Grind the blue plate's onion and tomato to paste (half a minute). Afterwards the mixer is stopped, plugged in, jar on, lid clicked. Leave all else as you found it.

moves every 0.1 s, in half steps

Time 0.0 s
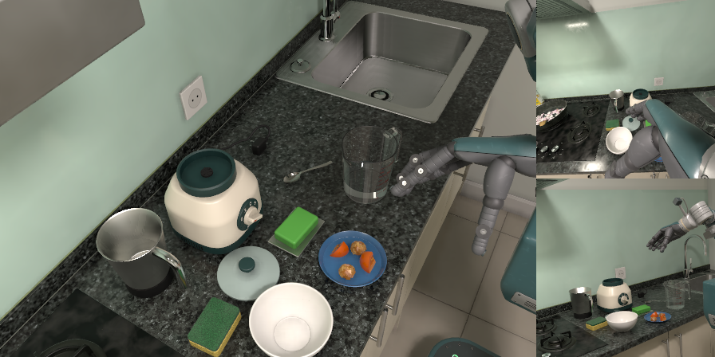C545 R538616346444573461437493577096t515488623i521606624m504606625r487607622l472604602e597598424

R501500499
B502501506
B506502521
B510504538
B513505548
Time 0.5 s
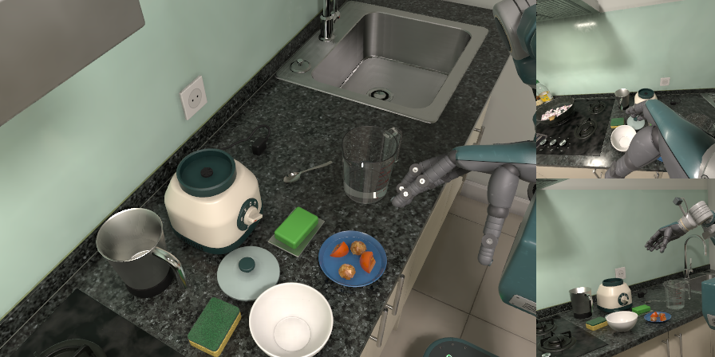C545 R538616340448573457431493572096t515488623i521606624m504606625r487607622l472604602e591598424

B513505546
B510503534
B504501515
hold
hold
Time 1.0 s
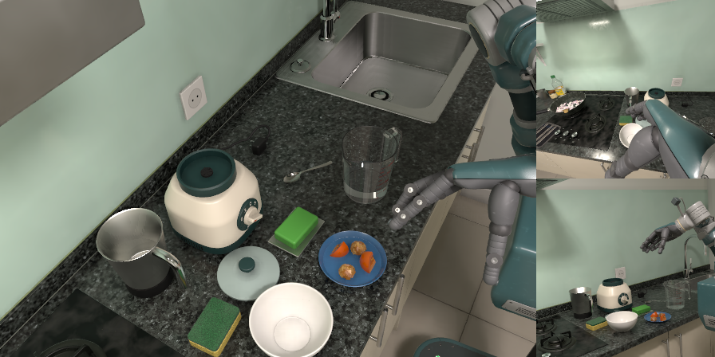C545 R537616334451573452425493566096t515488623i521606624m504606625r487607622l472604602e582598421

hold
hold
hold
hold
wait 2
Rr500499500
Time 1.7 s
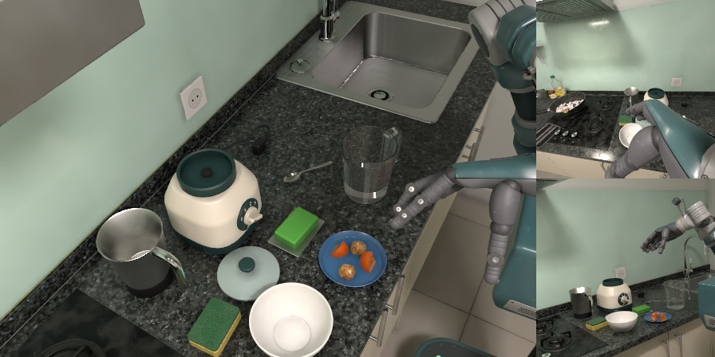C545 R537616334451573452425494566096t515488623i521606624m504606625r487607622l472604602e582598422

Ri501500500m501500500r500480501l501492504
Ri502500500m502500500r501448487l503463506
Ri502500500r502439457l507439486
Rr502461448l506449460
Rr502488463l504476457
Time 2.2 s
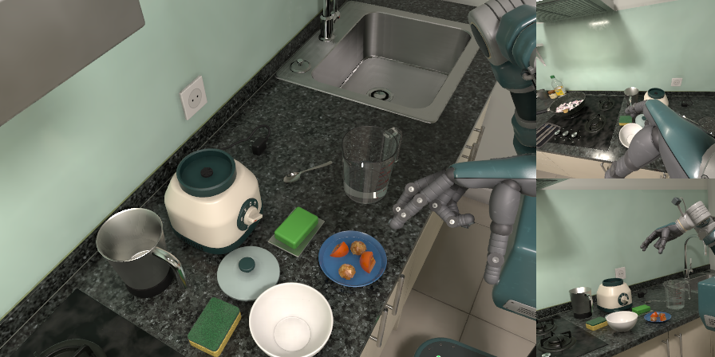C545 R537616334451573452425494566096t515488623i523605624m506606625r490540575l479539578e582598422

Rr501499489l500497476
Rr500500498l500500492
R500500500t500502501i500494501m500497500r500500497l500501495
R494504503t500508501i500489501m500492500
R486508508503498500500t500511501i500486500m500488500e508496511
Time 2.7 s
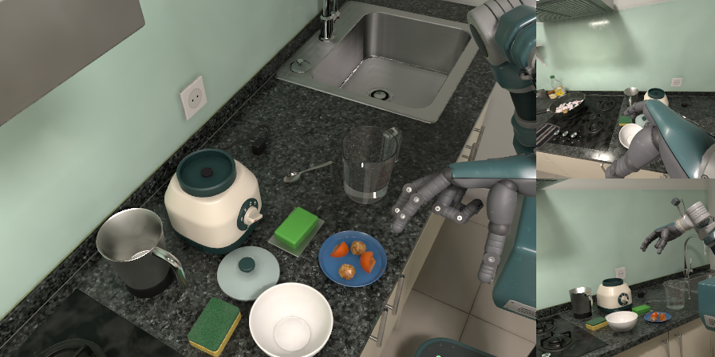C545 R536617335452573453425493566090t515493624i523596625m506600625r490540567l478539560e582598422

R470516521507496501500t500513501i501488500m500488500e520492523
R456522532510494502500t500512500i501488500m500488500e524492530
R439530543513492502500t500512500i500487500m500488500e512500535
R426534553516492502500t500511500i500488500m501488500e487512541
R419538557516492502500t500511500i500490500m501488500e468524545
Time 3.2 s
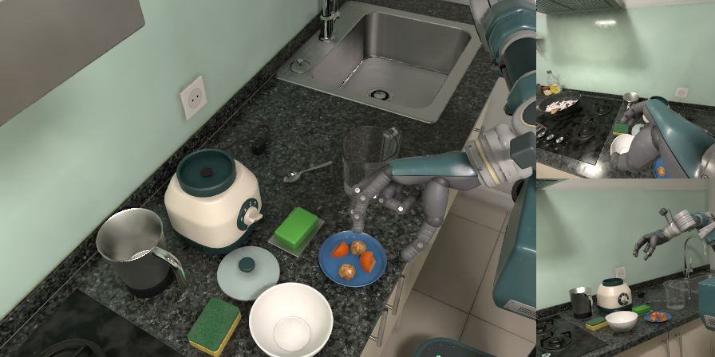C545 R520624346454578458421485560051t515512625i524576625m506580625r490540566l478539560e584598430

R416542557516492502500t500510500i500495500m500489500e464530544
R416542557517492503500t500508500i500497500m500495500e466532542
R417540556517490503500t500503500m500497500e469534539
R419540554516490502500t500499500
R417540556516492502500t500509498i499495499m500494498r500500499l500500498
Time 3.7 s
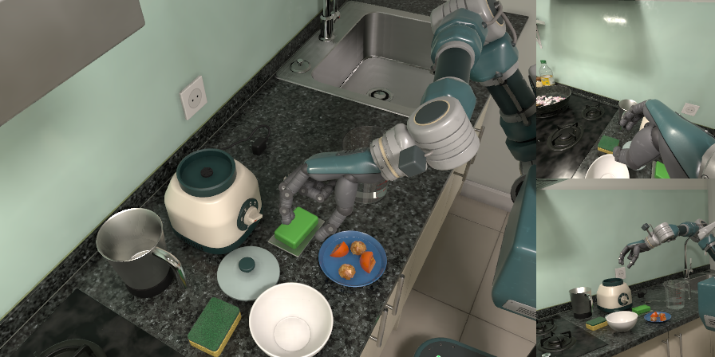C545 R496636362456583466416476549036t515520625i524571625m507572625r490540566l478539560e575607442

R416540557517492503500t500502500i500499500m500499500r500501500l500500499
R417542556517492503500t500508498i500497499m500497499r500500499
R417542556516492504500t500497501i500502501m500502501r500500501
R417540556516490504500
R419540557516490502500
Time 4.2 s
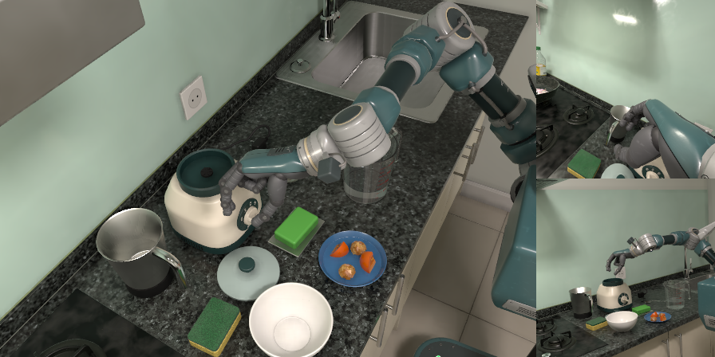C545 R473648379457587475413467537033t515523625i523571626m507571625r490540567l478539559e566618449

R419542557516492502500i500501500
R417542556517492503500
R417540556517490503500r500500499e472536503
R419540554517490503500
R425538552514492503500
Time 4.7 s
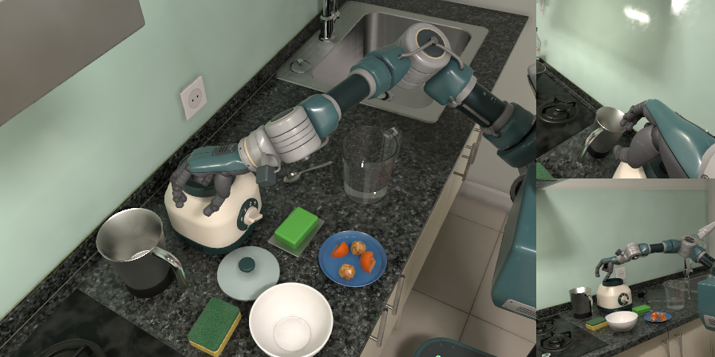C545 R450659395457589484411461523034t515522625i523571626m507571625r490540566l478539559e558628451

R436534543511494503500
R449524533510494502500
R466516522507496501500
R482510513506498503500
R493504504
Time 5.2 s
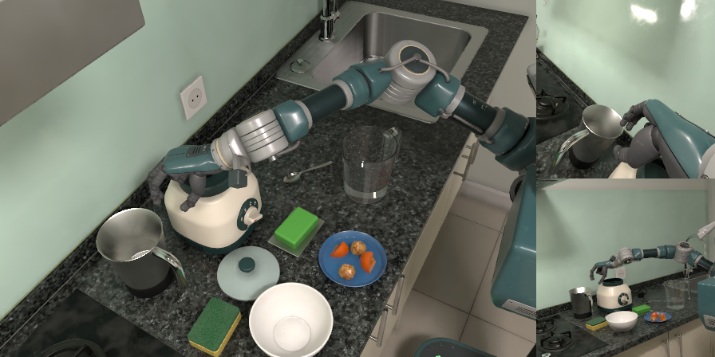C545 R439665402456589489411458517034t515522625i523571626m507571625r490540566l478539559e553636449

hold
hold
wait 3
R504498496
hold
R503498497
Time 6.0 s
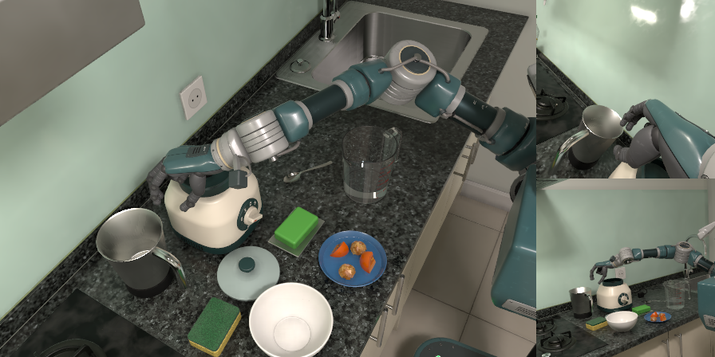C545 R439665402456589489411458517034t515522625i523571626m507571625r490540566l478539559e553636449

hold
hold
R493510487t500504499i500498499m500499499
R483522477t500510498i500495499m500496499r500500499l501500499e478528480
R473542467t500504499i500498500m500498500r499500500l501500500e465552476
R471556467t501511498i500495499m500495499r500500499l500500499e462566476
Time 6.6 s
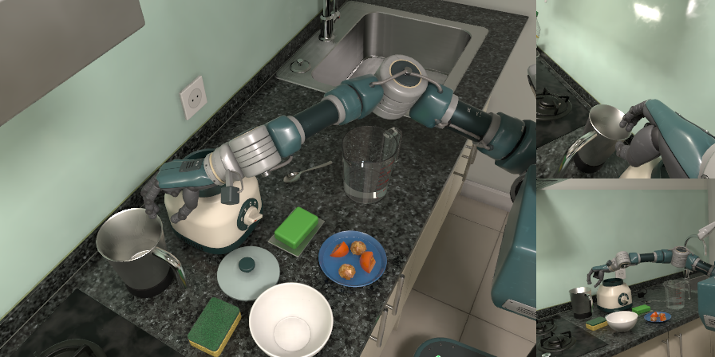C545 R435671397456589489411459517024t515529623i523568625m507568625r490540565l479539559e549641446

R480560474t500500501i500497501m500497501r500500501l500500501e469566486
R493552487t500500501i500497500m500496500e483554500
R500536497t499500502i500497501m500496501e490538504
R503522500i500495500m500495500e493520501
R503512500t500504500i500495500m500495500
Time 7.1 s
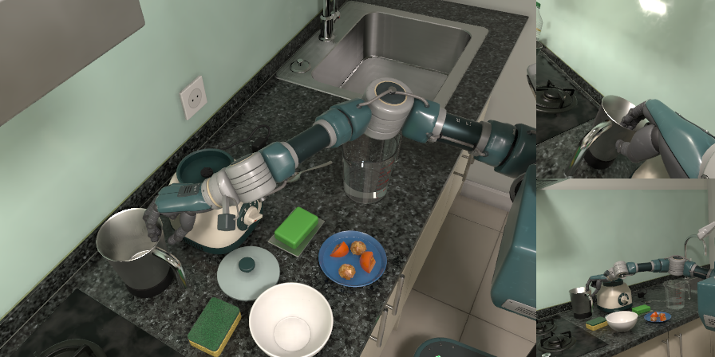C545 R432682395456589489411458517014t515532625i524561626m506561625r490540566l479539560e544653445

R501504499500500500500t500506500i500494500m500495500
Rt500506500i500495500m500495500
Rt500505500i500494500m500501500
R504498499t500506500i500494500
Rt500506498i500496499m499496498
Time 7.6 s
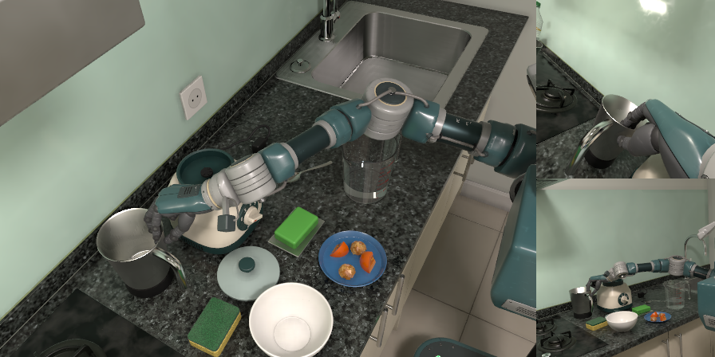C545 R432682395456589489411458517002t515540625i524555627m507560625r490540566l479539560e544653445

Rt502523489i497488494m499486494r500500498l500500498
Rt506539476i495480489m498478489r500500497
Rt509546466i494475485m498476485r500500497l501500497
Rr500500497
Ri495474485m497476485r500500497l501501498
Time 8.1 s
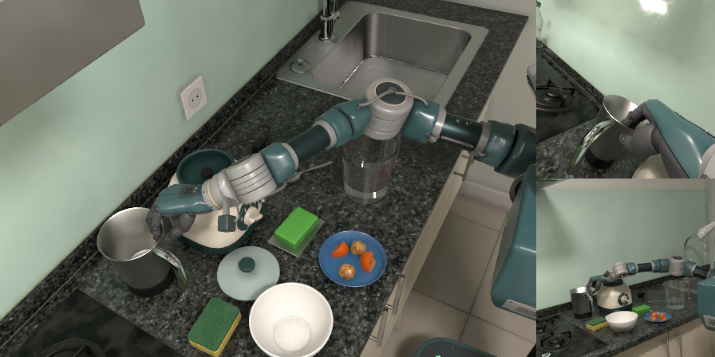C545 R433682395457589489411459517000t514544623i523554625m507556625r490540562l479540556e544653445

Rt509543468r500500497l500500498
R500496500r500500497l500500498
R501496501
Rr500501497l500501498
hold
hold
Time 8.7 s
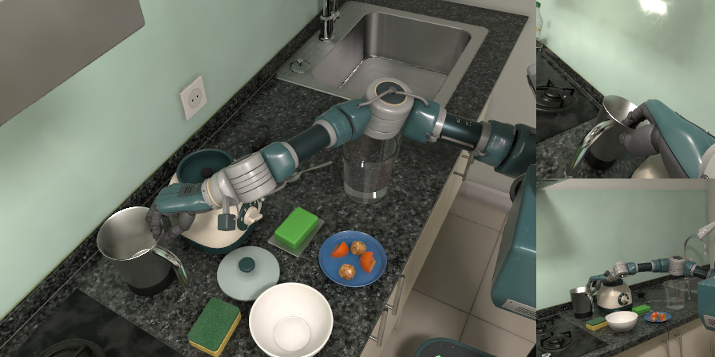C545 R433682395456589489411459517000t514544623i523554625m506556625r490541558l479541553e545653445

R501492499500500503500r500501499l500501498
R501484499500500506500
R504466499501500510500
R507444499501500513500t510543469m498475484r499501499
R507420499500500511500
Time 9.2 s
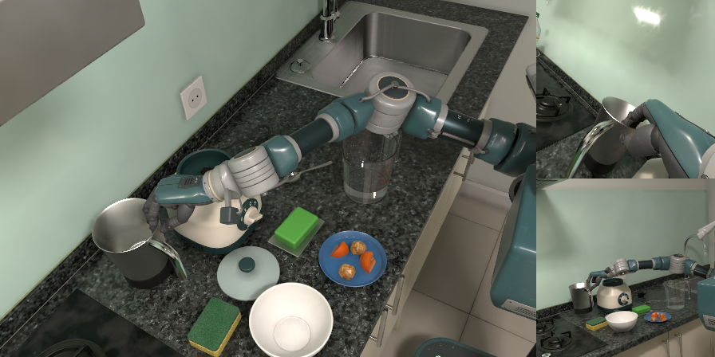C545 R432674395451586489413453517000t514544623i523554625m506556625r490542556l478542551e546651446

R507400501501500510500
R513388507501500507500
R521386516500500506500
R532390527
R544400539
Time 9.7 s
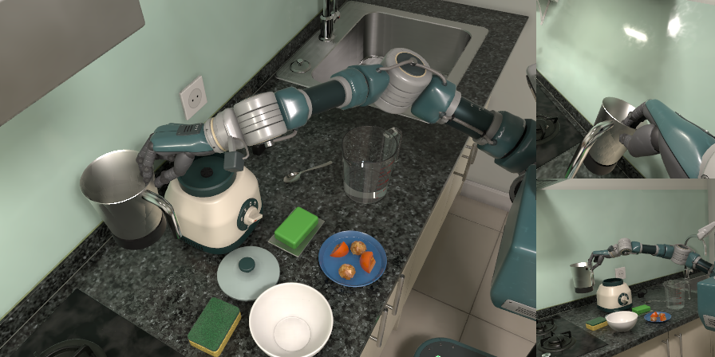C545 R437645400447584490415449516000t514544623i523554625m506556625r490542556l478542551e551638446

R558418553
R567438560
R574462567
R577480570
R576496569
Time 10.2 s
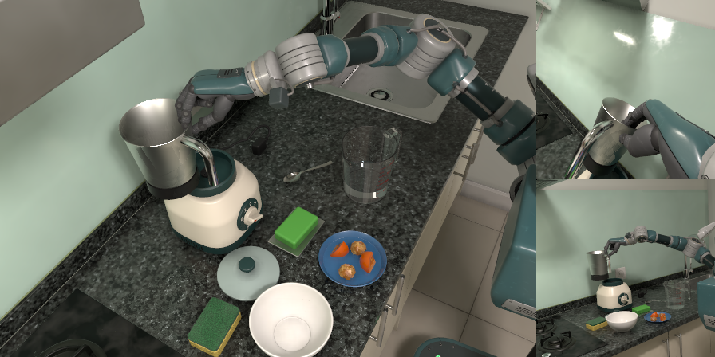C545 R456633418447584490416449516000t514544623i523554625m506556625r490542556l478542551e565632464

R572504564
R560508553
R546508539
R531506523t511543469m498474483r500501500
R518502513
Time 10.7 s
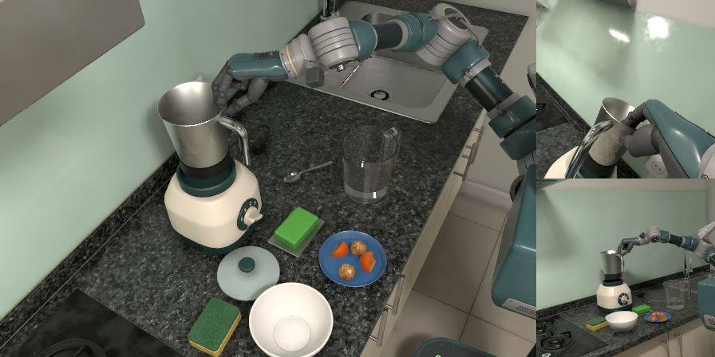C545 R469636430447584490416449516000t514544623i523554625m506556625r490543556l478542551e578635478

R510498504
hold
hold
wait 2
R501496496
R500498494
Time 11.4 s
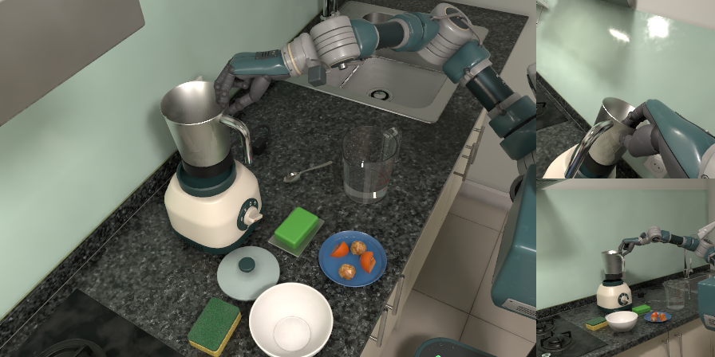C545 R469636431447584490415449516000t514544623i523554625m506556625r490543556l478542551e579635479

hold
hold
hold
hold
R501498496
R500500494t511543470m498474482
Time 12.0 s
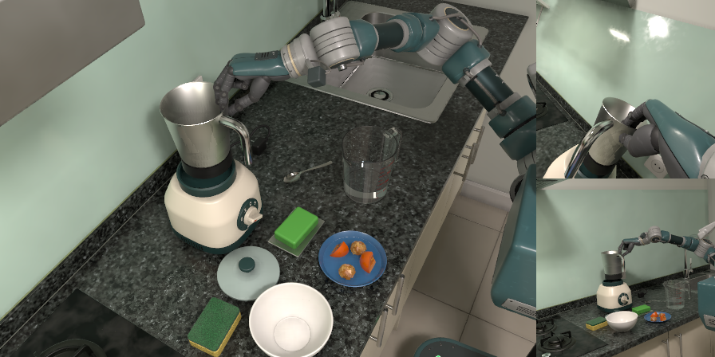C545 R469636431447584490415449516000t514544623i523554625m506556625r490543556l478542551e579635479

R499504493
R497506491
R497506491
R499506493
R500506494
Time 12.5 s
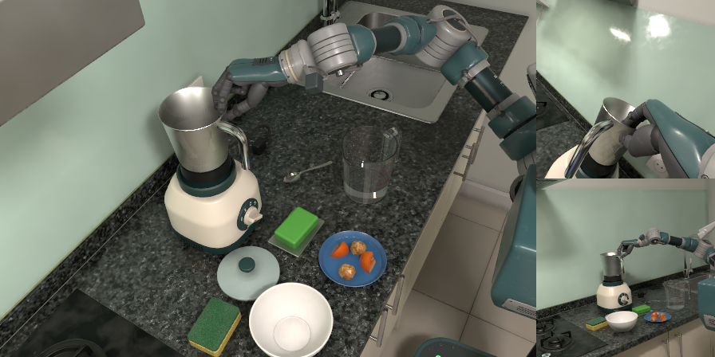C545 R468638430447584489415449516000t514544623i523554625m506556625r490543556l478542551e578636479

R500506494
R500508497
R501510496
R501508496
R503506497
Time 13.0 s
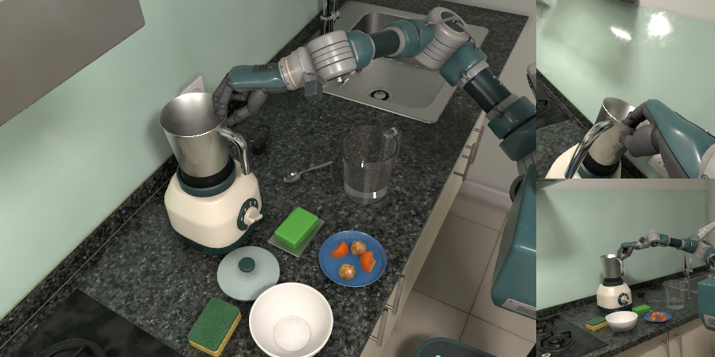C545 R468641429447584489415449516000t514544623i523554625m506556625r490543556l478542551e578637479

R501508499
R503508497t511542470m498473481
R501508496
R501506496
R503506497
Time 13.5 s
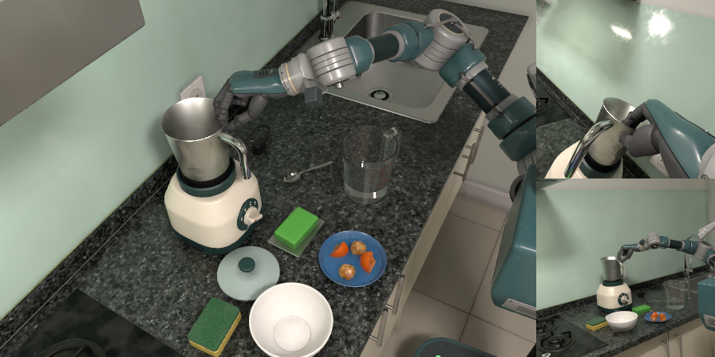C545 R468644429447584490415449516000t514543623i523554625m506555625r490543556l478542551e578639480

R503510497
R500512497
R500498497
R500498497500500500500
hold
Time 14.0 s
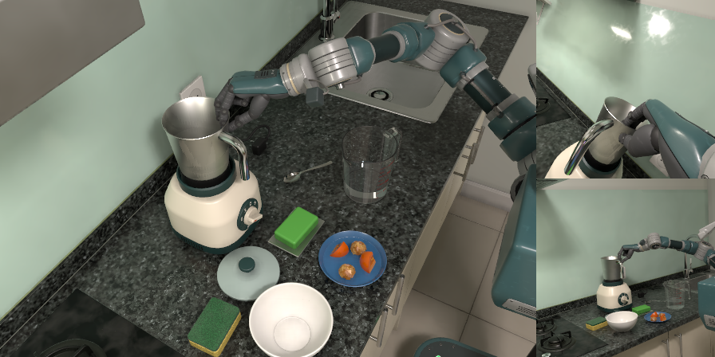C545 R468644429447584489416449516000t514544623i523554625m506555625r490543556l478542551e578639481

hold
hold
R500498497
Rt510541473i495475486m498474482
R500500497500500500500t505522490i498487495m499487493
R503498497t500499500i499500500m500499500
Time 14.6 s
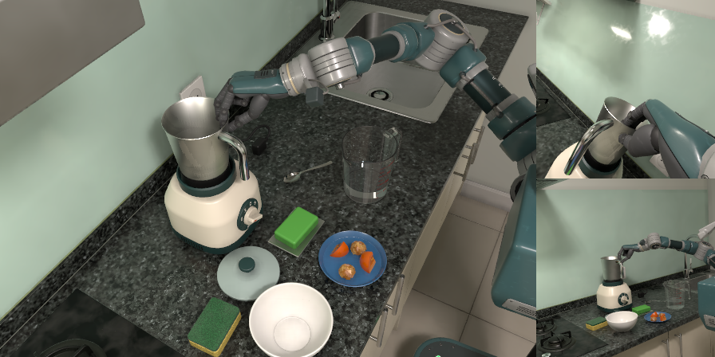C545 R468644429447584489416449516000t515543623i523555626m506556625r490543556l478542551e578639481

Ri499501500m500501500
R503498497t500499499i499501499m500501499
R503492497t500499499i500501499m500502499
R503484497t500498499i500503499m500502499
R504468499t501489501i500509500m500509500r500499504l500499501
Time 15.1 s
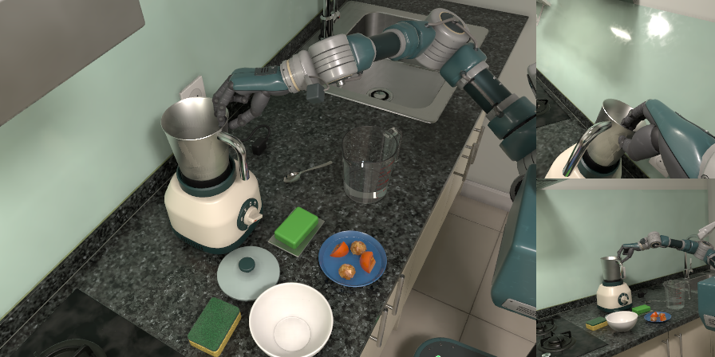C545 R468642429447584489416449516005t514539622i523559625m506560625r490543556l478542551e578638480

R504454501t501486501i501514500m500514500l501498505
R511446511t501489501i501510500m500513500r500497504l500499504
R517444523t500495501i501502500m500503500r500499505l500499503
R518452527m500496501r500499505l501498503
R515468521i500497500r500501503l501499503
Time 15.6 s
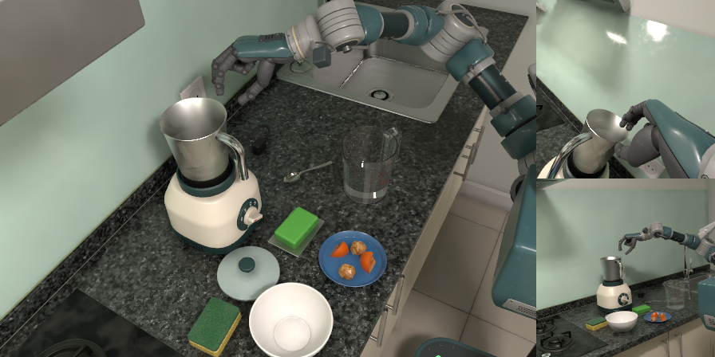C545 R471629435447584489416449516027t515526624i524568625m506570625r490540564l479539557e581634480

R508484511m500497500r500500502
R503494500l500500502
hold
Rl500500501
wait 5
Ri500501501
Rt500495501i500507502m499495497
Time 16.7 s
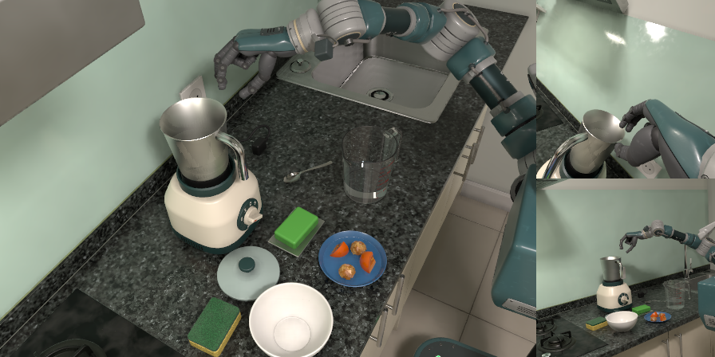C545 R472627436447584489416449516026t515526624i524567625m506568625r490540566l478539559e582634480

Rt500483502i498520502m499483485
Rt500471501i494530500m499476465
Rt500469498i493529497m500482461
Rt500479496i494517496m501494472
Rm501501485
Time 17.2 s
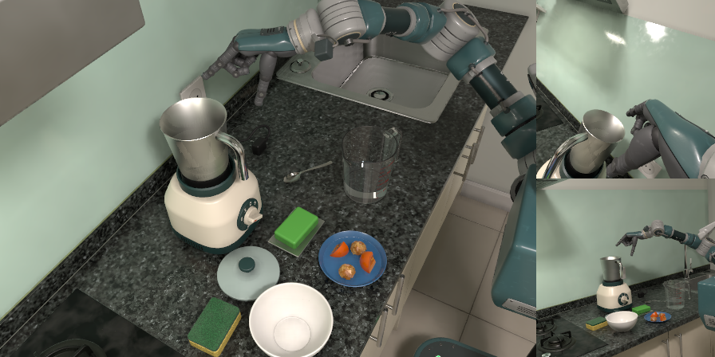C545 R472628436447584489416449516065t515492624i517603625m506542582r490540566l478539559e582634480

Rm501501493
hold
Rm500500498
hold
hold
hold
hold
R500500497
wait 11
R503500494t500502501
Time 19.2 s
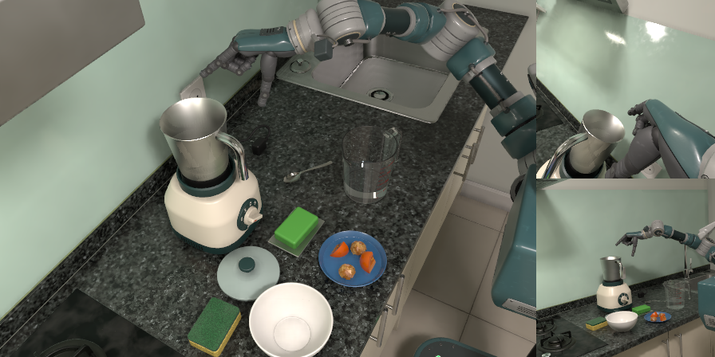C545 R472628436447584489416449516071t515488623i515605624m506544574r490540566l478539559e582634480

R507506490499502499500t500511502i499494502
R511512486499504496500t500516501i499489501
R521524476497508494500i500488501
R536538465494510491500t500509500i500489500
R547554454492514489500t500511500i500489500
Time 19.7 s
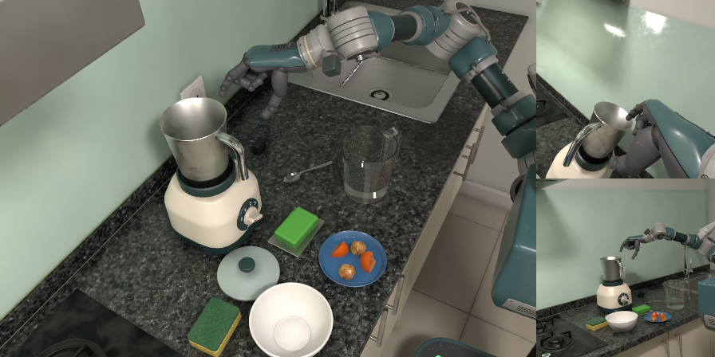C545 R478635431451586490414454524045t515506625i515589626m506544574r490540566l478539559e583633481

R554566447492518486500t500514500i500488500
R558570443490518484500t500512500i500489500
R560570438489518483500t500499500i500499500
R561572440489518483500t501512498i501486498m500500499r500500499l501501499e492486486
R561574440489518483500t500499500i500497500m500500501r500500501l501500500
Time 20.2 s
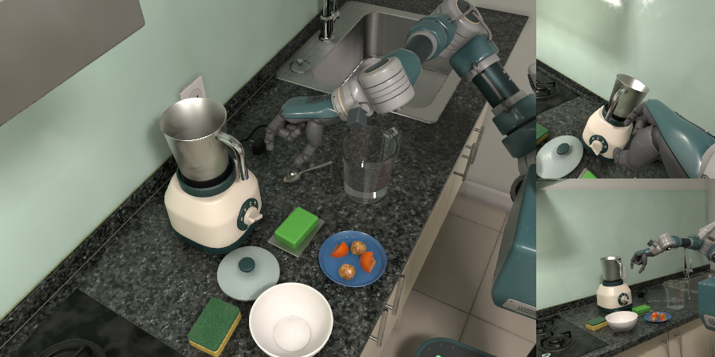C545 R495655416462592489415470543021t515521624i515573625m506544574r490540565l479539559e583631479

R561574440489518483500t501500500i500498500m500500501r500500501
R560572441489518483500t500498501i500502501l500500501
R560572441490518482500
R561572440490518482500i500499500
R560570441490518484500
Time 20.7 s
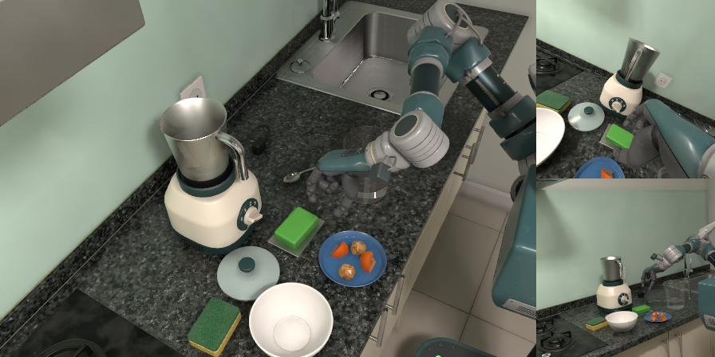C545 R512675400474595485420488559024t515520625i515574626m506544575r490540566l479539560e575629472

R556566445490518484500
R547554454492514486500
R537540464493512490500e475498471
R524526476496508493500e486496480
R513514485497504494500
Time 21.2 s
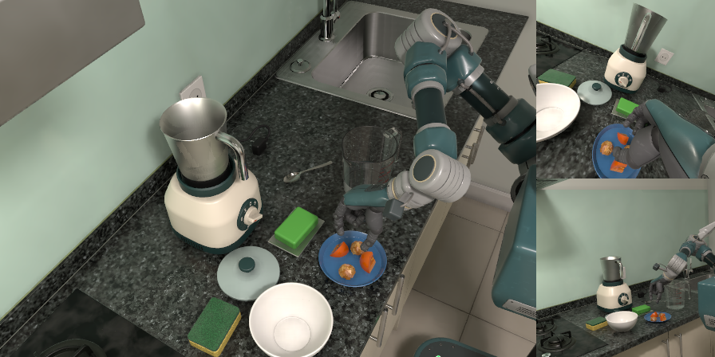C545 R523687391481597482427499569024t515520625i515574626m506544575r490540566l479539560e566629463

R506504492
hold
hold
R497516494
R493538493500502500500
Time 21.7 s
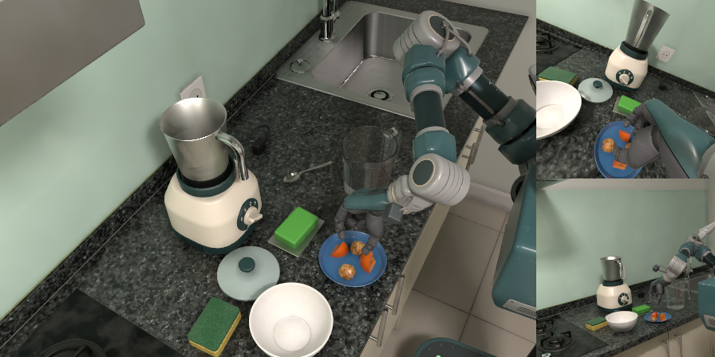C545 R523690390482597481428500569024t515520625i515574626m506544575r490540566l479539560e565629462

R490560493
R490570493500502500500
R493564493500502500500
R497552494
R500538497
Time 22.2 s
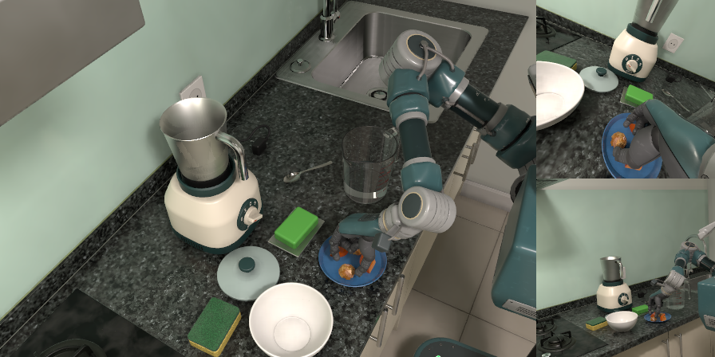C545 R521706389482597481429500570024t515520625i515574625m506544575r490540566l479539560e558637459

R501526499
R501512499
hold
hold
R500502497
R500506497
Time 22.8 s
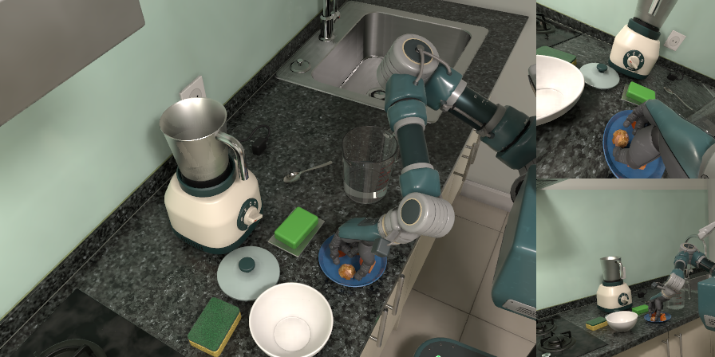C545 R521709389482597481429500570024t515520625i515574626m506544575r490540566l479539560e557639459

R500508497
R501508499
R503510497
R503510497
R500500497
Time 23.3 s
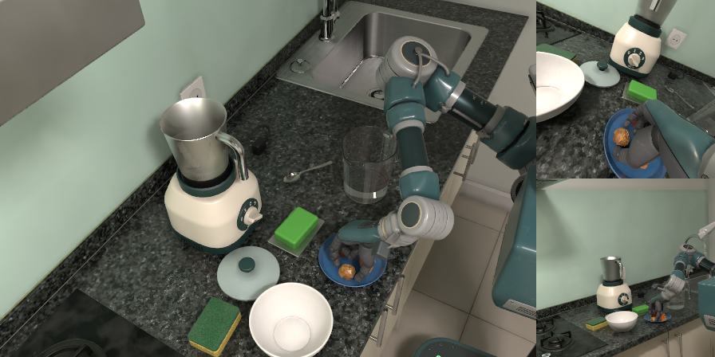C545 R521710389482597481429500570023t516521625i515574625m506544575r490540566l479539560e556640459

hold
R500500497
hold
Rt500499499
Rt499499499
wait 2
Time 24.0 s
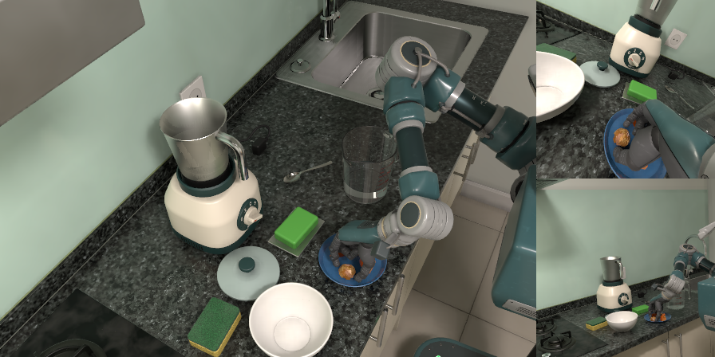C545 R521710389482597481429500570024t515519624i515574626m506544575r490540566l479539560e556640459

R500502497i500499500
Rt501504501i500495500
R501502499
Rt501505500i500495500
Rt500506500i500495500
R500504497t500506500i500495500
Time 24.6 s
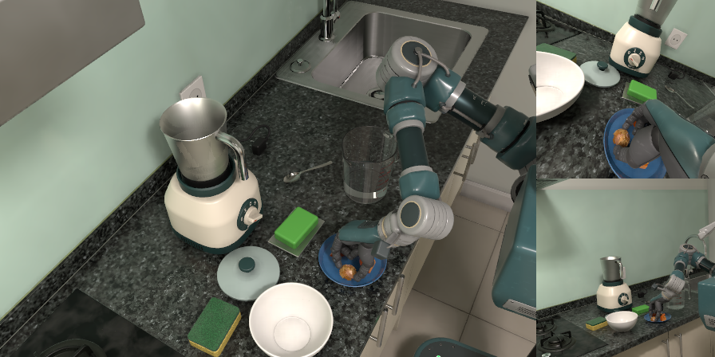C545 R521710389482597481429501570017t516523625i515567626m506544575r490540566l479539560e556640459

Ri500494500
Rt500504499i500496499m500500499r500500499l500500499
Ri500496498m500500497r500500497l500500498
Rt500505499l501500497
R500502497m500500497r500500497
R500500497m500500497l500501498
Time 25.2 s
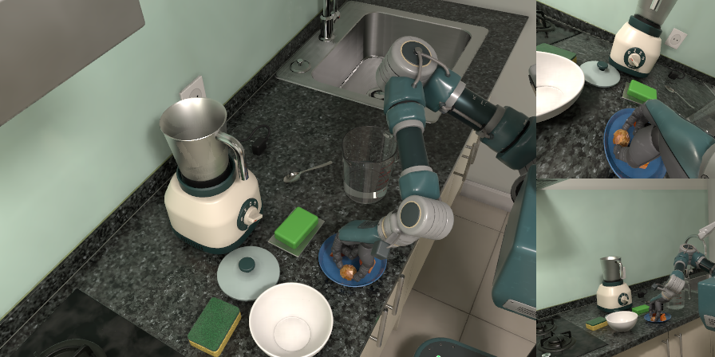C545 R521710389482597481429501570016t516523625i515566625m506544571r490540563l479539557e556640459

R500498497
Rr500501498
hold
hold
R501494499
R501486499
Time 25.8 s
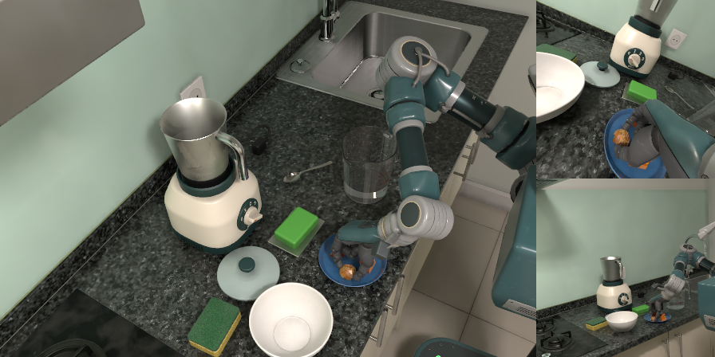C545 R521710389482597481429500570016t515524625i515566625m506544569r490541561l478540556e556640459

R500470500
R497454503
R487434513501498501500
R477418525504498501500
R466410539504496501500
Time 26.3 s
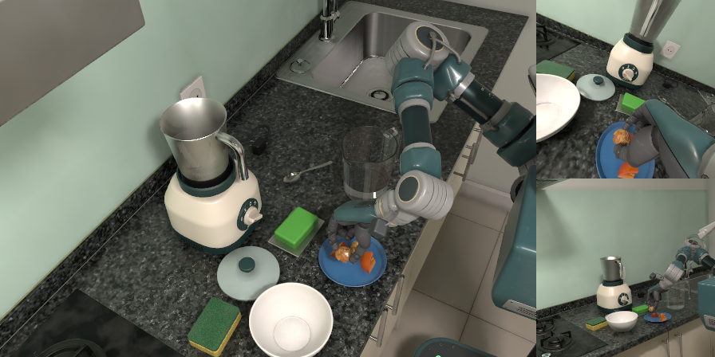C545 R518695392482597482428499569016t515524625i515566625m506544569r490541561l478540556e563633463

R457408548506494503500
R453406555506494503500
R451406556506496503500
R451406556508496503500
R450406555508494503500
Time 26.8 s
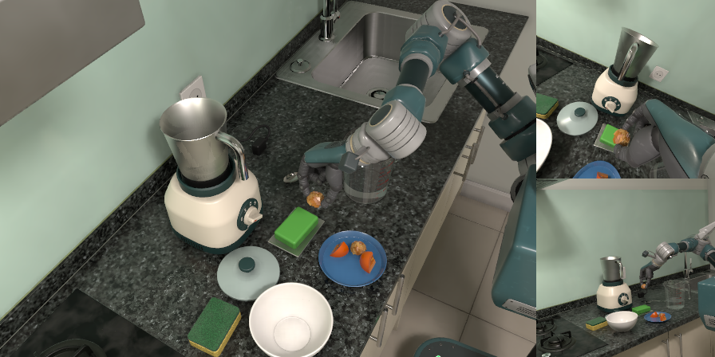C545 R505669408481597487425494566016t515524625i515566625m506544569r490541561l478540556e574628470

R450406555506494503500
R450406558506494503500
R451406556507494504500
R451406553507494504500
R451408553507494504500
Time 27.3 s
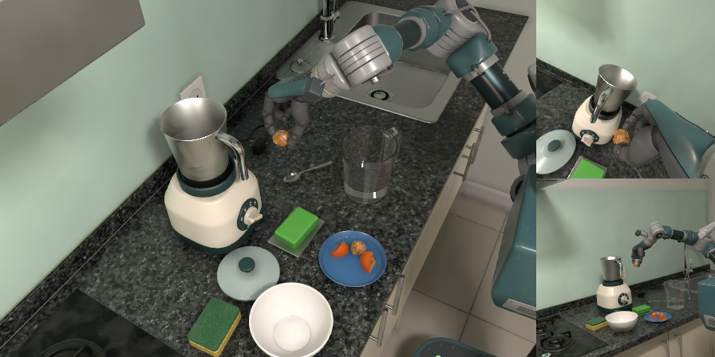C545 R490643424479597490421489560016t515524625i515566625m506544569r490541561l478540556e577624470

R450410555507494504500
R449412553507494504500
R444422543508496503500
R435448522508496503500
R421478499507494504500
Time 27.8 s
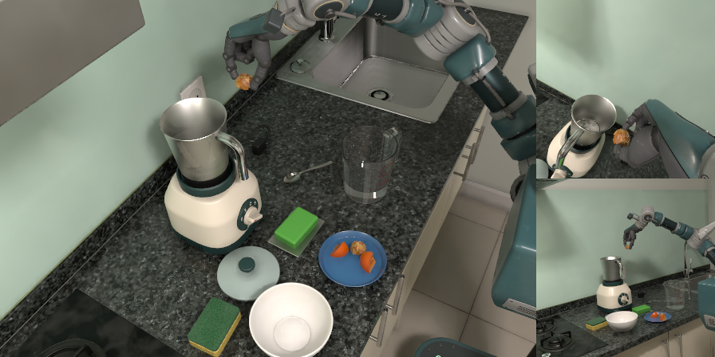C545 R475622437477597495418484555016t515524625i515566625m506544569r490541561l478540556e571620459

R407508479507494504500
R400530464507496504500
R408546458507496504500
R424554463506496503500
R449562474503498503500
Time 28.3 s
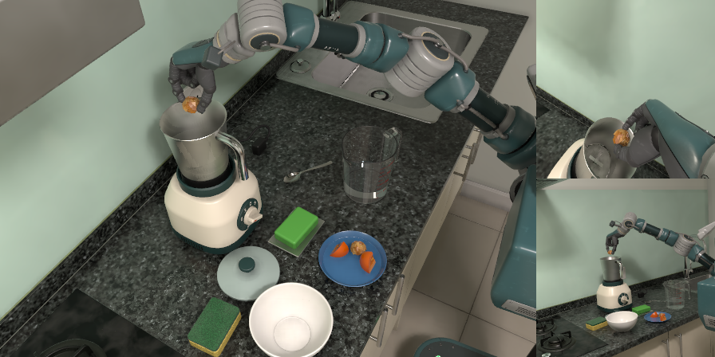C545 R450630429475597499416479550016t515524625i515566625m506544569r490541561l478540556e555626439

R470570484
R490568496
R500562497501498501500
R503544497
R503526497500500500500t499503499i500498500
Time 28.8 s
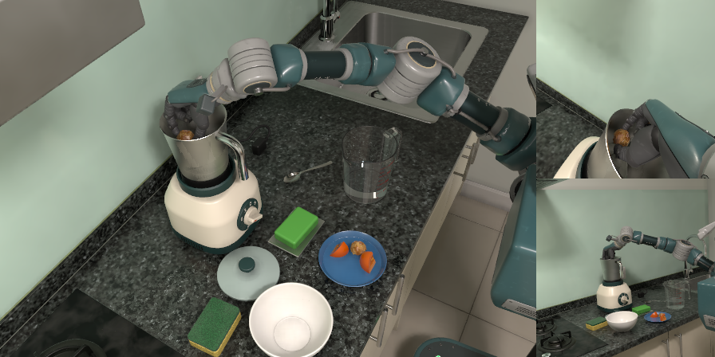C545 R446647427474597500416478549016t515524625i515566625m506544569r490541561l478540556e553633446

R503510497t500501500i500499500
Rt500499500i500501500
Rt500498500
Rt500498500i500502500
Rt500497500i500504500m500500501r500500501l500500501
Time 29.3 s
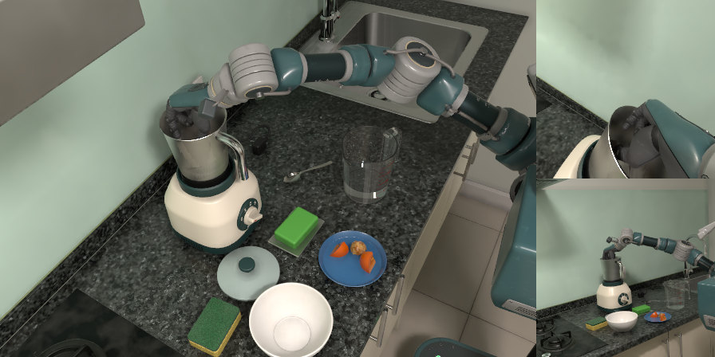C545 R446649427474597500416478549018t515522625i515568625m506544569r490541561l478540556e554633447

Rt500498500i500504500m500500502r500500502l500500502
Rt500499500i500503500m500499503r500499503
Rm500500502r500499503l500500502
R500490497t500501500m500500502r500500502
R501476496m500500502r500500502
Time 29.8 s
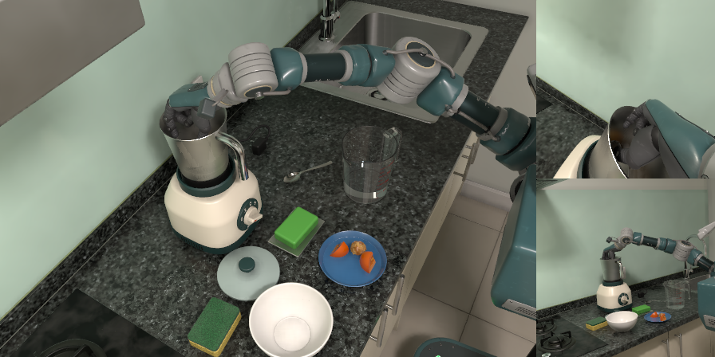C545 R446648427474597500416478549022t515521625i515572625m506543572r490540565l478540558e553633446

R503454497m500500502
R507438496l501499501
R520430492499504501500
R537430486496510504500
R562440478494518506500
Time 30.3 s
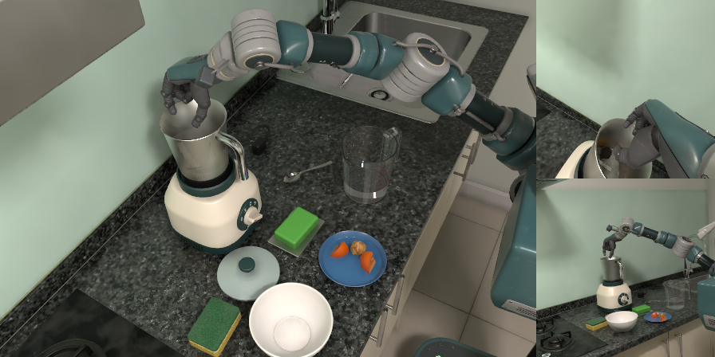C545 R450632426473596499418477552021t515521625i515572625m506543574r490540566l479539560e555626440

R584452471493522507500
R599462467491526508500
R606470466489528508500
R608476461489530508500
R605484461489530508500
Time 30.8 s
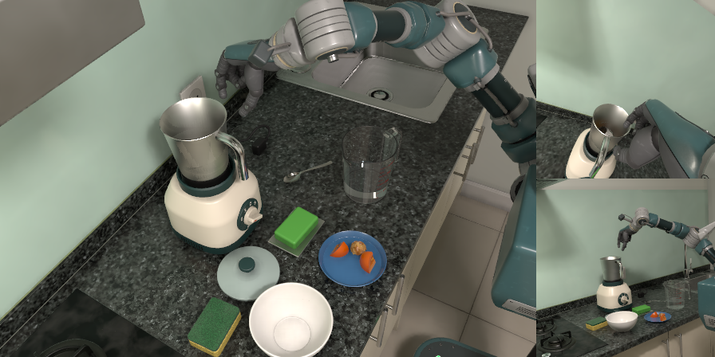C545 R476622418465594499435477573021t515521625i515572625m506543574r490540566l479539560e570615449

R594508464489530508500
R584534468489530508500e541476513
R572564474489528508500e540476509
R567586474489528508500e534480503
R560598475487530507500e521484496
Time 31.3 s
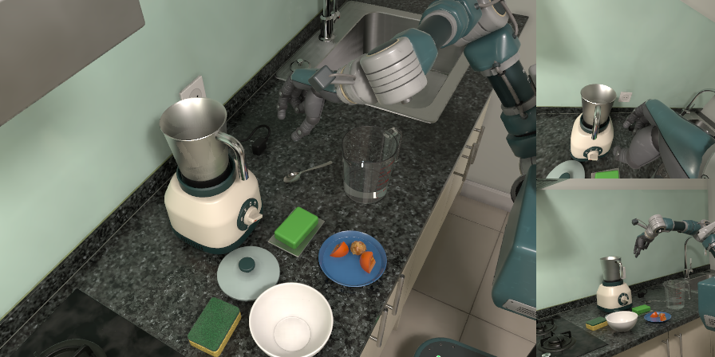C545 R498634411456590500460480590021t515521625i515572625m506543574r490540566l479539560e581608452

R558600476489530506500e507492493
R560600475490528507500e507486482
R560598475489530508500e504484473
R560596475489530508500e489492472
R558598476489530508500e475502471
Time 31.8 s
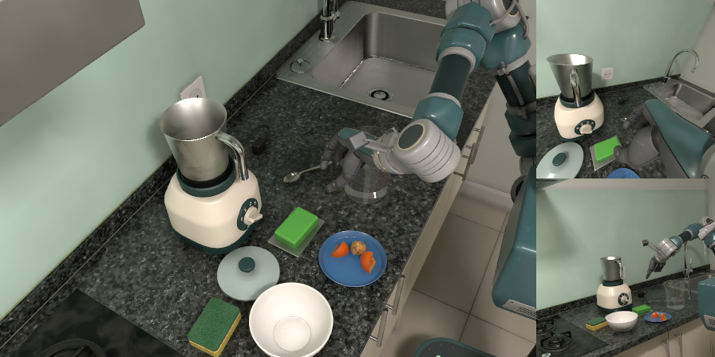C545 R514661405449586504488488599021t515521625i515572625m506543574r490540566l479539560e582605447

R558600476487530507500e468506467
R557598475487528507500
R551588478490526507500
R544576482491524506500
R533554488493516504500e465522481
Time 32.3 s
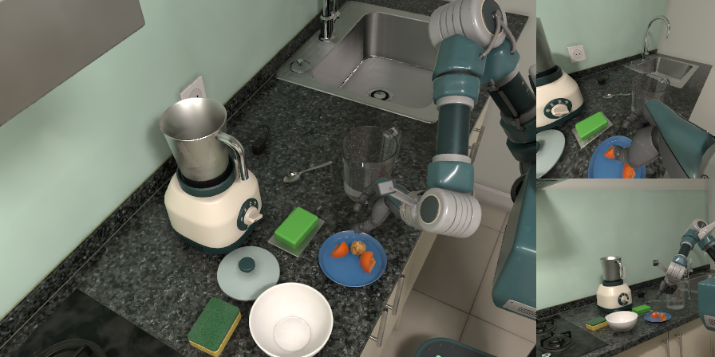C545 R528686401444583510514498599021t515521625i515572625m506543574r490540566l479539560e572607437

R520532492496510504500e466528500
R510514496e477520505
hold
hold
hold
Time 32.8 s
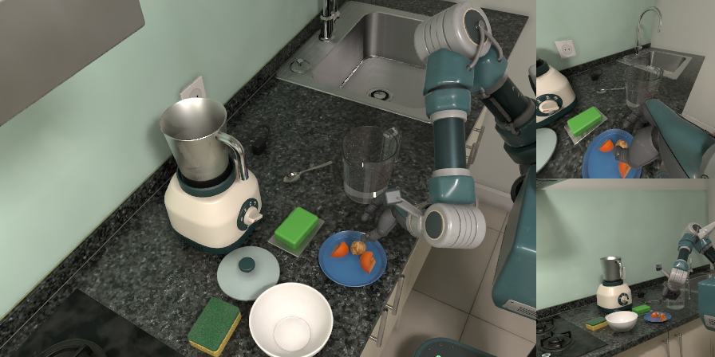C545 R531690400443582511518500598021t515521625i515572625m506543574r490540566l479539560e567611436

R477500503e484520515
R456506510e467542529
R449530511e450564532
R456552510e442582526
R475566503e442590521
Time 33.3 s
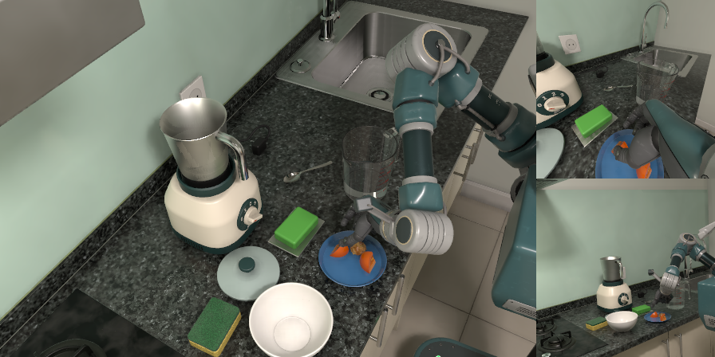C545 R520698402444582511519500598021t515521625i515572625m506543574r490540566l479539560e558624443

R493570499e449592517
R503560497e460582514
R504546499e472568511
R501530499e482550510
R501516499e490532507
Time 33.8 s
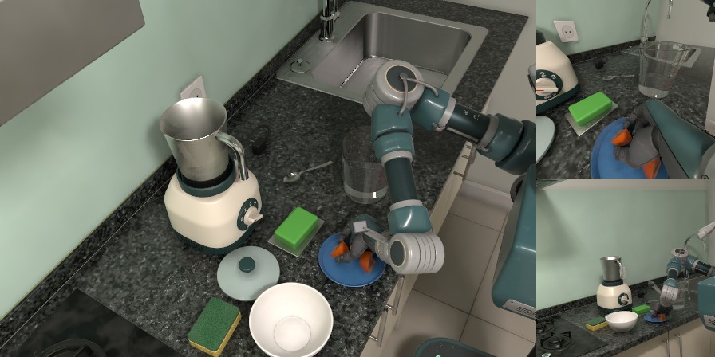C545 R520710402443582510518500598021t516522625i515572625m506543574r490540566l479539560e548644446

R501506499e497514506
Re499508501
Rt498503500i499498500
Rt498505500i499496500
Rt498506500
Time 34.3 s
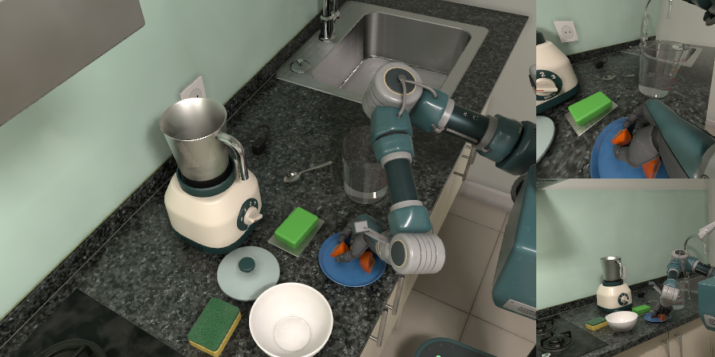C545 R520710402443581510518500598018t517524625i515571625m506543574r490540566l479539560e547646446

Rt498506500i500495500
R500506497t498506500i500495500
Rt498506500i500494500
Rt498506499i500494499
Rt498507499i500493499
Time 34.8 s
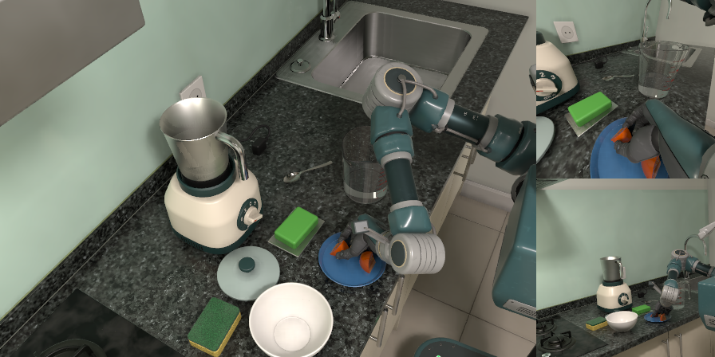C545 R520710402443581511518500598010t517530625i515568626m506543574r490540566l479539560e547646446

Rt498503499i500497499
Rt498505498i500494499m500500498r500500499l500500499
Rm500500497r500500497l500500498
R500504497m500500497l500500497
R500502497m500500497r500500497
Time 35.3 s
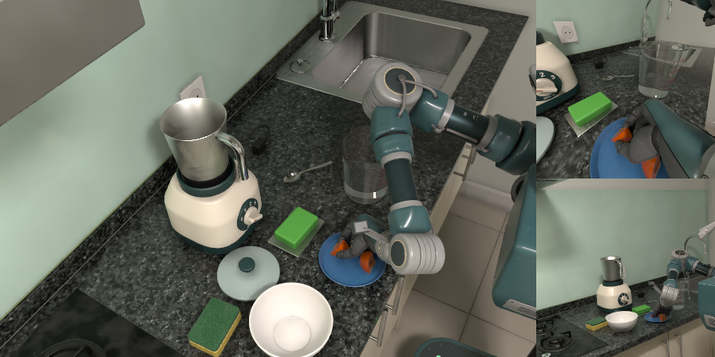C545 R520710402443581511518500598009t516531624i515567626m507543571r490540563l479539557e547646446

R500502497499500499500
R500500497
Rt500504500m500500499r500501499l500501499
hold
hold
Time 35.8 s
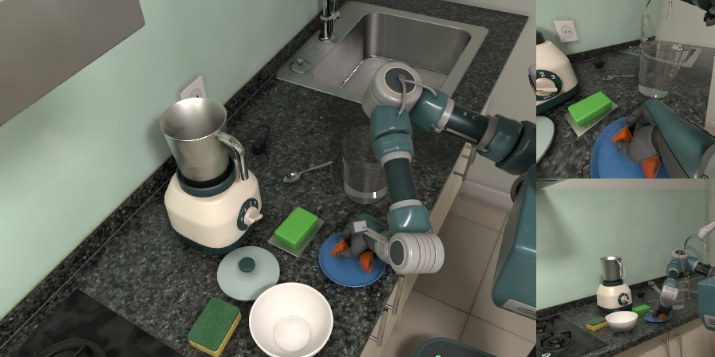C545 R520710402443582511518500598008t516532625i515567626m507543569r490541561l478540556e547646446

hold
R500496497
R500488497
R500472497
R499454499501498499500e518460502
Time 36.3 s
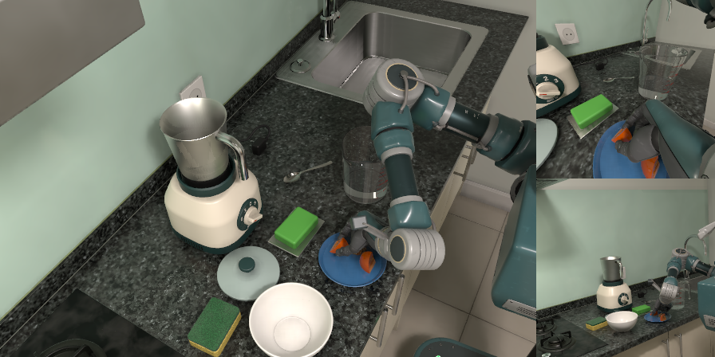C545 R519706402444582510518500598009t516531625i515566626m507543569r490541561l478540556e548644447

R490432498503494497500e535420496
R480414500504488496500t501505498e557388489
R467402498507480493500e577376481
R456396501510474493500e588382475
R450392501510472493500e577414484
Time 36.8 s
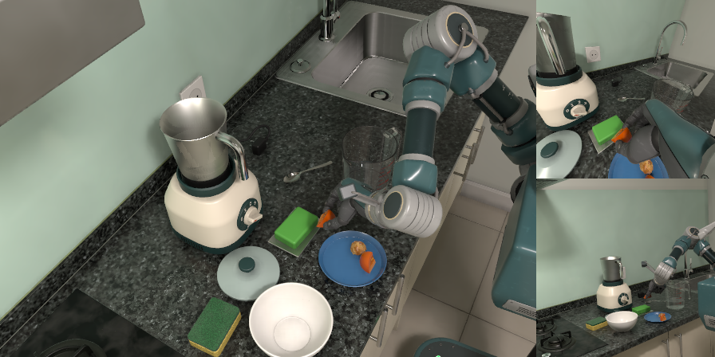C545 R511681402447584507501493600009t516531624i515567626m507543569r490541561l478540556e565616443

R448392501511472492500e552452502
R448394501510470490500e532478510
R448396501511470492500e524486510
R448394501511470492500e518488504
R449394500511470492500
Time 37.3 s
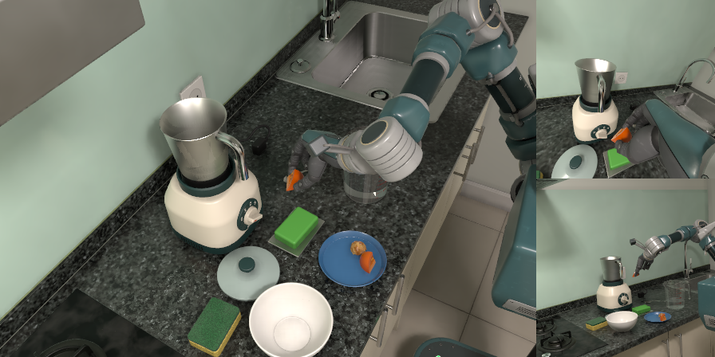C545 R496652403454589501473485595009t516531624i515567626m507543569r490541561l478540556e575608444

R449394500511470492500
R448396501511472492500
R448398501513472493500
R446404502513470493500
R440426514511470492500
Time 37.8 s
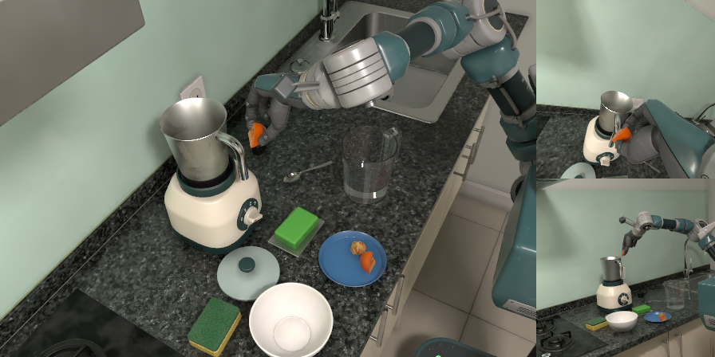C545 R481625404461592498447479582009t516531624i515567626m507543569r490541561l478540556e574607439

R432454528511470492500
R420486545511470492500
R415512559511470492500
R412528564511472492500
R413534563511472492500
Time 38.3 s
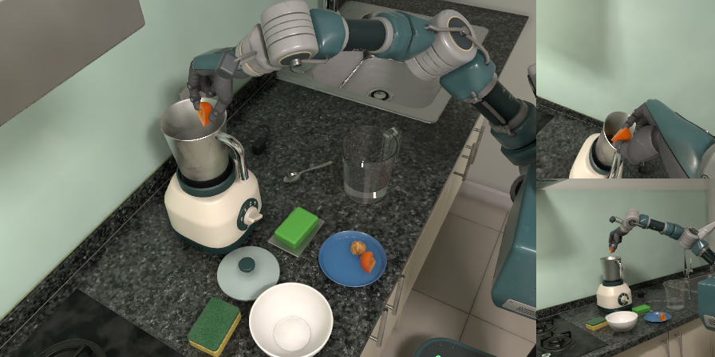C545 R459625418471596498425478562009t516531624i515567626m507543569r490541561l478540556e563615438

R423542556510474493500
R437550545509480497500
R460560528507486499500
R480566514504492499500
R494564506
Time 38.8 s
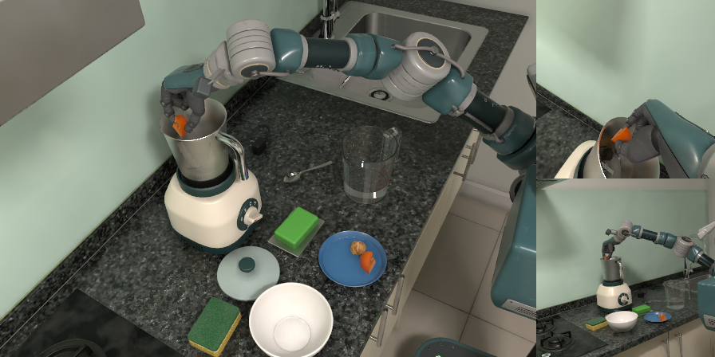C545 R446640427474597500416478549009t516531624i515567626m507543569r490541561l478540556e555626440

R500560500
R501542499
R503526497t500503499i500497499
R501510496t500501500i500499500
Rt500499500i500501500
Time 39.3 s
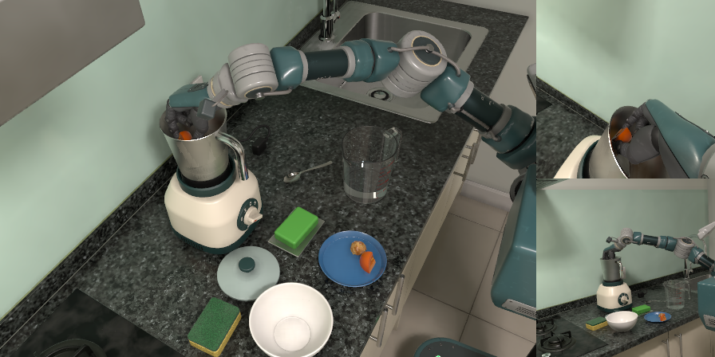C545 R446649427474597500416478549010t516530625i515567626m507543569r490541561l478540556e555629445

Rt500499500i500501500
R503500497t500498500i500502500
Rt500498500i500503500
Rt500492500i500506500m500500502r500500502l500500501
Ri500503500l500500502
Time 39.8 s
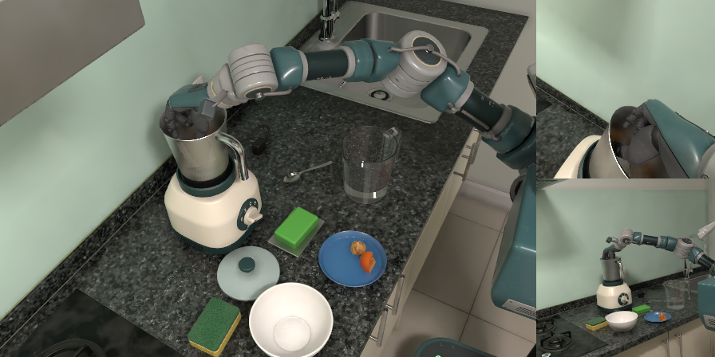C545 R446649427474597500416478549018t516525625i515572626m507543570r490541562l478540556e555629445

Rt499495500m500499503
Rm500500503r500500502l500500502
R501498499
R501488499r500500502
R503476497m499500501
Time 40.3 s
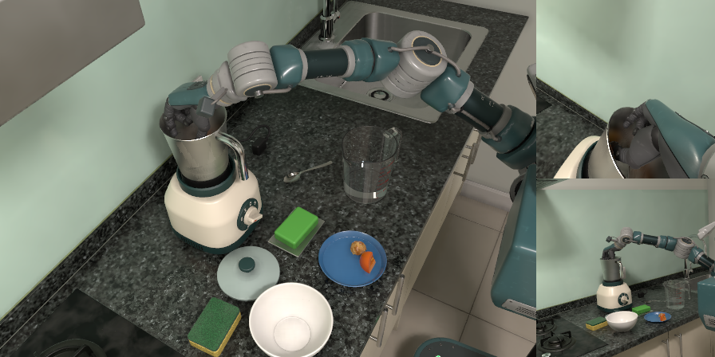C545 R446647428474597500416478549021t515522625i515573626m507543573r490541565l478540558e555629445

R504454496r500499501l501499501
R507434496
R521424502499500499500
R538422507t500498500i500501500
R564428516496500499500
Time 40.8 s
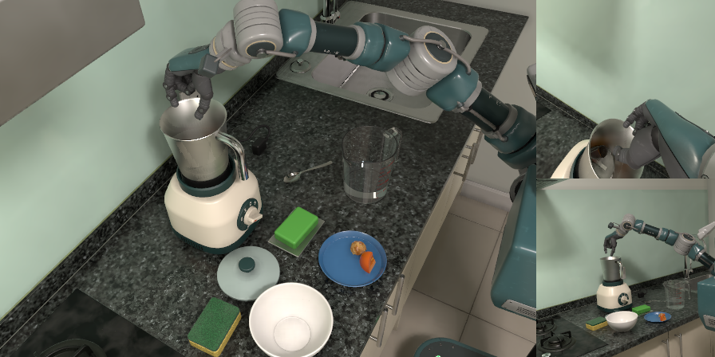C545 R452629429475597499416479550022t515521625i515573626m506543574r491540566l479539559e557623439

R586440522494500497500
R596464518494500497500
R596492506494498497500
R589526491493498496500
R584554477493500496500
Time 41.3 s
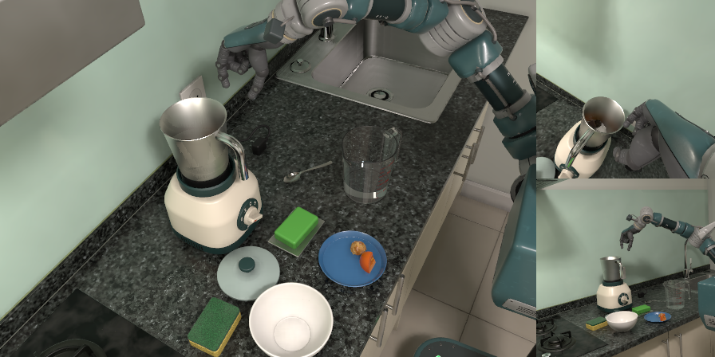C545 R477626431477597493415484550023t515520625i515574626m506543574r491540566l479539559e574617458

R578574465493500496500
R575584460493500496500
R575588460493500493500
R575590460493498493500
R575590460493498496500
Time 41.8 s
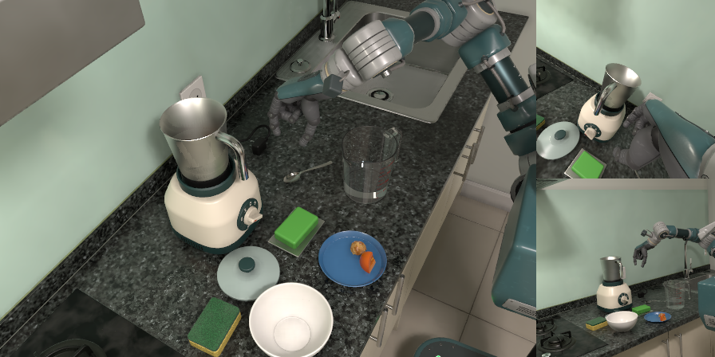C545 R498649421481597487414490551023t515520625i515574626m506543574r491540566l479539559e585621473

R574588461493500496500
R575586460494500494500
R575586460494498494500
R575586462493498496500e514516517
R574586464493500496500e510512513
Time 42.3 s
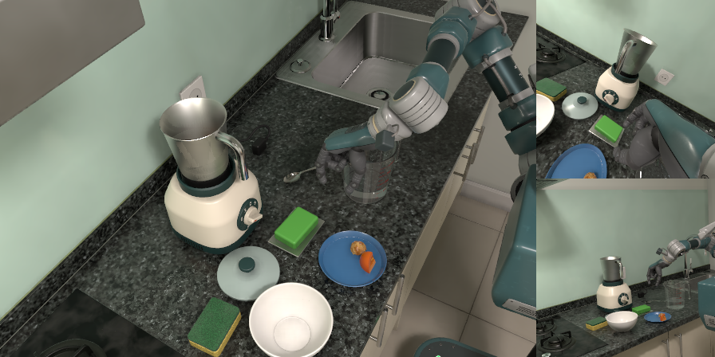C545 R519673412484597481414496551023t515520625i515574626m506543574r491540566l479539559e590626480

R568578464494500494500
R558566468496498496500
R540546478497498497500
R524528487497500497500
R511512492
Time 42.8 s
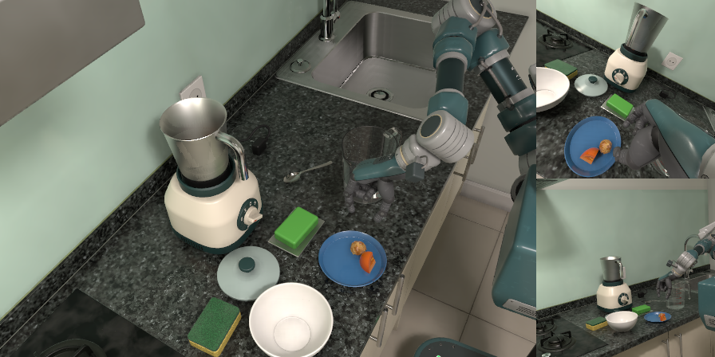C545 R531687406487597477414500551023t515520625i515574626m506543574r491540566l479539559e589629481

hold
hold
hold
R496524493
R492552486
R489576483e453524487
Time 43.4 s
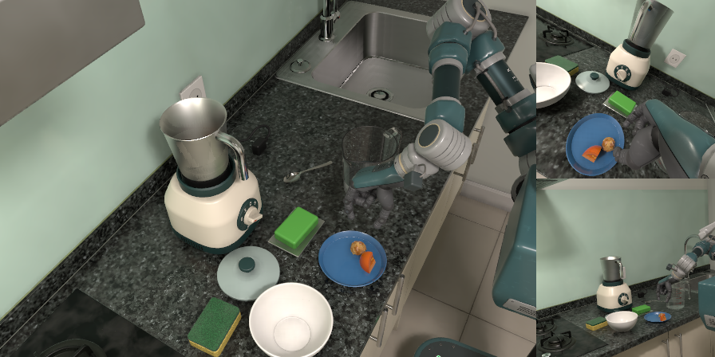C545 R530692405487597477414500551023t515520625i515574626m506543574r491540566l479539559e585631480

R489586483
R494576489
R499556496
R501534499
R503518497
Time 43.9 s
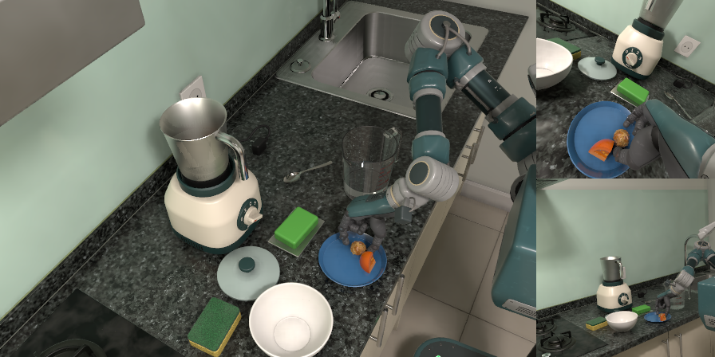C545 R528710403487597477414500551023t515520625i515574626m506543574r491540566l479539559e575639478

R501508496
hold
Rt500503500i500495499
Rt500505500i500493499
Ri500494500
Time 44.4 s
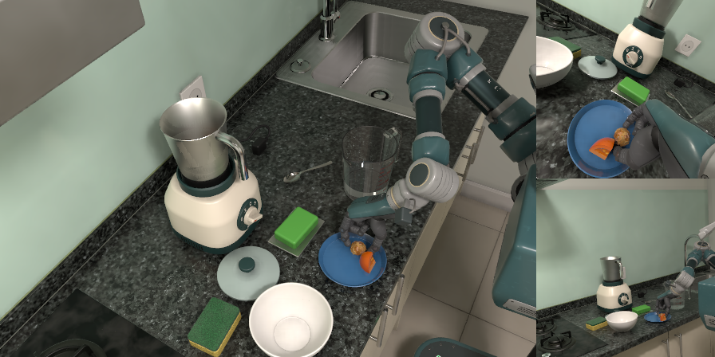C545 R529710403487597477414501551020t515521624i515570625m506543574r491540566l479539559e575639478

Rt500505500i500496500
Rt500505500i500496500
Rt500506500i500497500
Rt500503500i500499500
Rt500506499i500496499m500501499r500501498l500500499
Rm500500497r500500497l500500498
Rt501507499i500495499l500500498
R500502497m500500497r499500498l500501498
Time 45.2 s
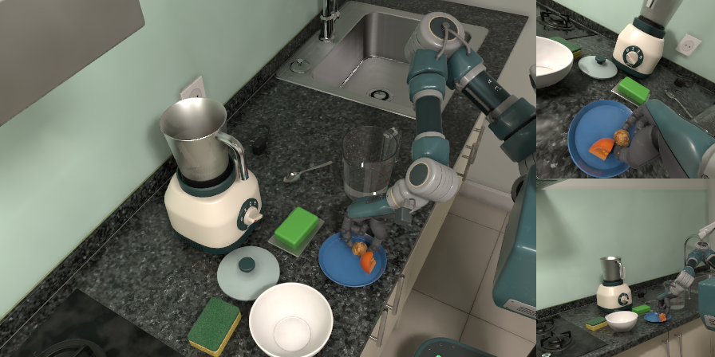C545 R529710403487597477414501551017t515522625i515565625m506543571r491540563l479539557e575639478

Rr499501498l500501498
R500500497
Rt500506499
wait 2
R501496499
R499488499
R499472499
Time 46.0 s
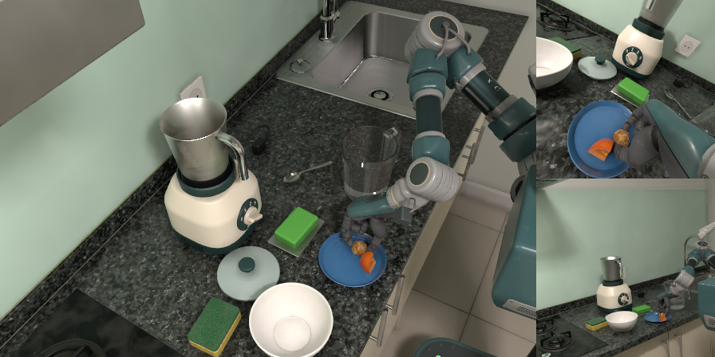C545 R528709403487597477414500551016t515523625i515565626m506544570r490541562l478540556e575638478

R497456500
R487436504501500501500
R474422511503500503500e537464503
R460414519504500501500
R447410526506500503500
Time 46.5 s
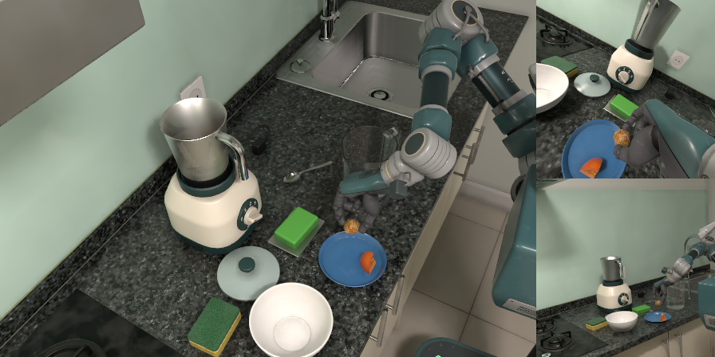C545 R523691406486597479414498551016t515523625i515565626m506544570r490541562l478540556e583630479

R438408531506500503500
R436408532506500503500
R438408531507500504500
R438410531507502504500
R438410531507502504500e496478479
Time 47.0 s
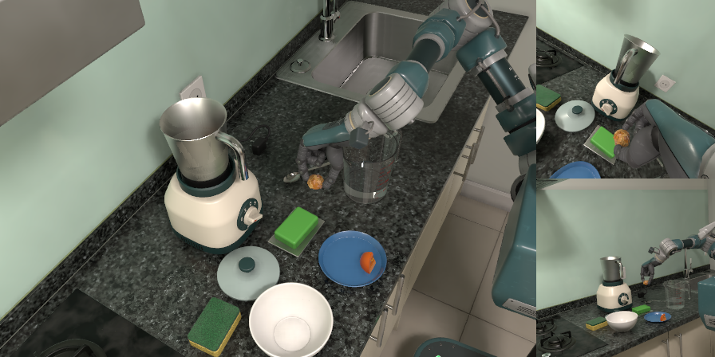C545 R505666415483597484414493551016t515523625i515565626m506544570r490541562l478540556e585626477

R438410531507500504500e493478476
R438408531507500504500
R438408531507500504500
R438410531506500506500
R438410531506502506500
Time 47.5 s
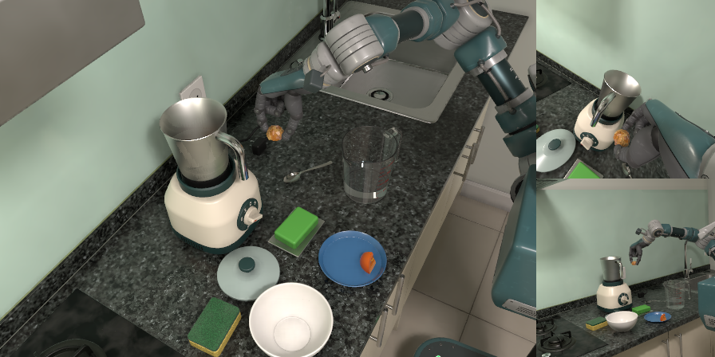C545 R487641425480597490414488550016t515523625i515565626m506544570r490541562l478540556e581620468

R438410531507502504500
R436416526507500504500
R429436519506500506500
R424462511506502506500
R412496496507502504500
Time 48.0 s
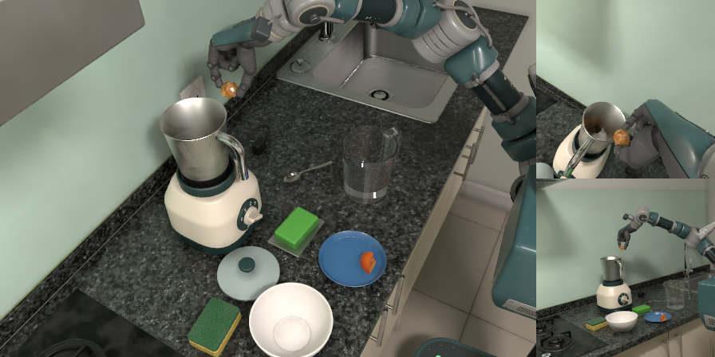C545 R468622431477597495415483550016t515523625i515565626m506544570r490541562l478540556e569617452

R408524484507502504500t499505499m500500499r500500499
R415546479
R431556481504500504500
R455566488504500504500
R477570494
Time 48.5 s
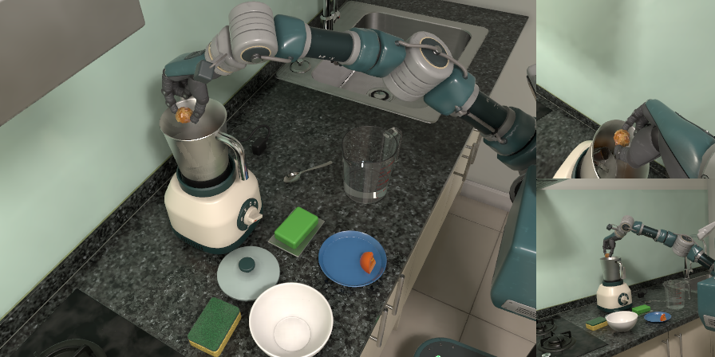C545 R447635427475597499416478549016t514523625i515565626m506544569r490541561l478540556e555626438

R493566499
R500558497
R503542497
R503524497t500504499i500497499
R503510497t500501500i500499500
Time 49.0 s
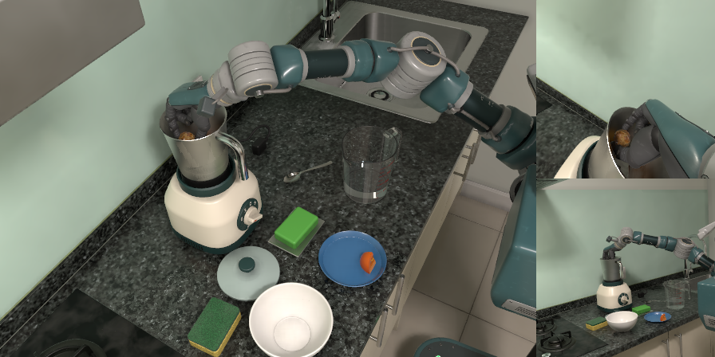C545 R446648427474597499416478549016t514523624i515566626m506544569r490541561l478540556e555630446

Rt500499500i500501500
Rt500499500i500501500
Rt500498500i500502500
Rt500496500i500506500m500500501r500500501l500500501
Rt501498500m500500502r500500502l500500502
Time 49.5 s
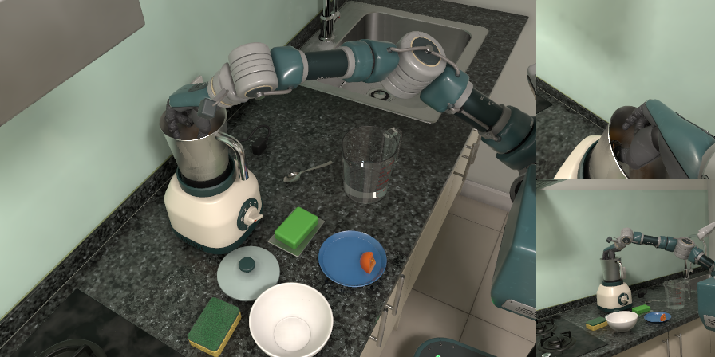C545 R446649427474597499416478549020t514521625i515569626m506543569r490541561l478540556e555630446

Rt501500500m500499503r500499503
Rm500499503r500500502l500500502
R501490496m500500502r500500502
R503476497t500501500m500501502r500500502
R503452497
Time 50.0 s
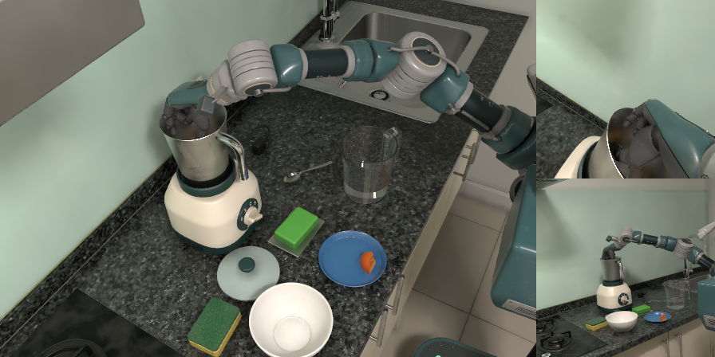C545 R446646427474597499416478549022t515521625i515573626m506543573r490540565l478540558e555629445

R506434497l501499501
R520422489500502500500m500500501
R537422483t500498500i500501500
R560426475500504497500
R578440468497506494500
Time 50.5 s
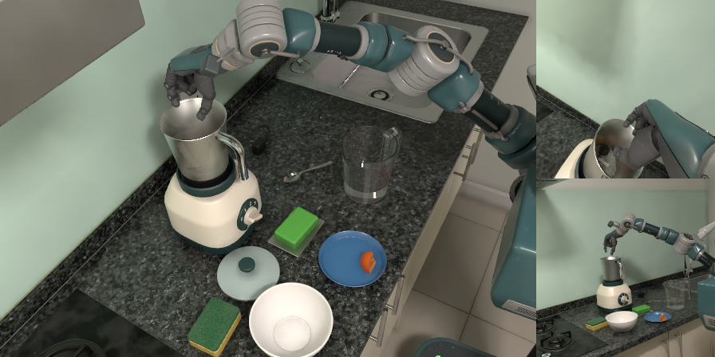C545 R454627424475597500416479551023t515520625i515574626m506543574r490540566l479539559e558621437

R589466465497508494500
R591496464497508494500
R587530465496508493500
R584558465496508493500e542488551
R579576467496506493500e539494548
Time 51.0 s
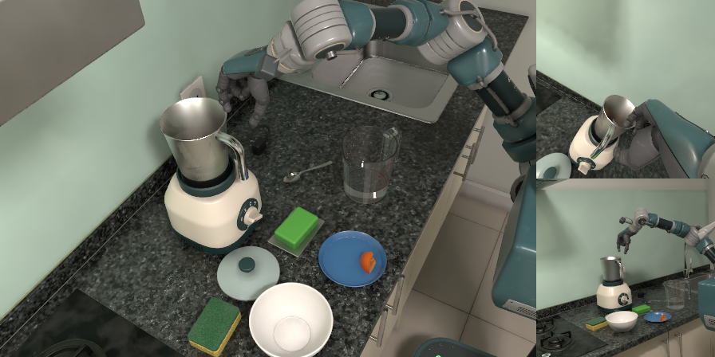C545 R477629416480598498420485558024t515519625i515574626m506543574r490540566l479539559e571613449

R579584467496506493500e531500543
R579586467497508491500
R578586465497508491500
R578586465496508493500
R578586465496508493500
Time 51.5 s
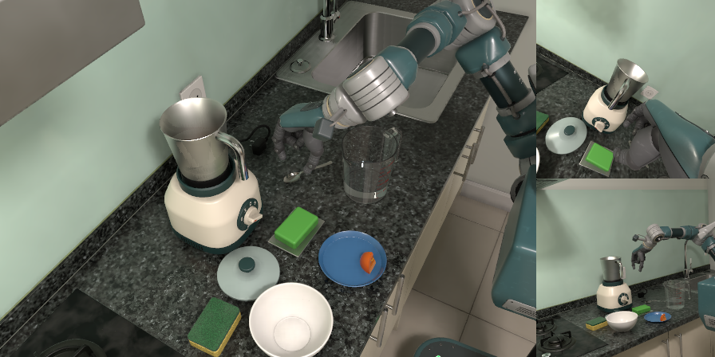C545 R499652407485599497423491564024t515519625i515574626m506543574r490540566l479539559e578614458

R578584465497506491500
R578584465499506493500
R578584465497508494500
R577584467496508493500e493500493
R570576471497506491500
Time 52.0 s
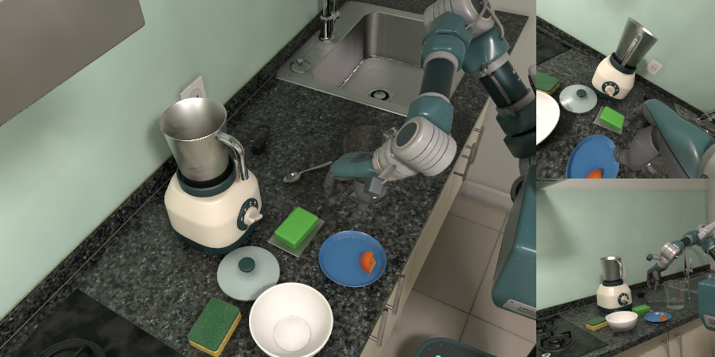C545 R521676399491599495428497569024t515519625i515574626m506543574r490540566l479539559e578615459

R561562474497506494500
R543544481499504496500
R526526486500502497500
R511514492
hold
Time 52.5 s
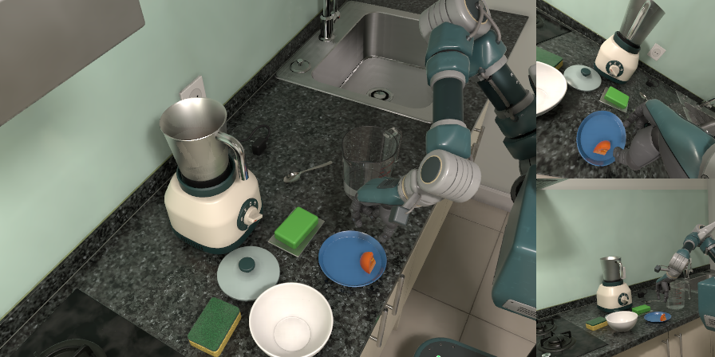C545 R532687395493600494430500572024t515519625i515574626m506543574r490540566l479539559e575615456

hold
hold
R500524497500494500500t501501500i500499500
R501552496500488500500
R501578499500484500500t500501500
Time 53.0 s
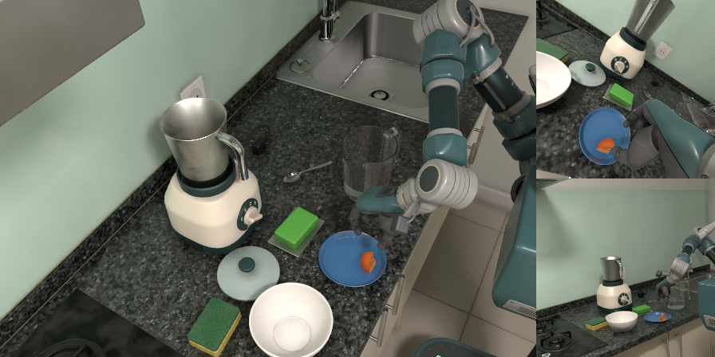C545 R531694395494600494426500567023t515520625i515573626m506543574r490540566l479539559e572617457

R501588499500484500500e466534503
R503576497500490500500
R503554494
R501534496
R500520497
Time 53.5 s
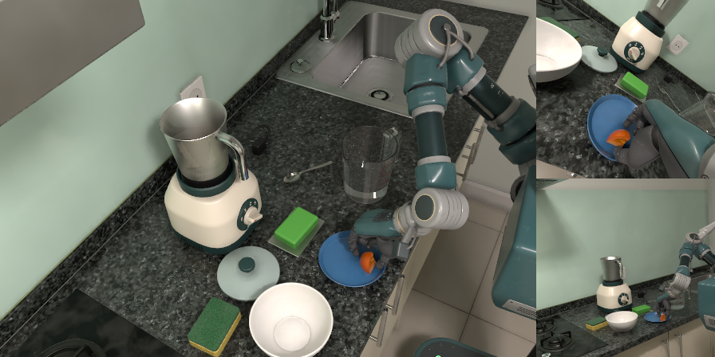C545 R532710395495600493422500563022t515521624i515573626m506543574r490540566l479539559e564625456

hold
hold
Rt500504500i500494500
hold
Rt500505500i500493500
Rt500505500i500493499
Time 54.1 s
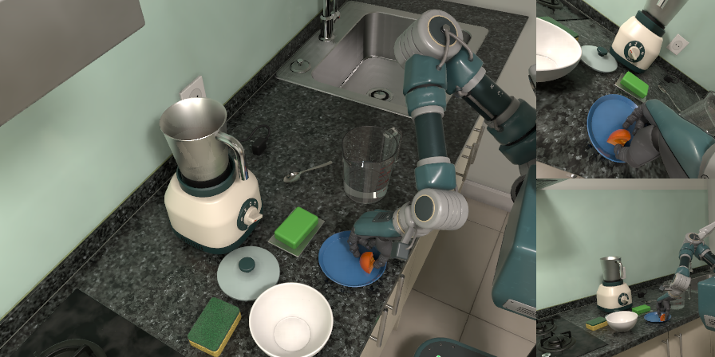C545 R532710395494600493422500563017t515525624i515570626m506543574r490540566l479539559e564625456

Ri500492499
Rt500505500i500495500
Rt500503499i501495499m500500499r500500499
Rm500500497r500501498l500500498
Rr500500497
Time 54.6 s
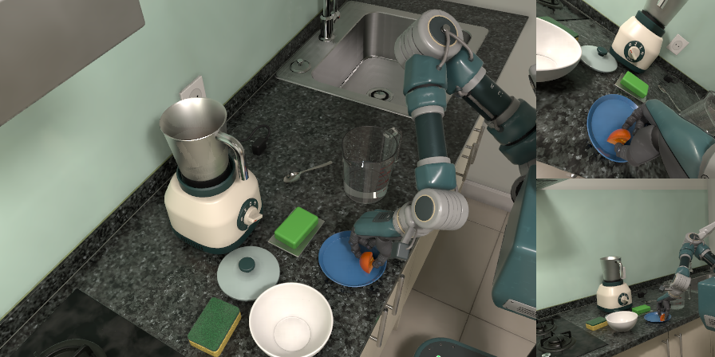C545 R532710395494600493422500563013t515526624i515566626m506543573r490540565l479539559e564625456

Ri500496499m500500497r500500497l500500497
R503500497r500501498l500501498
R503498497
hold
R500498497t500504499m500500499r500500499
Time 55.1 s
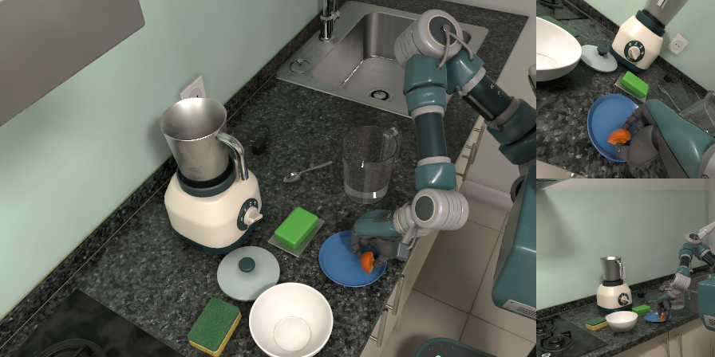C545 R532710395495600493422500563013t515526624i515566626m506543570r490541562l478540556e564625456

hold
hold
hold
R500494497
R500488497
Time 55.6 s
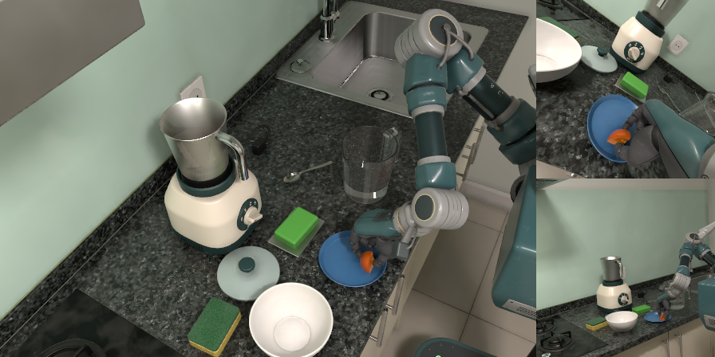C545 R532709395495600493422500563013t515527624i515566626m506543569r490541561l478540556e564625456

R500472500
R497454503
R486436508501498501500
R473422515
R459414524503498503500
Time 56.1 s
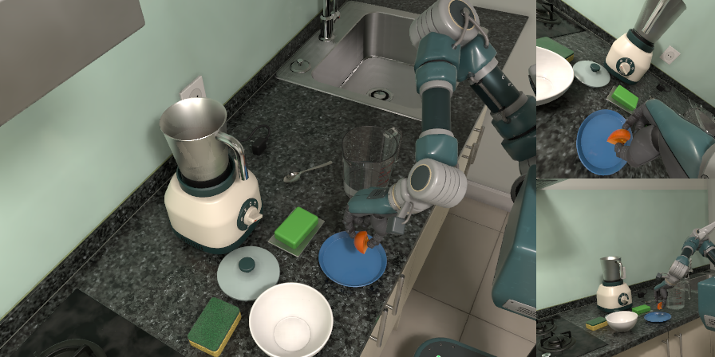C545 R527693398494600494421499562013t515527624i515566626m506543569r490541561l478540556e572620460

R446410531503496506500e542484526
R437410536503496506500e537488523
R436410538503496506500e530494519
R436410538503496506500e521496513
R436410538503496506500
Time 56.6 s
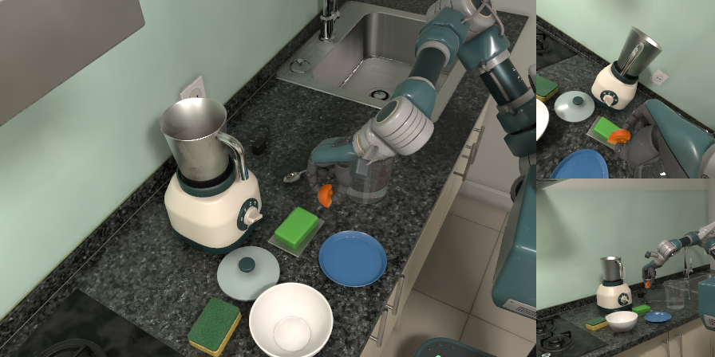C545 R509668409489599495419494559013t515527624i515566626m506543569r490541561l478540556e581617466

R436410538503498506500
R436410538503498506500
R435410536504496507500
R436410538503496509500
R436410538501496507500
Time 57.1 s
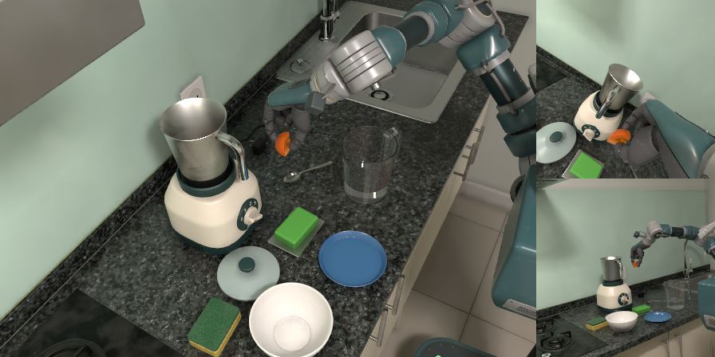C545 R491644420484599497418489556013t515527624i515566626m506543569r490541561l478540556e580616464

R437410536503496506500
R436412535504496507500
R435416533504498507500
R429436528504498507500
R419462518503496509500
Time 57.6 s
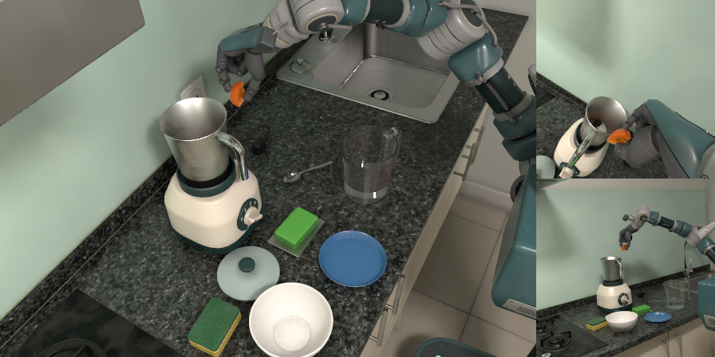C545 R472623429479598499416483552013t515527624i515566626m506543569r490541561l478540556e572615453

R409496505501496507500
R404522494503498506500
R410544488504498507500
R425556487
R453566493501498504500
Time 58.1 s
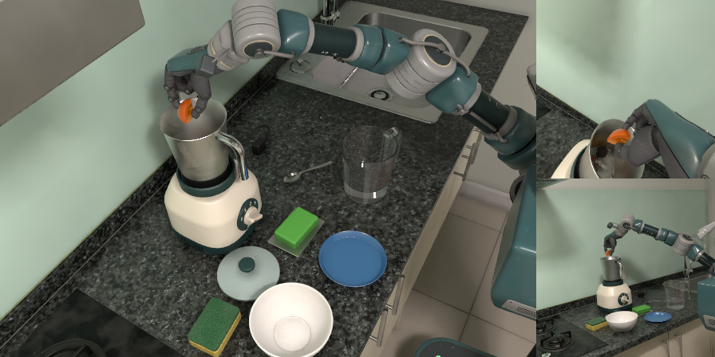C545 R448632427476597500416479550013t515527624i515566626m506543569r490541561l478540556e556624437

R475570494
R492566500
R499560499
R503544497
R503526497t500503499i501497499e497518517
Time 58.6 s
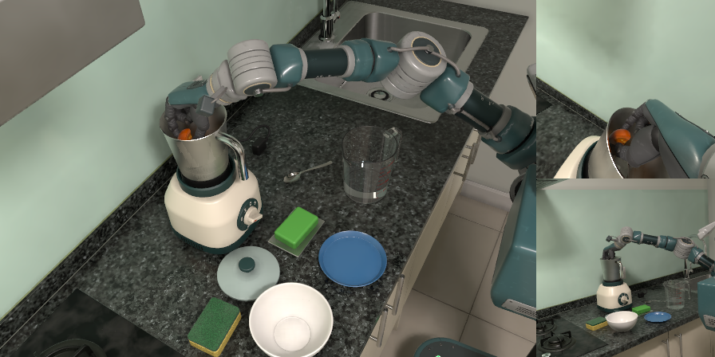C545 R446648427475597500416478549013t515527624i515566626m506543569r490541561l478540556e555629445

R503510497t500501500i500499500e494514508
Rt500499500i500501500e496508501
Rt500499500i500501500
Rt500498500i500502500
Rt500497500i500504500m500500501r500500501
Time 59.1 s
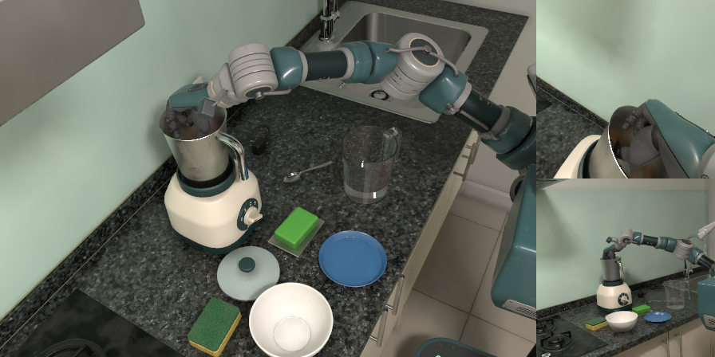C545 R446649427475597499416478549016t515525624i515568626m506543569r490541561l478540556e555631446

R501498496501500501500t500497500i500505500m500500502r500500502l500500502
Rm500500502
Rt500498500m500500502r500500502
Rm500500503r500500502l500500501
R501498499r500500502
R501490499
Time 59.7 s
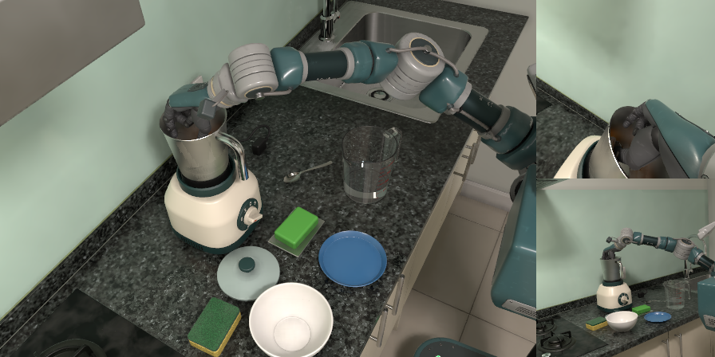C545 R446648427474597500416477549021t515521624i515573626m506543574r490541565l478540558e555631446

R503476497r500499501l501499501
R503452497
R504434496
R509422489499502501500
R516422482496504501500t500497501i499503500
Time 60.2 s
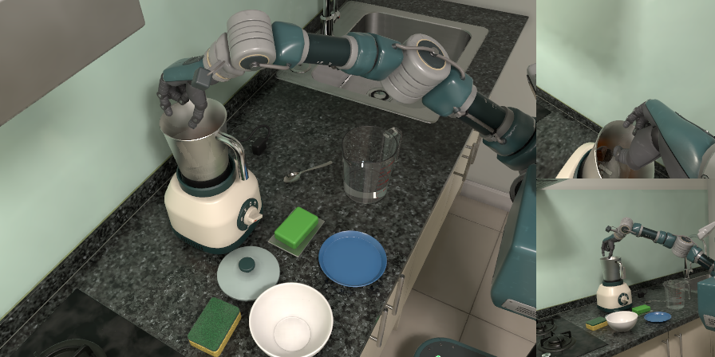C545 R447632426474596499416478550022t515521624i515573626m506543574r490540566l479539559e554626438

R536438465494506503500t500494501i499506500
R554460447493510504500t500495500i500505500
R573480434489514506500
R584496420484516507500
R587502414482518507500
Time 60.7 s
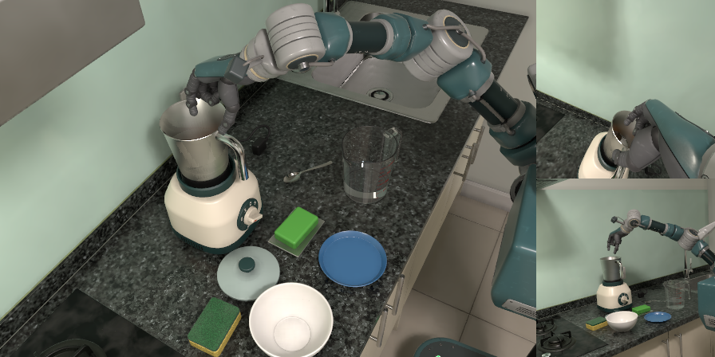C545 R464625409468595492424480562030t515515624i515578626m506543574r490540566l479539559e563617440

R583508416482518507500
R571526427483518506500
R554550444483518506500
R534578466483518506500
R517602483483518506500
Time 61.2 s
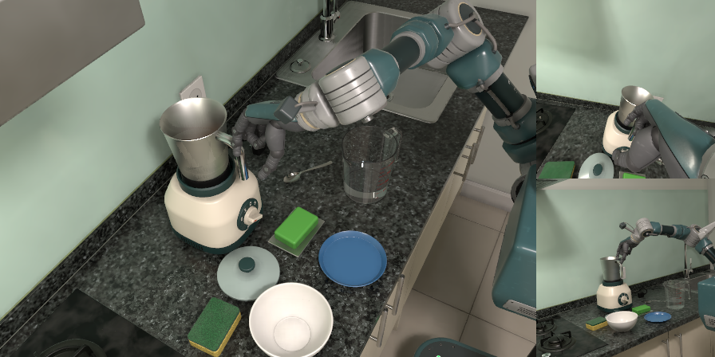C545 R479638395460590484438486577030t515515624i515578626m506543574r490540566l479539559e568614445

R506616494483518506500
R503622497483516506500
R503624497483516506500
R503620497484518507500
R503610497486516506500
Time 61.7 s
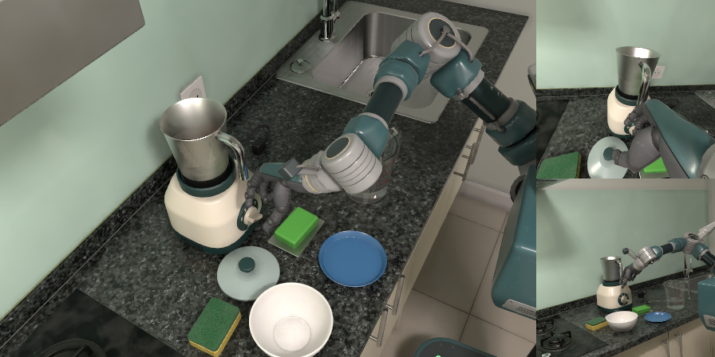C545 R479671395451585478452496588030t515515624i515578626m506543574r490540566l479539559e562624451

R503594497487514504500
R501566499490510504500
R501538499494506503500
R503516497
R503504497
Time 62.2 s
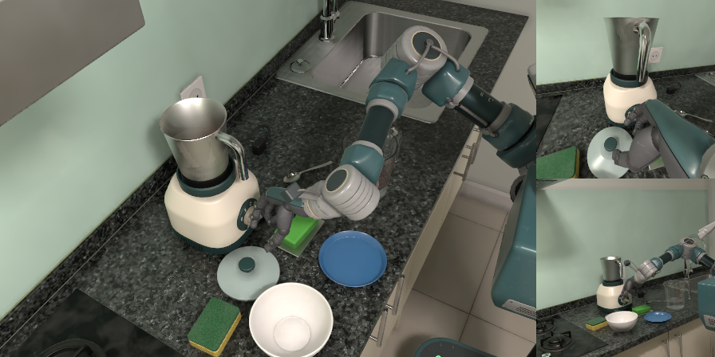C545 R479684394448582475458500591030t515515624i515578626m506543574r490540566l479539559e558631453

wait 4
R501498499
hold
hold
R493510496
R483522494
R470542490500502500500
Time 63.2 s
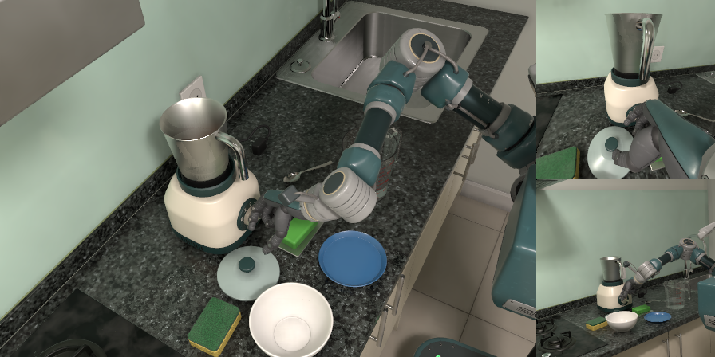C545 R478686394448582476458500591030t515515624i515578626m506543574r490540566l479539559e556632452

R462554487
R469556488
R482550493
R493542496e483532494
R499534499e486536503
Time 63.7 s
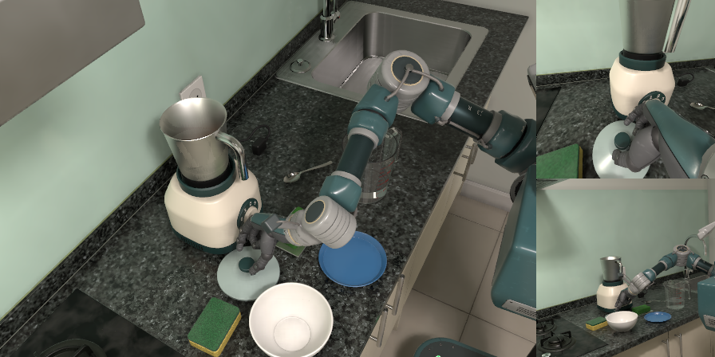C545 R471700392448582476459500591030t515515624i515578626m506543574r490540566l479539559e550641448

R501524499e489532506
R501514499
R501506499
hold
R503500497
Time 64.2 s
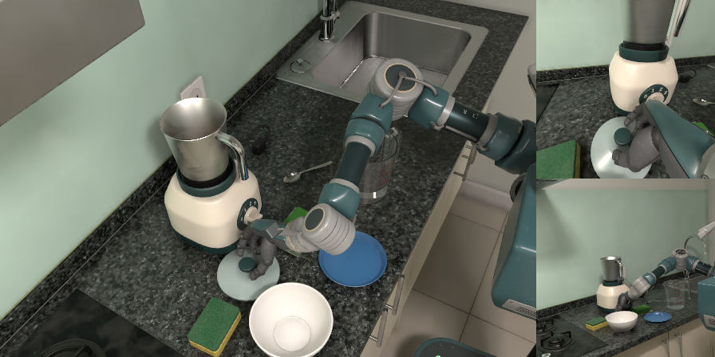C545 R471704392448582476459500591030t515515624i515578626m506543574r490540566l479539559e549645449

Rt501507500i500494500
Rt501513500i500488500
Rt500513500i500487500
Rt499511500i500488500
Rt500502499i501495498
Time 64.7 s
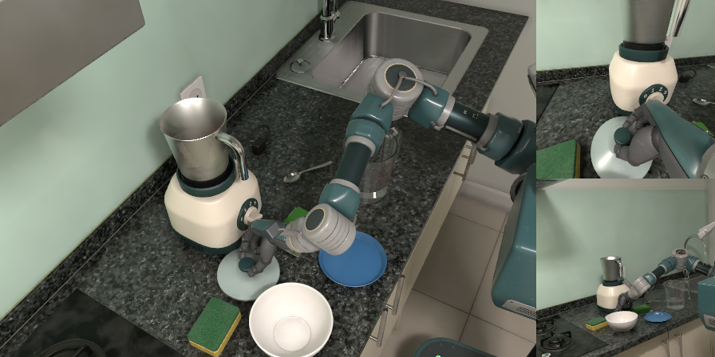C545 R471704392448582476458500591016t515525625i515569627m506543574r490540566l479539559e548645449

Rt501510497i502487496m500500498r500501498l500500499
Rt502519494i503480493m500500497r500500497l500500497
R501500499t502522493i503480493m500500497r500500497l501500497
Rt502522493i503478493m500500497r500500497
Rm500500497r500500497l501501498
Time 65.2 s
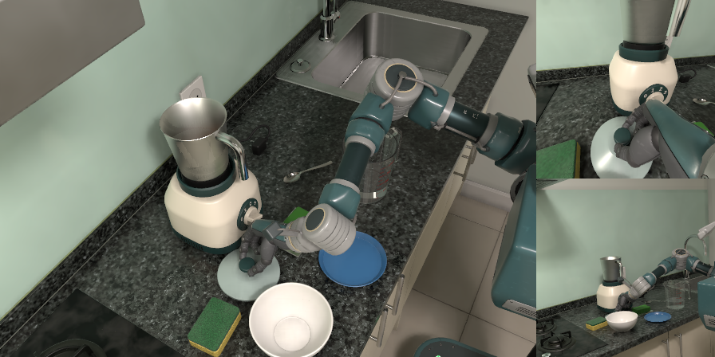C545 R471704392448582476458500591014t516526624i516567625m506544570r490540562l479539556e549645449

Rm500500497r500500497l500500498
Rm500500497r500500497l500500498
Rm500500497r500501497l500500498
R503498500
R504494499m500500497r499501498l500501498
R511480497
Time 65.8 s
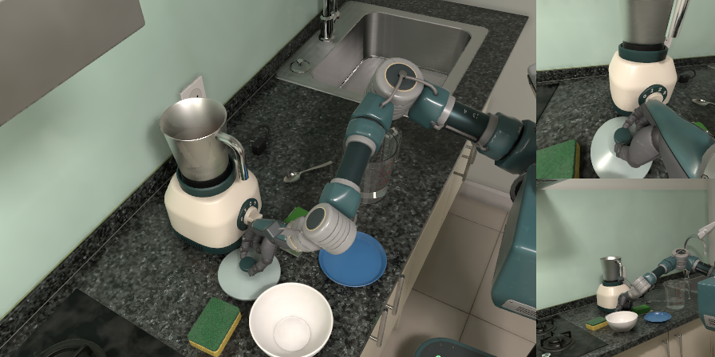C545 R471703392448582476458500591014t516526624i515567625m507544564r490541557l479540552e549645449

R520464495
R524446493m500501499r500501499l500501499
R526428492
R517412489
R506398486
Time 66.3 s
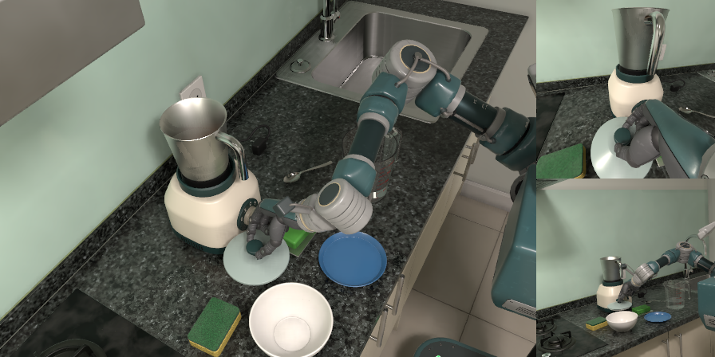C545 R476685390448582476458500591015t516526624i515567625m507545563r490542556l478541551e553636449

R493390484
R485384481
R480382480
R479382481
R482384487
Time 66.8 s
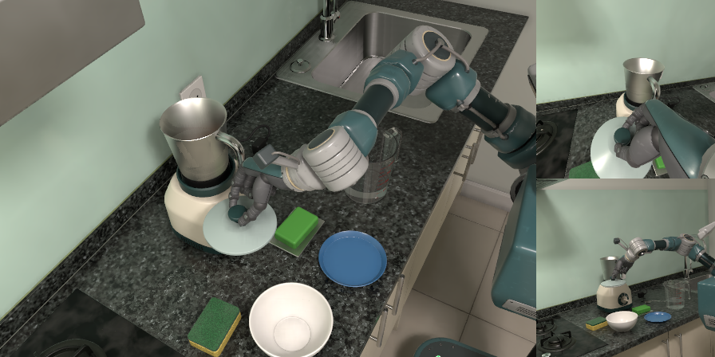C545 R471653386448582476458500591015t516526624i515567625m507545563r490542556l478541551e557625441

R484386496
R486396514
R488408539
R492422566
R495436586
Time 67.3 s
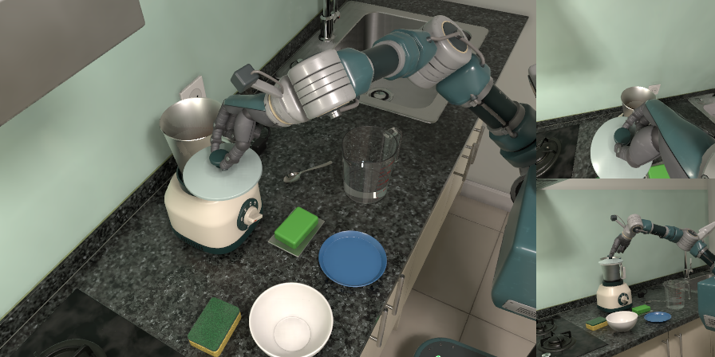C545 R467628396448582476458500591015t516526624i515567625m507545563r490542556l478541551e561618437

R489454592
R481474589
R475490580
R473500569
R478506549
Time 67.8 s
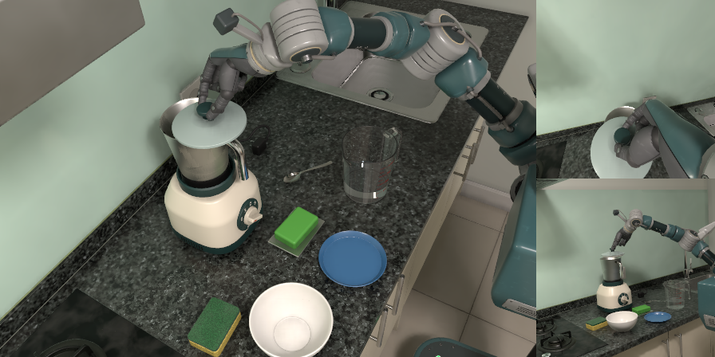C545 R461623418448582476458501591015t516526624i515567625m507545563r490542556l478541551e563619445

R487504530
R494500514
R499500504
hold
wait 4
R503500494
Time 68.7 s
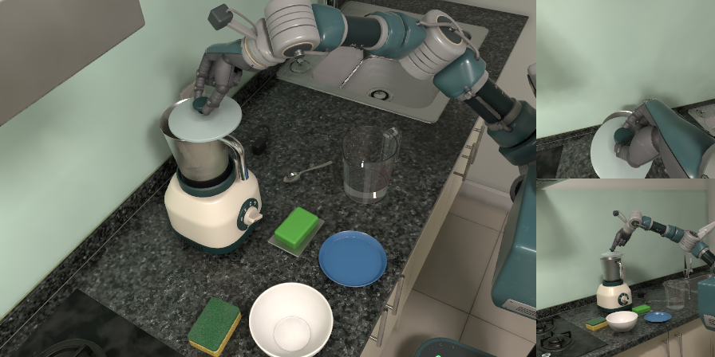C545 R459624422448582476458500591015t516526624i515567625m507545563r490542556l478541551e562620446

hold
hold
hold
R497500503
R491500508501500499500
R483504520503500500500
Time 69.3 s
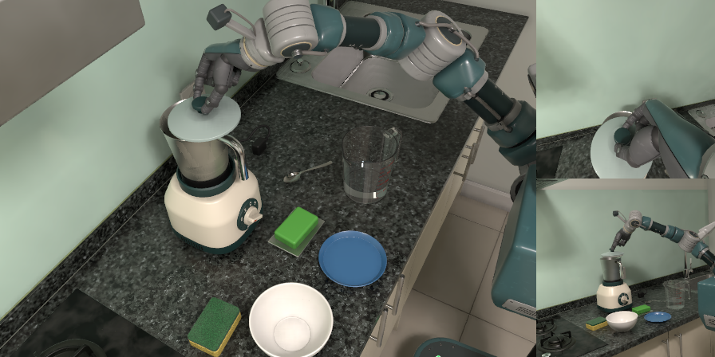C545 R459624423448582476458500591015t516526624i515567625m507545563r490542556l478541551e562621446

R477506525
R477506528503500500500
R480506522
R487510513
R494512506501500501500
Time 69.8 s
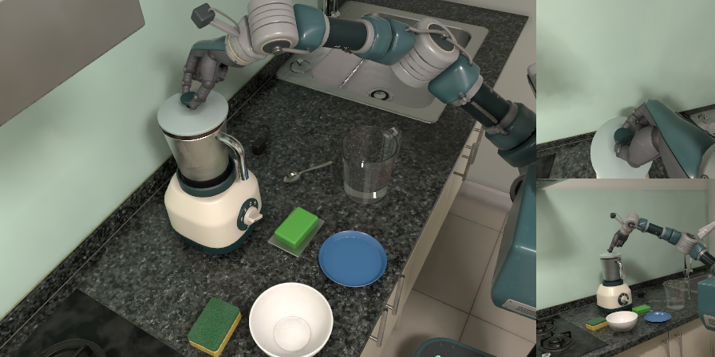C545 R452626430448583477458499591015t516526624i515567625m507545563r490542556l478541551e559623445

R500512500
R501514499
R503516497
R503518497
R501522496
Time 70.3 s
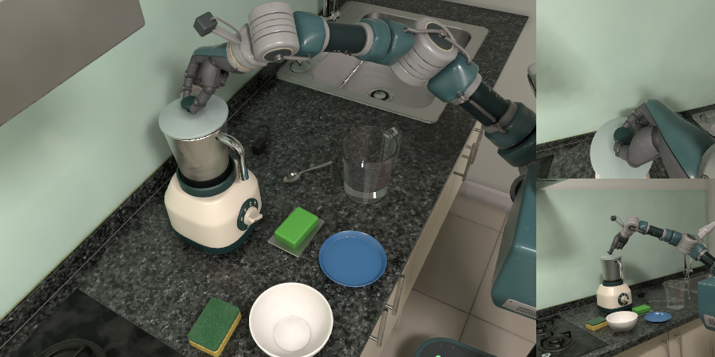C545 R453629430447582478458498591015t518527624i516568626m507545563r490542556l478541551e560625448

R499530496t498520494r500501500
R499536496
R499536496t499520494
R497532494
R497534494
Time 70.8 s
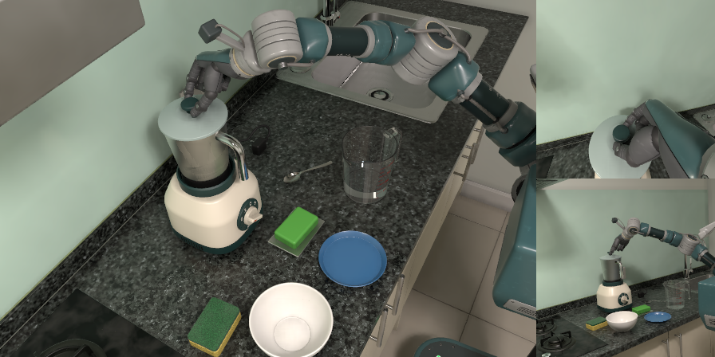C545 R453632430446581478458497591014t519527624i517568626m507545563r490543556l478541551e560626450

hold
hold
R497524494
R499516496
R500506494
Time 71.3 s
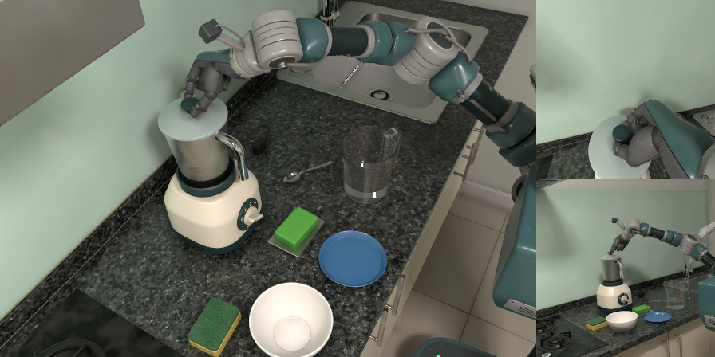C545 R453632430446581478458497591014t520527624i517568625m507545563r490543556l478541551e560626450

R501500496t498515496i501483495
R504498496t500505499i501494499
Rt501500500i501501500
Rt501499500i501501500
Rt501499500i501501500
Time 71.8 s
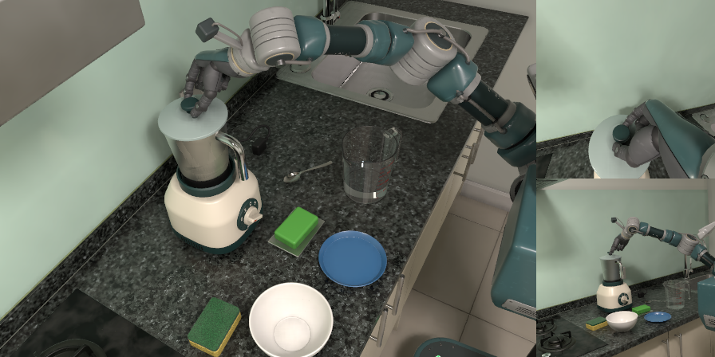C545 R453632430448582478458498591017t520525624i517570626m507545563r490543556l478541551e560625449

Rt500498500i500501500
Rt500494500i500505500m500500502r500499501l500499501
Rt498490500i499510499m500499506r500499504l501498503
Rt497492500i499508499l501498505
Rt496495500i498504500m500500506r500499507
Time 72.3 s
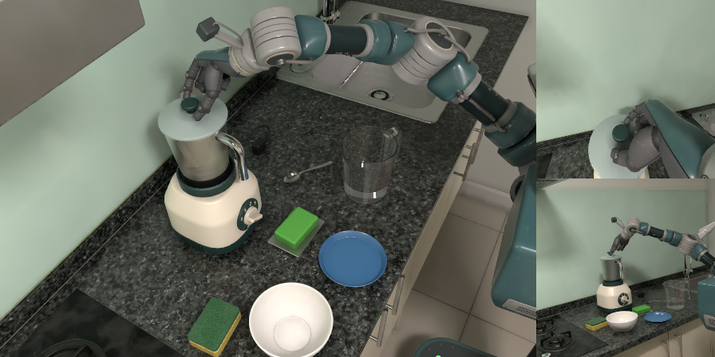C545 R453631430448582478458498591031t517516624i516580625m507544568r490541560l479539555e560625449

Ri499500500m500500506
Rr500499504l500500502
hold
R500492497r500500501l500500502
R503484497r500500501
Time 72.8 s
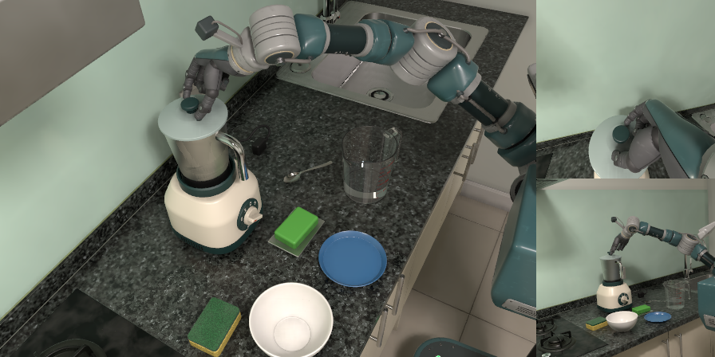C545 R453630430448582478458498591032t515514624i515579625m507544574r490540565l478539558e560625449

R514476500500502500500m500500501l500500502
R527472504500508500500
R545472512500514500500
R561480516500520500500
R569504527500526500500
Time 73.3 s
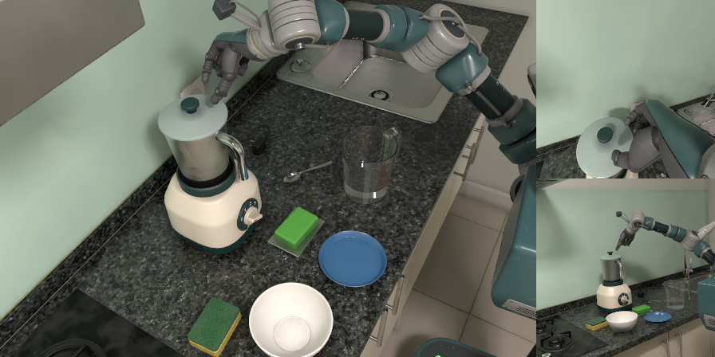C545 R464625434445582484470498595032t515514624i515579625m507543574r490540566l478539559e565620452

R570530537500532500500
R558556547500534500500
R543574553499534499500
R531588557499536499500
R524592558500536500500
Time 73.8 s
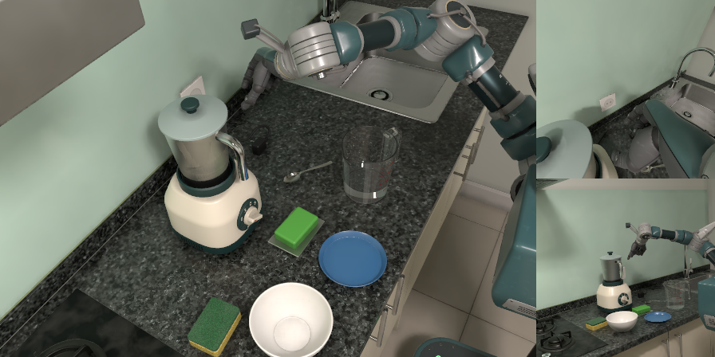C545 R476643450443582502502499600032t515514624i515579625m507543574r490540566l478539559e573623464

R521594558500534500500
R522594560499534499500
R522594560499536499500
R522594560500536500500
R521592558500534500500e496524513
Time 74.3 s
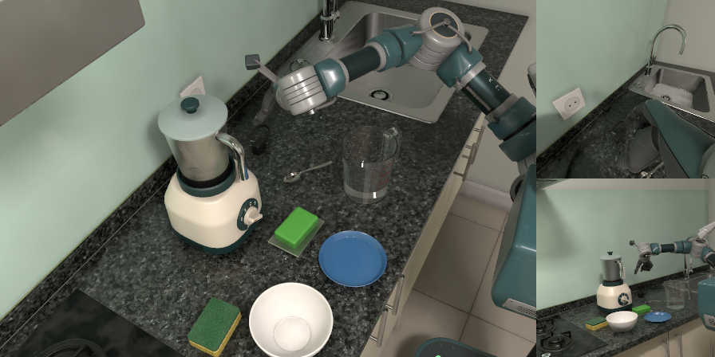C545 R482669468446582520535500594032t515514624i515579625m507543574r490540566l478539559e572633472

R521588555500532500500e496520510
R518572547500528500500
R514558537499522499500
R510538524500516500500
R507522513500510500500
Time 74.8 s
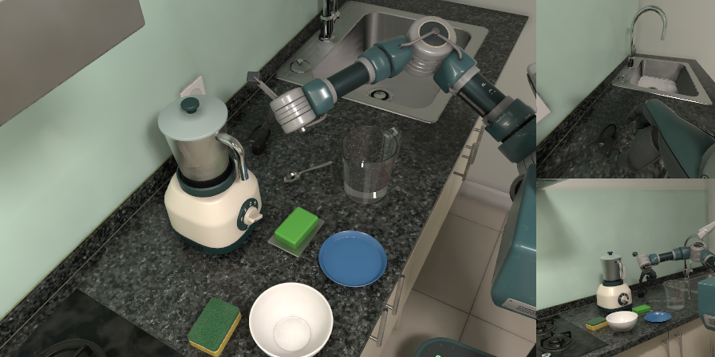C545 R486686480451582531554500584032t515514624i515579625m507543574r490540566l478539559e571639475

R503510503
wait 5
R500498497
hold
hold
R501498499
hold
R500500497e497496500
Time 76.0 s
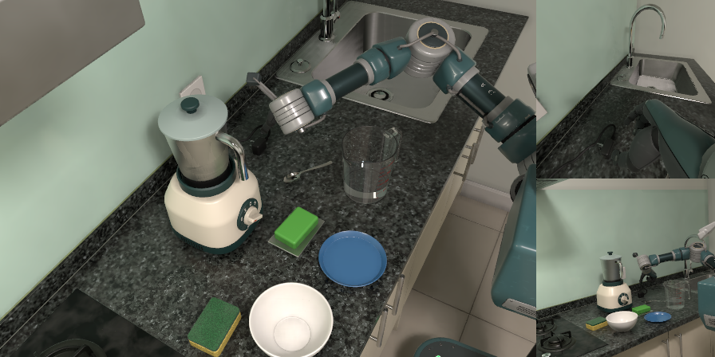C545 R486686480452582531554500584032t515514624i515579625m507543574r490540566l478539559e570640475

Re496490501
Re494488503
Re494486503
Re494484503
Re493484504
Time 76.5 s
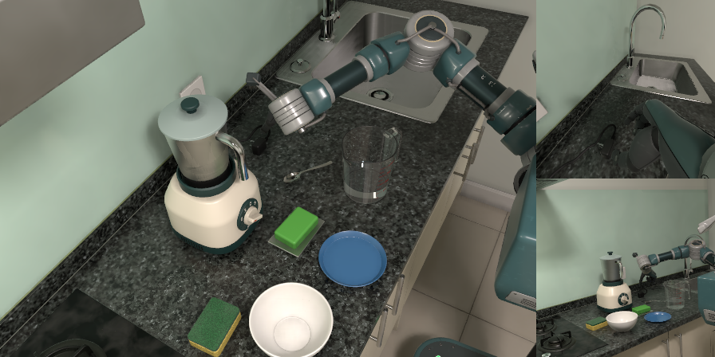C545 R486686480452582531555500584032t515514624i515579625m507543574r490540566l478539559e569636476

Re493482504
Re493480504
Re491480503
Re493482501
Re493484501
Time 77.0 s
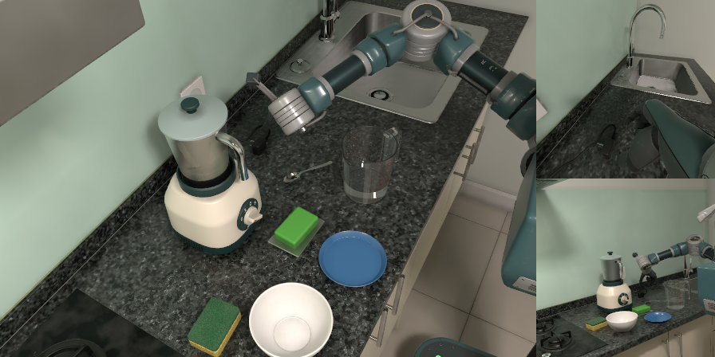C545 R486687480452582531555500584032t515514624i515579625m507543574r490540566l478539559e568630477

Re493486501
Re494488500
R503498497e494492500
Re497494500
hold
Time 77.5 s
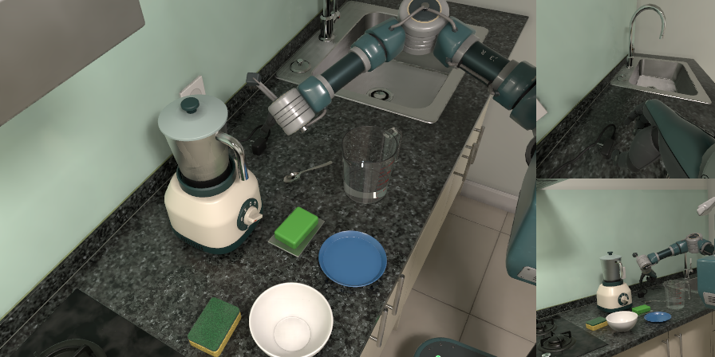C545 R486686480452582531555500584032t515514624i515579625m507543574r490540566l478539559e567627477

hold
hold
R494508500t500499500i500501500
R489524503
R480546508
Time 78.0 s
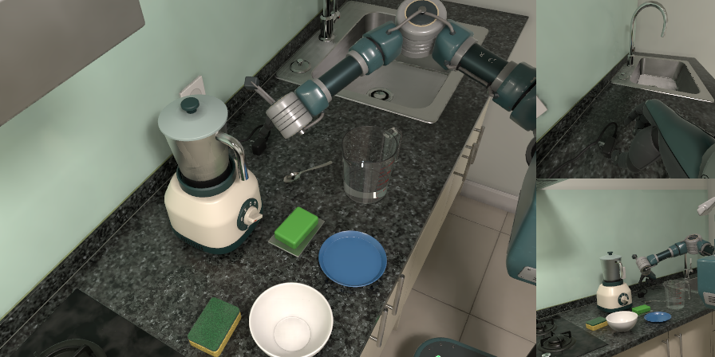C545 R484690481452582531555500584033t515514624i515580625m507543574r490540566l478539559e565628476

R473558512
R474558511
R480548508
R486536508
R489528506
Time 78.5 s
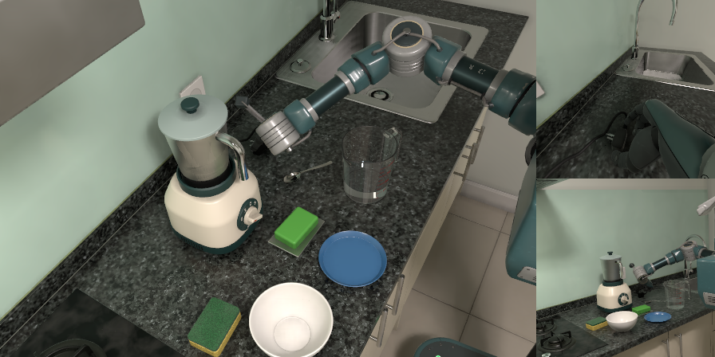C545 R478704484452582531555500584033t515514624i515580625m507543574r490540566l478539559e560637474

R491520506
R494514503
hold
hold
Rt500503500i500497500
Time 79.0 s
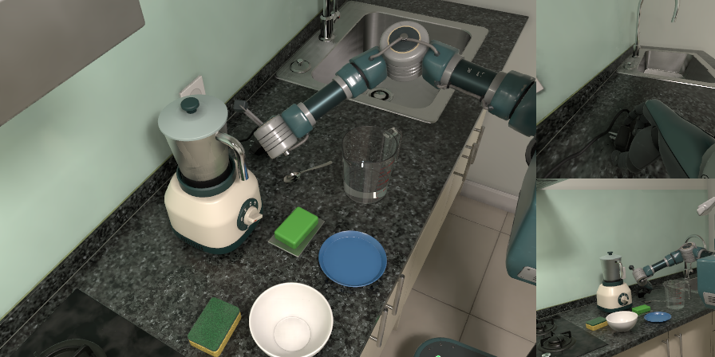C545 R477707485452582531555500584033t515514624i515580625m507543574r490540566l478539559e559640473

Rt500505500i500495500
hold
Rt500504500i499500500
Rt500504500
Rt500506499i500493499
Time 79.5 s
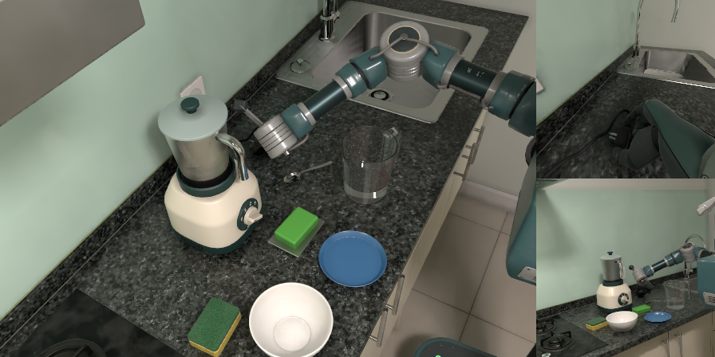C545 R476707485452582531555500584026t516519624i515579625m507543574r490540566l478539559e559640473

Rt501522495i502476495m500500497r500500498l501500498
Rt503536487i505461487r500500497
Rt504541484i506456483m500500497r500500497l501501497
Rt504541483i506455482m500500497r500500497
Rt503540484m500500497r500500497l501500498
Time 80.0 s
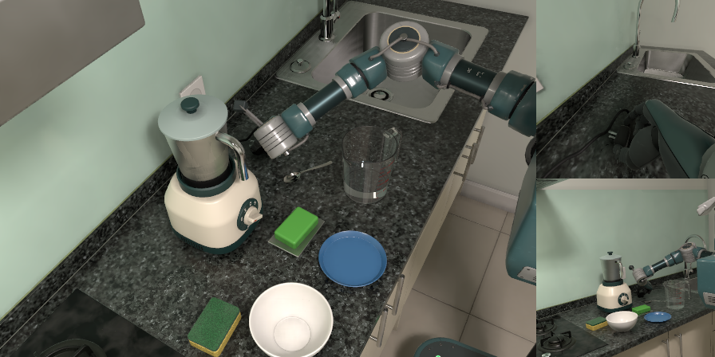C545 R476707485452582531555500584023t517523624i516579625m507544570r490540562l479540556e559640473

Ri505453481m500500497r500500497l500500498
Rt502538484i506453481m500500497r500500497l500500498
hold
Rm500500497r500501497l500501498
hold
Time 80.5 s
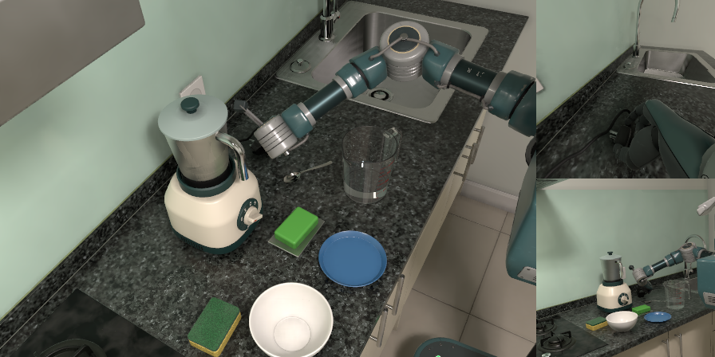C545 R477707485452582531555500584023t517524623i514580625m507544565r491541558l479541553e559640473

Rt502537485m500500497l500501498
R501498499500498500500m500501498r499501499
R503494497500492500500
R504488499497486503500
R507476499493472504500t501537485i508452481r500502499l500501499
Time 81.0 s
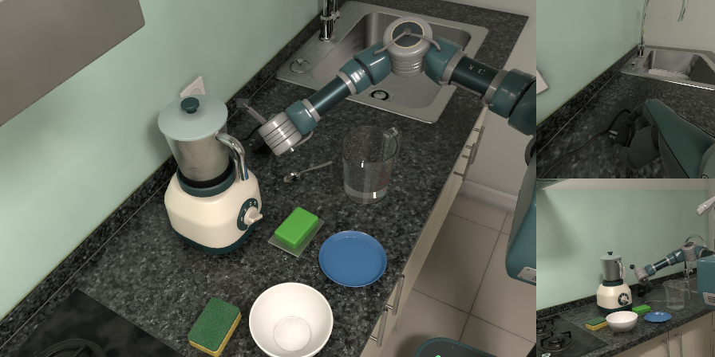C545 R477705485449582525547502588023t517524623i514580625m507545563r490542557l478541551e561638475

R510466499487460504500
R511460500476462507500
R506460500467468510500
R499462501457478511500
R494466503449488511500t500537485
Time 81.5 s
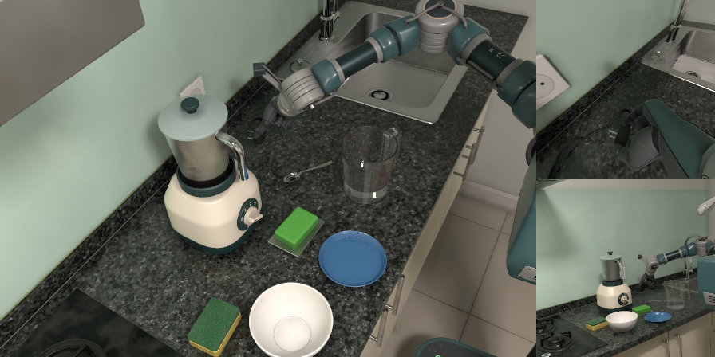C545 R478695484440578485520533592023t517524623i514580625m507545563r490543556l478542551e579633488

R493468504445494512500
R493468504442494512500
R493466504442496512500
R491464503445498512500
R486454503448504515500
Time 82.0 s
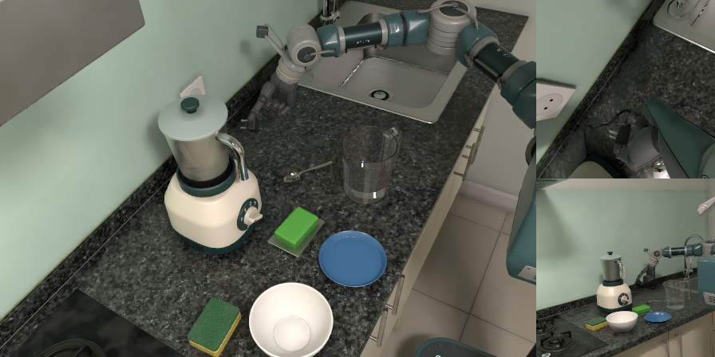C545 R474685485433553447511577563023t516524623i514580625m507545563r490543556l478542551e588640494

R479440504449512517500
R473424507452520517500
R469414508456528518500
R466408508456532518500e492488494
R467408507456532518500t500537486
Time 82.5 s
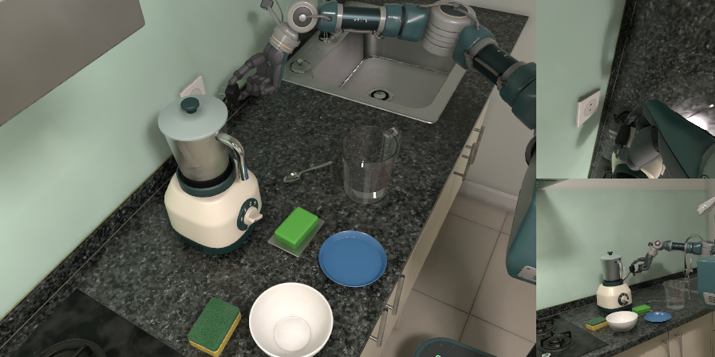C545 R465662488415516450506598521023t516524623i514580625m507545563r490543556l478542551e587640493

R469418505462528515500
R476436504469524514500
R484462501480516508500
R493488501490508504500
R491524503
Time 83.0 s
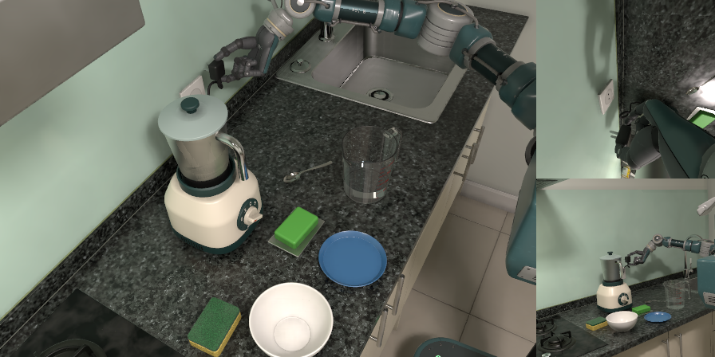C545 R459650490407500462501600499023t514525623i514581625m507545563r490543556l478542551e585639492

R487558507
R482584510
R477598511
R477590511
R479570510
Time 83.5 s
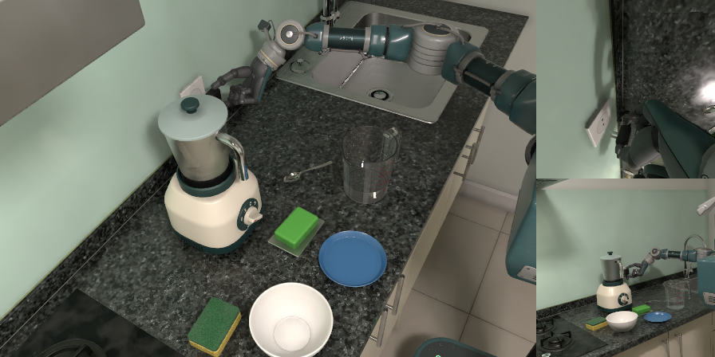C545 R454673494407500462500600499023t514525624i515581625m507545563r490543556l478542551e580650490

R484540507
R491518503
R499504499
hold
R501498496t503535486i507450480
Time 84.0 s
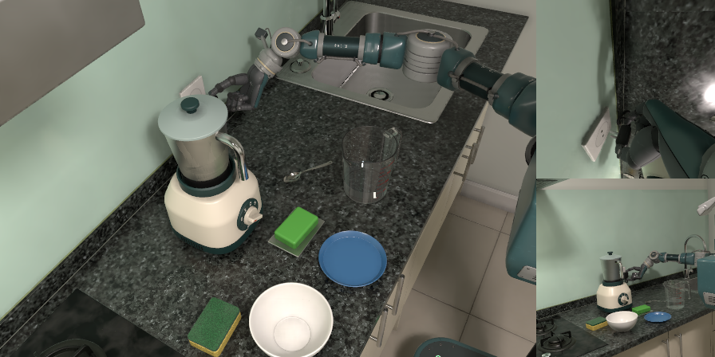C545 R452678495407500462500600499023t514525624i515581625m507545563r490543556l478542551e576653488

hold
hold
R499496496
R496496496
R494494497501500499500
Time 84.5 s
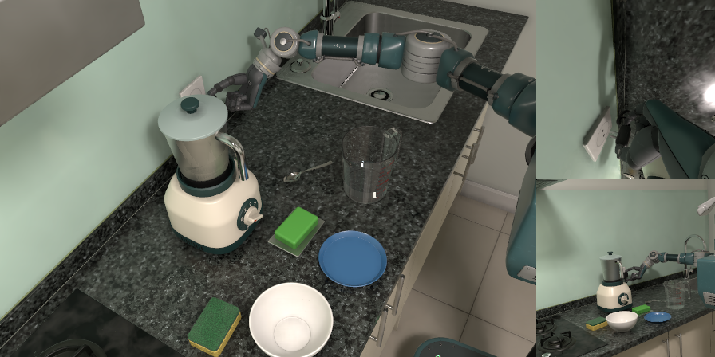C545 R451677495407500462501600500023t514525623i515581625m507545563r490543556l478542551e575653487

R493494499
R493494499500502497500
R493496499500502497500
R493496499501500499500t504535486
R493498499501500499500
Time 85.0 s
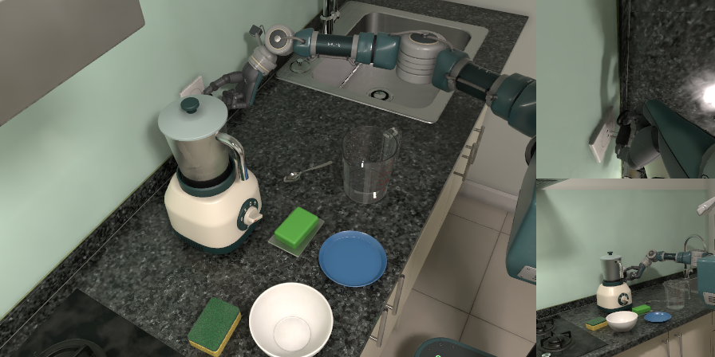C545 R449677496407503463503600501023t514525624i515581625m507545563r490543556l478542551e572652485

R496496499
R497496500
R497498500
R497498497
R496498499
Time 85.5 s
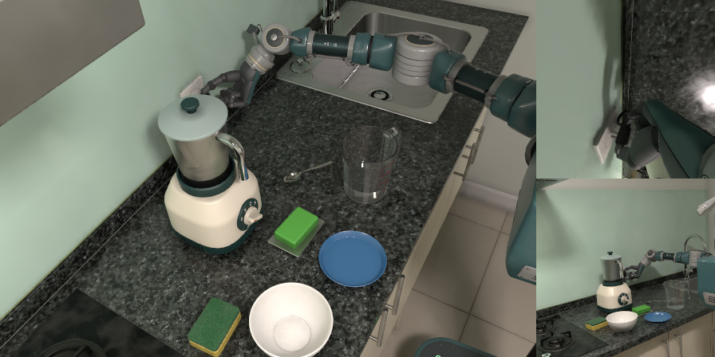C545 R447677497407503463503600501023t515525624i515581625m507545563r490543556l478542551e569651483

R494498500
R494498500
R492498500
R503498494
R504498493t506535486
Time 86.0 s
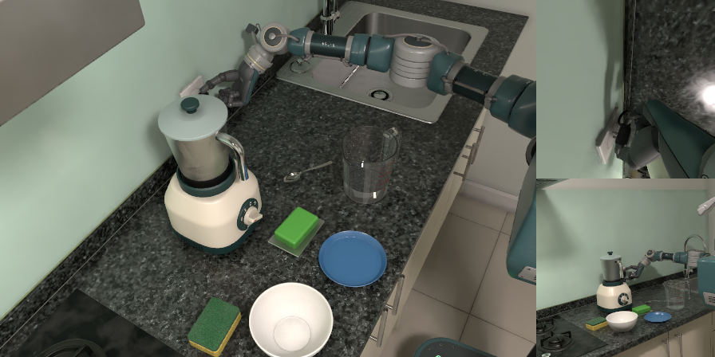C545 R447677497407503463503600501023t515525624i515581625m507545563r490543556l478542551e567651481

hold
hold
hold
hold
R497498494
R493498496
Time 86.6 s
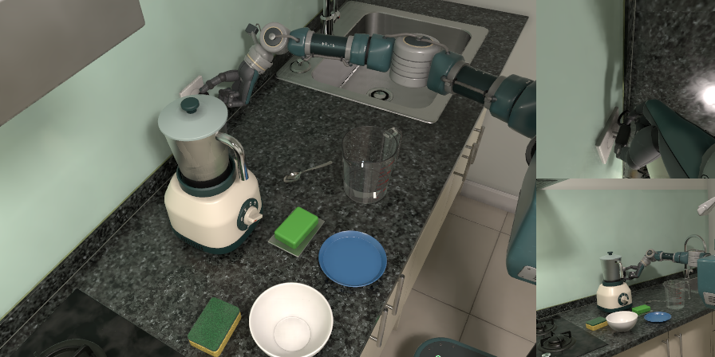C545 R446677497407503463503600501023t515525624i515581625m507545563r490543556l478542551e567651481

R489498497
R484498498
R486498497
hold
R499498496
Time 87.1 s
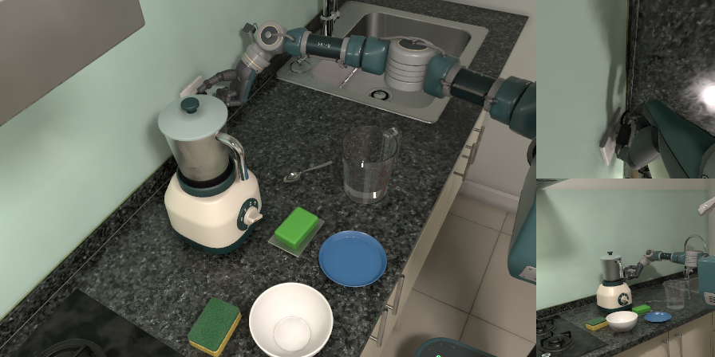C545 R445677498407504463503600501023t514525623i515581625m507545563r490543556l478542551e563651477

R504500496t504527491i505461489
Rt501510498i501486499
Rt499500500i499501500
Rt499500500i499503500
Rt500499500i500503500
Rt500499500i500504500
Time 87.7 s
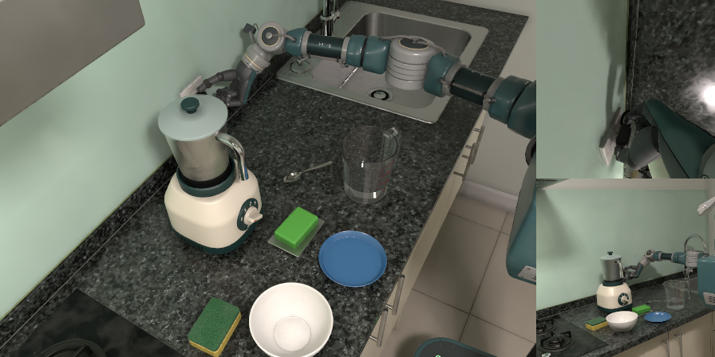C545 R445677498407503463503600501026t514522624i515582625m507545563r490543556l478542551e565651479

Rt500498500i499505500
hold
R504498496i499505499
R513496499
R524494502500502500500t501500500i501494500m500499511r500497510l501497509
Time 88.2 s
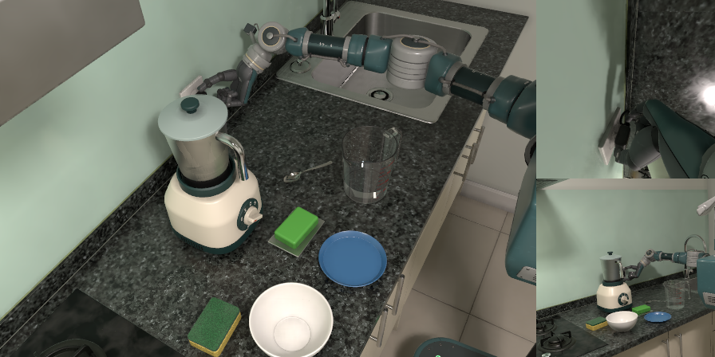C545 R446677498407503463503600501030t514520624i514587625m507544563r490543556l478542551e566651480

R535492502500508500500t501494501i501492501m500500508r500498506l501498506
R538488493501518501500m500501507r500499504l500499504
R526480478501530501500t500495500m500500504r500500502l500500502
R510476462500542503500e538450522
R499476456500544503500r500500502e516434504
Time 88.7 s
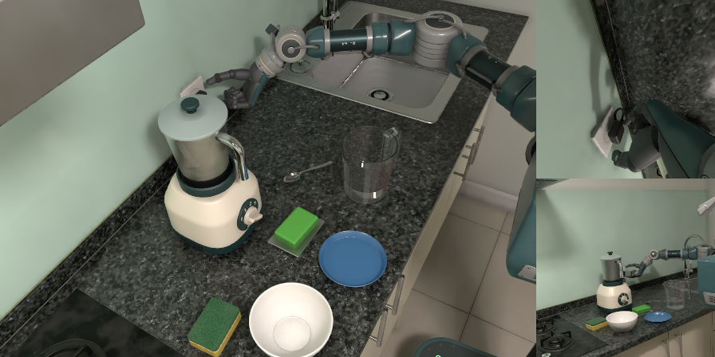C545 R452672495401502489502600501032t515514624i515579626m507544575r490541564l479540558e581645491

R496478459499542504500r500500502l500500501e496430490
R490484473499532504500
R486490494499518501500
R483496506497508500500
R486500508
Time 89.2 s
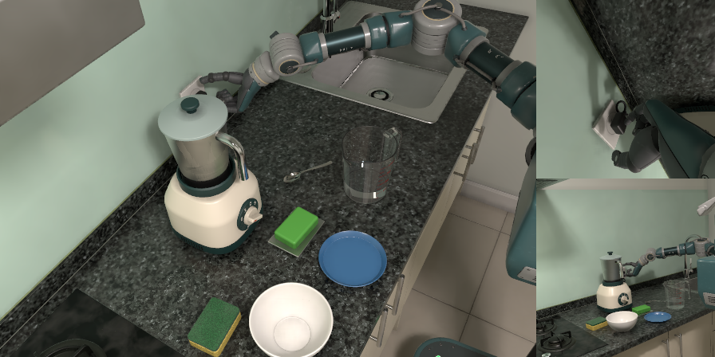C545 R449670493400500508500600499032t515514624i515579625m507544575r490541566l478540559e578634487

R487498507
R482498510
R476498513
R473500515
R472500517
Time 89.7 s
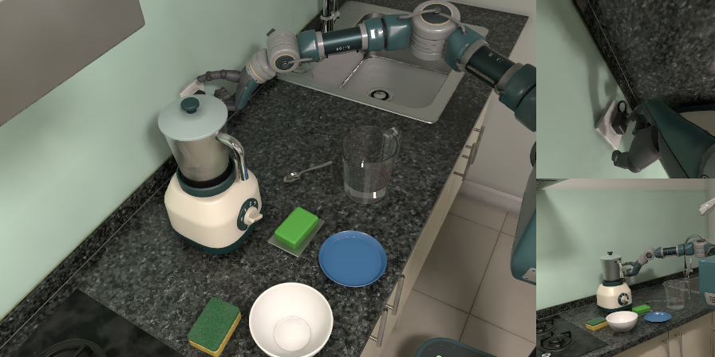C545 R447669494400502508502600498032t515514624i513579625m507544575r490541566l478540559e575636486

R473502515504502504500i503499501
R474500514
Ri504500501
hold
hold
Ri505500502
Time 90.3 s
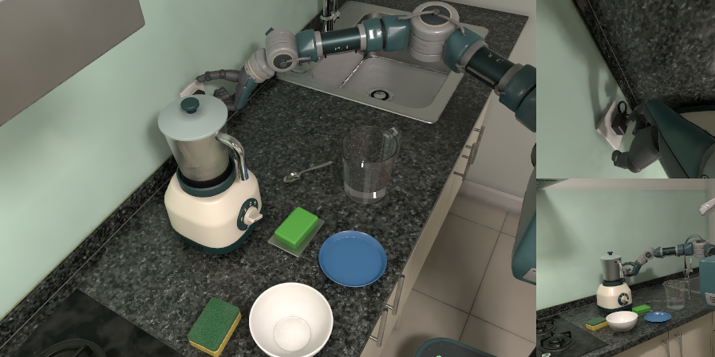C545 R447670494400504508504600499032t515514624i513579624m507544575r490541566l478540559e573637485

R480500508
R489500503
R503500492504500507500i505500502
R521498479506498506500
R544502457510492502500i503501500
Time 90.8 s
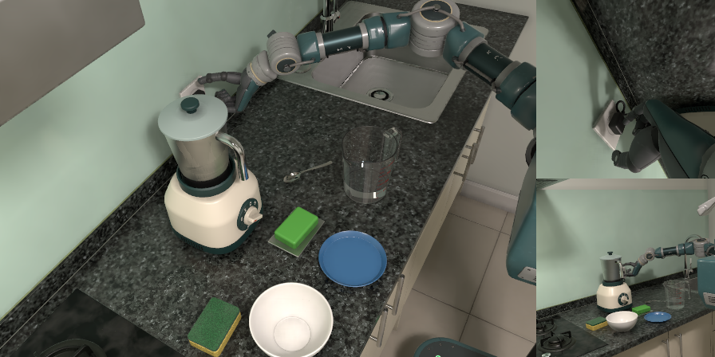C545 R448670492400502508502600500032t515514624i518579627m507544575r490541566l478540559e577634487

R563502435517484497500t500503500i498496499
R569504421526476492500t500508500i496490499e541470516
R563510416533470488500t500512500i497489499e530468507
R555516410537466483500t500510500i499494499
R552518407540462481500t500503500i500496500
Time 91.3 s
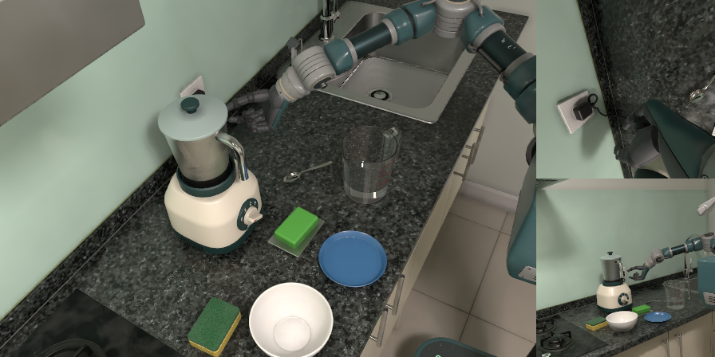C545 R466673471402512486508596526016t515525624i515568625m507544575r490541566l478540559e587626491

R550516406541462482500i499500500
R550516406541462482500t501509498i501489498m500500498r500500499e494466486
R550516403540460481500t500501500i500499500m499500500r500499500e487460479
R549514401540460481500t500508498i501491498m500500499
R549516401541462482500t499498501i499504501m500500501
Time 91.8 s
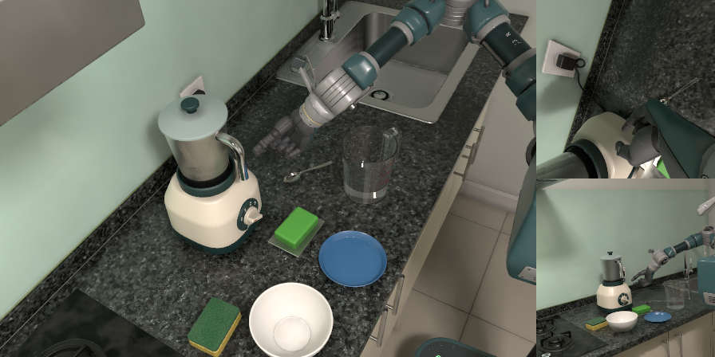C545 R480679445416538461505577564008t515530623i516562625m506544574r490540566l478540559e586617486

R549516404541462482500t500498501
R546514404543462481500t500496501i499506501e461454452
R539512406541462482500e454452439
R519510411540462481500
R498508424538464482500
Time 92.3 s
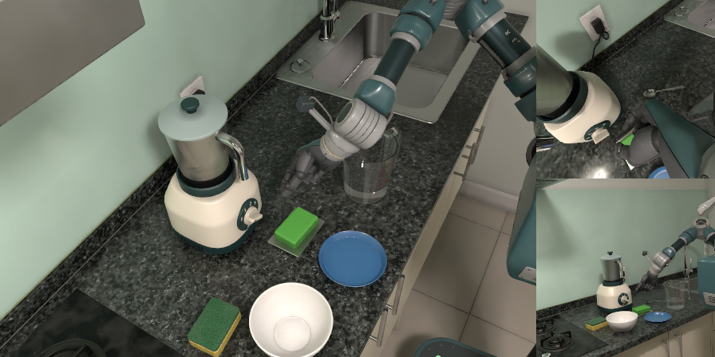C545 R492684420441567456488547588012t515527624i515566625m506544575r490540566l478540559e574605472

R478502440533468485500
R471500456524474487500e457502456
R472498474517484492500e469514477
R479498487510490496500e479518490
R489496494e489512497
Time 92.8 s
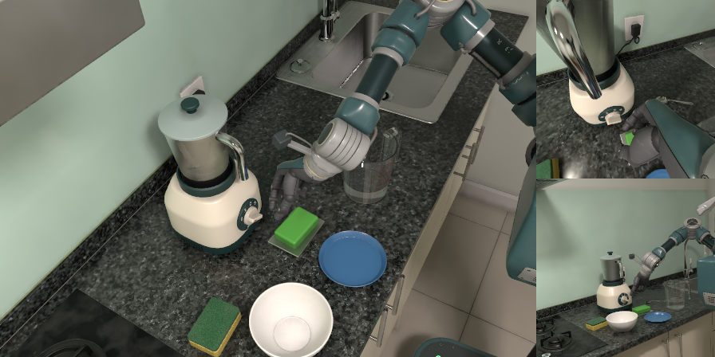C545 R486685410457582461473529592012t515527624i515566625m506544575r490540566l478540559e564605461

Re496504499
R501500496501500501500
R501500496
R499500499
R494506506
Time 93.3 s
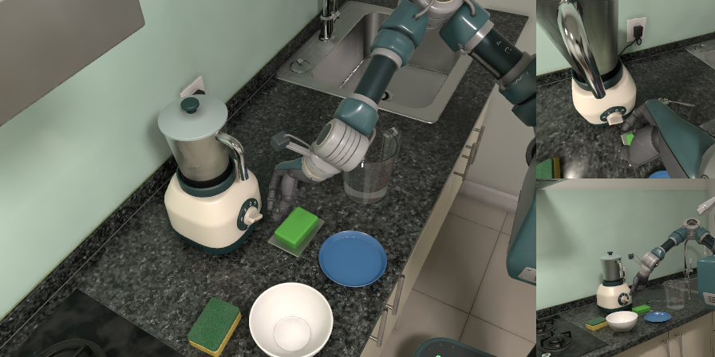C545 R486685410457582461472529592012t515527624i515566625m506544575r490540566l478540559e564605461

R490512513
R483520520e491534520
R480524522e490550527
R483524517e490540518
R490518507
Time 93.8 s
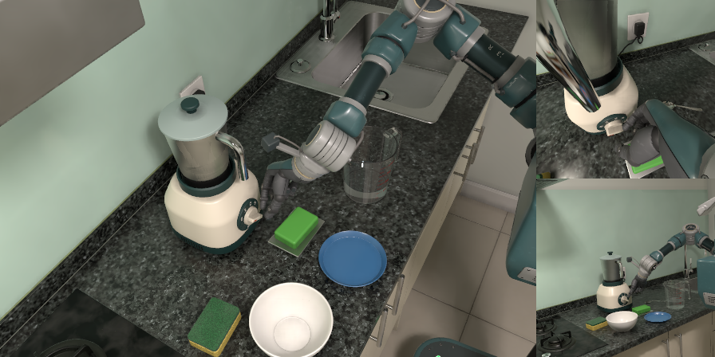C545 R481690415457582461472529592012t515527624i515566625m506544575r490540566l478540559e562613465

R496514496
R497514491
R499514493
R499514496
R500514494
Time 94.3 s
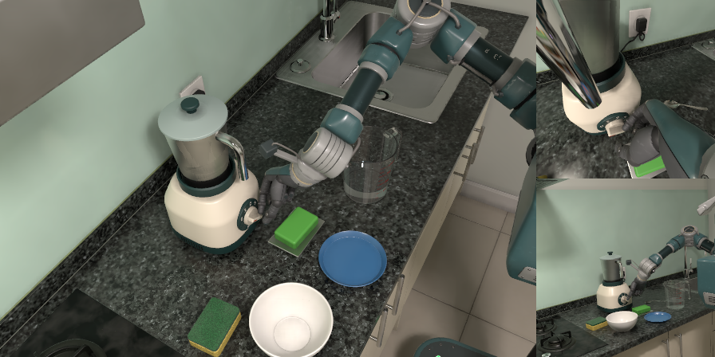C545 R480693415457582462472528592012t515527624i515565625m506544575r490540566l478540559e560615465

R499516493
hold
hold
R503492500
R504484501
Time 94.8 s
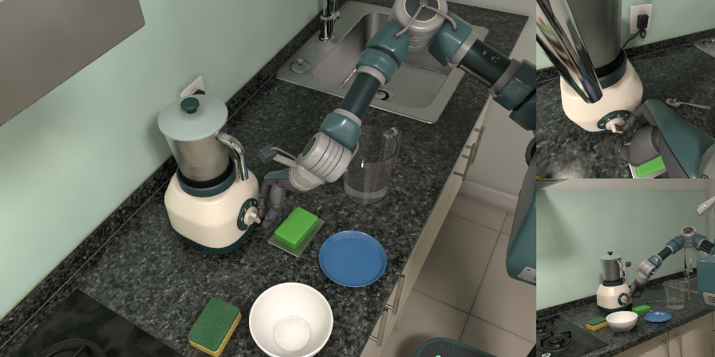C545 R480695414457582461472529592012t515527624i515566625m506544575r490540566l478540559e560616464

R503476497
R500472494
R499474493
R499480493
R497490494
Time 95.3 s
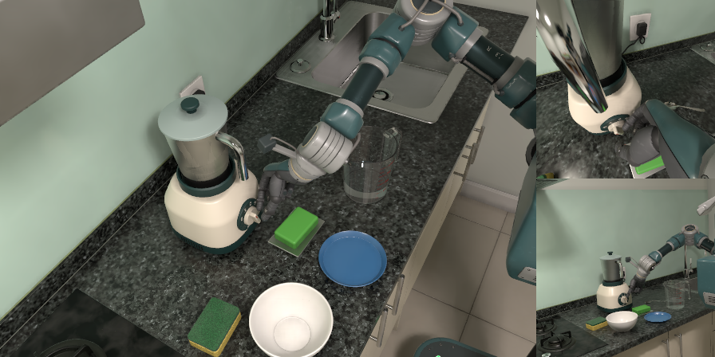C545 R480689414457582461472529592012t515527624i515566625m506544575r490540566l478540559e561613464

hold
hold
hold
hold
hold
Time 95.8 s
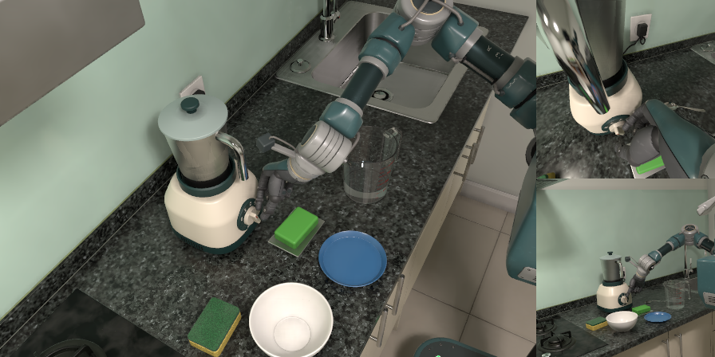C545 R479689414457582461472529592012t515527624i515566625m506544575r490540566l478540559e561613464

R501500499
hold
R503500497
R503500497
hold
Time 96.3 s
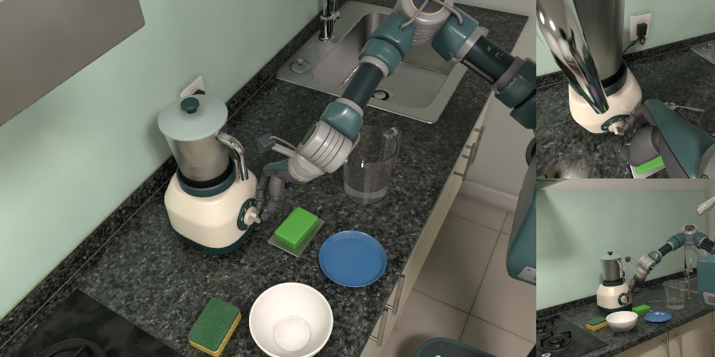C545 R480689414457582461472529592012t515527624i515566625m506544575r490540566l478540559e561613464

hold
hold
hold
hold
hold
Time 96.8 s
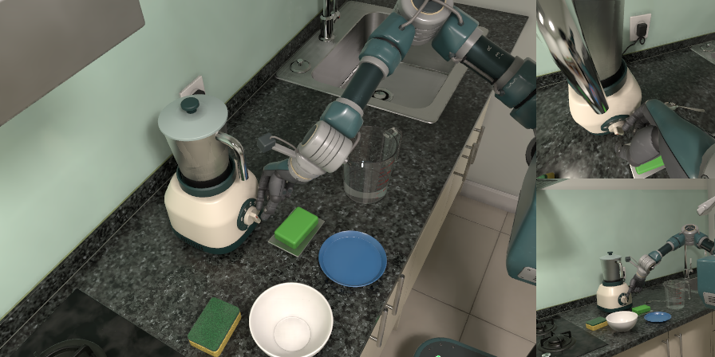C545 R480689414457582461472529592012t515527624i515566625m506544575r490540566l478540559e561613464

hold
hold
hold
hold
hold
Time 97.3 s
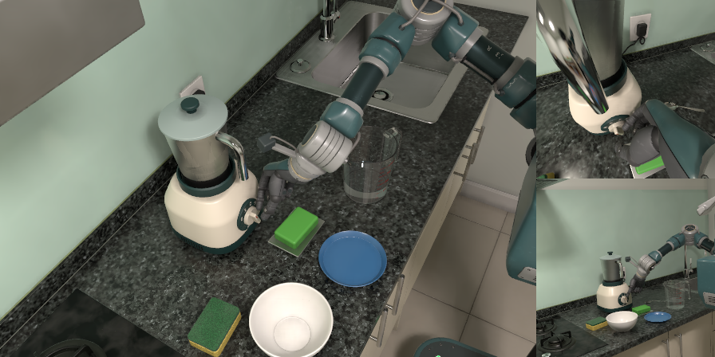C545 R480689414457582461472529592012t515527624i515566625m506544575r490540566l478540559e561613464

hold
hold
hold
hold
hold
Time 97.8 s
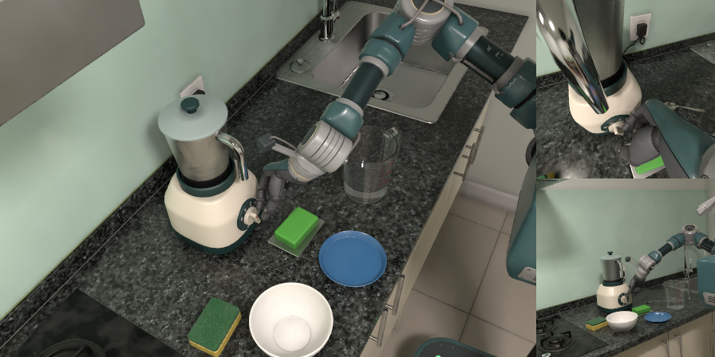C545 R480689414457582461472529592012t515527624i515566625m506544575r490540566l478540559e561613464

hold
hold
hold
hold
hold
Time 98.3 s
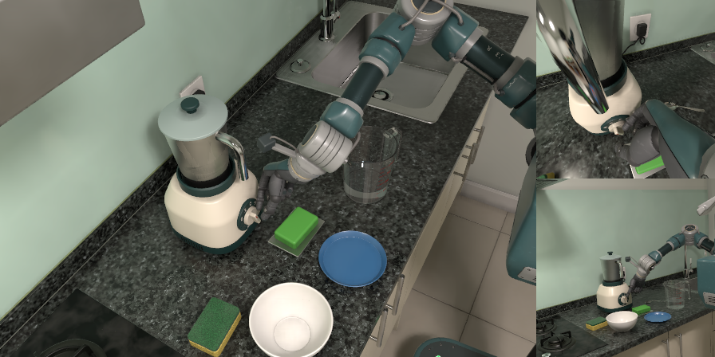C545 R480689414457582461472529592012t515527624i515566625m506544575r490540566l478540559e561613464

hold
hold
hold
hold
hold
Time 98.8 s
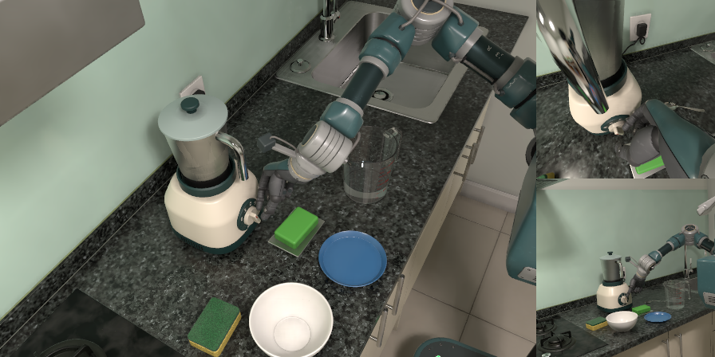C545 R480689414457582461472529592012t515527624i515566625m506544575r490540566l478540559e561613464

hold
hold
hold
hold
hold
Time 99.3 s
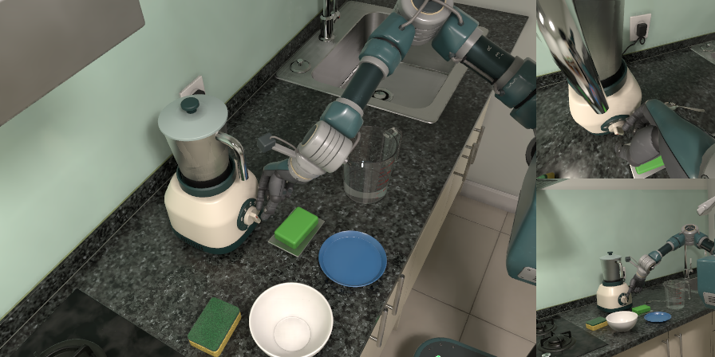C545 R480689414457582461472529592012t515527624i515566625m506544575r490540566l478540559e561613464

hold
hold
hold
hold
hold
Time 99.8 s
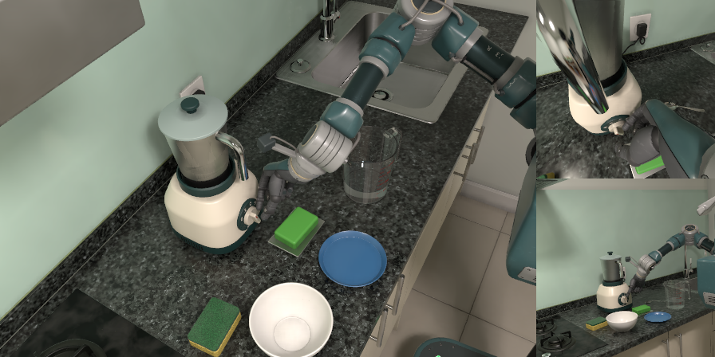C545 R480689414457582461472529592012t515527624i515566625m506544575r490540566l478540559e561613464

hold
hold
hold
hold
hold
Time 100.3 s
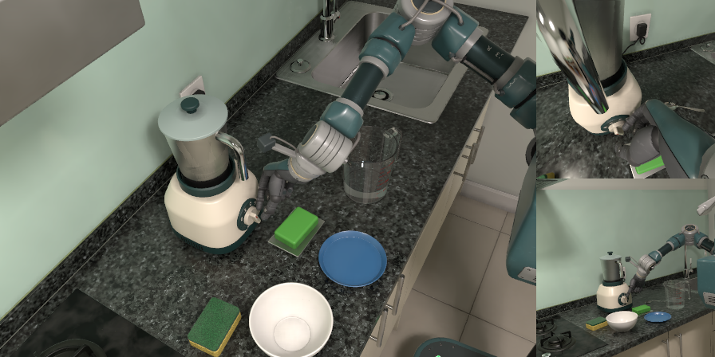C545 R480689414457582461472529592012t515527624i515566625m506544575r490540566l478540559e561613464

hold
hold
hold
hold
hold
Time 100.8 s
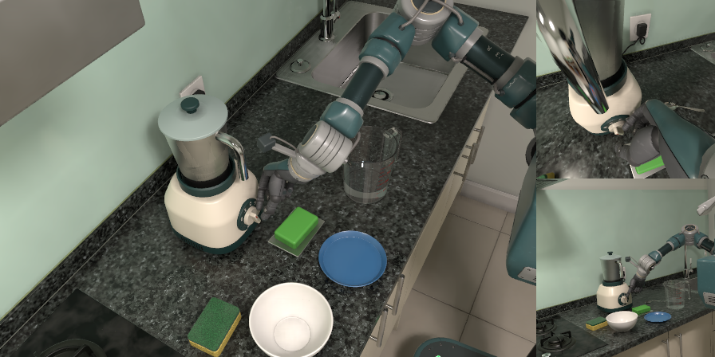C545 R480689414457582461472529592012t515527624i515566625m506544575r490540566l478540559e561613464

hold
hold
hold
hold
hold
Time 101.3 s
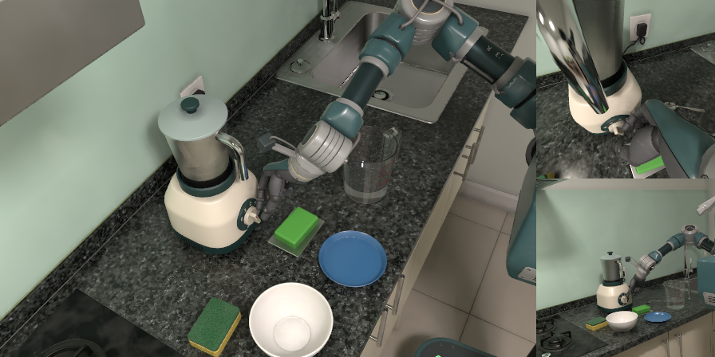C545 R480689414457582461472529592012t515527624i515566625m506544575r490540566l478540559e561613464

hold
hold
hold
hold
hold
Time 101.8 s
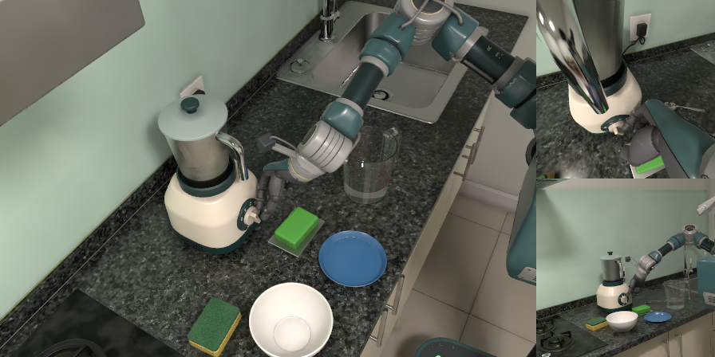C545 R480689414457582461472529592012t515527624i515566625m506544575r490540566l478540559e561613464

hold
hold
hold
hold
hold
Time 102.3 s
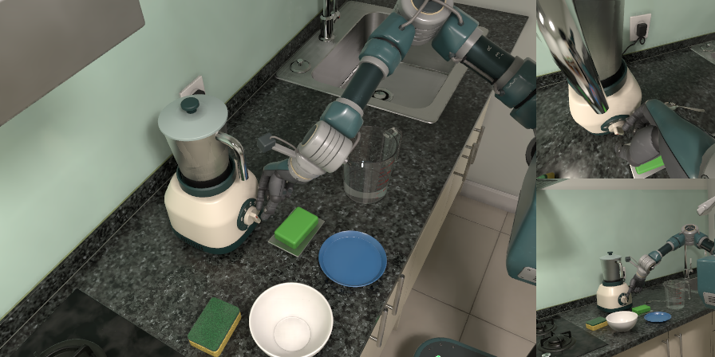C545 R480689414457582461472529592012t515527624i515566625m506544575r490540566l478540559e561613464

hold
hold
hold
hold
hold
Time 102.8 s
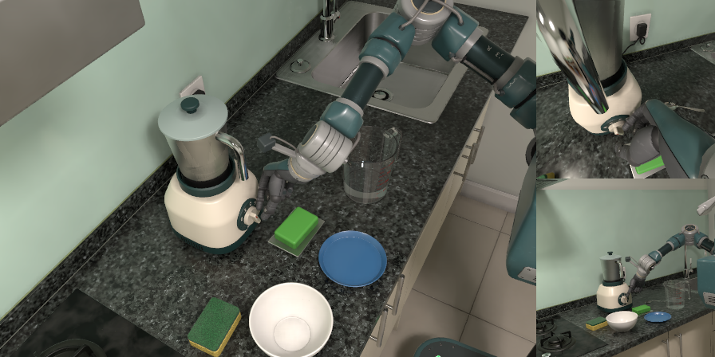C545 R480689414457582461472529592012t515527624i515566625m506544575r490540566l478540559e561613464

hold
hold
hold
hold
hold
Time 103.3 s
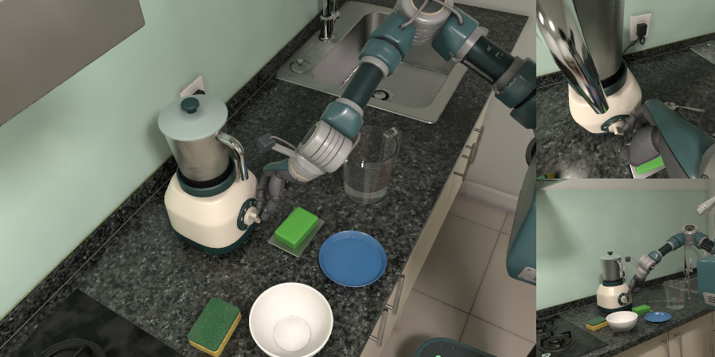C545 R480689414457582461472529592012t515527624i515566625m506544575r490540566l478540559e561613464

hold
hold
hold
hold
hold
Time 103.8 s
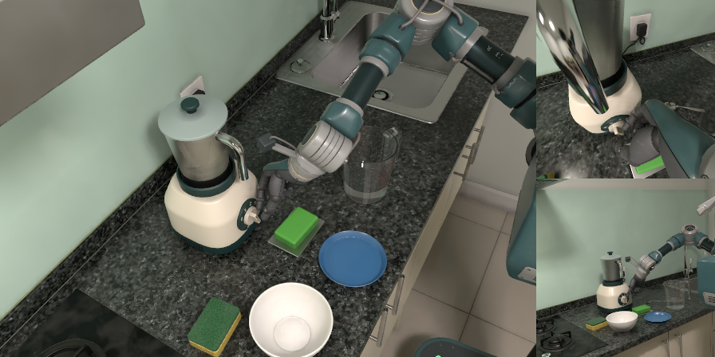C545 R480689414457582461472529592012t515527624i515566625m506544575r490540566l478540559e561613464

hold
hold
hold
hold
hold
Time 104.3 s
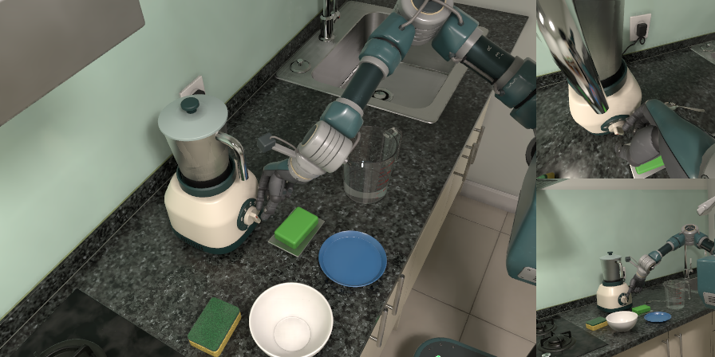C545 R480689414457582461472529592012t515527624i515566625m506544575r490540566l478540559e561613464

hold
hold
hold
hold
hold
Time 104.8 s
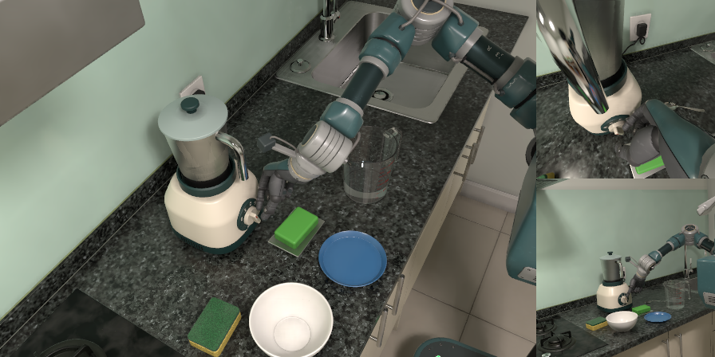C545 R480689414457582461472529592012t515527624i515566625m506544575r490540566l478540559e561613464

hold
hold
hold
hold
hold
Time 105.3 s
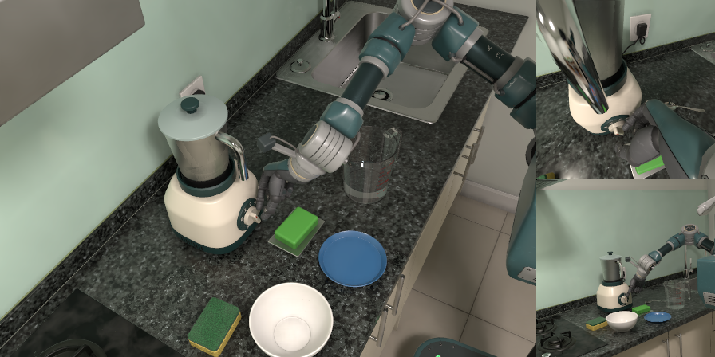C545 R480689414457582461472529592012t515527624i515566625m506544575r490540566l478540559e561613464

hold
hold
hold
hold
hold
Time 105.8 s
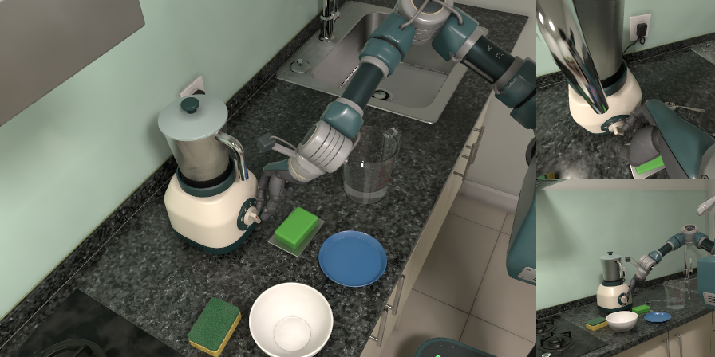C545 R480689414457582461472529592012t515527624i515566625m506544575r490540566l478540559e561613464

hold
hold
hold
hold
hold
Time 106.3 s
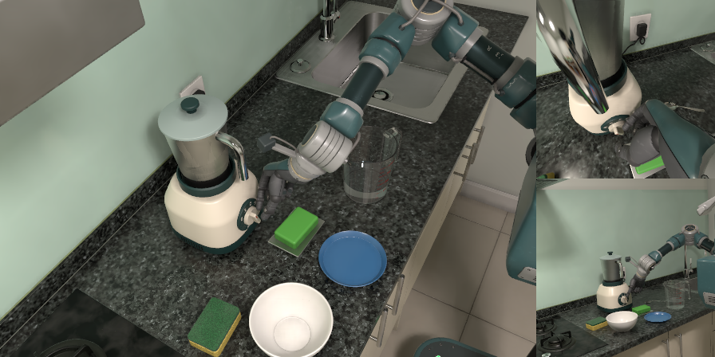C545 R480689414457582461472529592012t515527624i515566625m506544575r490540566l478540559e561613464

hold
hold
hold
hold
hold
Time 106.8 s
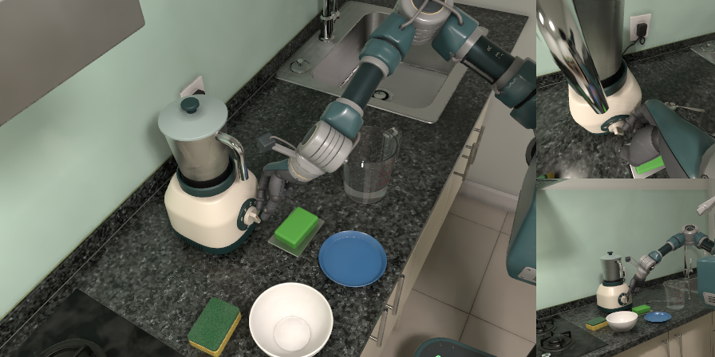C545 R480689414457582461472529592012t515527624i515566625m506544575r490540566l478540559e561613464

hold
hold
hold
hold
hold
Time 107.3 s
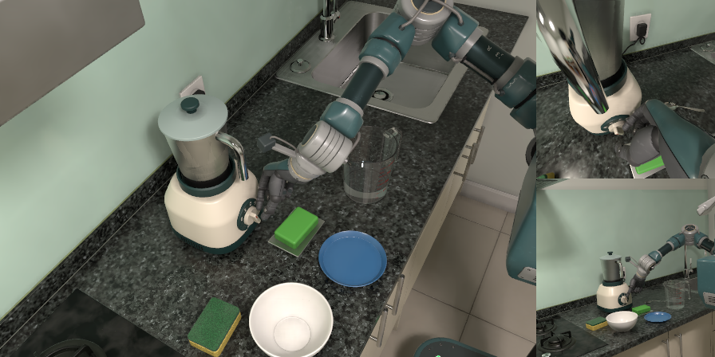C545 R480689414457582461472529592012t515527624i515566625m506544575r490540566l478540559e561613464

hold
hold
hold
hold
hold
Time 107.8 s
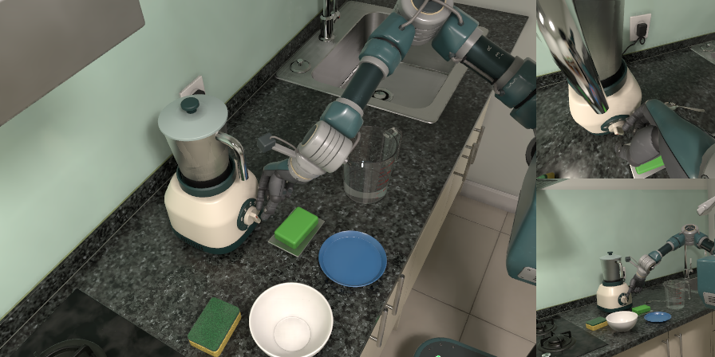C545 R480689414457582461472529592012t515527624i515566625m506544575r490540566l478540559e561613464

hold
hold
hold
hold
hold
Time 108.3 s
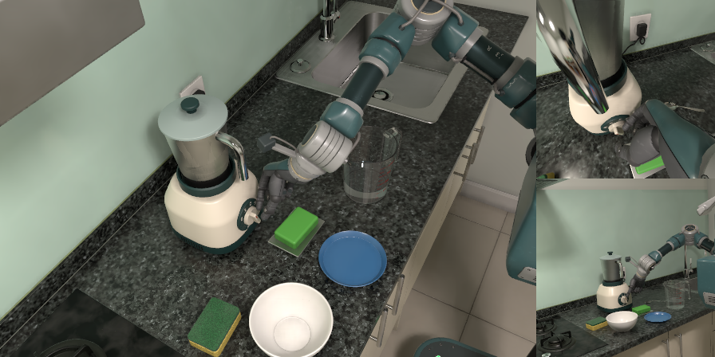C545 R480689414457582461472529592012t515527624i515566625m506544575r490540566l478540559e561613464

hold
hold
hold
hold
hold
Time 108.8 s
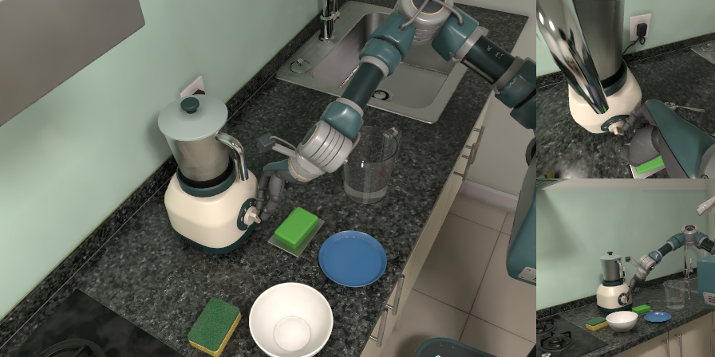C545 R480689414457582461472529592012t515527624i515566625m506544575r490540566l478540559e561613464

hold
hold
hold
hold
hold
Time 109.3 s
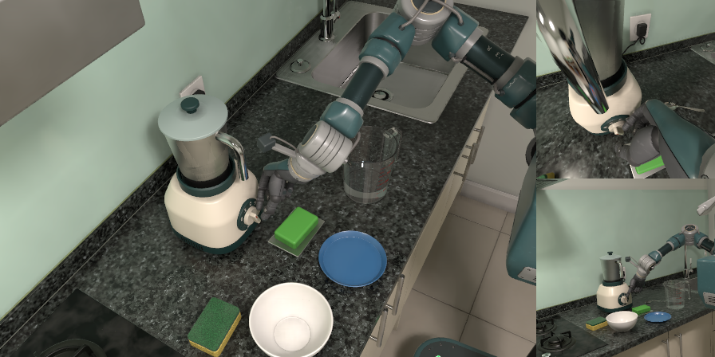C545 R480689414457582461472529592012t515527624i515566625m506544575r490540566l478540559e561613464

hold
hold
hold
hold
hold
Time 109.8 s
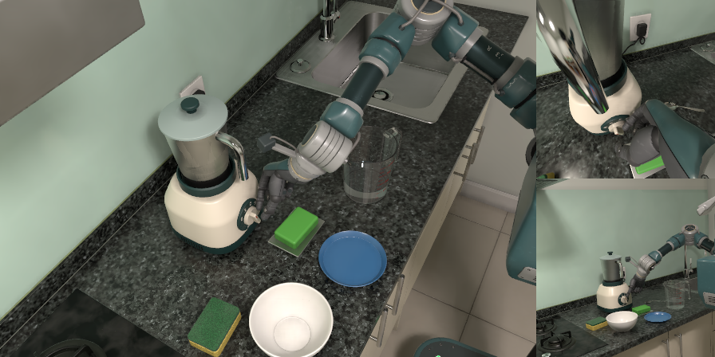C545 R480689414457582461472529592012t515527624i515566625m506544575r490540566l478540559e561613464

hold
hold
hold
hold
hold
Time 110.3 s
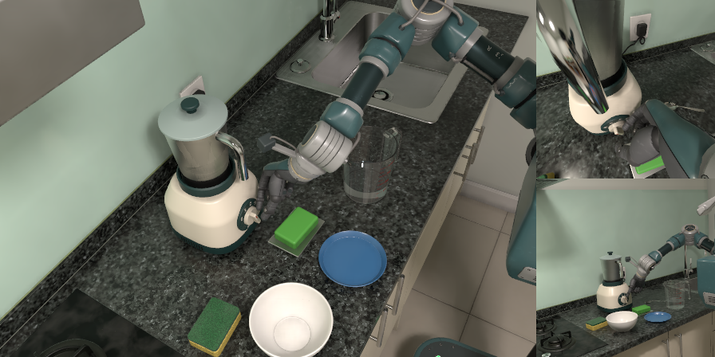C545 R480689414457582461472529592012t515527624i515566625m506544575r490540566l478540559e561613464

hold
hold
hold
hold
hold
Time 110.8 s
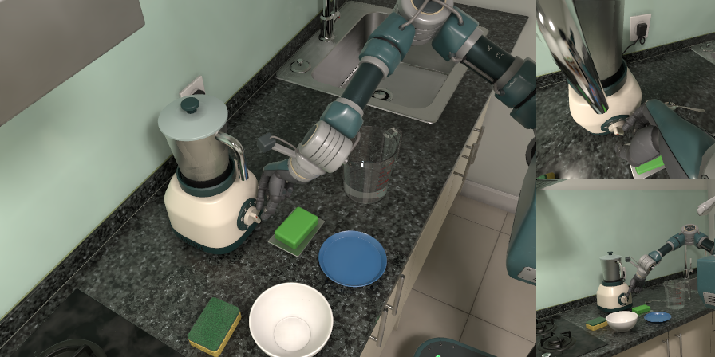C545 R480689414457582461472529592012t515527624i515566625m506544575r490540566l478540559e561613464

hold
hold
hold
hold
hold
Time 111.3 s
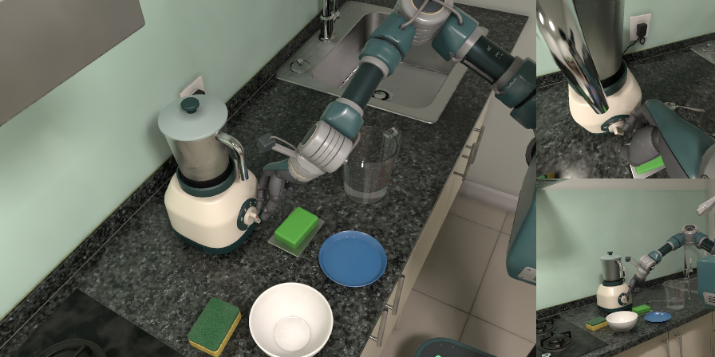C545 R480689414457582461472529592012t515527624i515566625m506544575r490540566l478540559e561613464

hold
hold
hold
hold
hold
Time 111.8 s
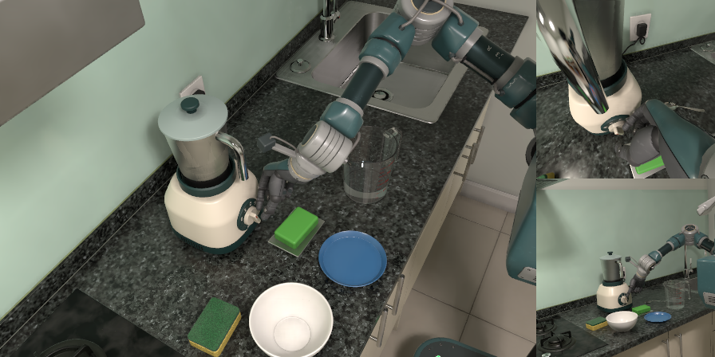C545 R480689414457582461472529592012t515527624i515566625m506544575r490540566l478540559e561613464

hold
hold
hold
hold
hold
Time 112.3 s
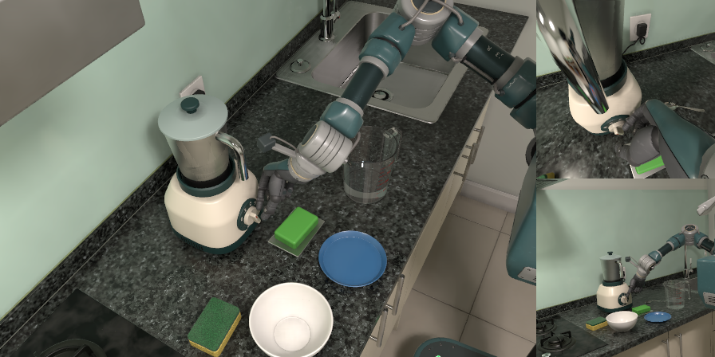C545 R480689414457582461472529592012t515527624i515566625m506544575r490540566l478540559e561613464

hold
hold
hold
hold
hold
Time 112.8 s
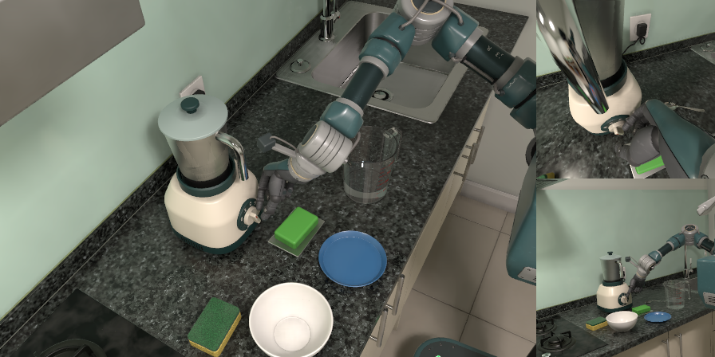C545 R480689414457582461472529592012t515527624i515566625m506544575r490540566l478540559e561613464

hold
hold
hold
hold
hold
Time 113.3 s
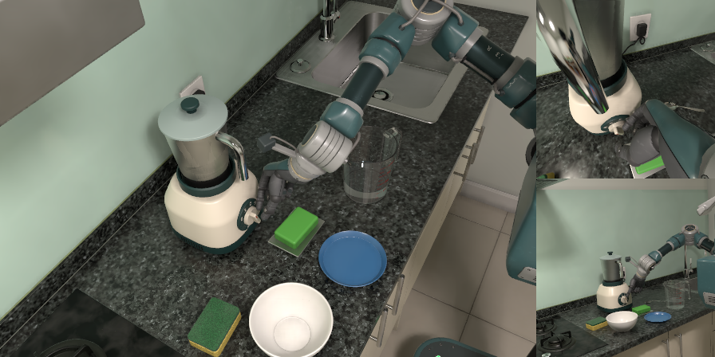C545 R480689414457582461472529592012t515527624i515566625m506544575r490540566l478540559e561613464

hold
hold
hold
hold
hold
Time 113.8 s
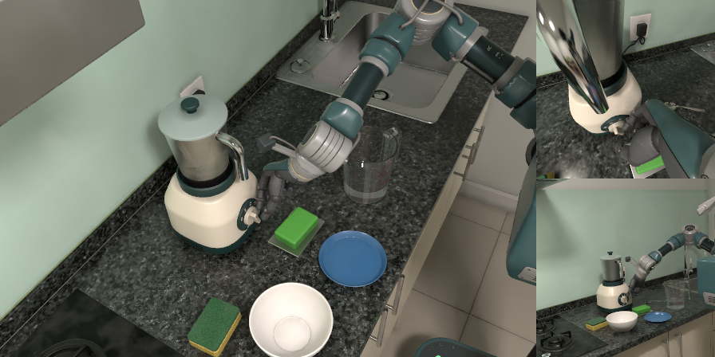C545 R480689414457582461472529592012t515527624i515566625m506544575r490540566l478540559e561613464

hold
hold
hold
hold
hold
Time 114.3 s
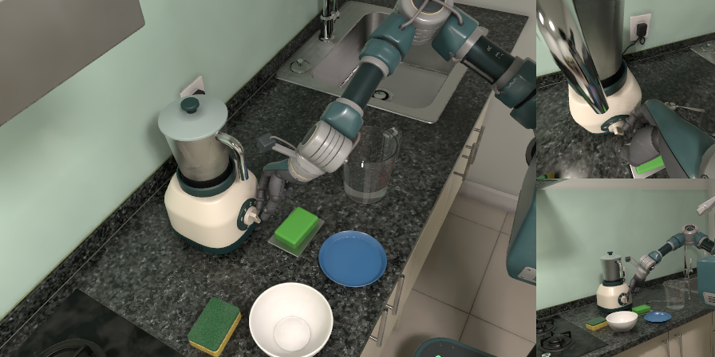C545 R480689414457582461472529592012t515527624i515566625m506544575r490540566l478540559e561613464

hold
hold
hold
hold
hold
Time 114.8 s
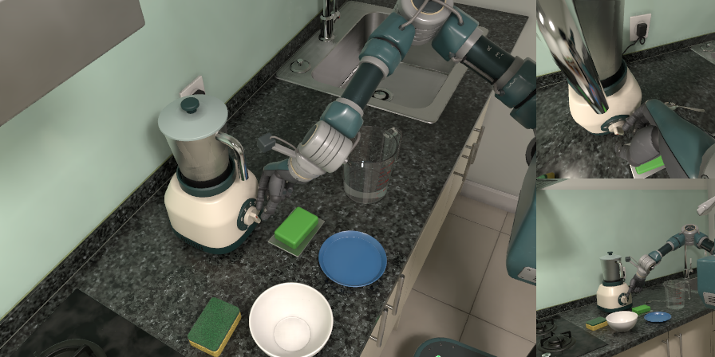C545 R480689414457582461472529592012t515527624i515566625m506544575r490540566l478540559e561613464

hold
hold
hold
hold
hold
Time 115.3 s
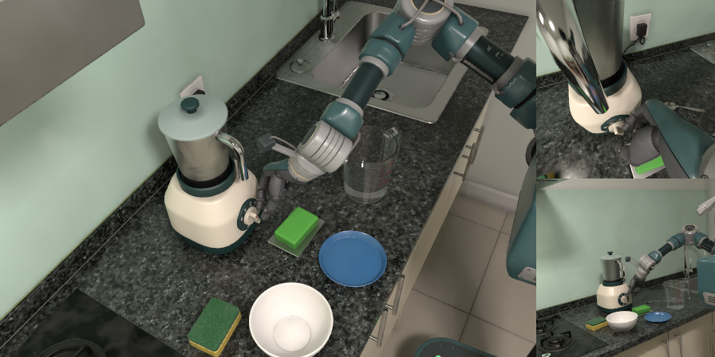C545 R480689414457582461472529592012t515527624i515566625m506544575r490540566l478540559e561613464

hold
hold
hold
hold
hold
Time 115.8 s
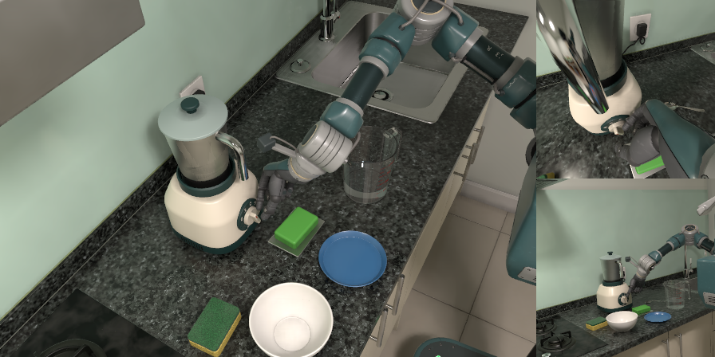C545 R480689414457582461472529592012t515527624i515566625m506544575r490540566l478540559e561613464

hold
hold
hold
hold
hold
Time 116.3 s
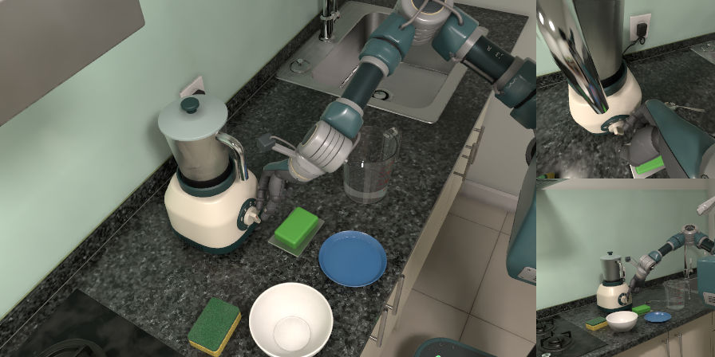C545 R480689414457582461472529592012t515527624i515566625m506544575r490540566l478540559e561613464

hold
hold
hold
hold
hold
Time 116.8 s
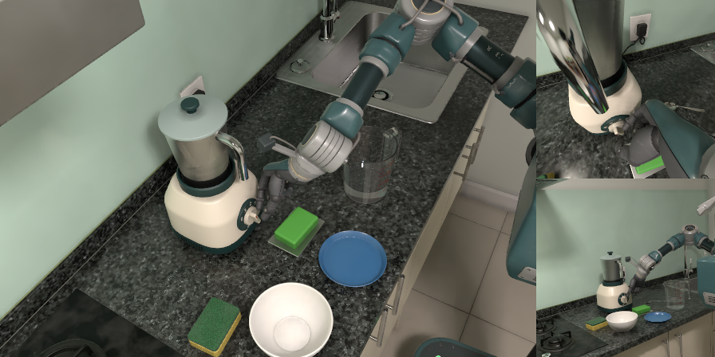C545 R480689414457582461472529592012t515527624i515566625m506544575r490540566l478540559e561613464

hold
hold
hold
hold
hold
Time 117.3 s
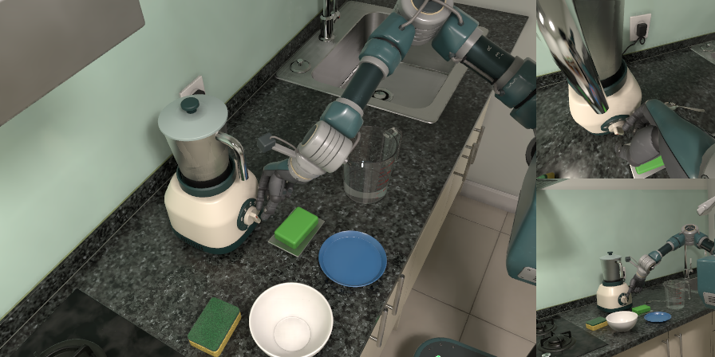C545 R480689414457582461472529592012t515527624i515566625m506544575r490540566l478540559e561613464

hold
hold
hold
hold
hold
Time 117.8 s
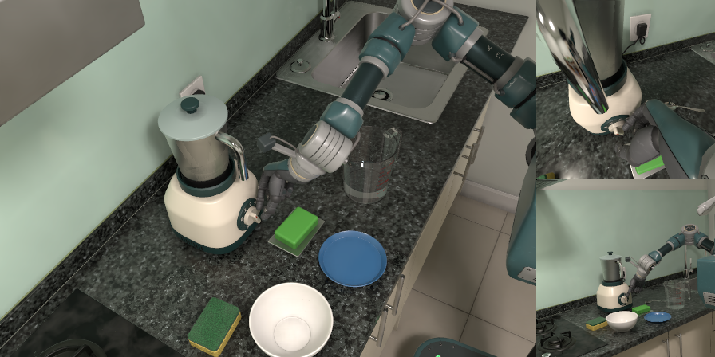C545 R480689414457582461472529592012t515527624i515566625m506544575r490540566l478540559e561613464

hold
hold
hold
hold
hold
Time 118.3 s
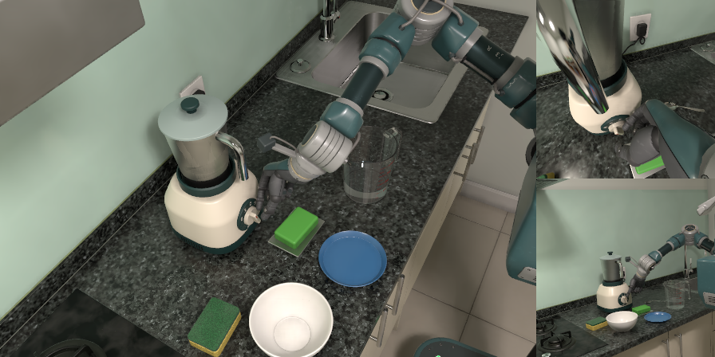C545 R480689414457582461472529592012t515527624i515566625m506544575r490540566l478540559e561613464

hold
hold
hold
hold
hold
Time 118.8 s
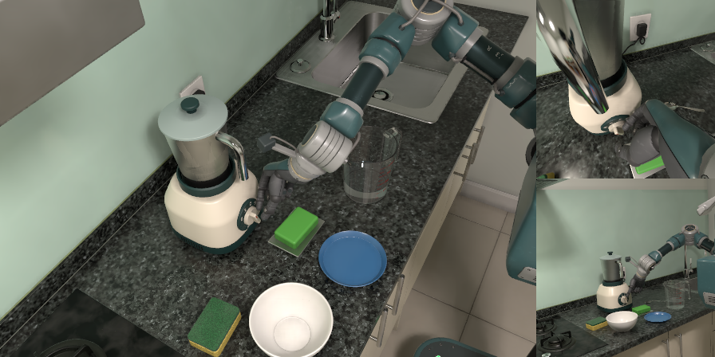C545 R480689414457582461472529592012t515527624i515566625m506544575r490540566l478540559e561613464

hold
hold
hold
hold
hold
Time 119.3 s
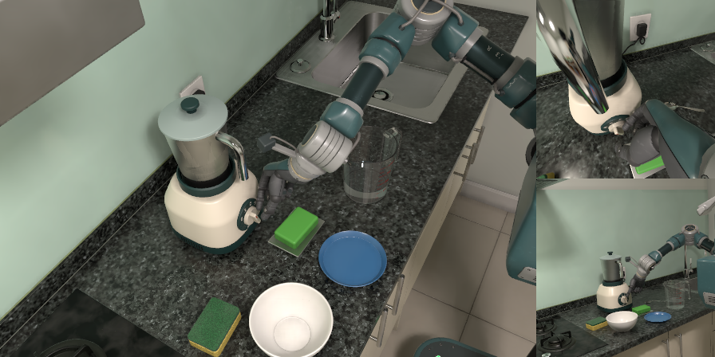C545 R480689414457582461472529592012t515527624i515566625m506544575r490540566l478540559e561613464

hold
hold
hold
hold
hold
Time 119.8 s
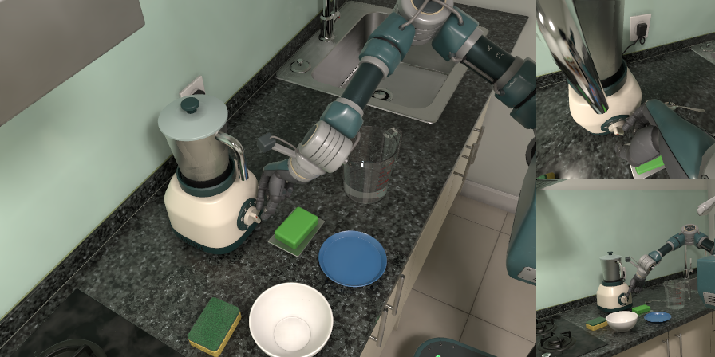C545 R480689414457582461472529592012t515527624i515566625m506544575r490540566l478540559e561613464

hold
hold
hold
hold
hold
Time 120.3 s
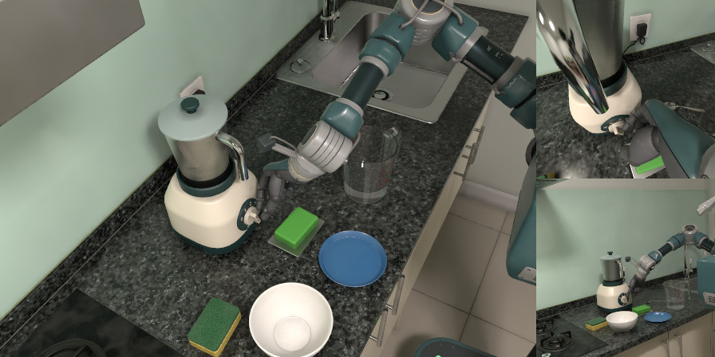C545 R480689414457582461472529592012t515527624i515566625m506544575r490540566l478540559e561613464

hold
hold
hold
hold
hold
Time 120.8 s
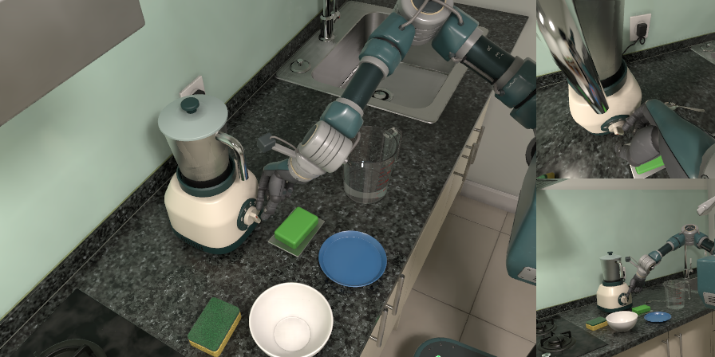C545 R480689414457582461472529592012t515527624i515566625m506544575r490540566l478540559e561613464

hold
hold
hold
hold
hold
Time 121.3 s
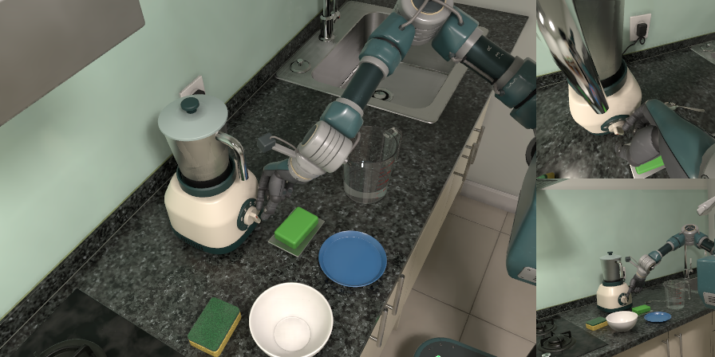C545 R480689414457582461472529592012t515527624i515566625m506544575r490540566l478540559e561613464

hold
hold
hold
hold
hold
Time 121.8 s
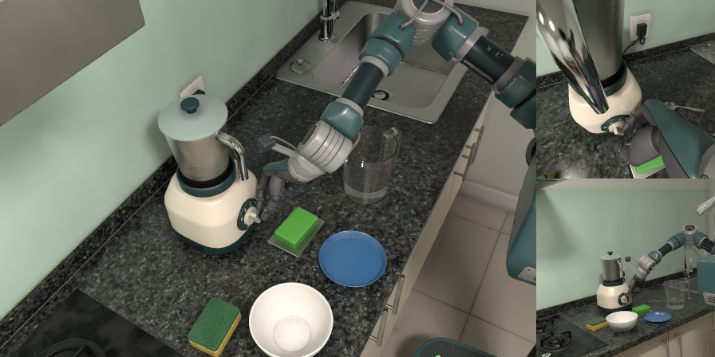C545 R480689414457582461472529592012t515527624i515566625m506544575r490540566l478540559e561613464

hold
hold
hold
hold
hold
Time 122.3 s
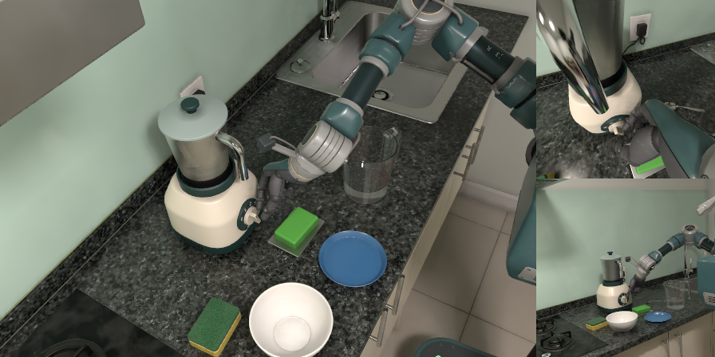C545 R480689414457582461472529592012t515527624i515566625m506544575r490540566l478540559e561613464

hold
hold
hold
hold
hold
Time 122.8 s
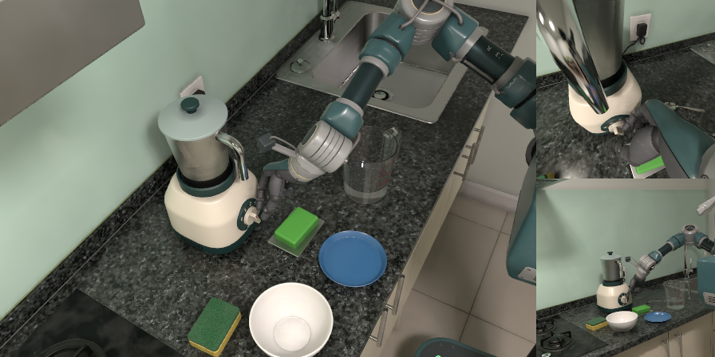C545 R480689414457582461472529592012t515527624i515566625m506544575r490540566l478540559e561613464

hold
hold
hold
hold
hold
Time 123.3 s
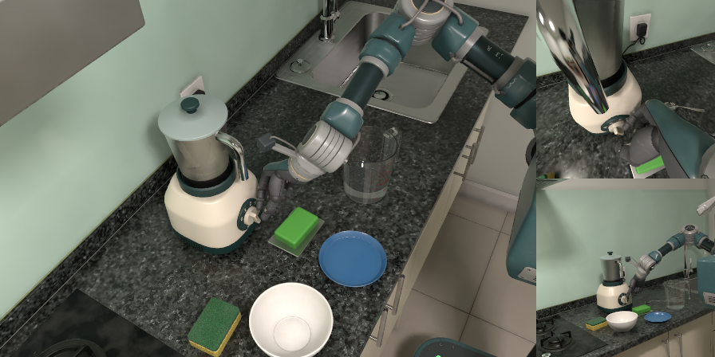C545 R480689414457582461472529592012t515527624i515566625m506544575r490540566l478540559e561613464

hold
hold
hold
hold
hold
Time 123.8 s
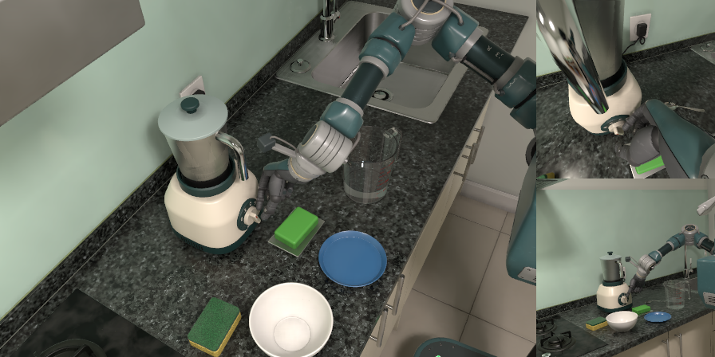C545 R480689414457582461472529592012t515527624i515566625m506544575r490540566l478540559e561613464

hold
hold
hold
hold
hold
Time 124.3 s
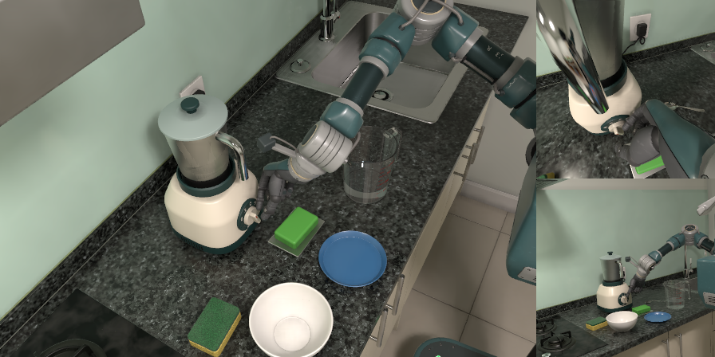C545 R480689414457582461472529592012t515527624i515566625m506544575r490540566l478540559e561613464

hold
hold
hold
hold
hold
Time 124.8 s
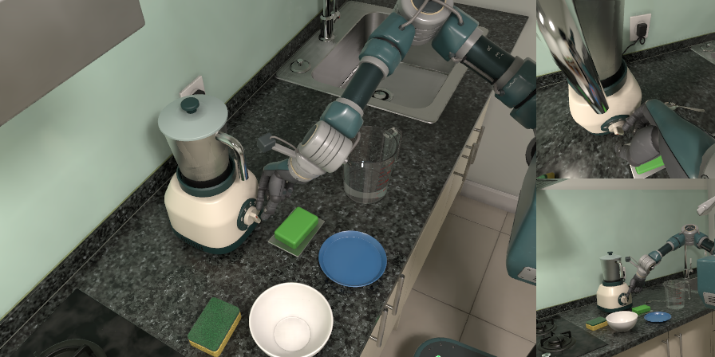C545 R480689414457582461472529592012t515527624i515566625m506544575r490540566l478540559e561613464

hold
hold
hold
hold
hold
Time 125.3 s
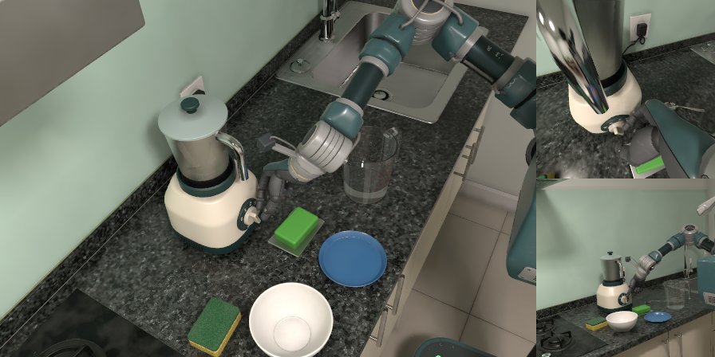C545 R480689414457582461472529592012t515527624i515566625m506544575r490540566l478540559e561613464

hold
hold
hold
hold
hold
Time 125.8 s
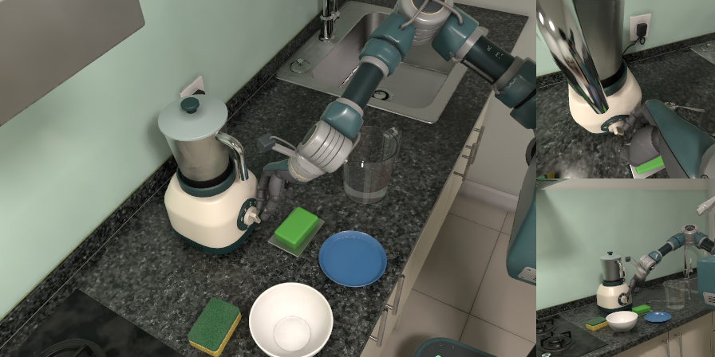C545 R480689414457582461472529592012t515527624i515566625m506544575r490540566l478540559e561613464

hold
hold
hold
hold
hold
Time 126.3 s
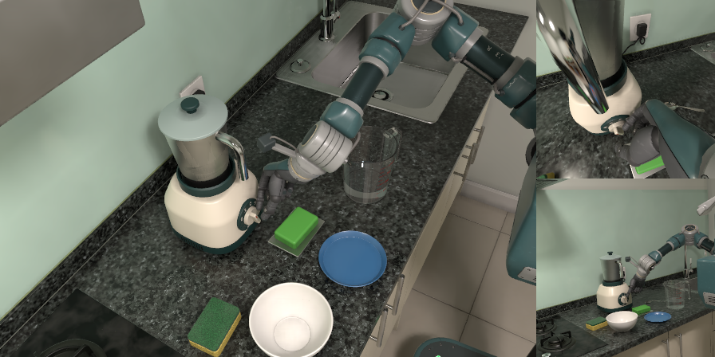C545 R480689414457582461472529592012t515527624i515566625m506544575r490540566l478540559e561613464

hold
hold
hold
hold
hold
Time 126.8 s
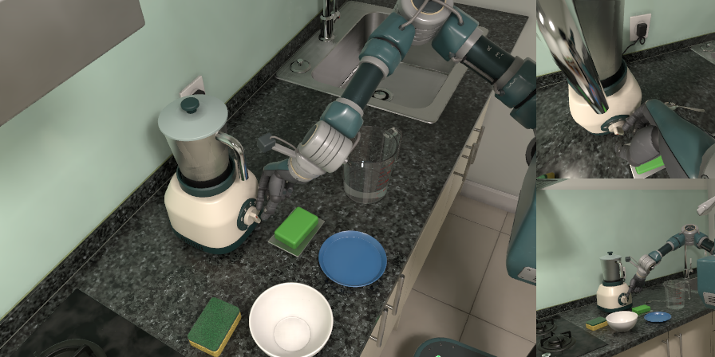C545 R480689414457582461472529592012t515527624i515566625m506544575r490540566l478540559e561613464

hold
hold
R499500496
R497500491
R494502489
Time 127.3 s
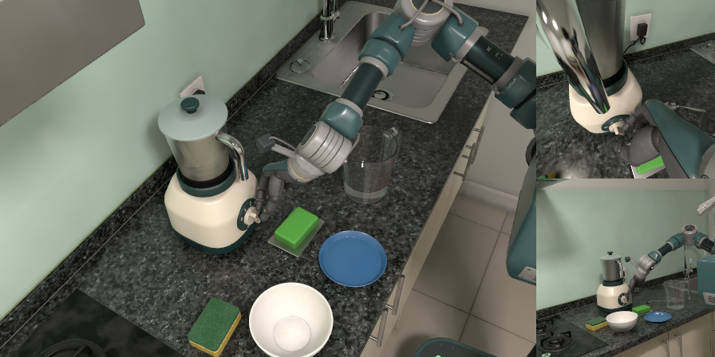C545 R479689413457582461472529592012t515527624i515566625m506544575r490540566l478540559e561613464

R493502487
R494500486
R494500486
R494502486
R493506484
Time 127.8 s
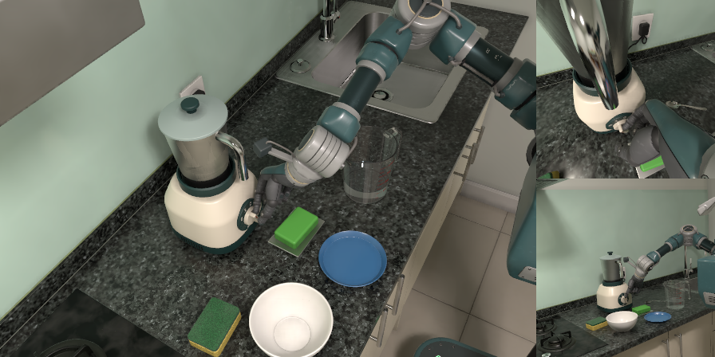C545 R478689411457582462473528592013t515527624i515568625m506544575r490540566l478540559e559614462

R490508484i501498500
R492510486i501497500
hold
R500502494
R504494496
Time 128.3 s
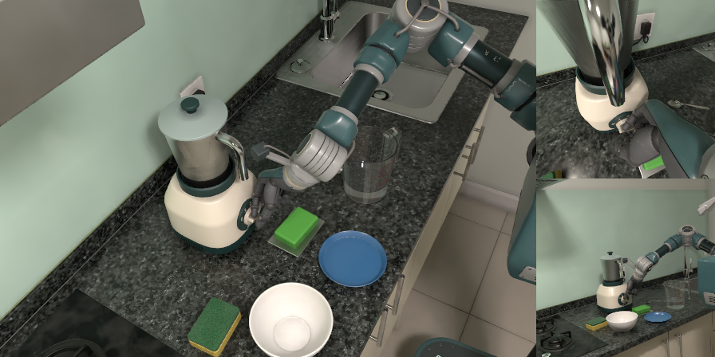C545 R477690410457582462473528592012t515527624i515566625m506544575r490540566l478540559e558615460

R511484497
R521472493
R530466488500500500500i499501500
R528470483
R521478485e510480496
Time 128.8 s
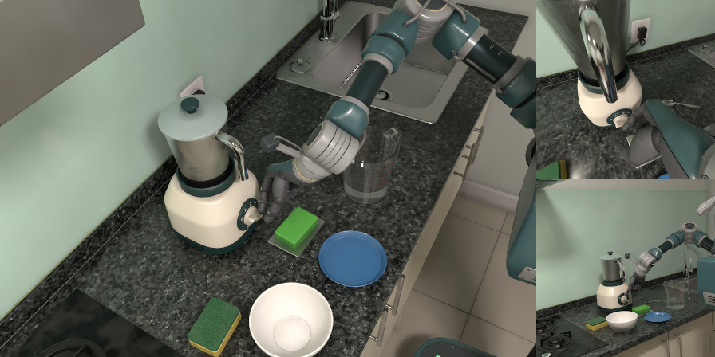C545 R482683408457582462472529592012t515527624i515566625m506544575r490540566l478540559e561610462

R511488489
hold
hold
hold
hold
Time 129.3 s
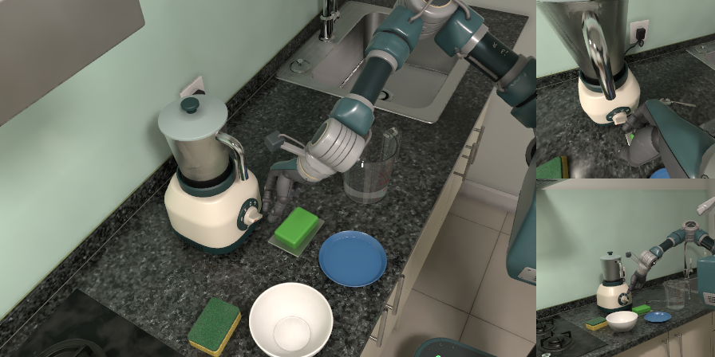C545 R484682407457582462472529592013t515527624i515566625m506544575r490540566l478540559e562608461

R506494494t500495500i500506500
R511486492t500489500i500511500
R521474485t500484500i500515500
R530466479t500487500i500512500
R537458472
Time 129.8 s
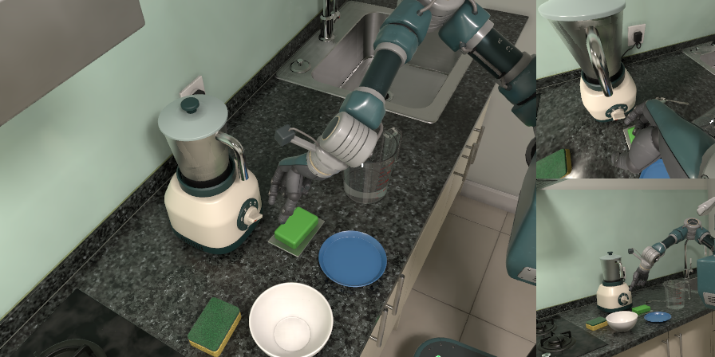C545 R489676404457582462472529592037t515511624i515582626m506544575r490540566l478540559e564605461

R541450468i500503500
R544448468
R543450469
R537454472
R533462476
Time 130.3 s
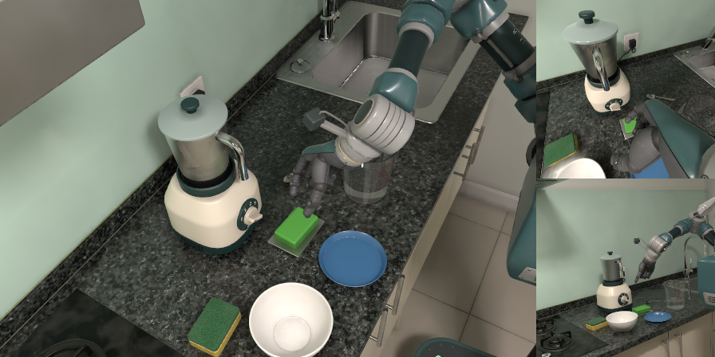C545 R500663397457582462472528592039t515509624i515584626m506544575r490540566l478540559e570597459

R524472482
R514482489
R507492493
hold
hold
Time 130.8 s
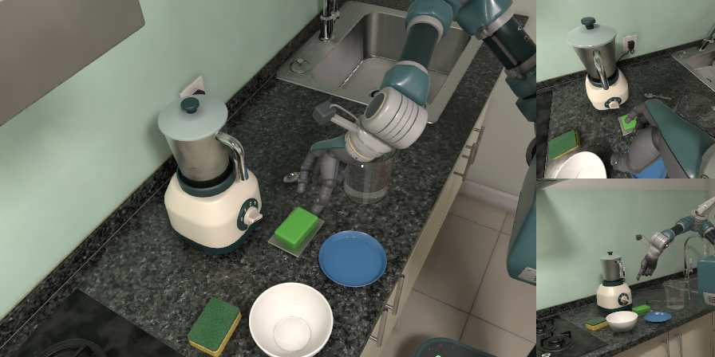C545 R503659395457582462472529592039t515509624i515584626m506544575r490540566l478540559e572594458

hold
hold
hold
hold
hold
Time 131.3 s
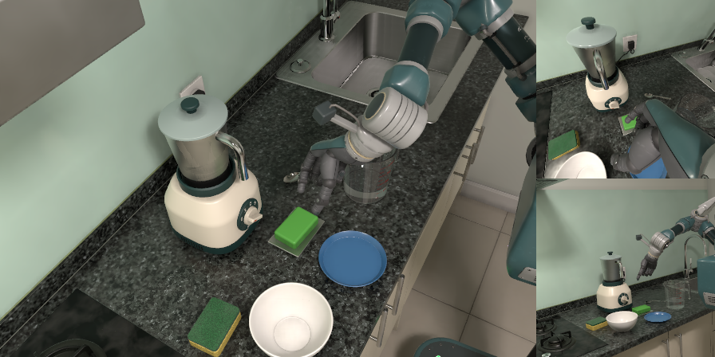C545 R503659395457582462472529592039t515509624i515584626m506544575r490540566l478540559e572594458

hold
hold
hold
hold
hold
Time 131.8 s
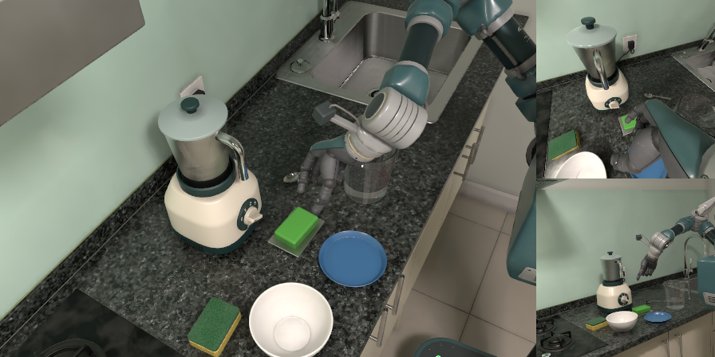C545 R503659395457582462472529592039t515509624i515584626m506544575r490540566l478540559e572594458

hold
hold
hold
hold
hold
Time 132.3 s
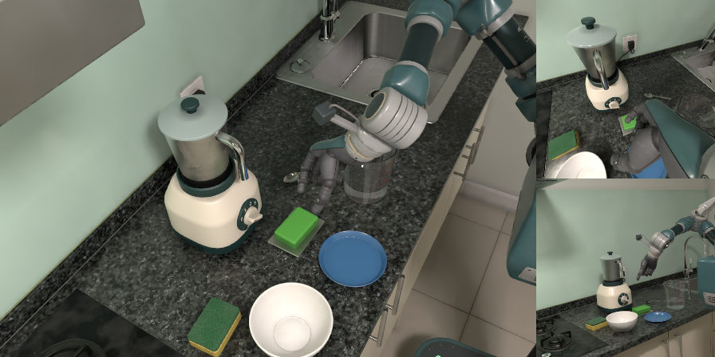C545 R503659395457582462472529592039t515509624i515584626m506544575r490540566l478540559e572594458

done
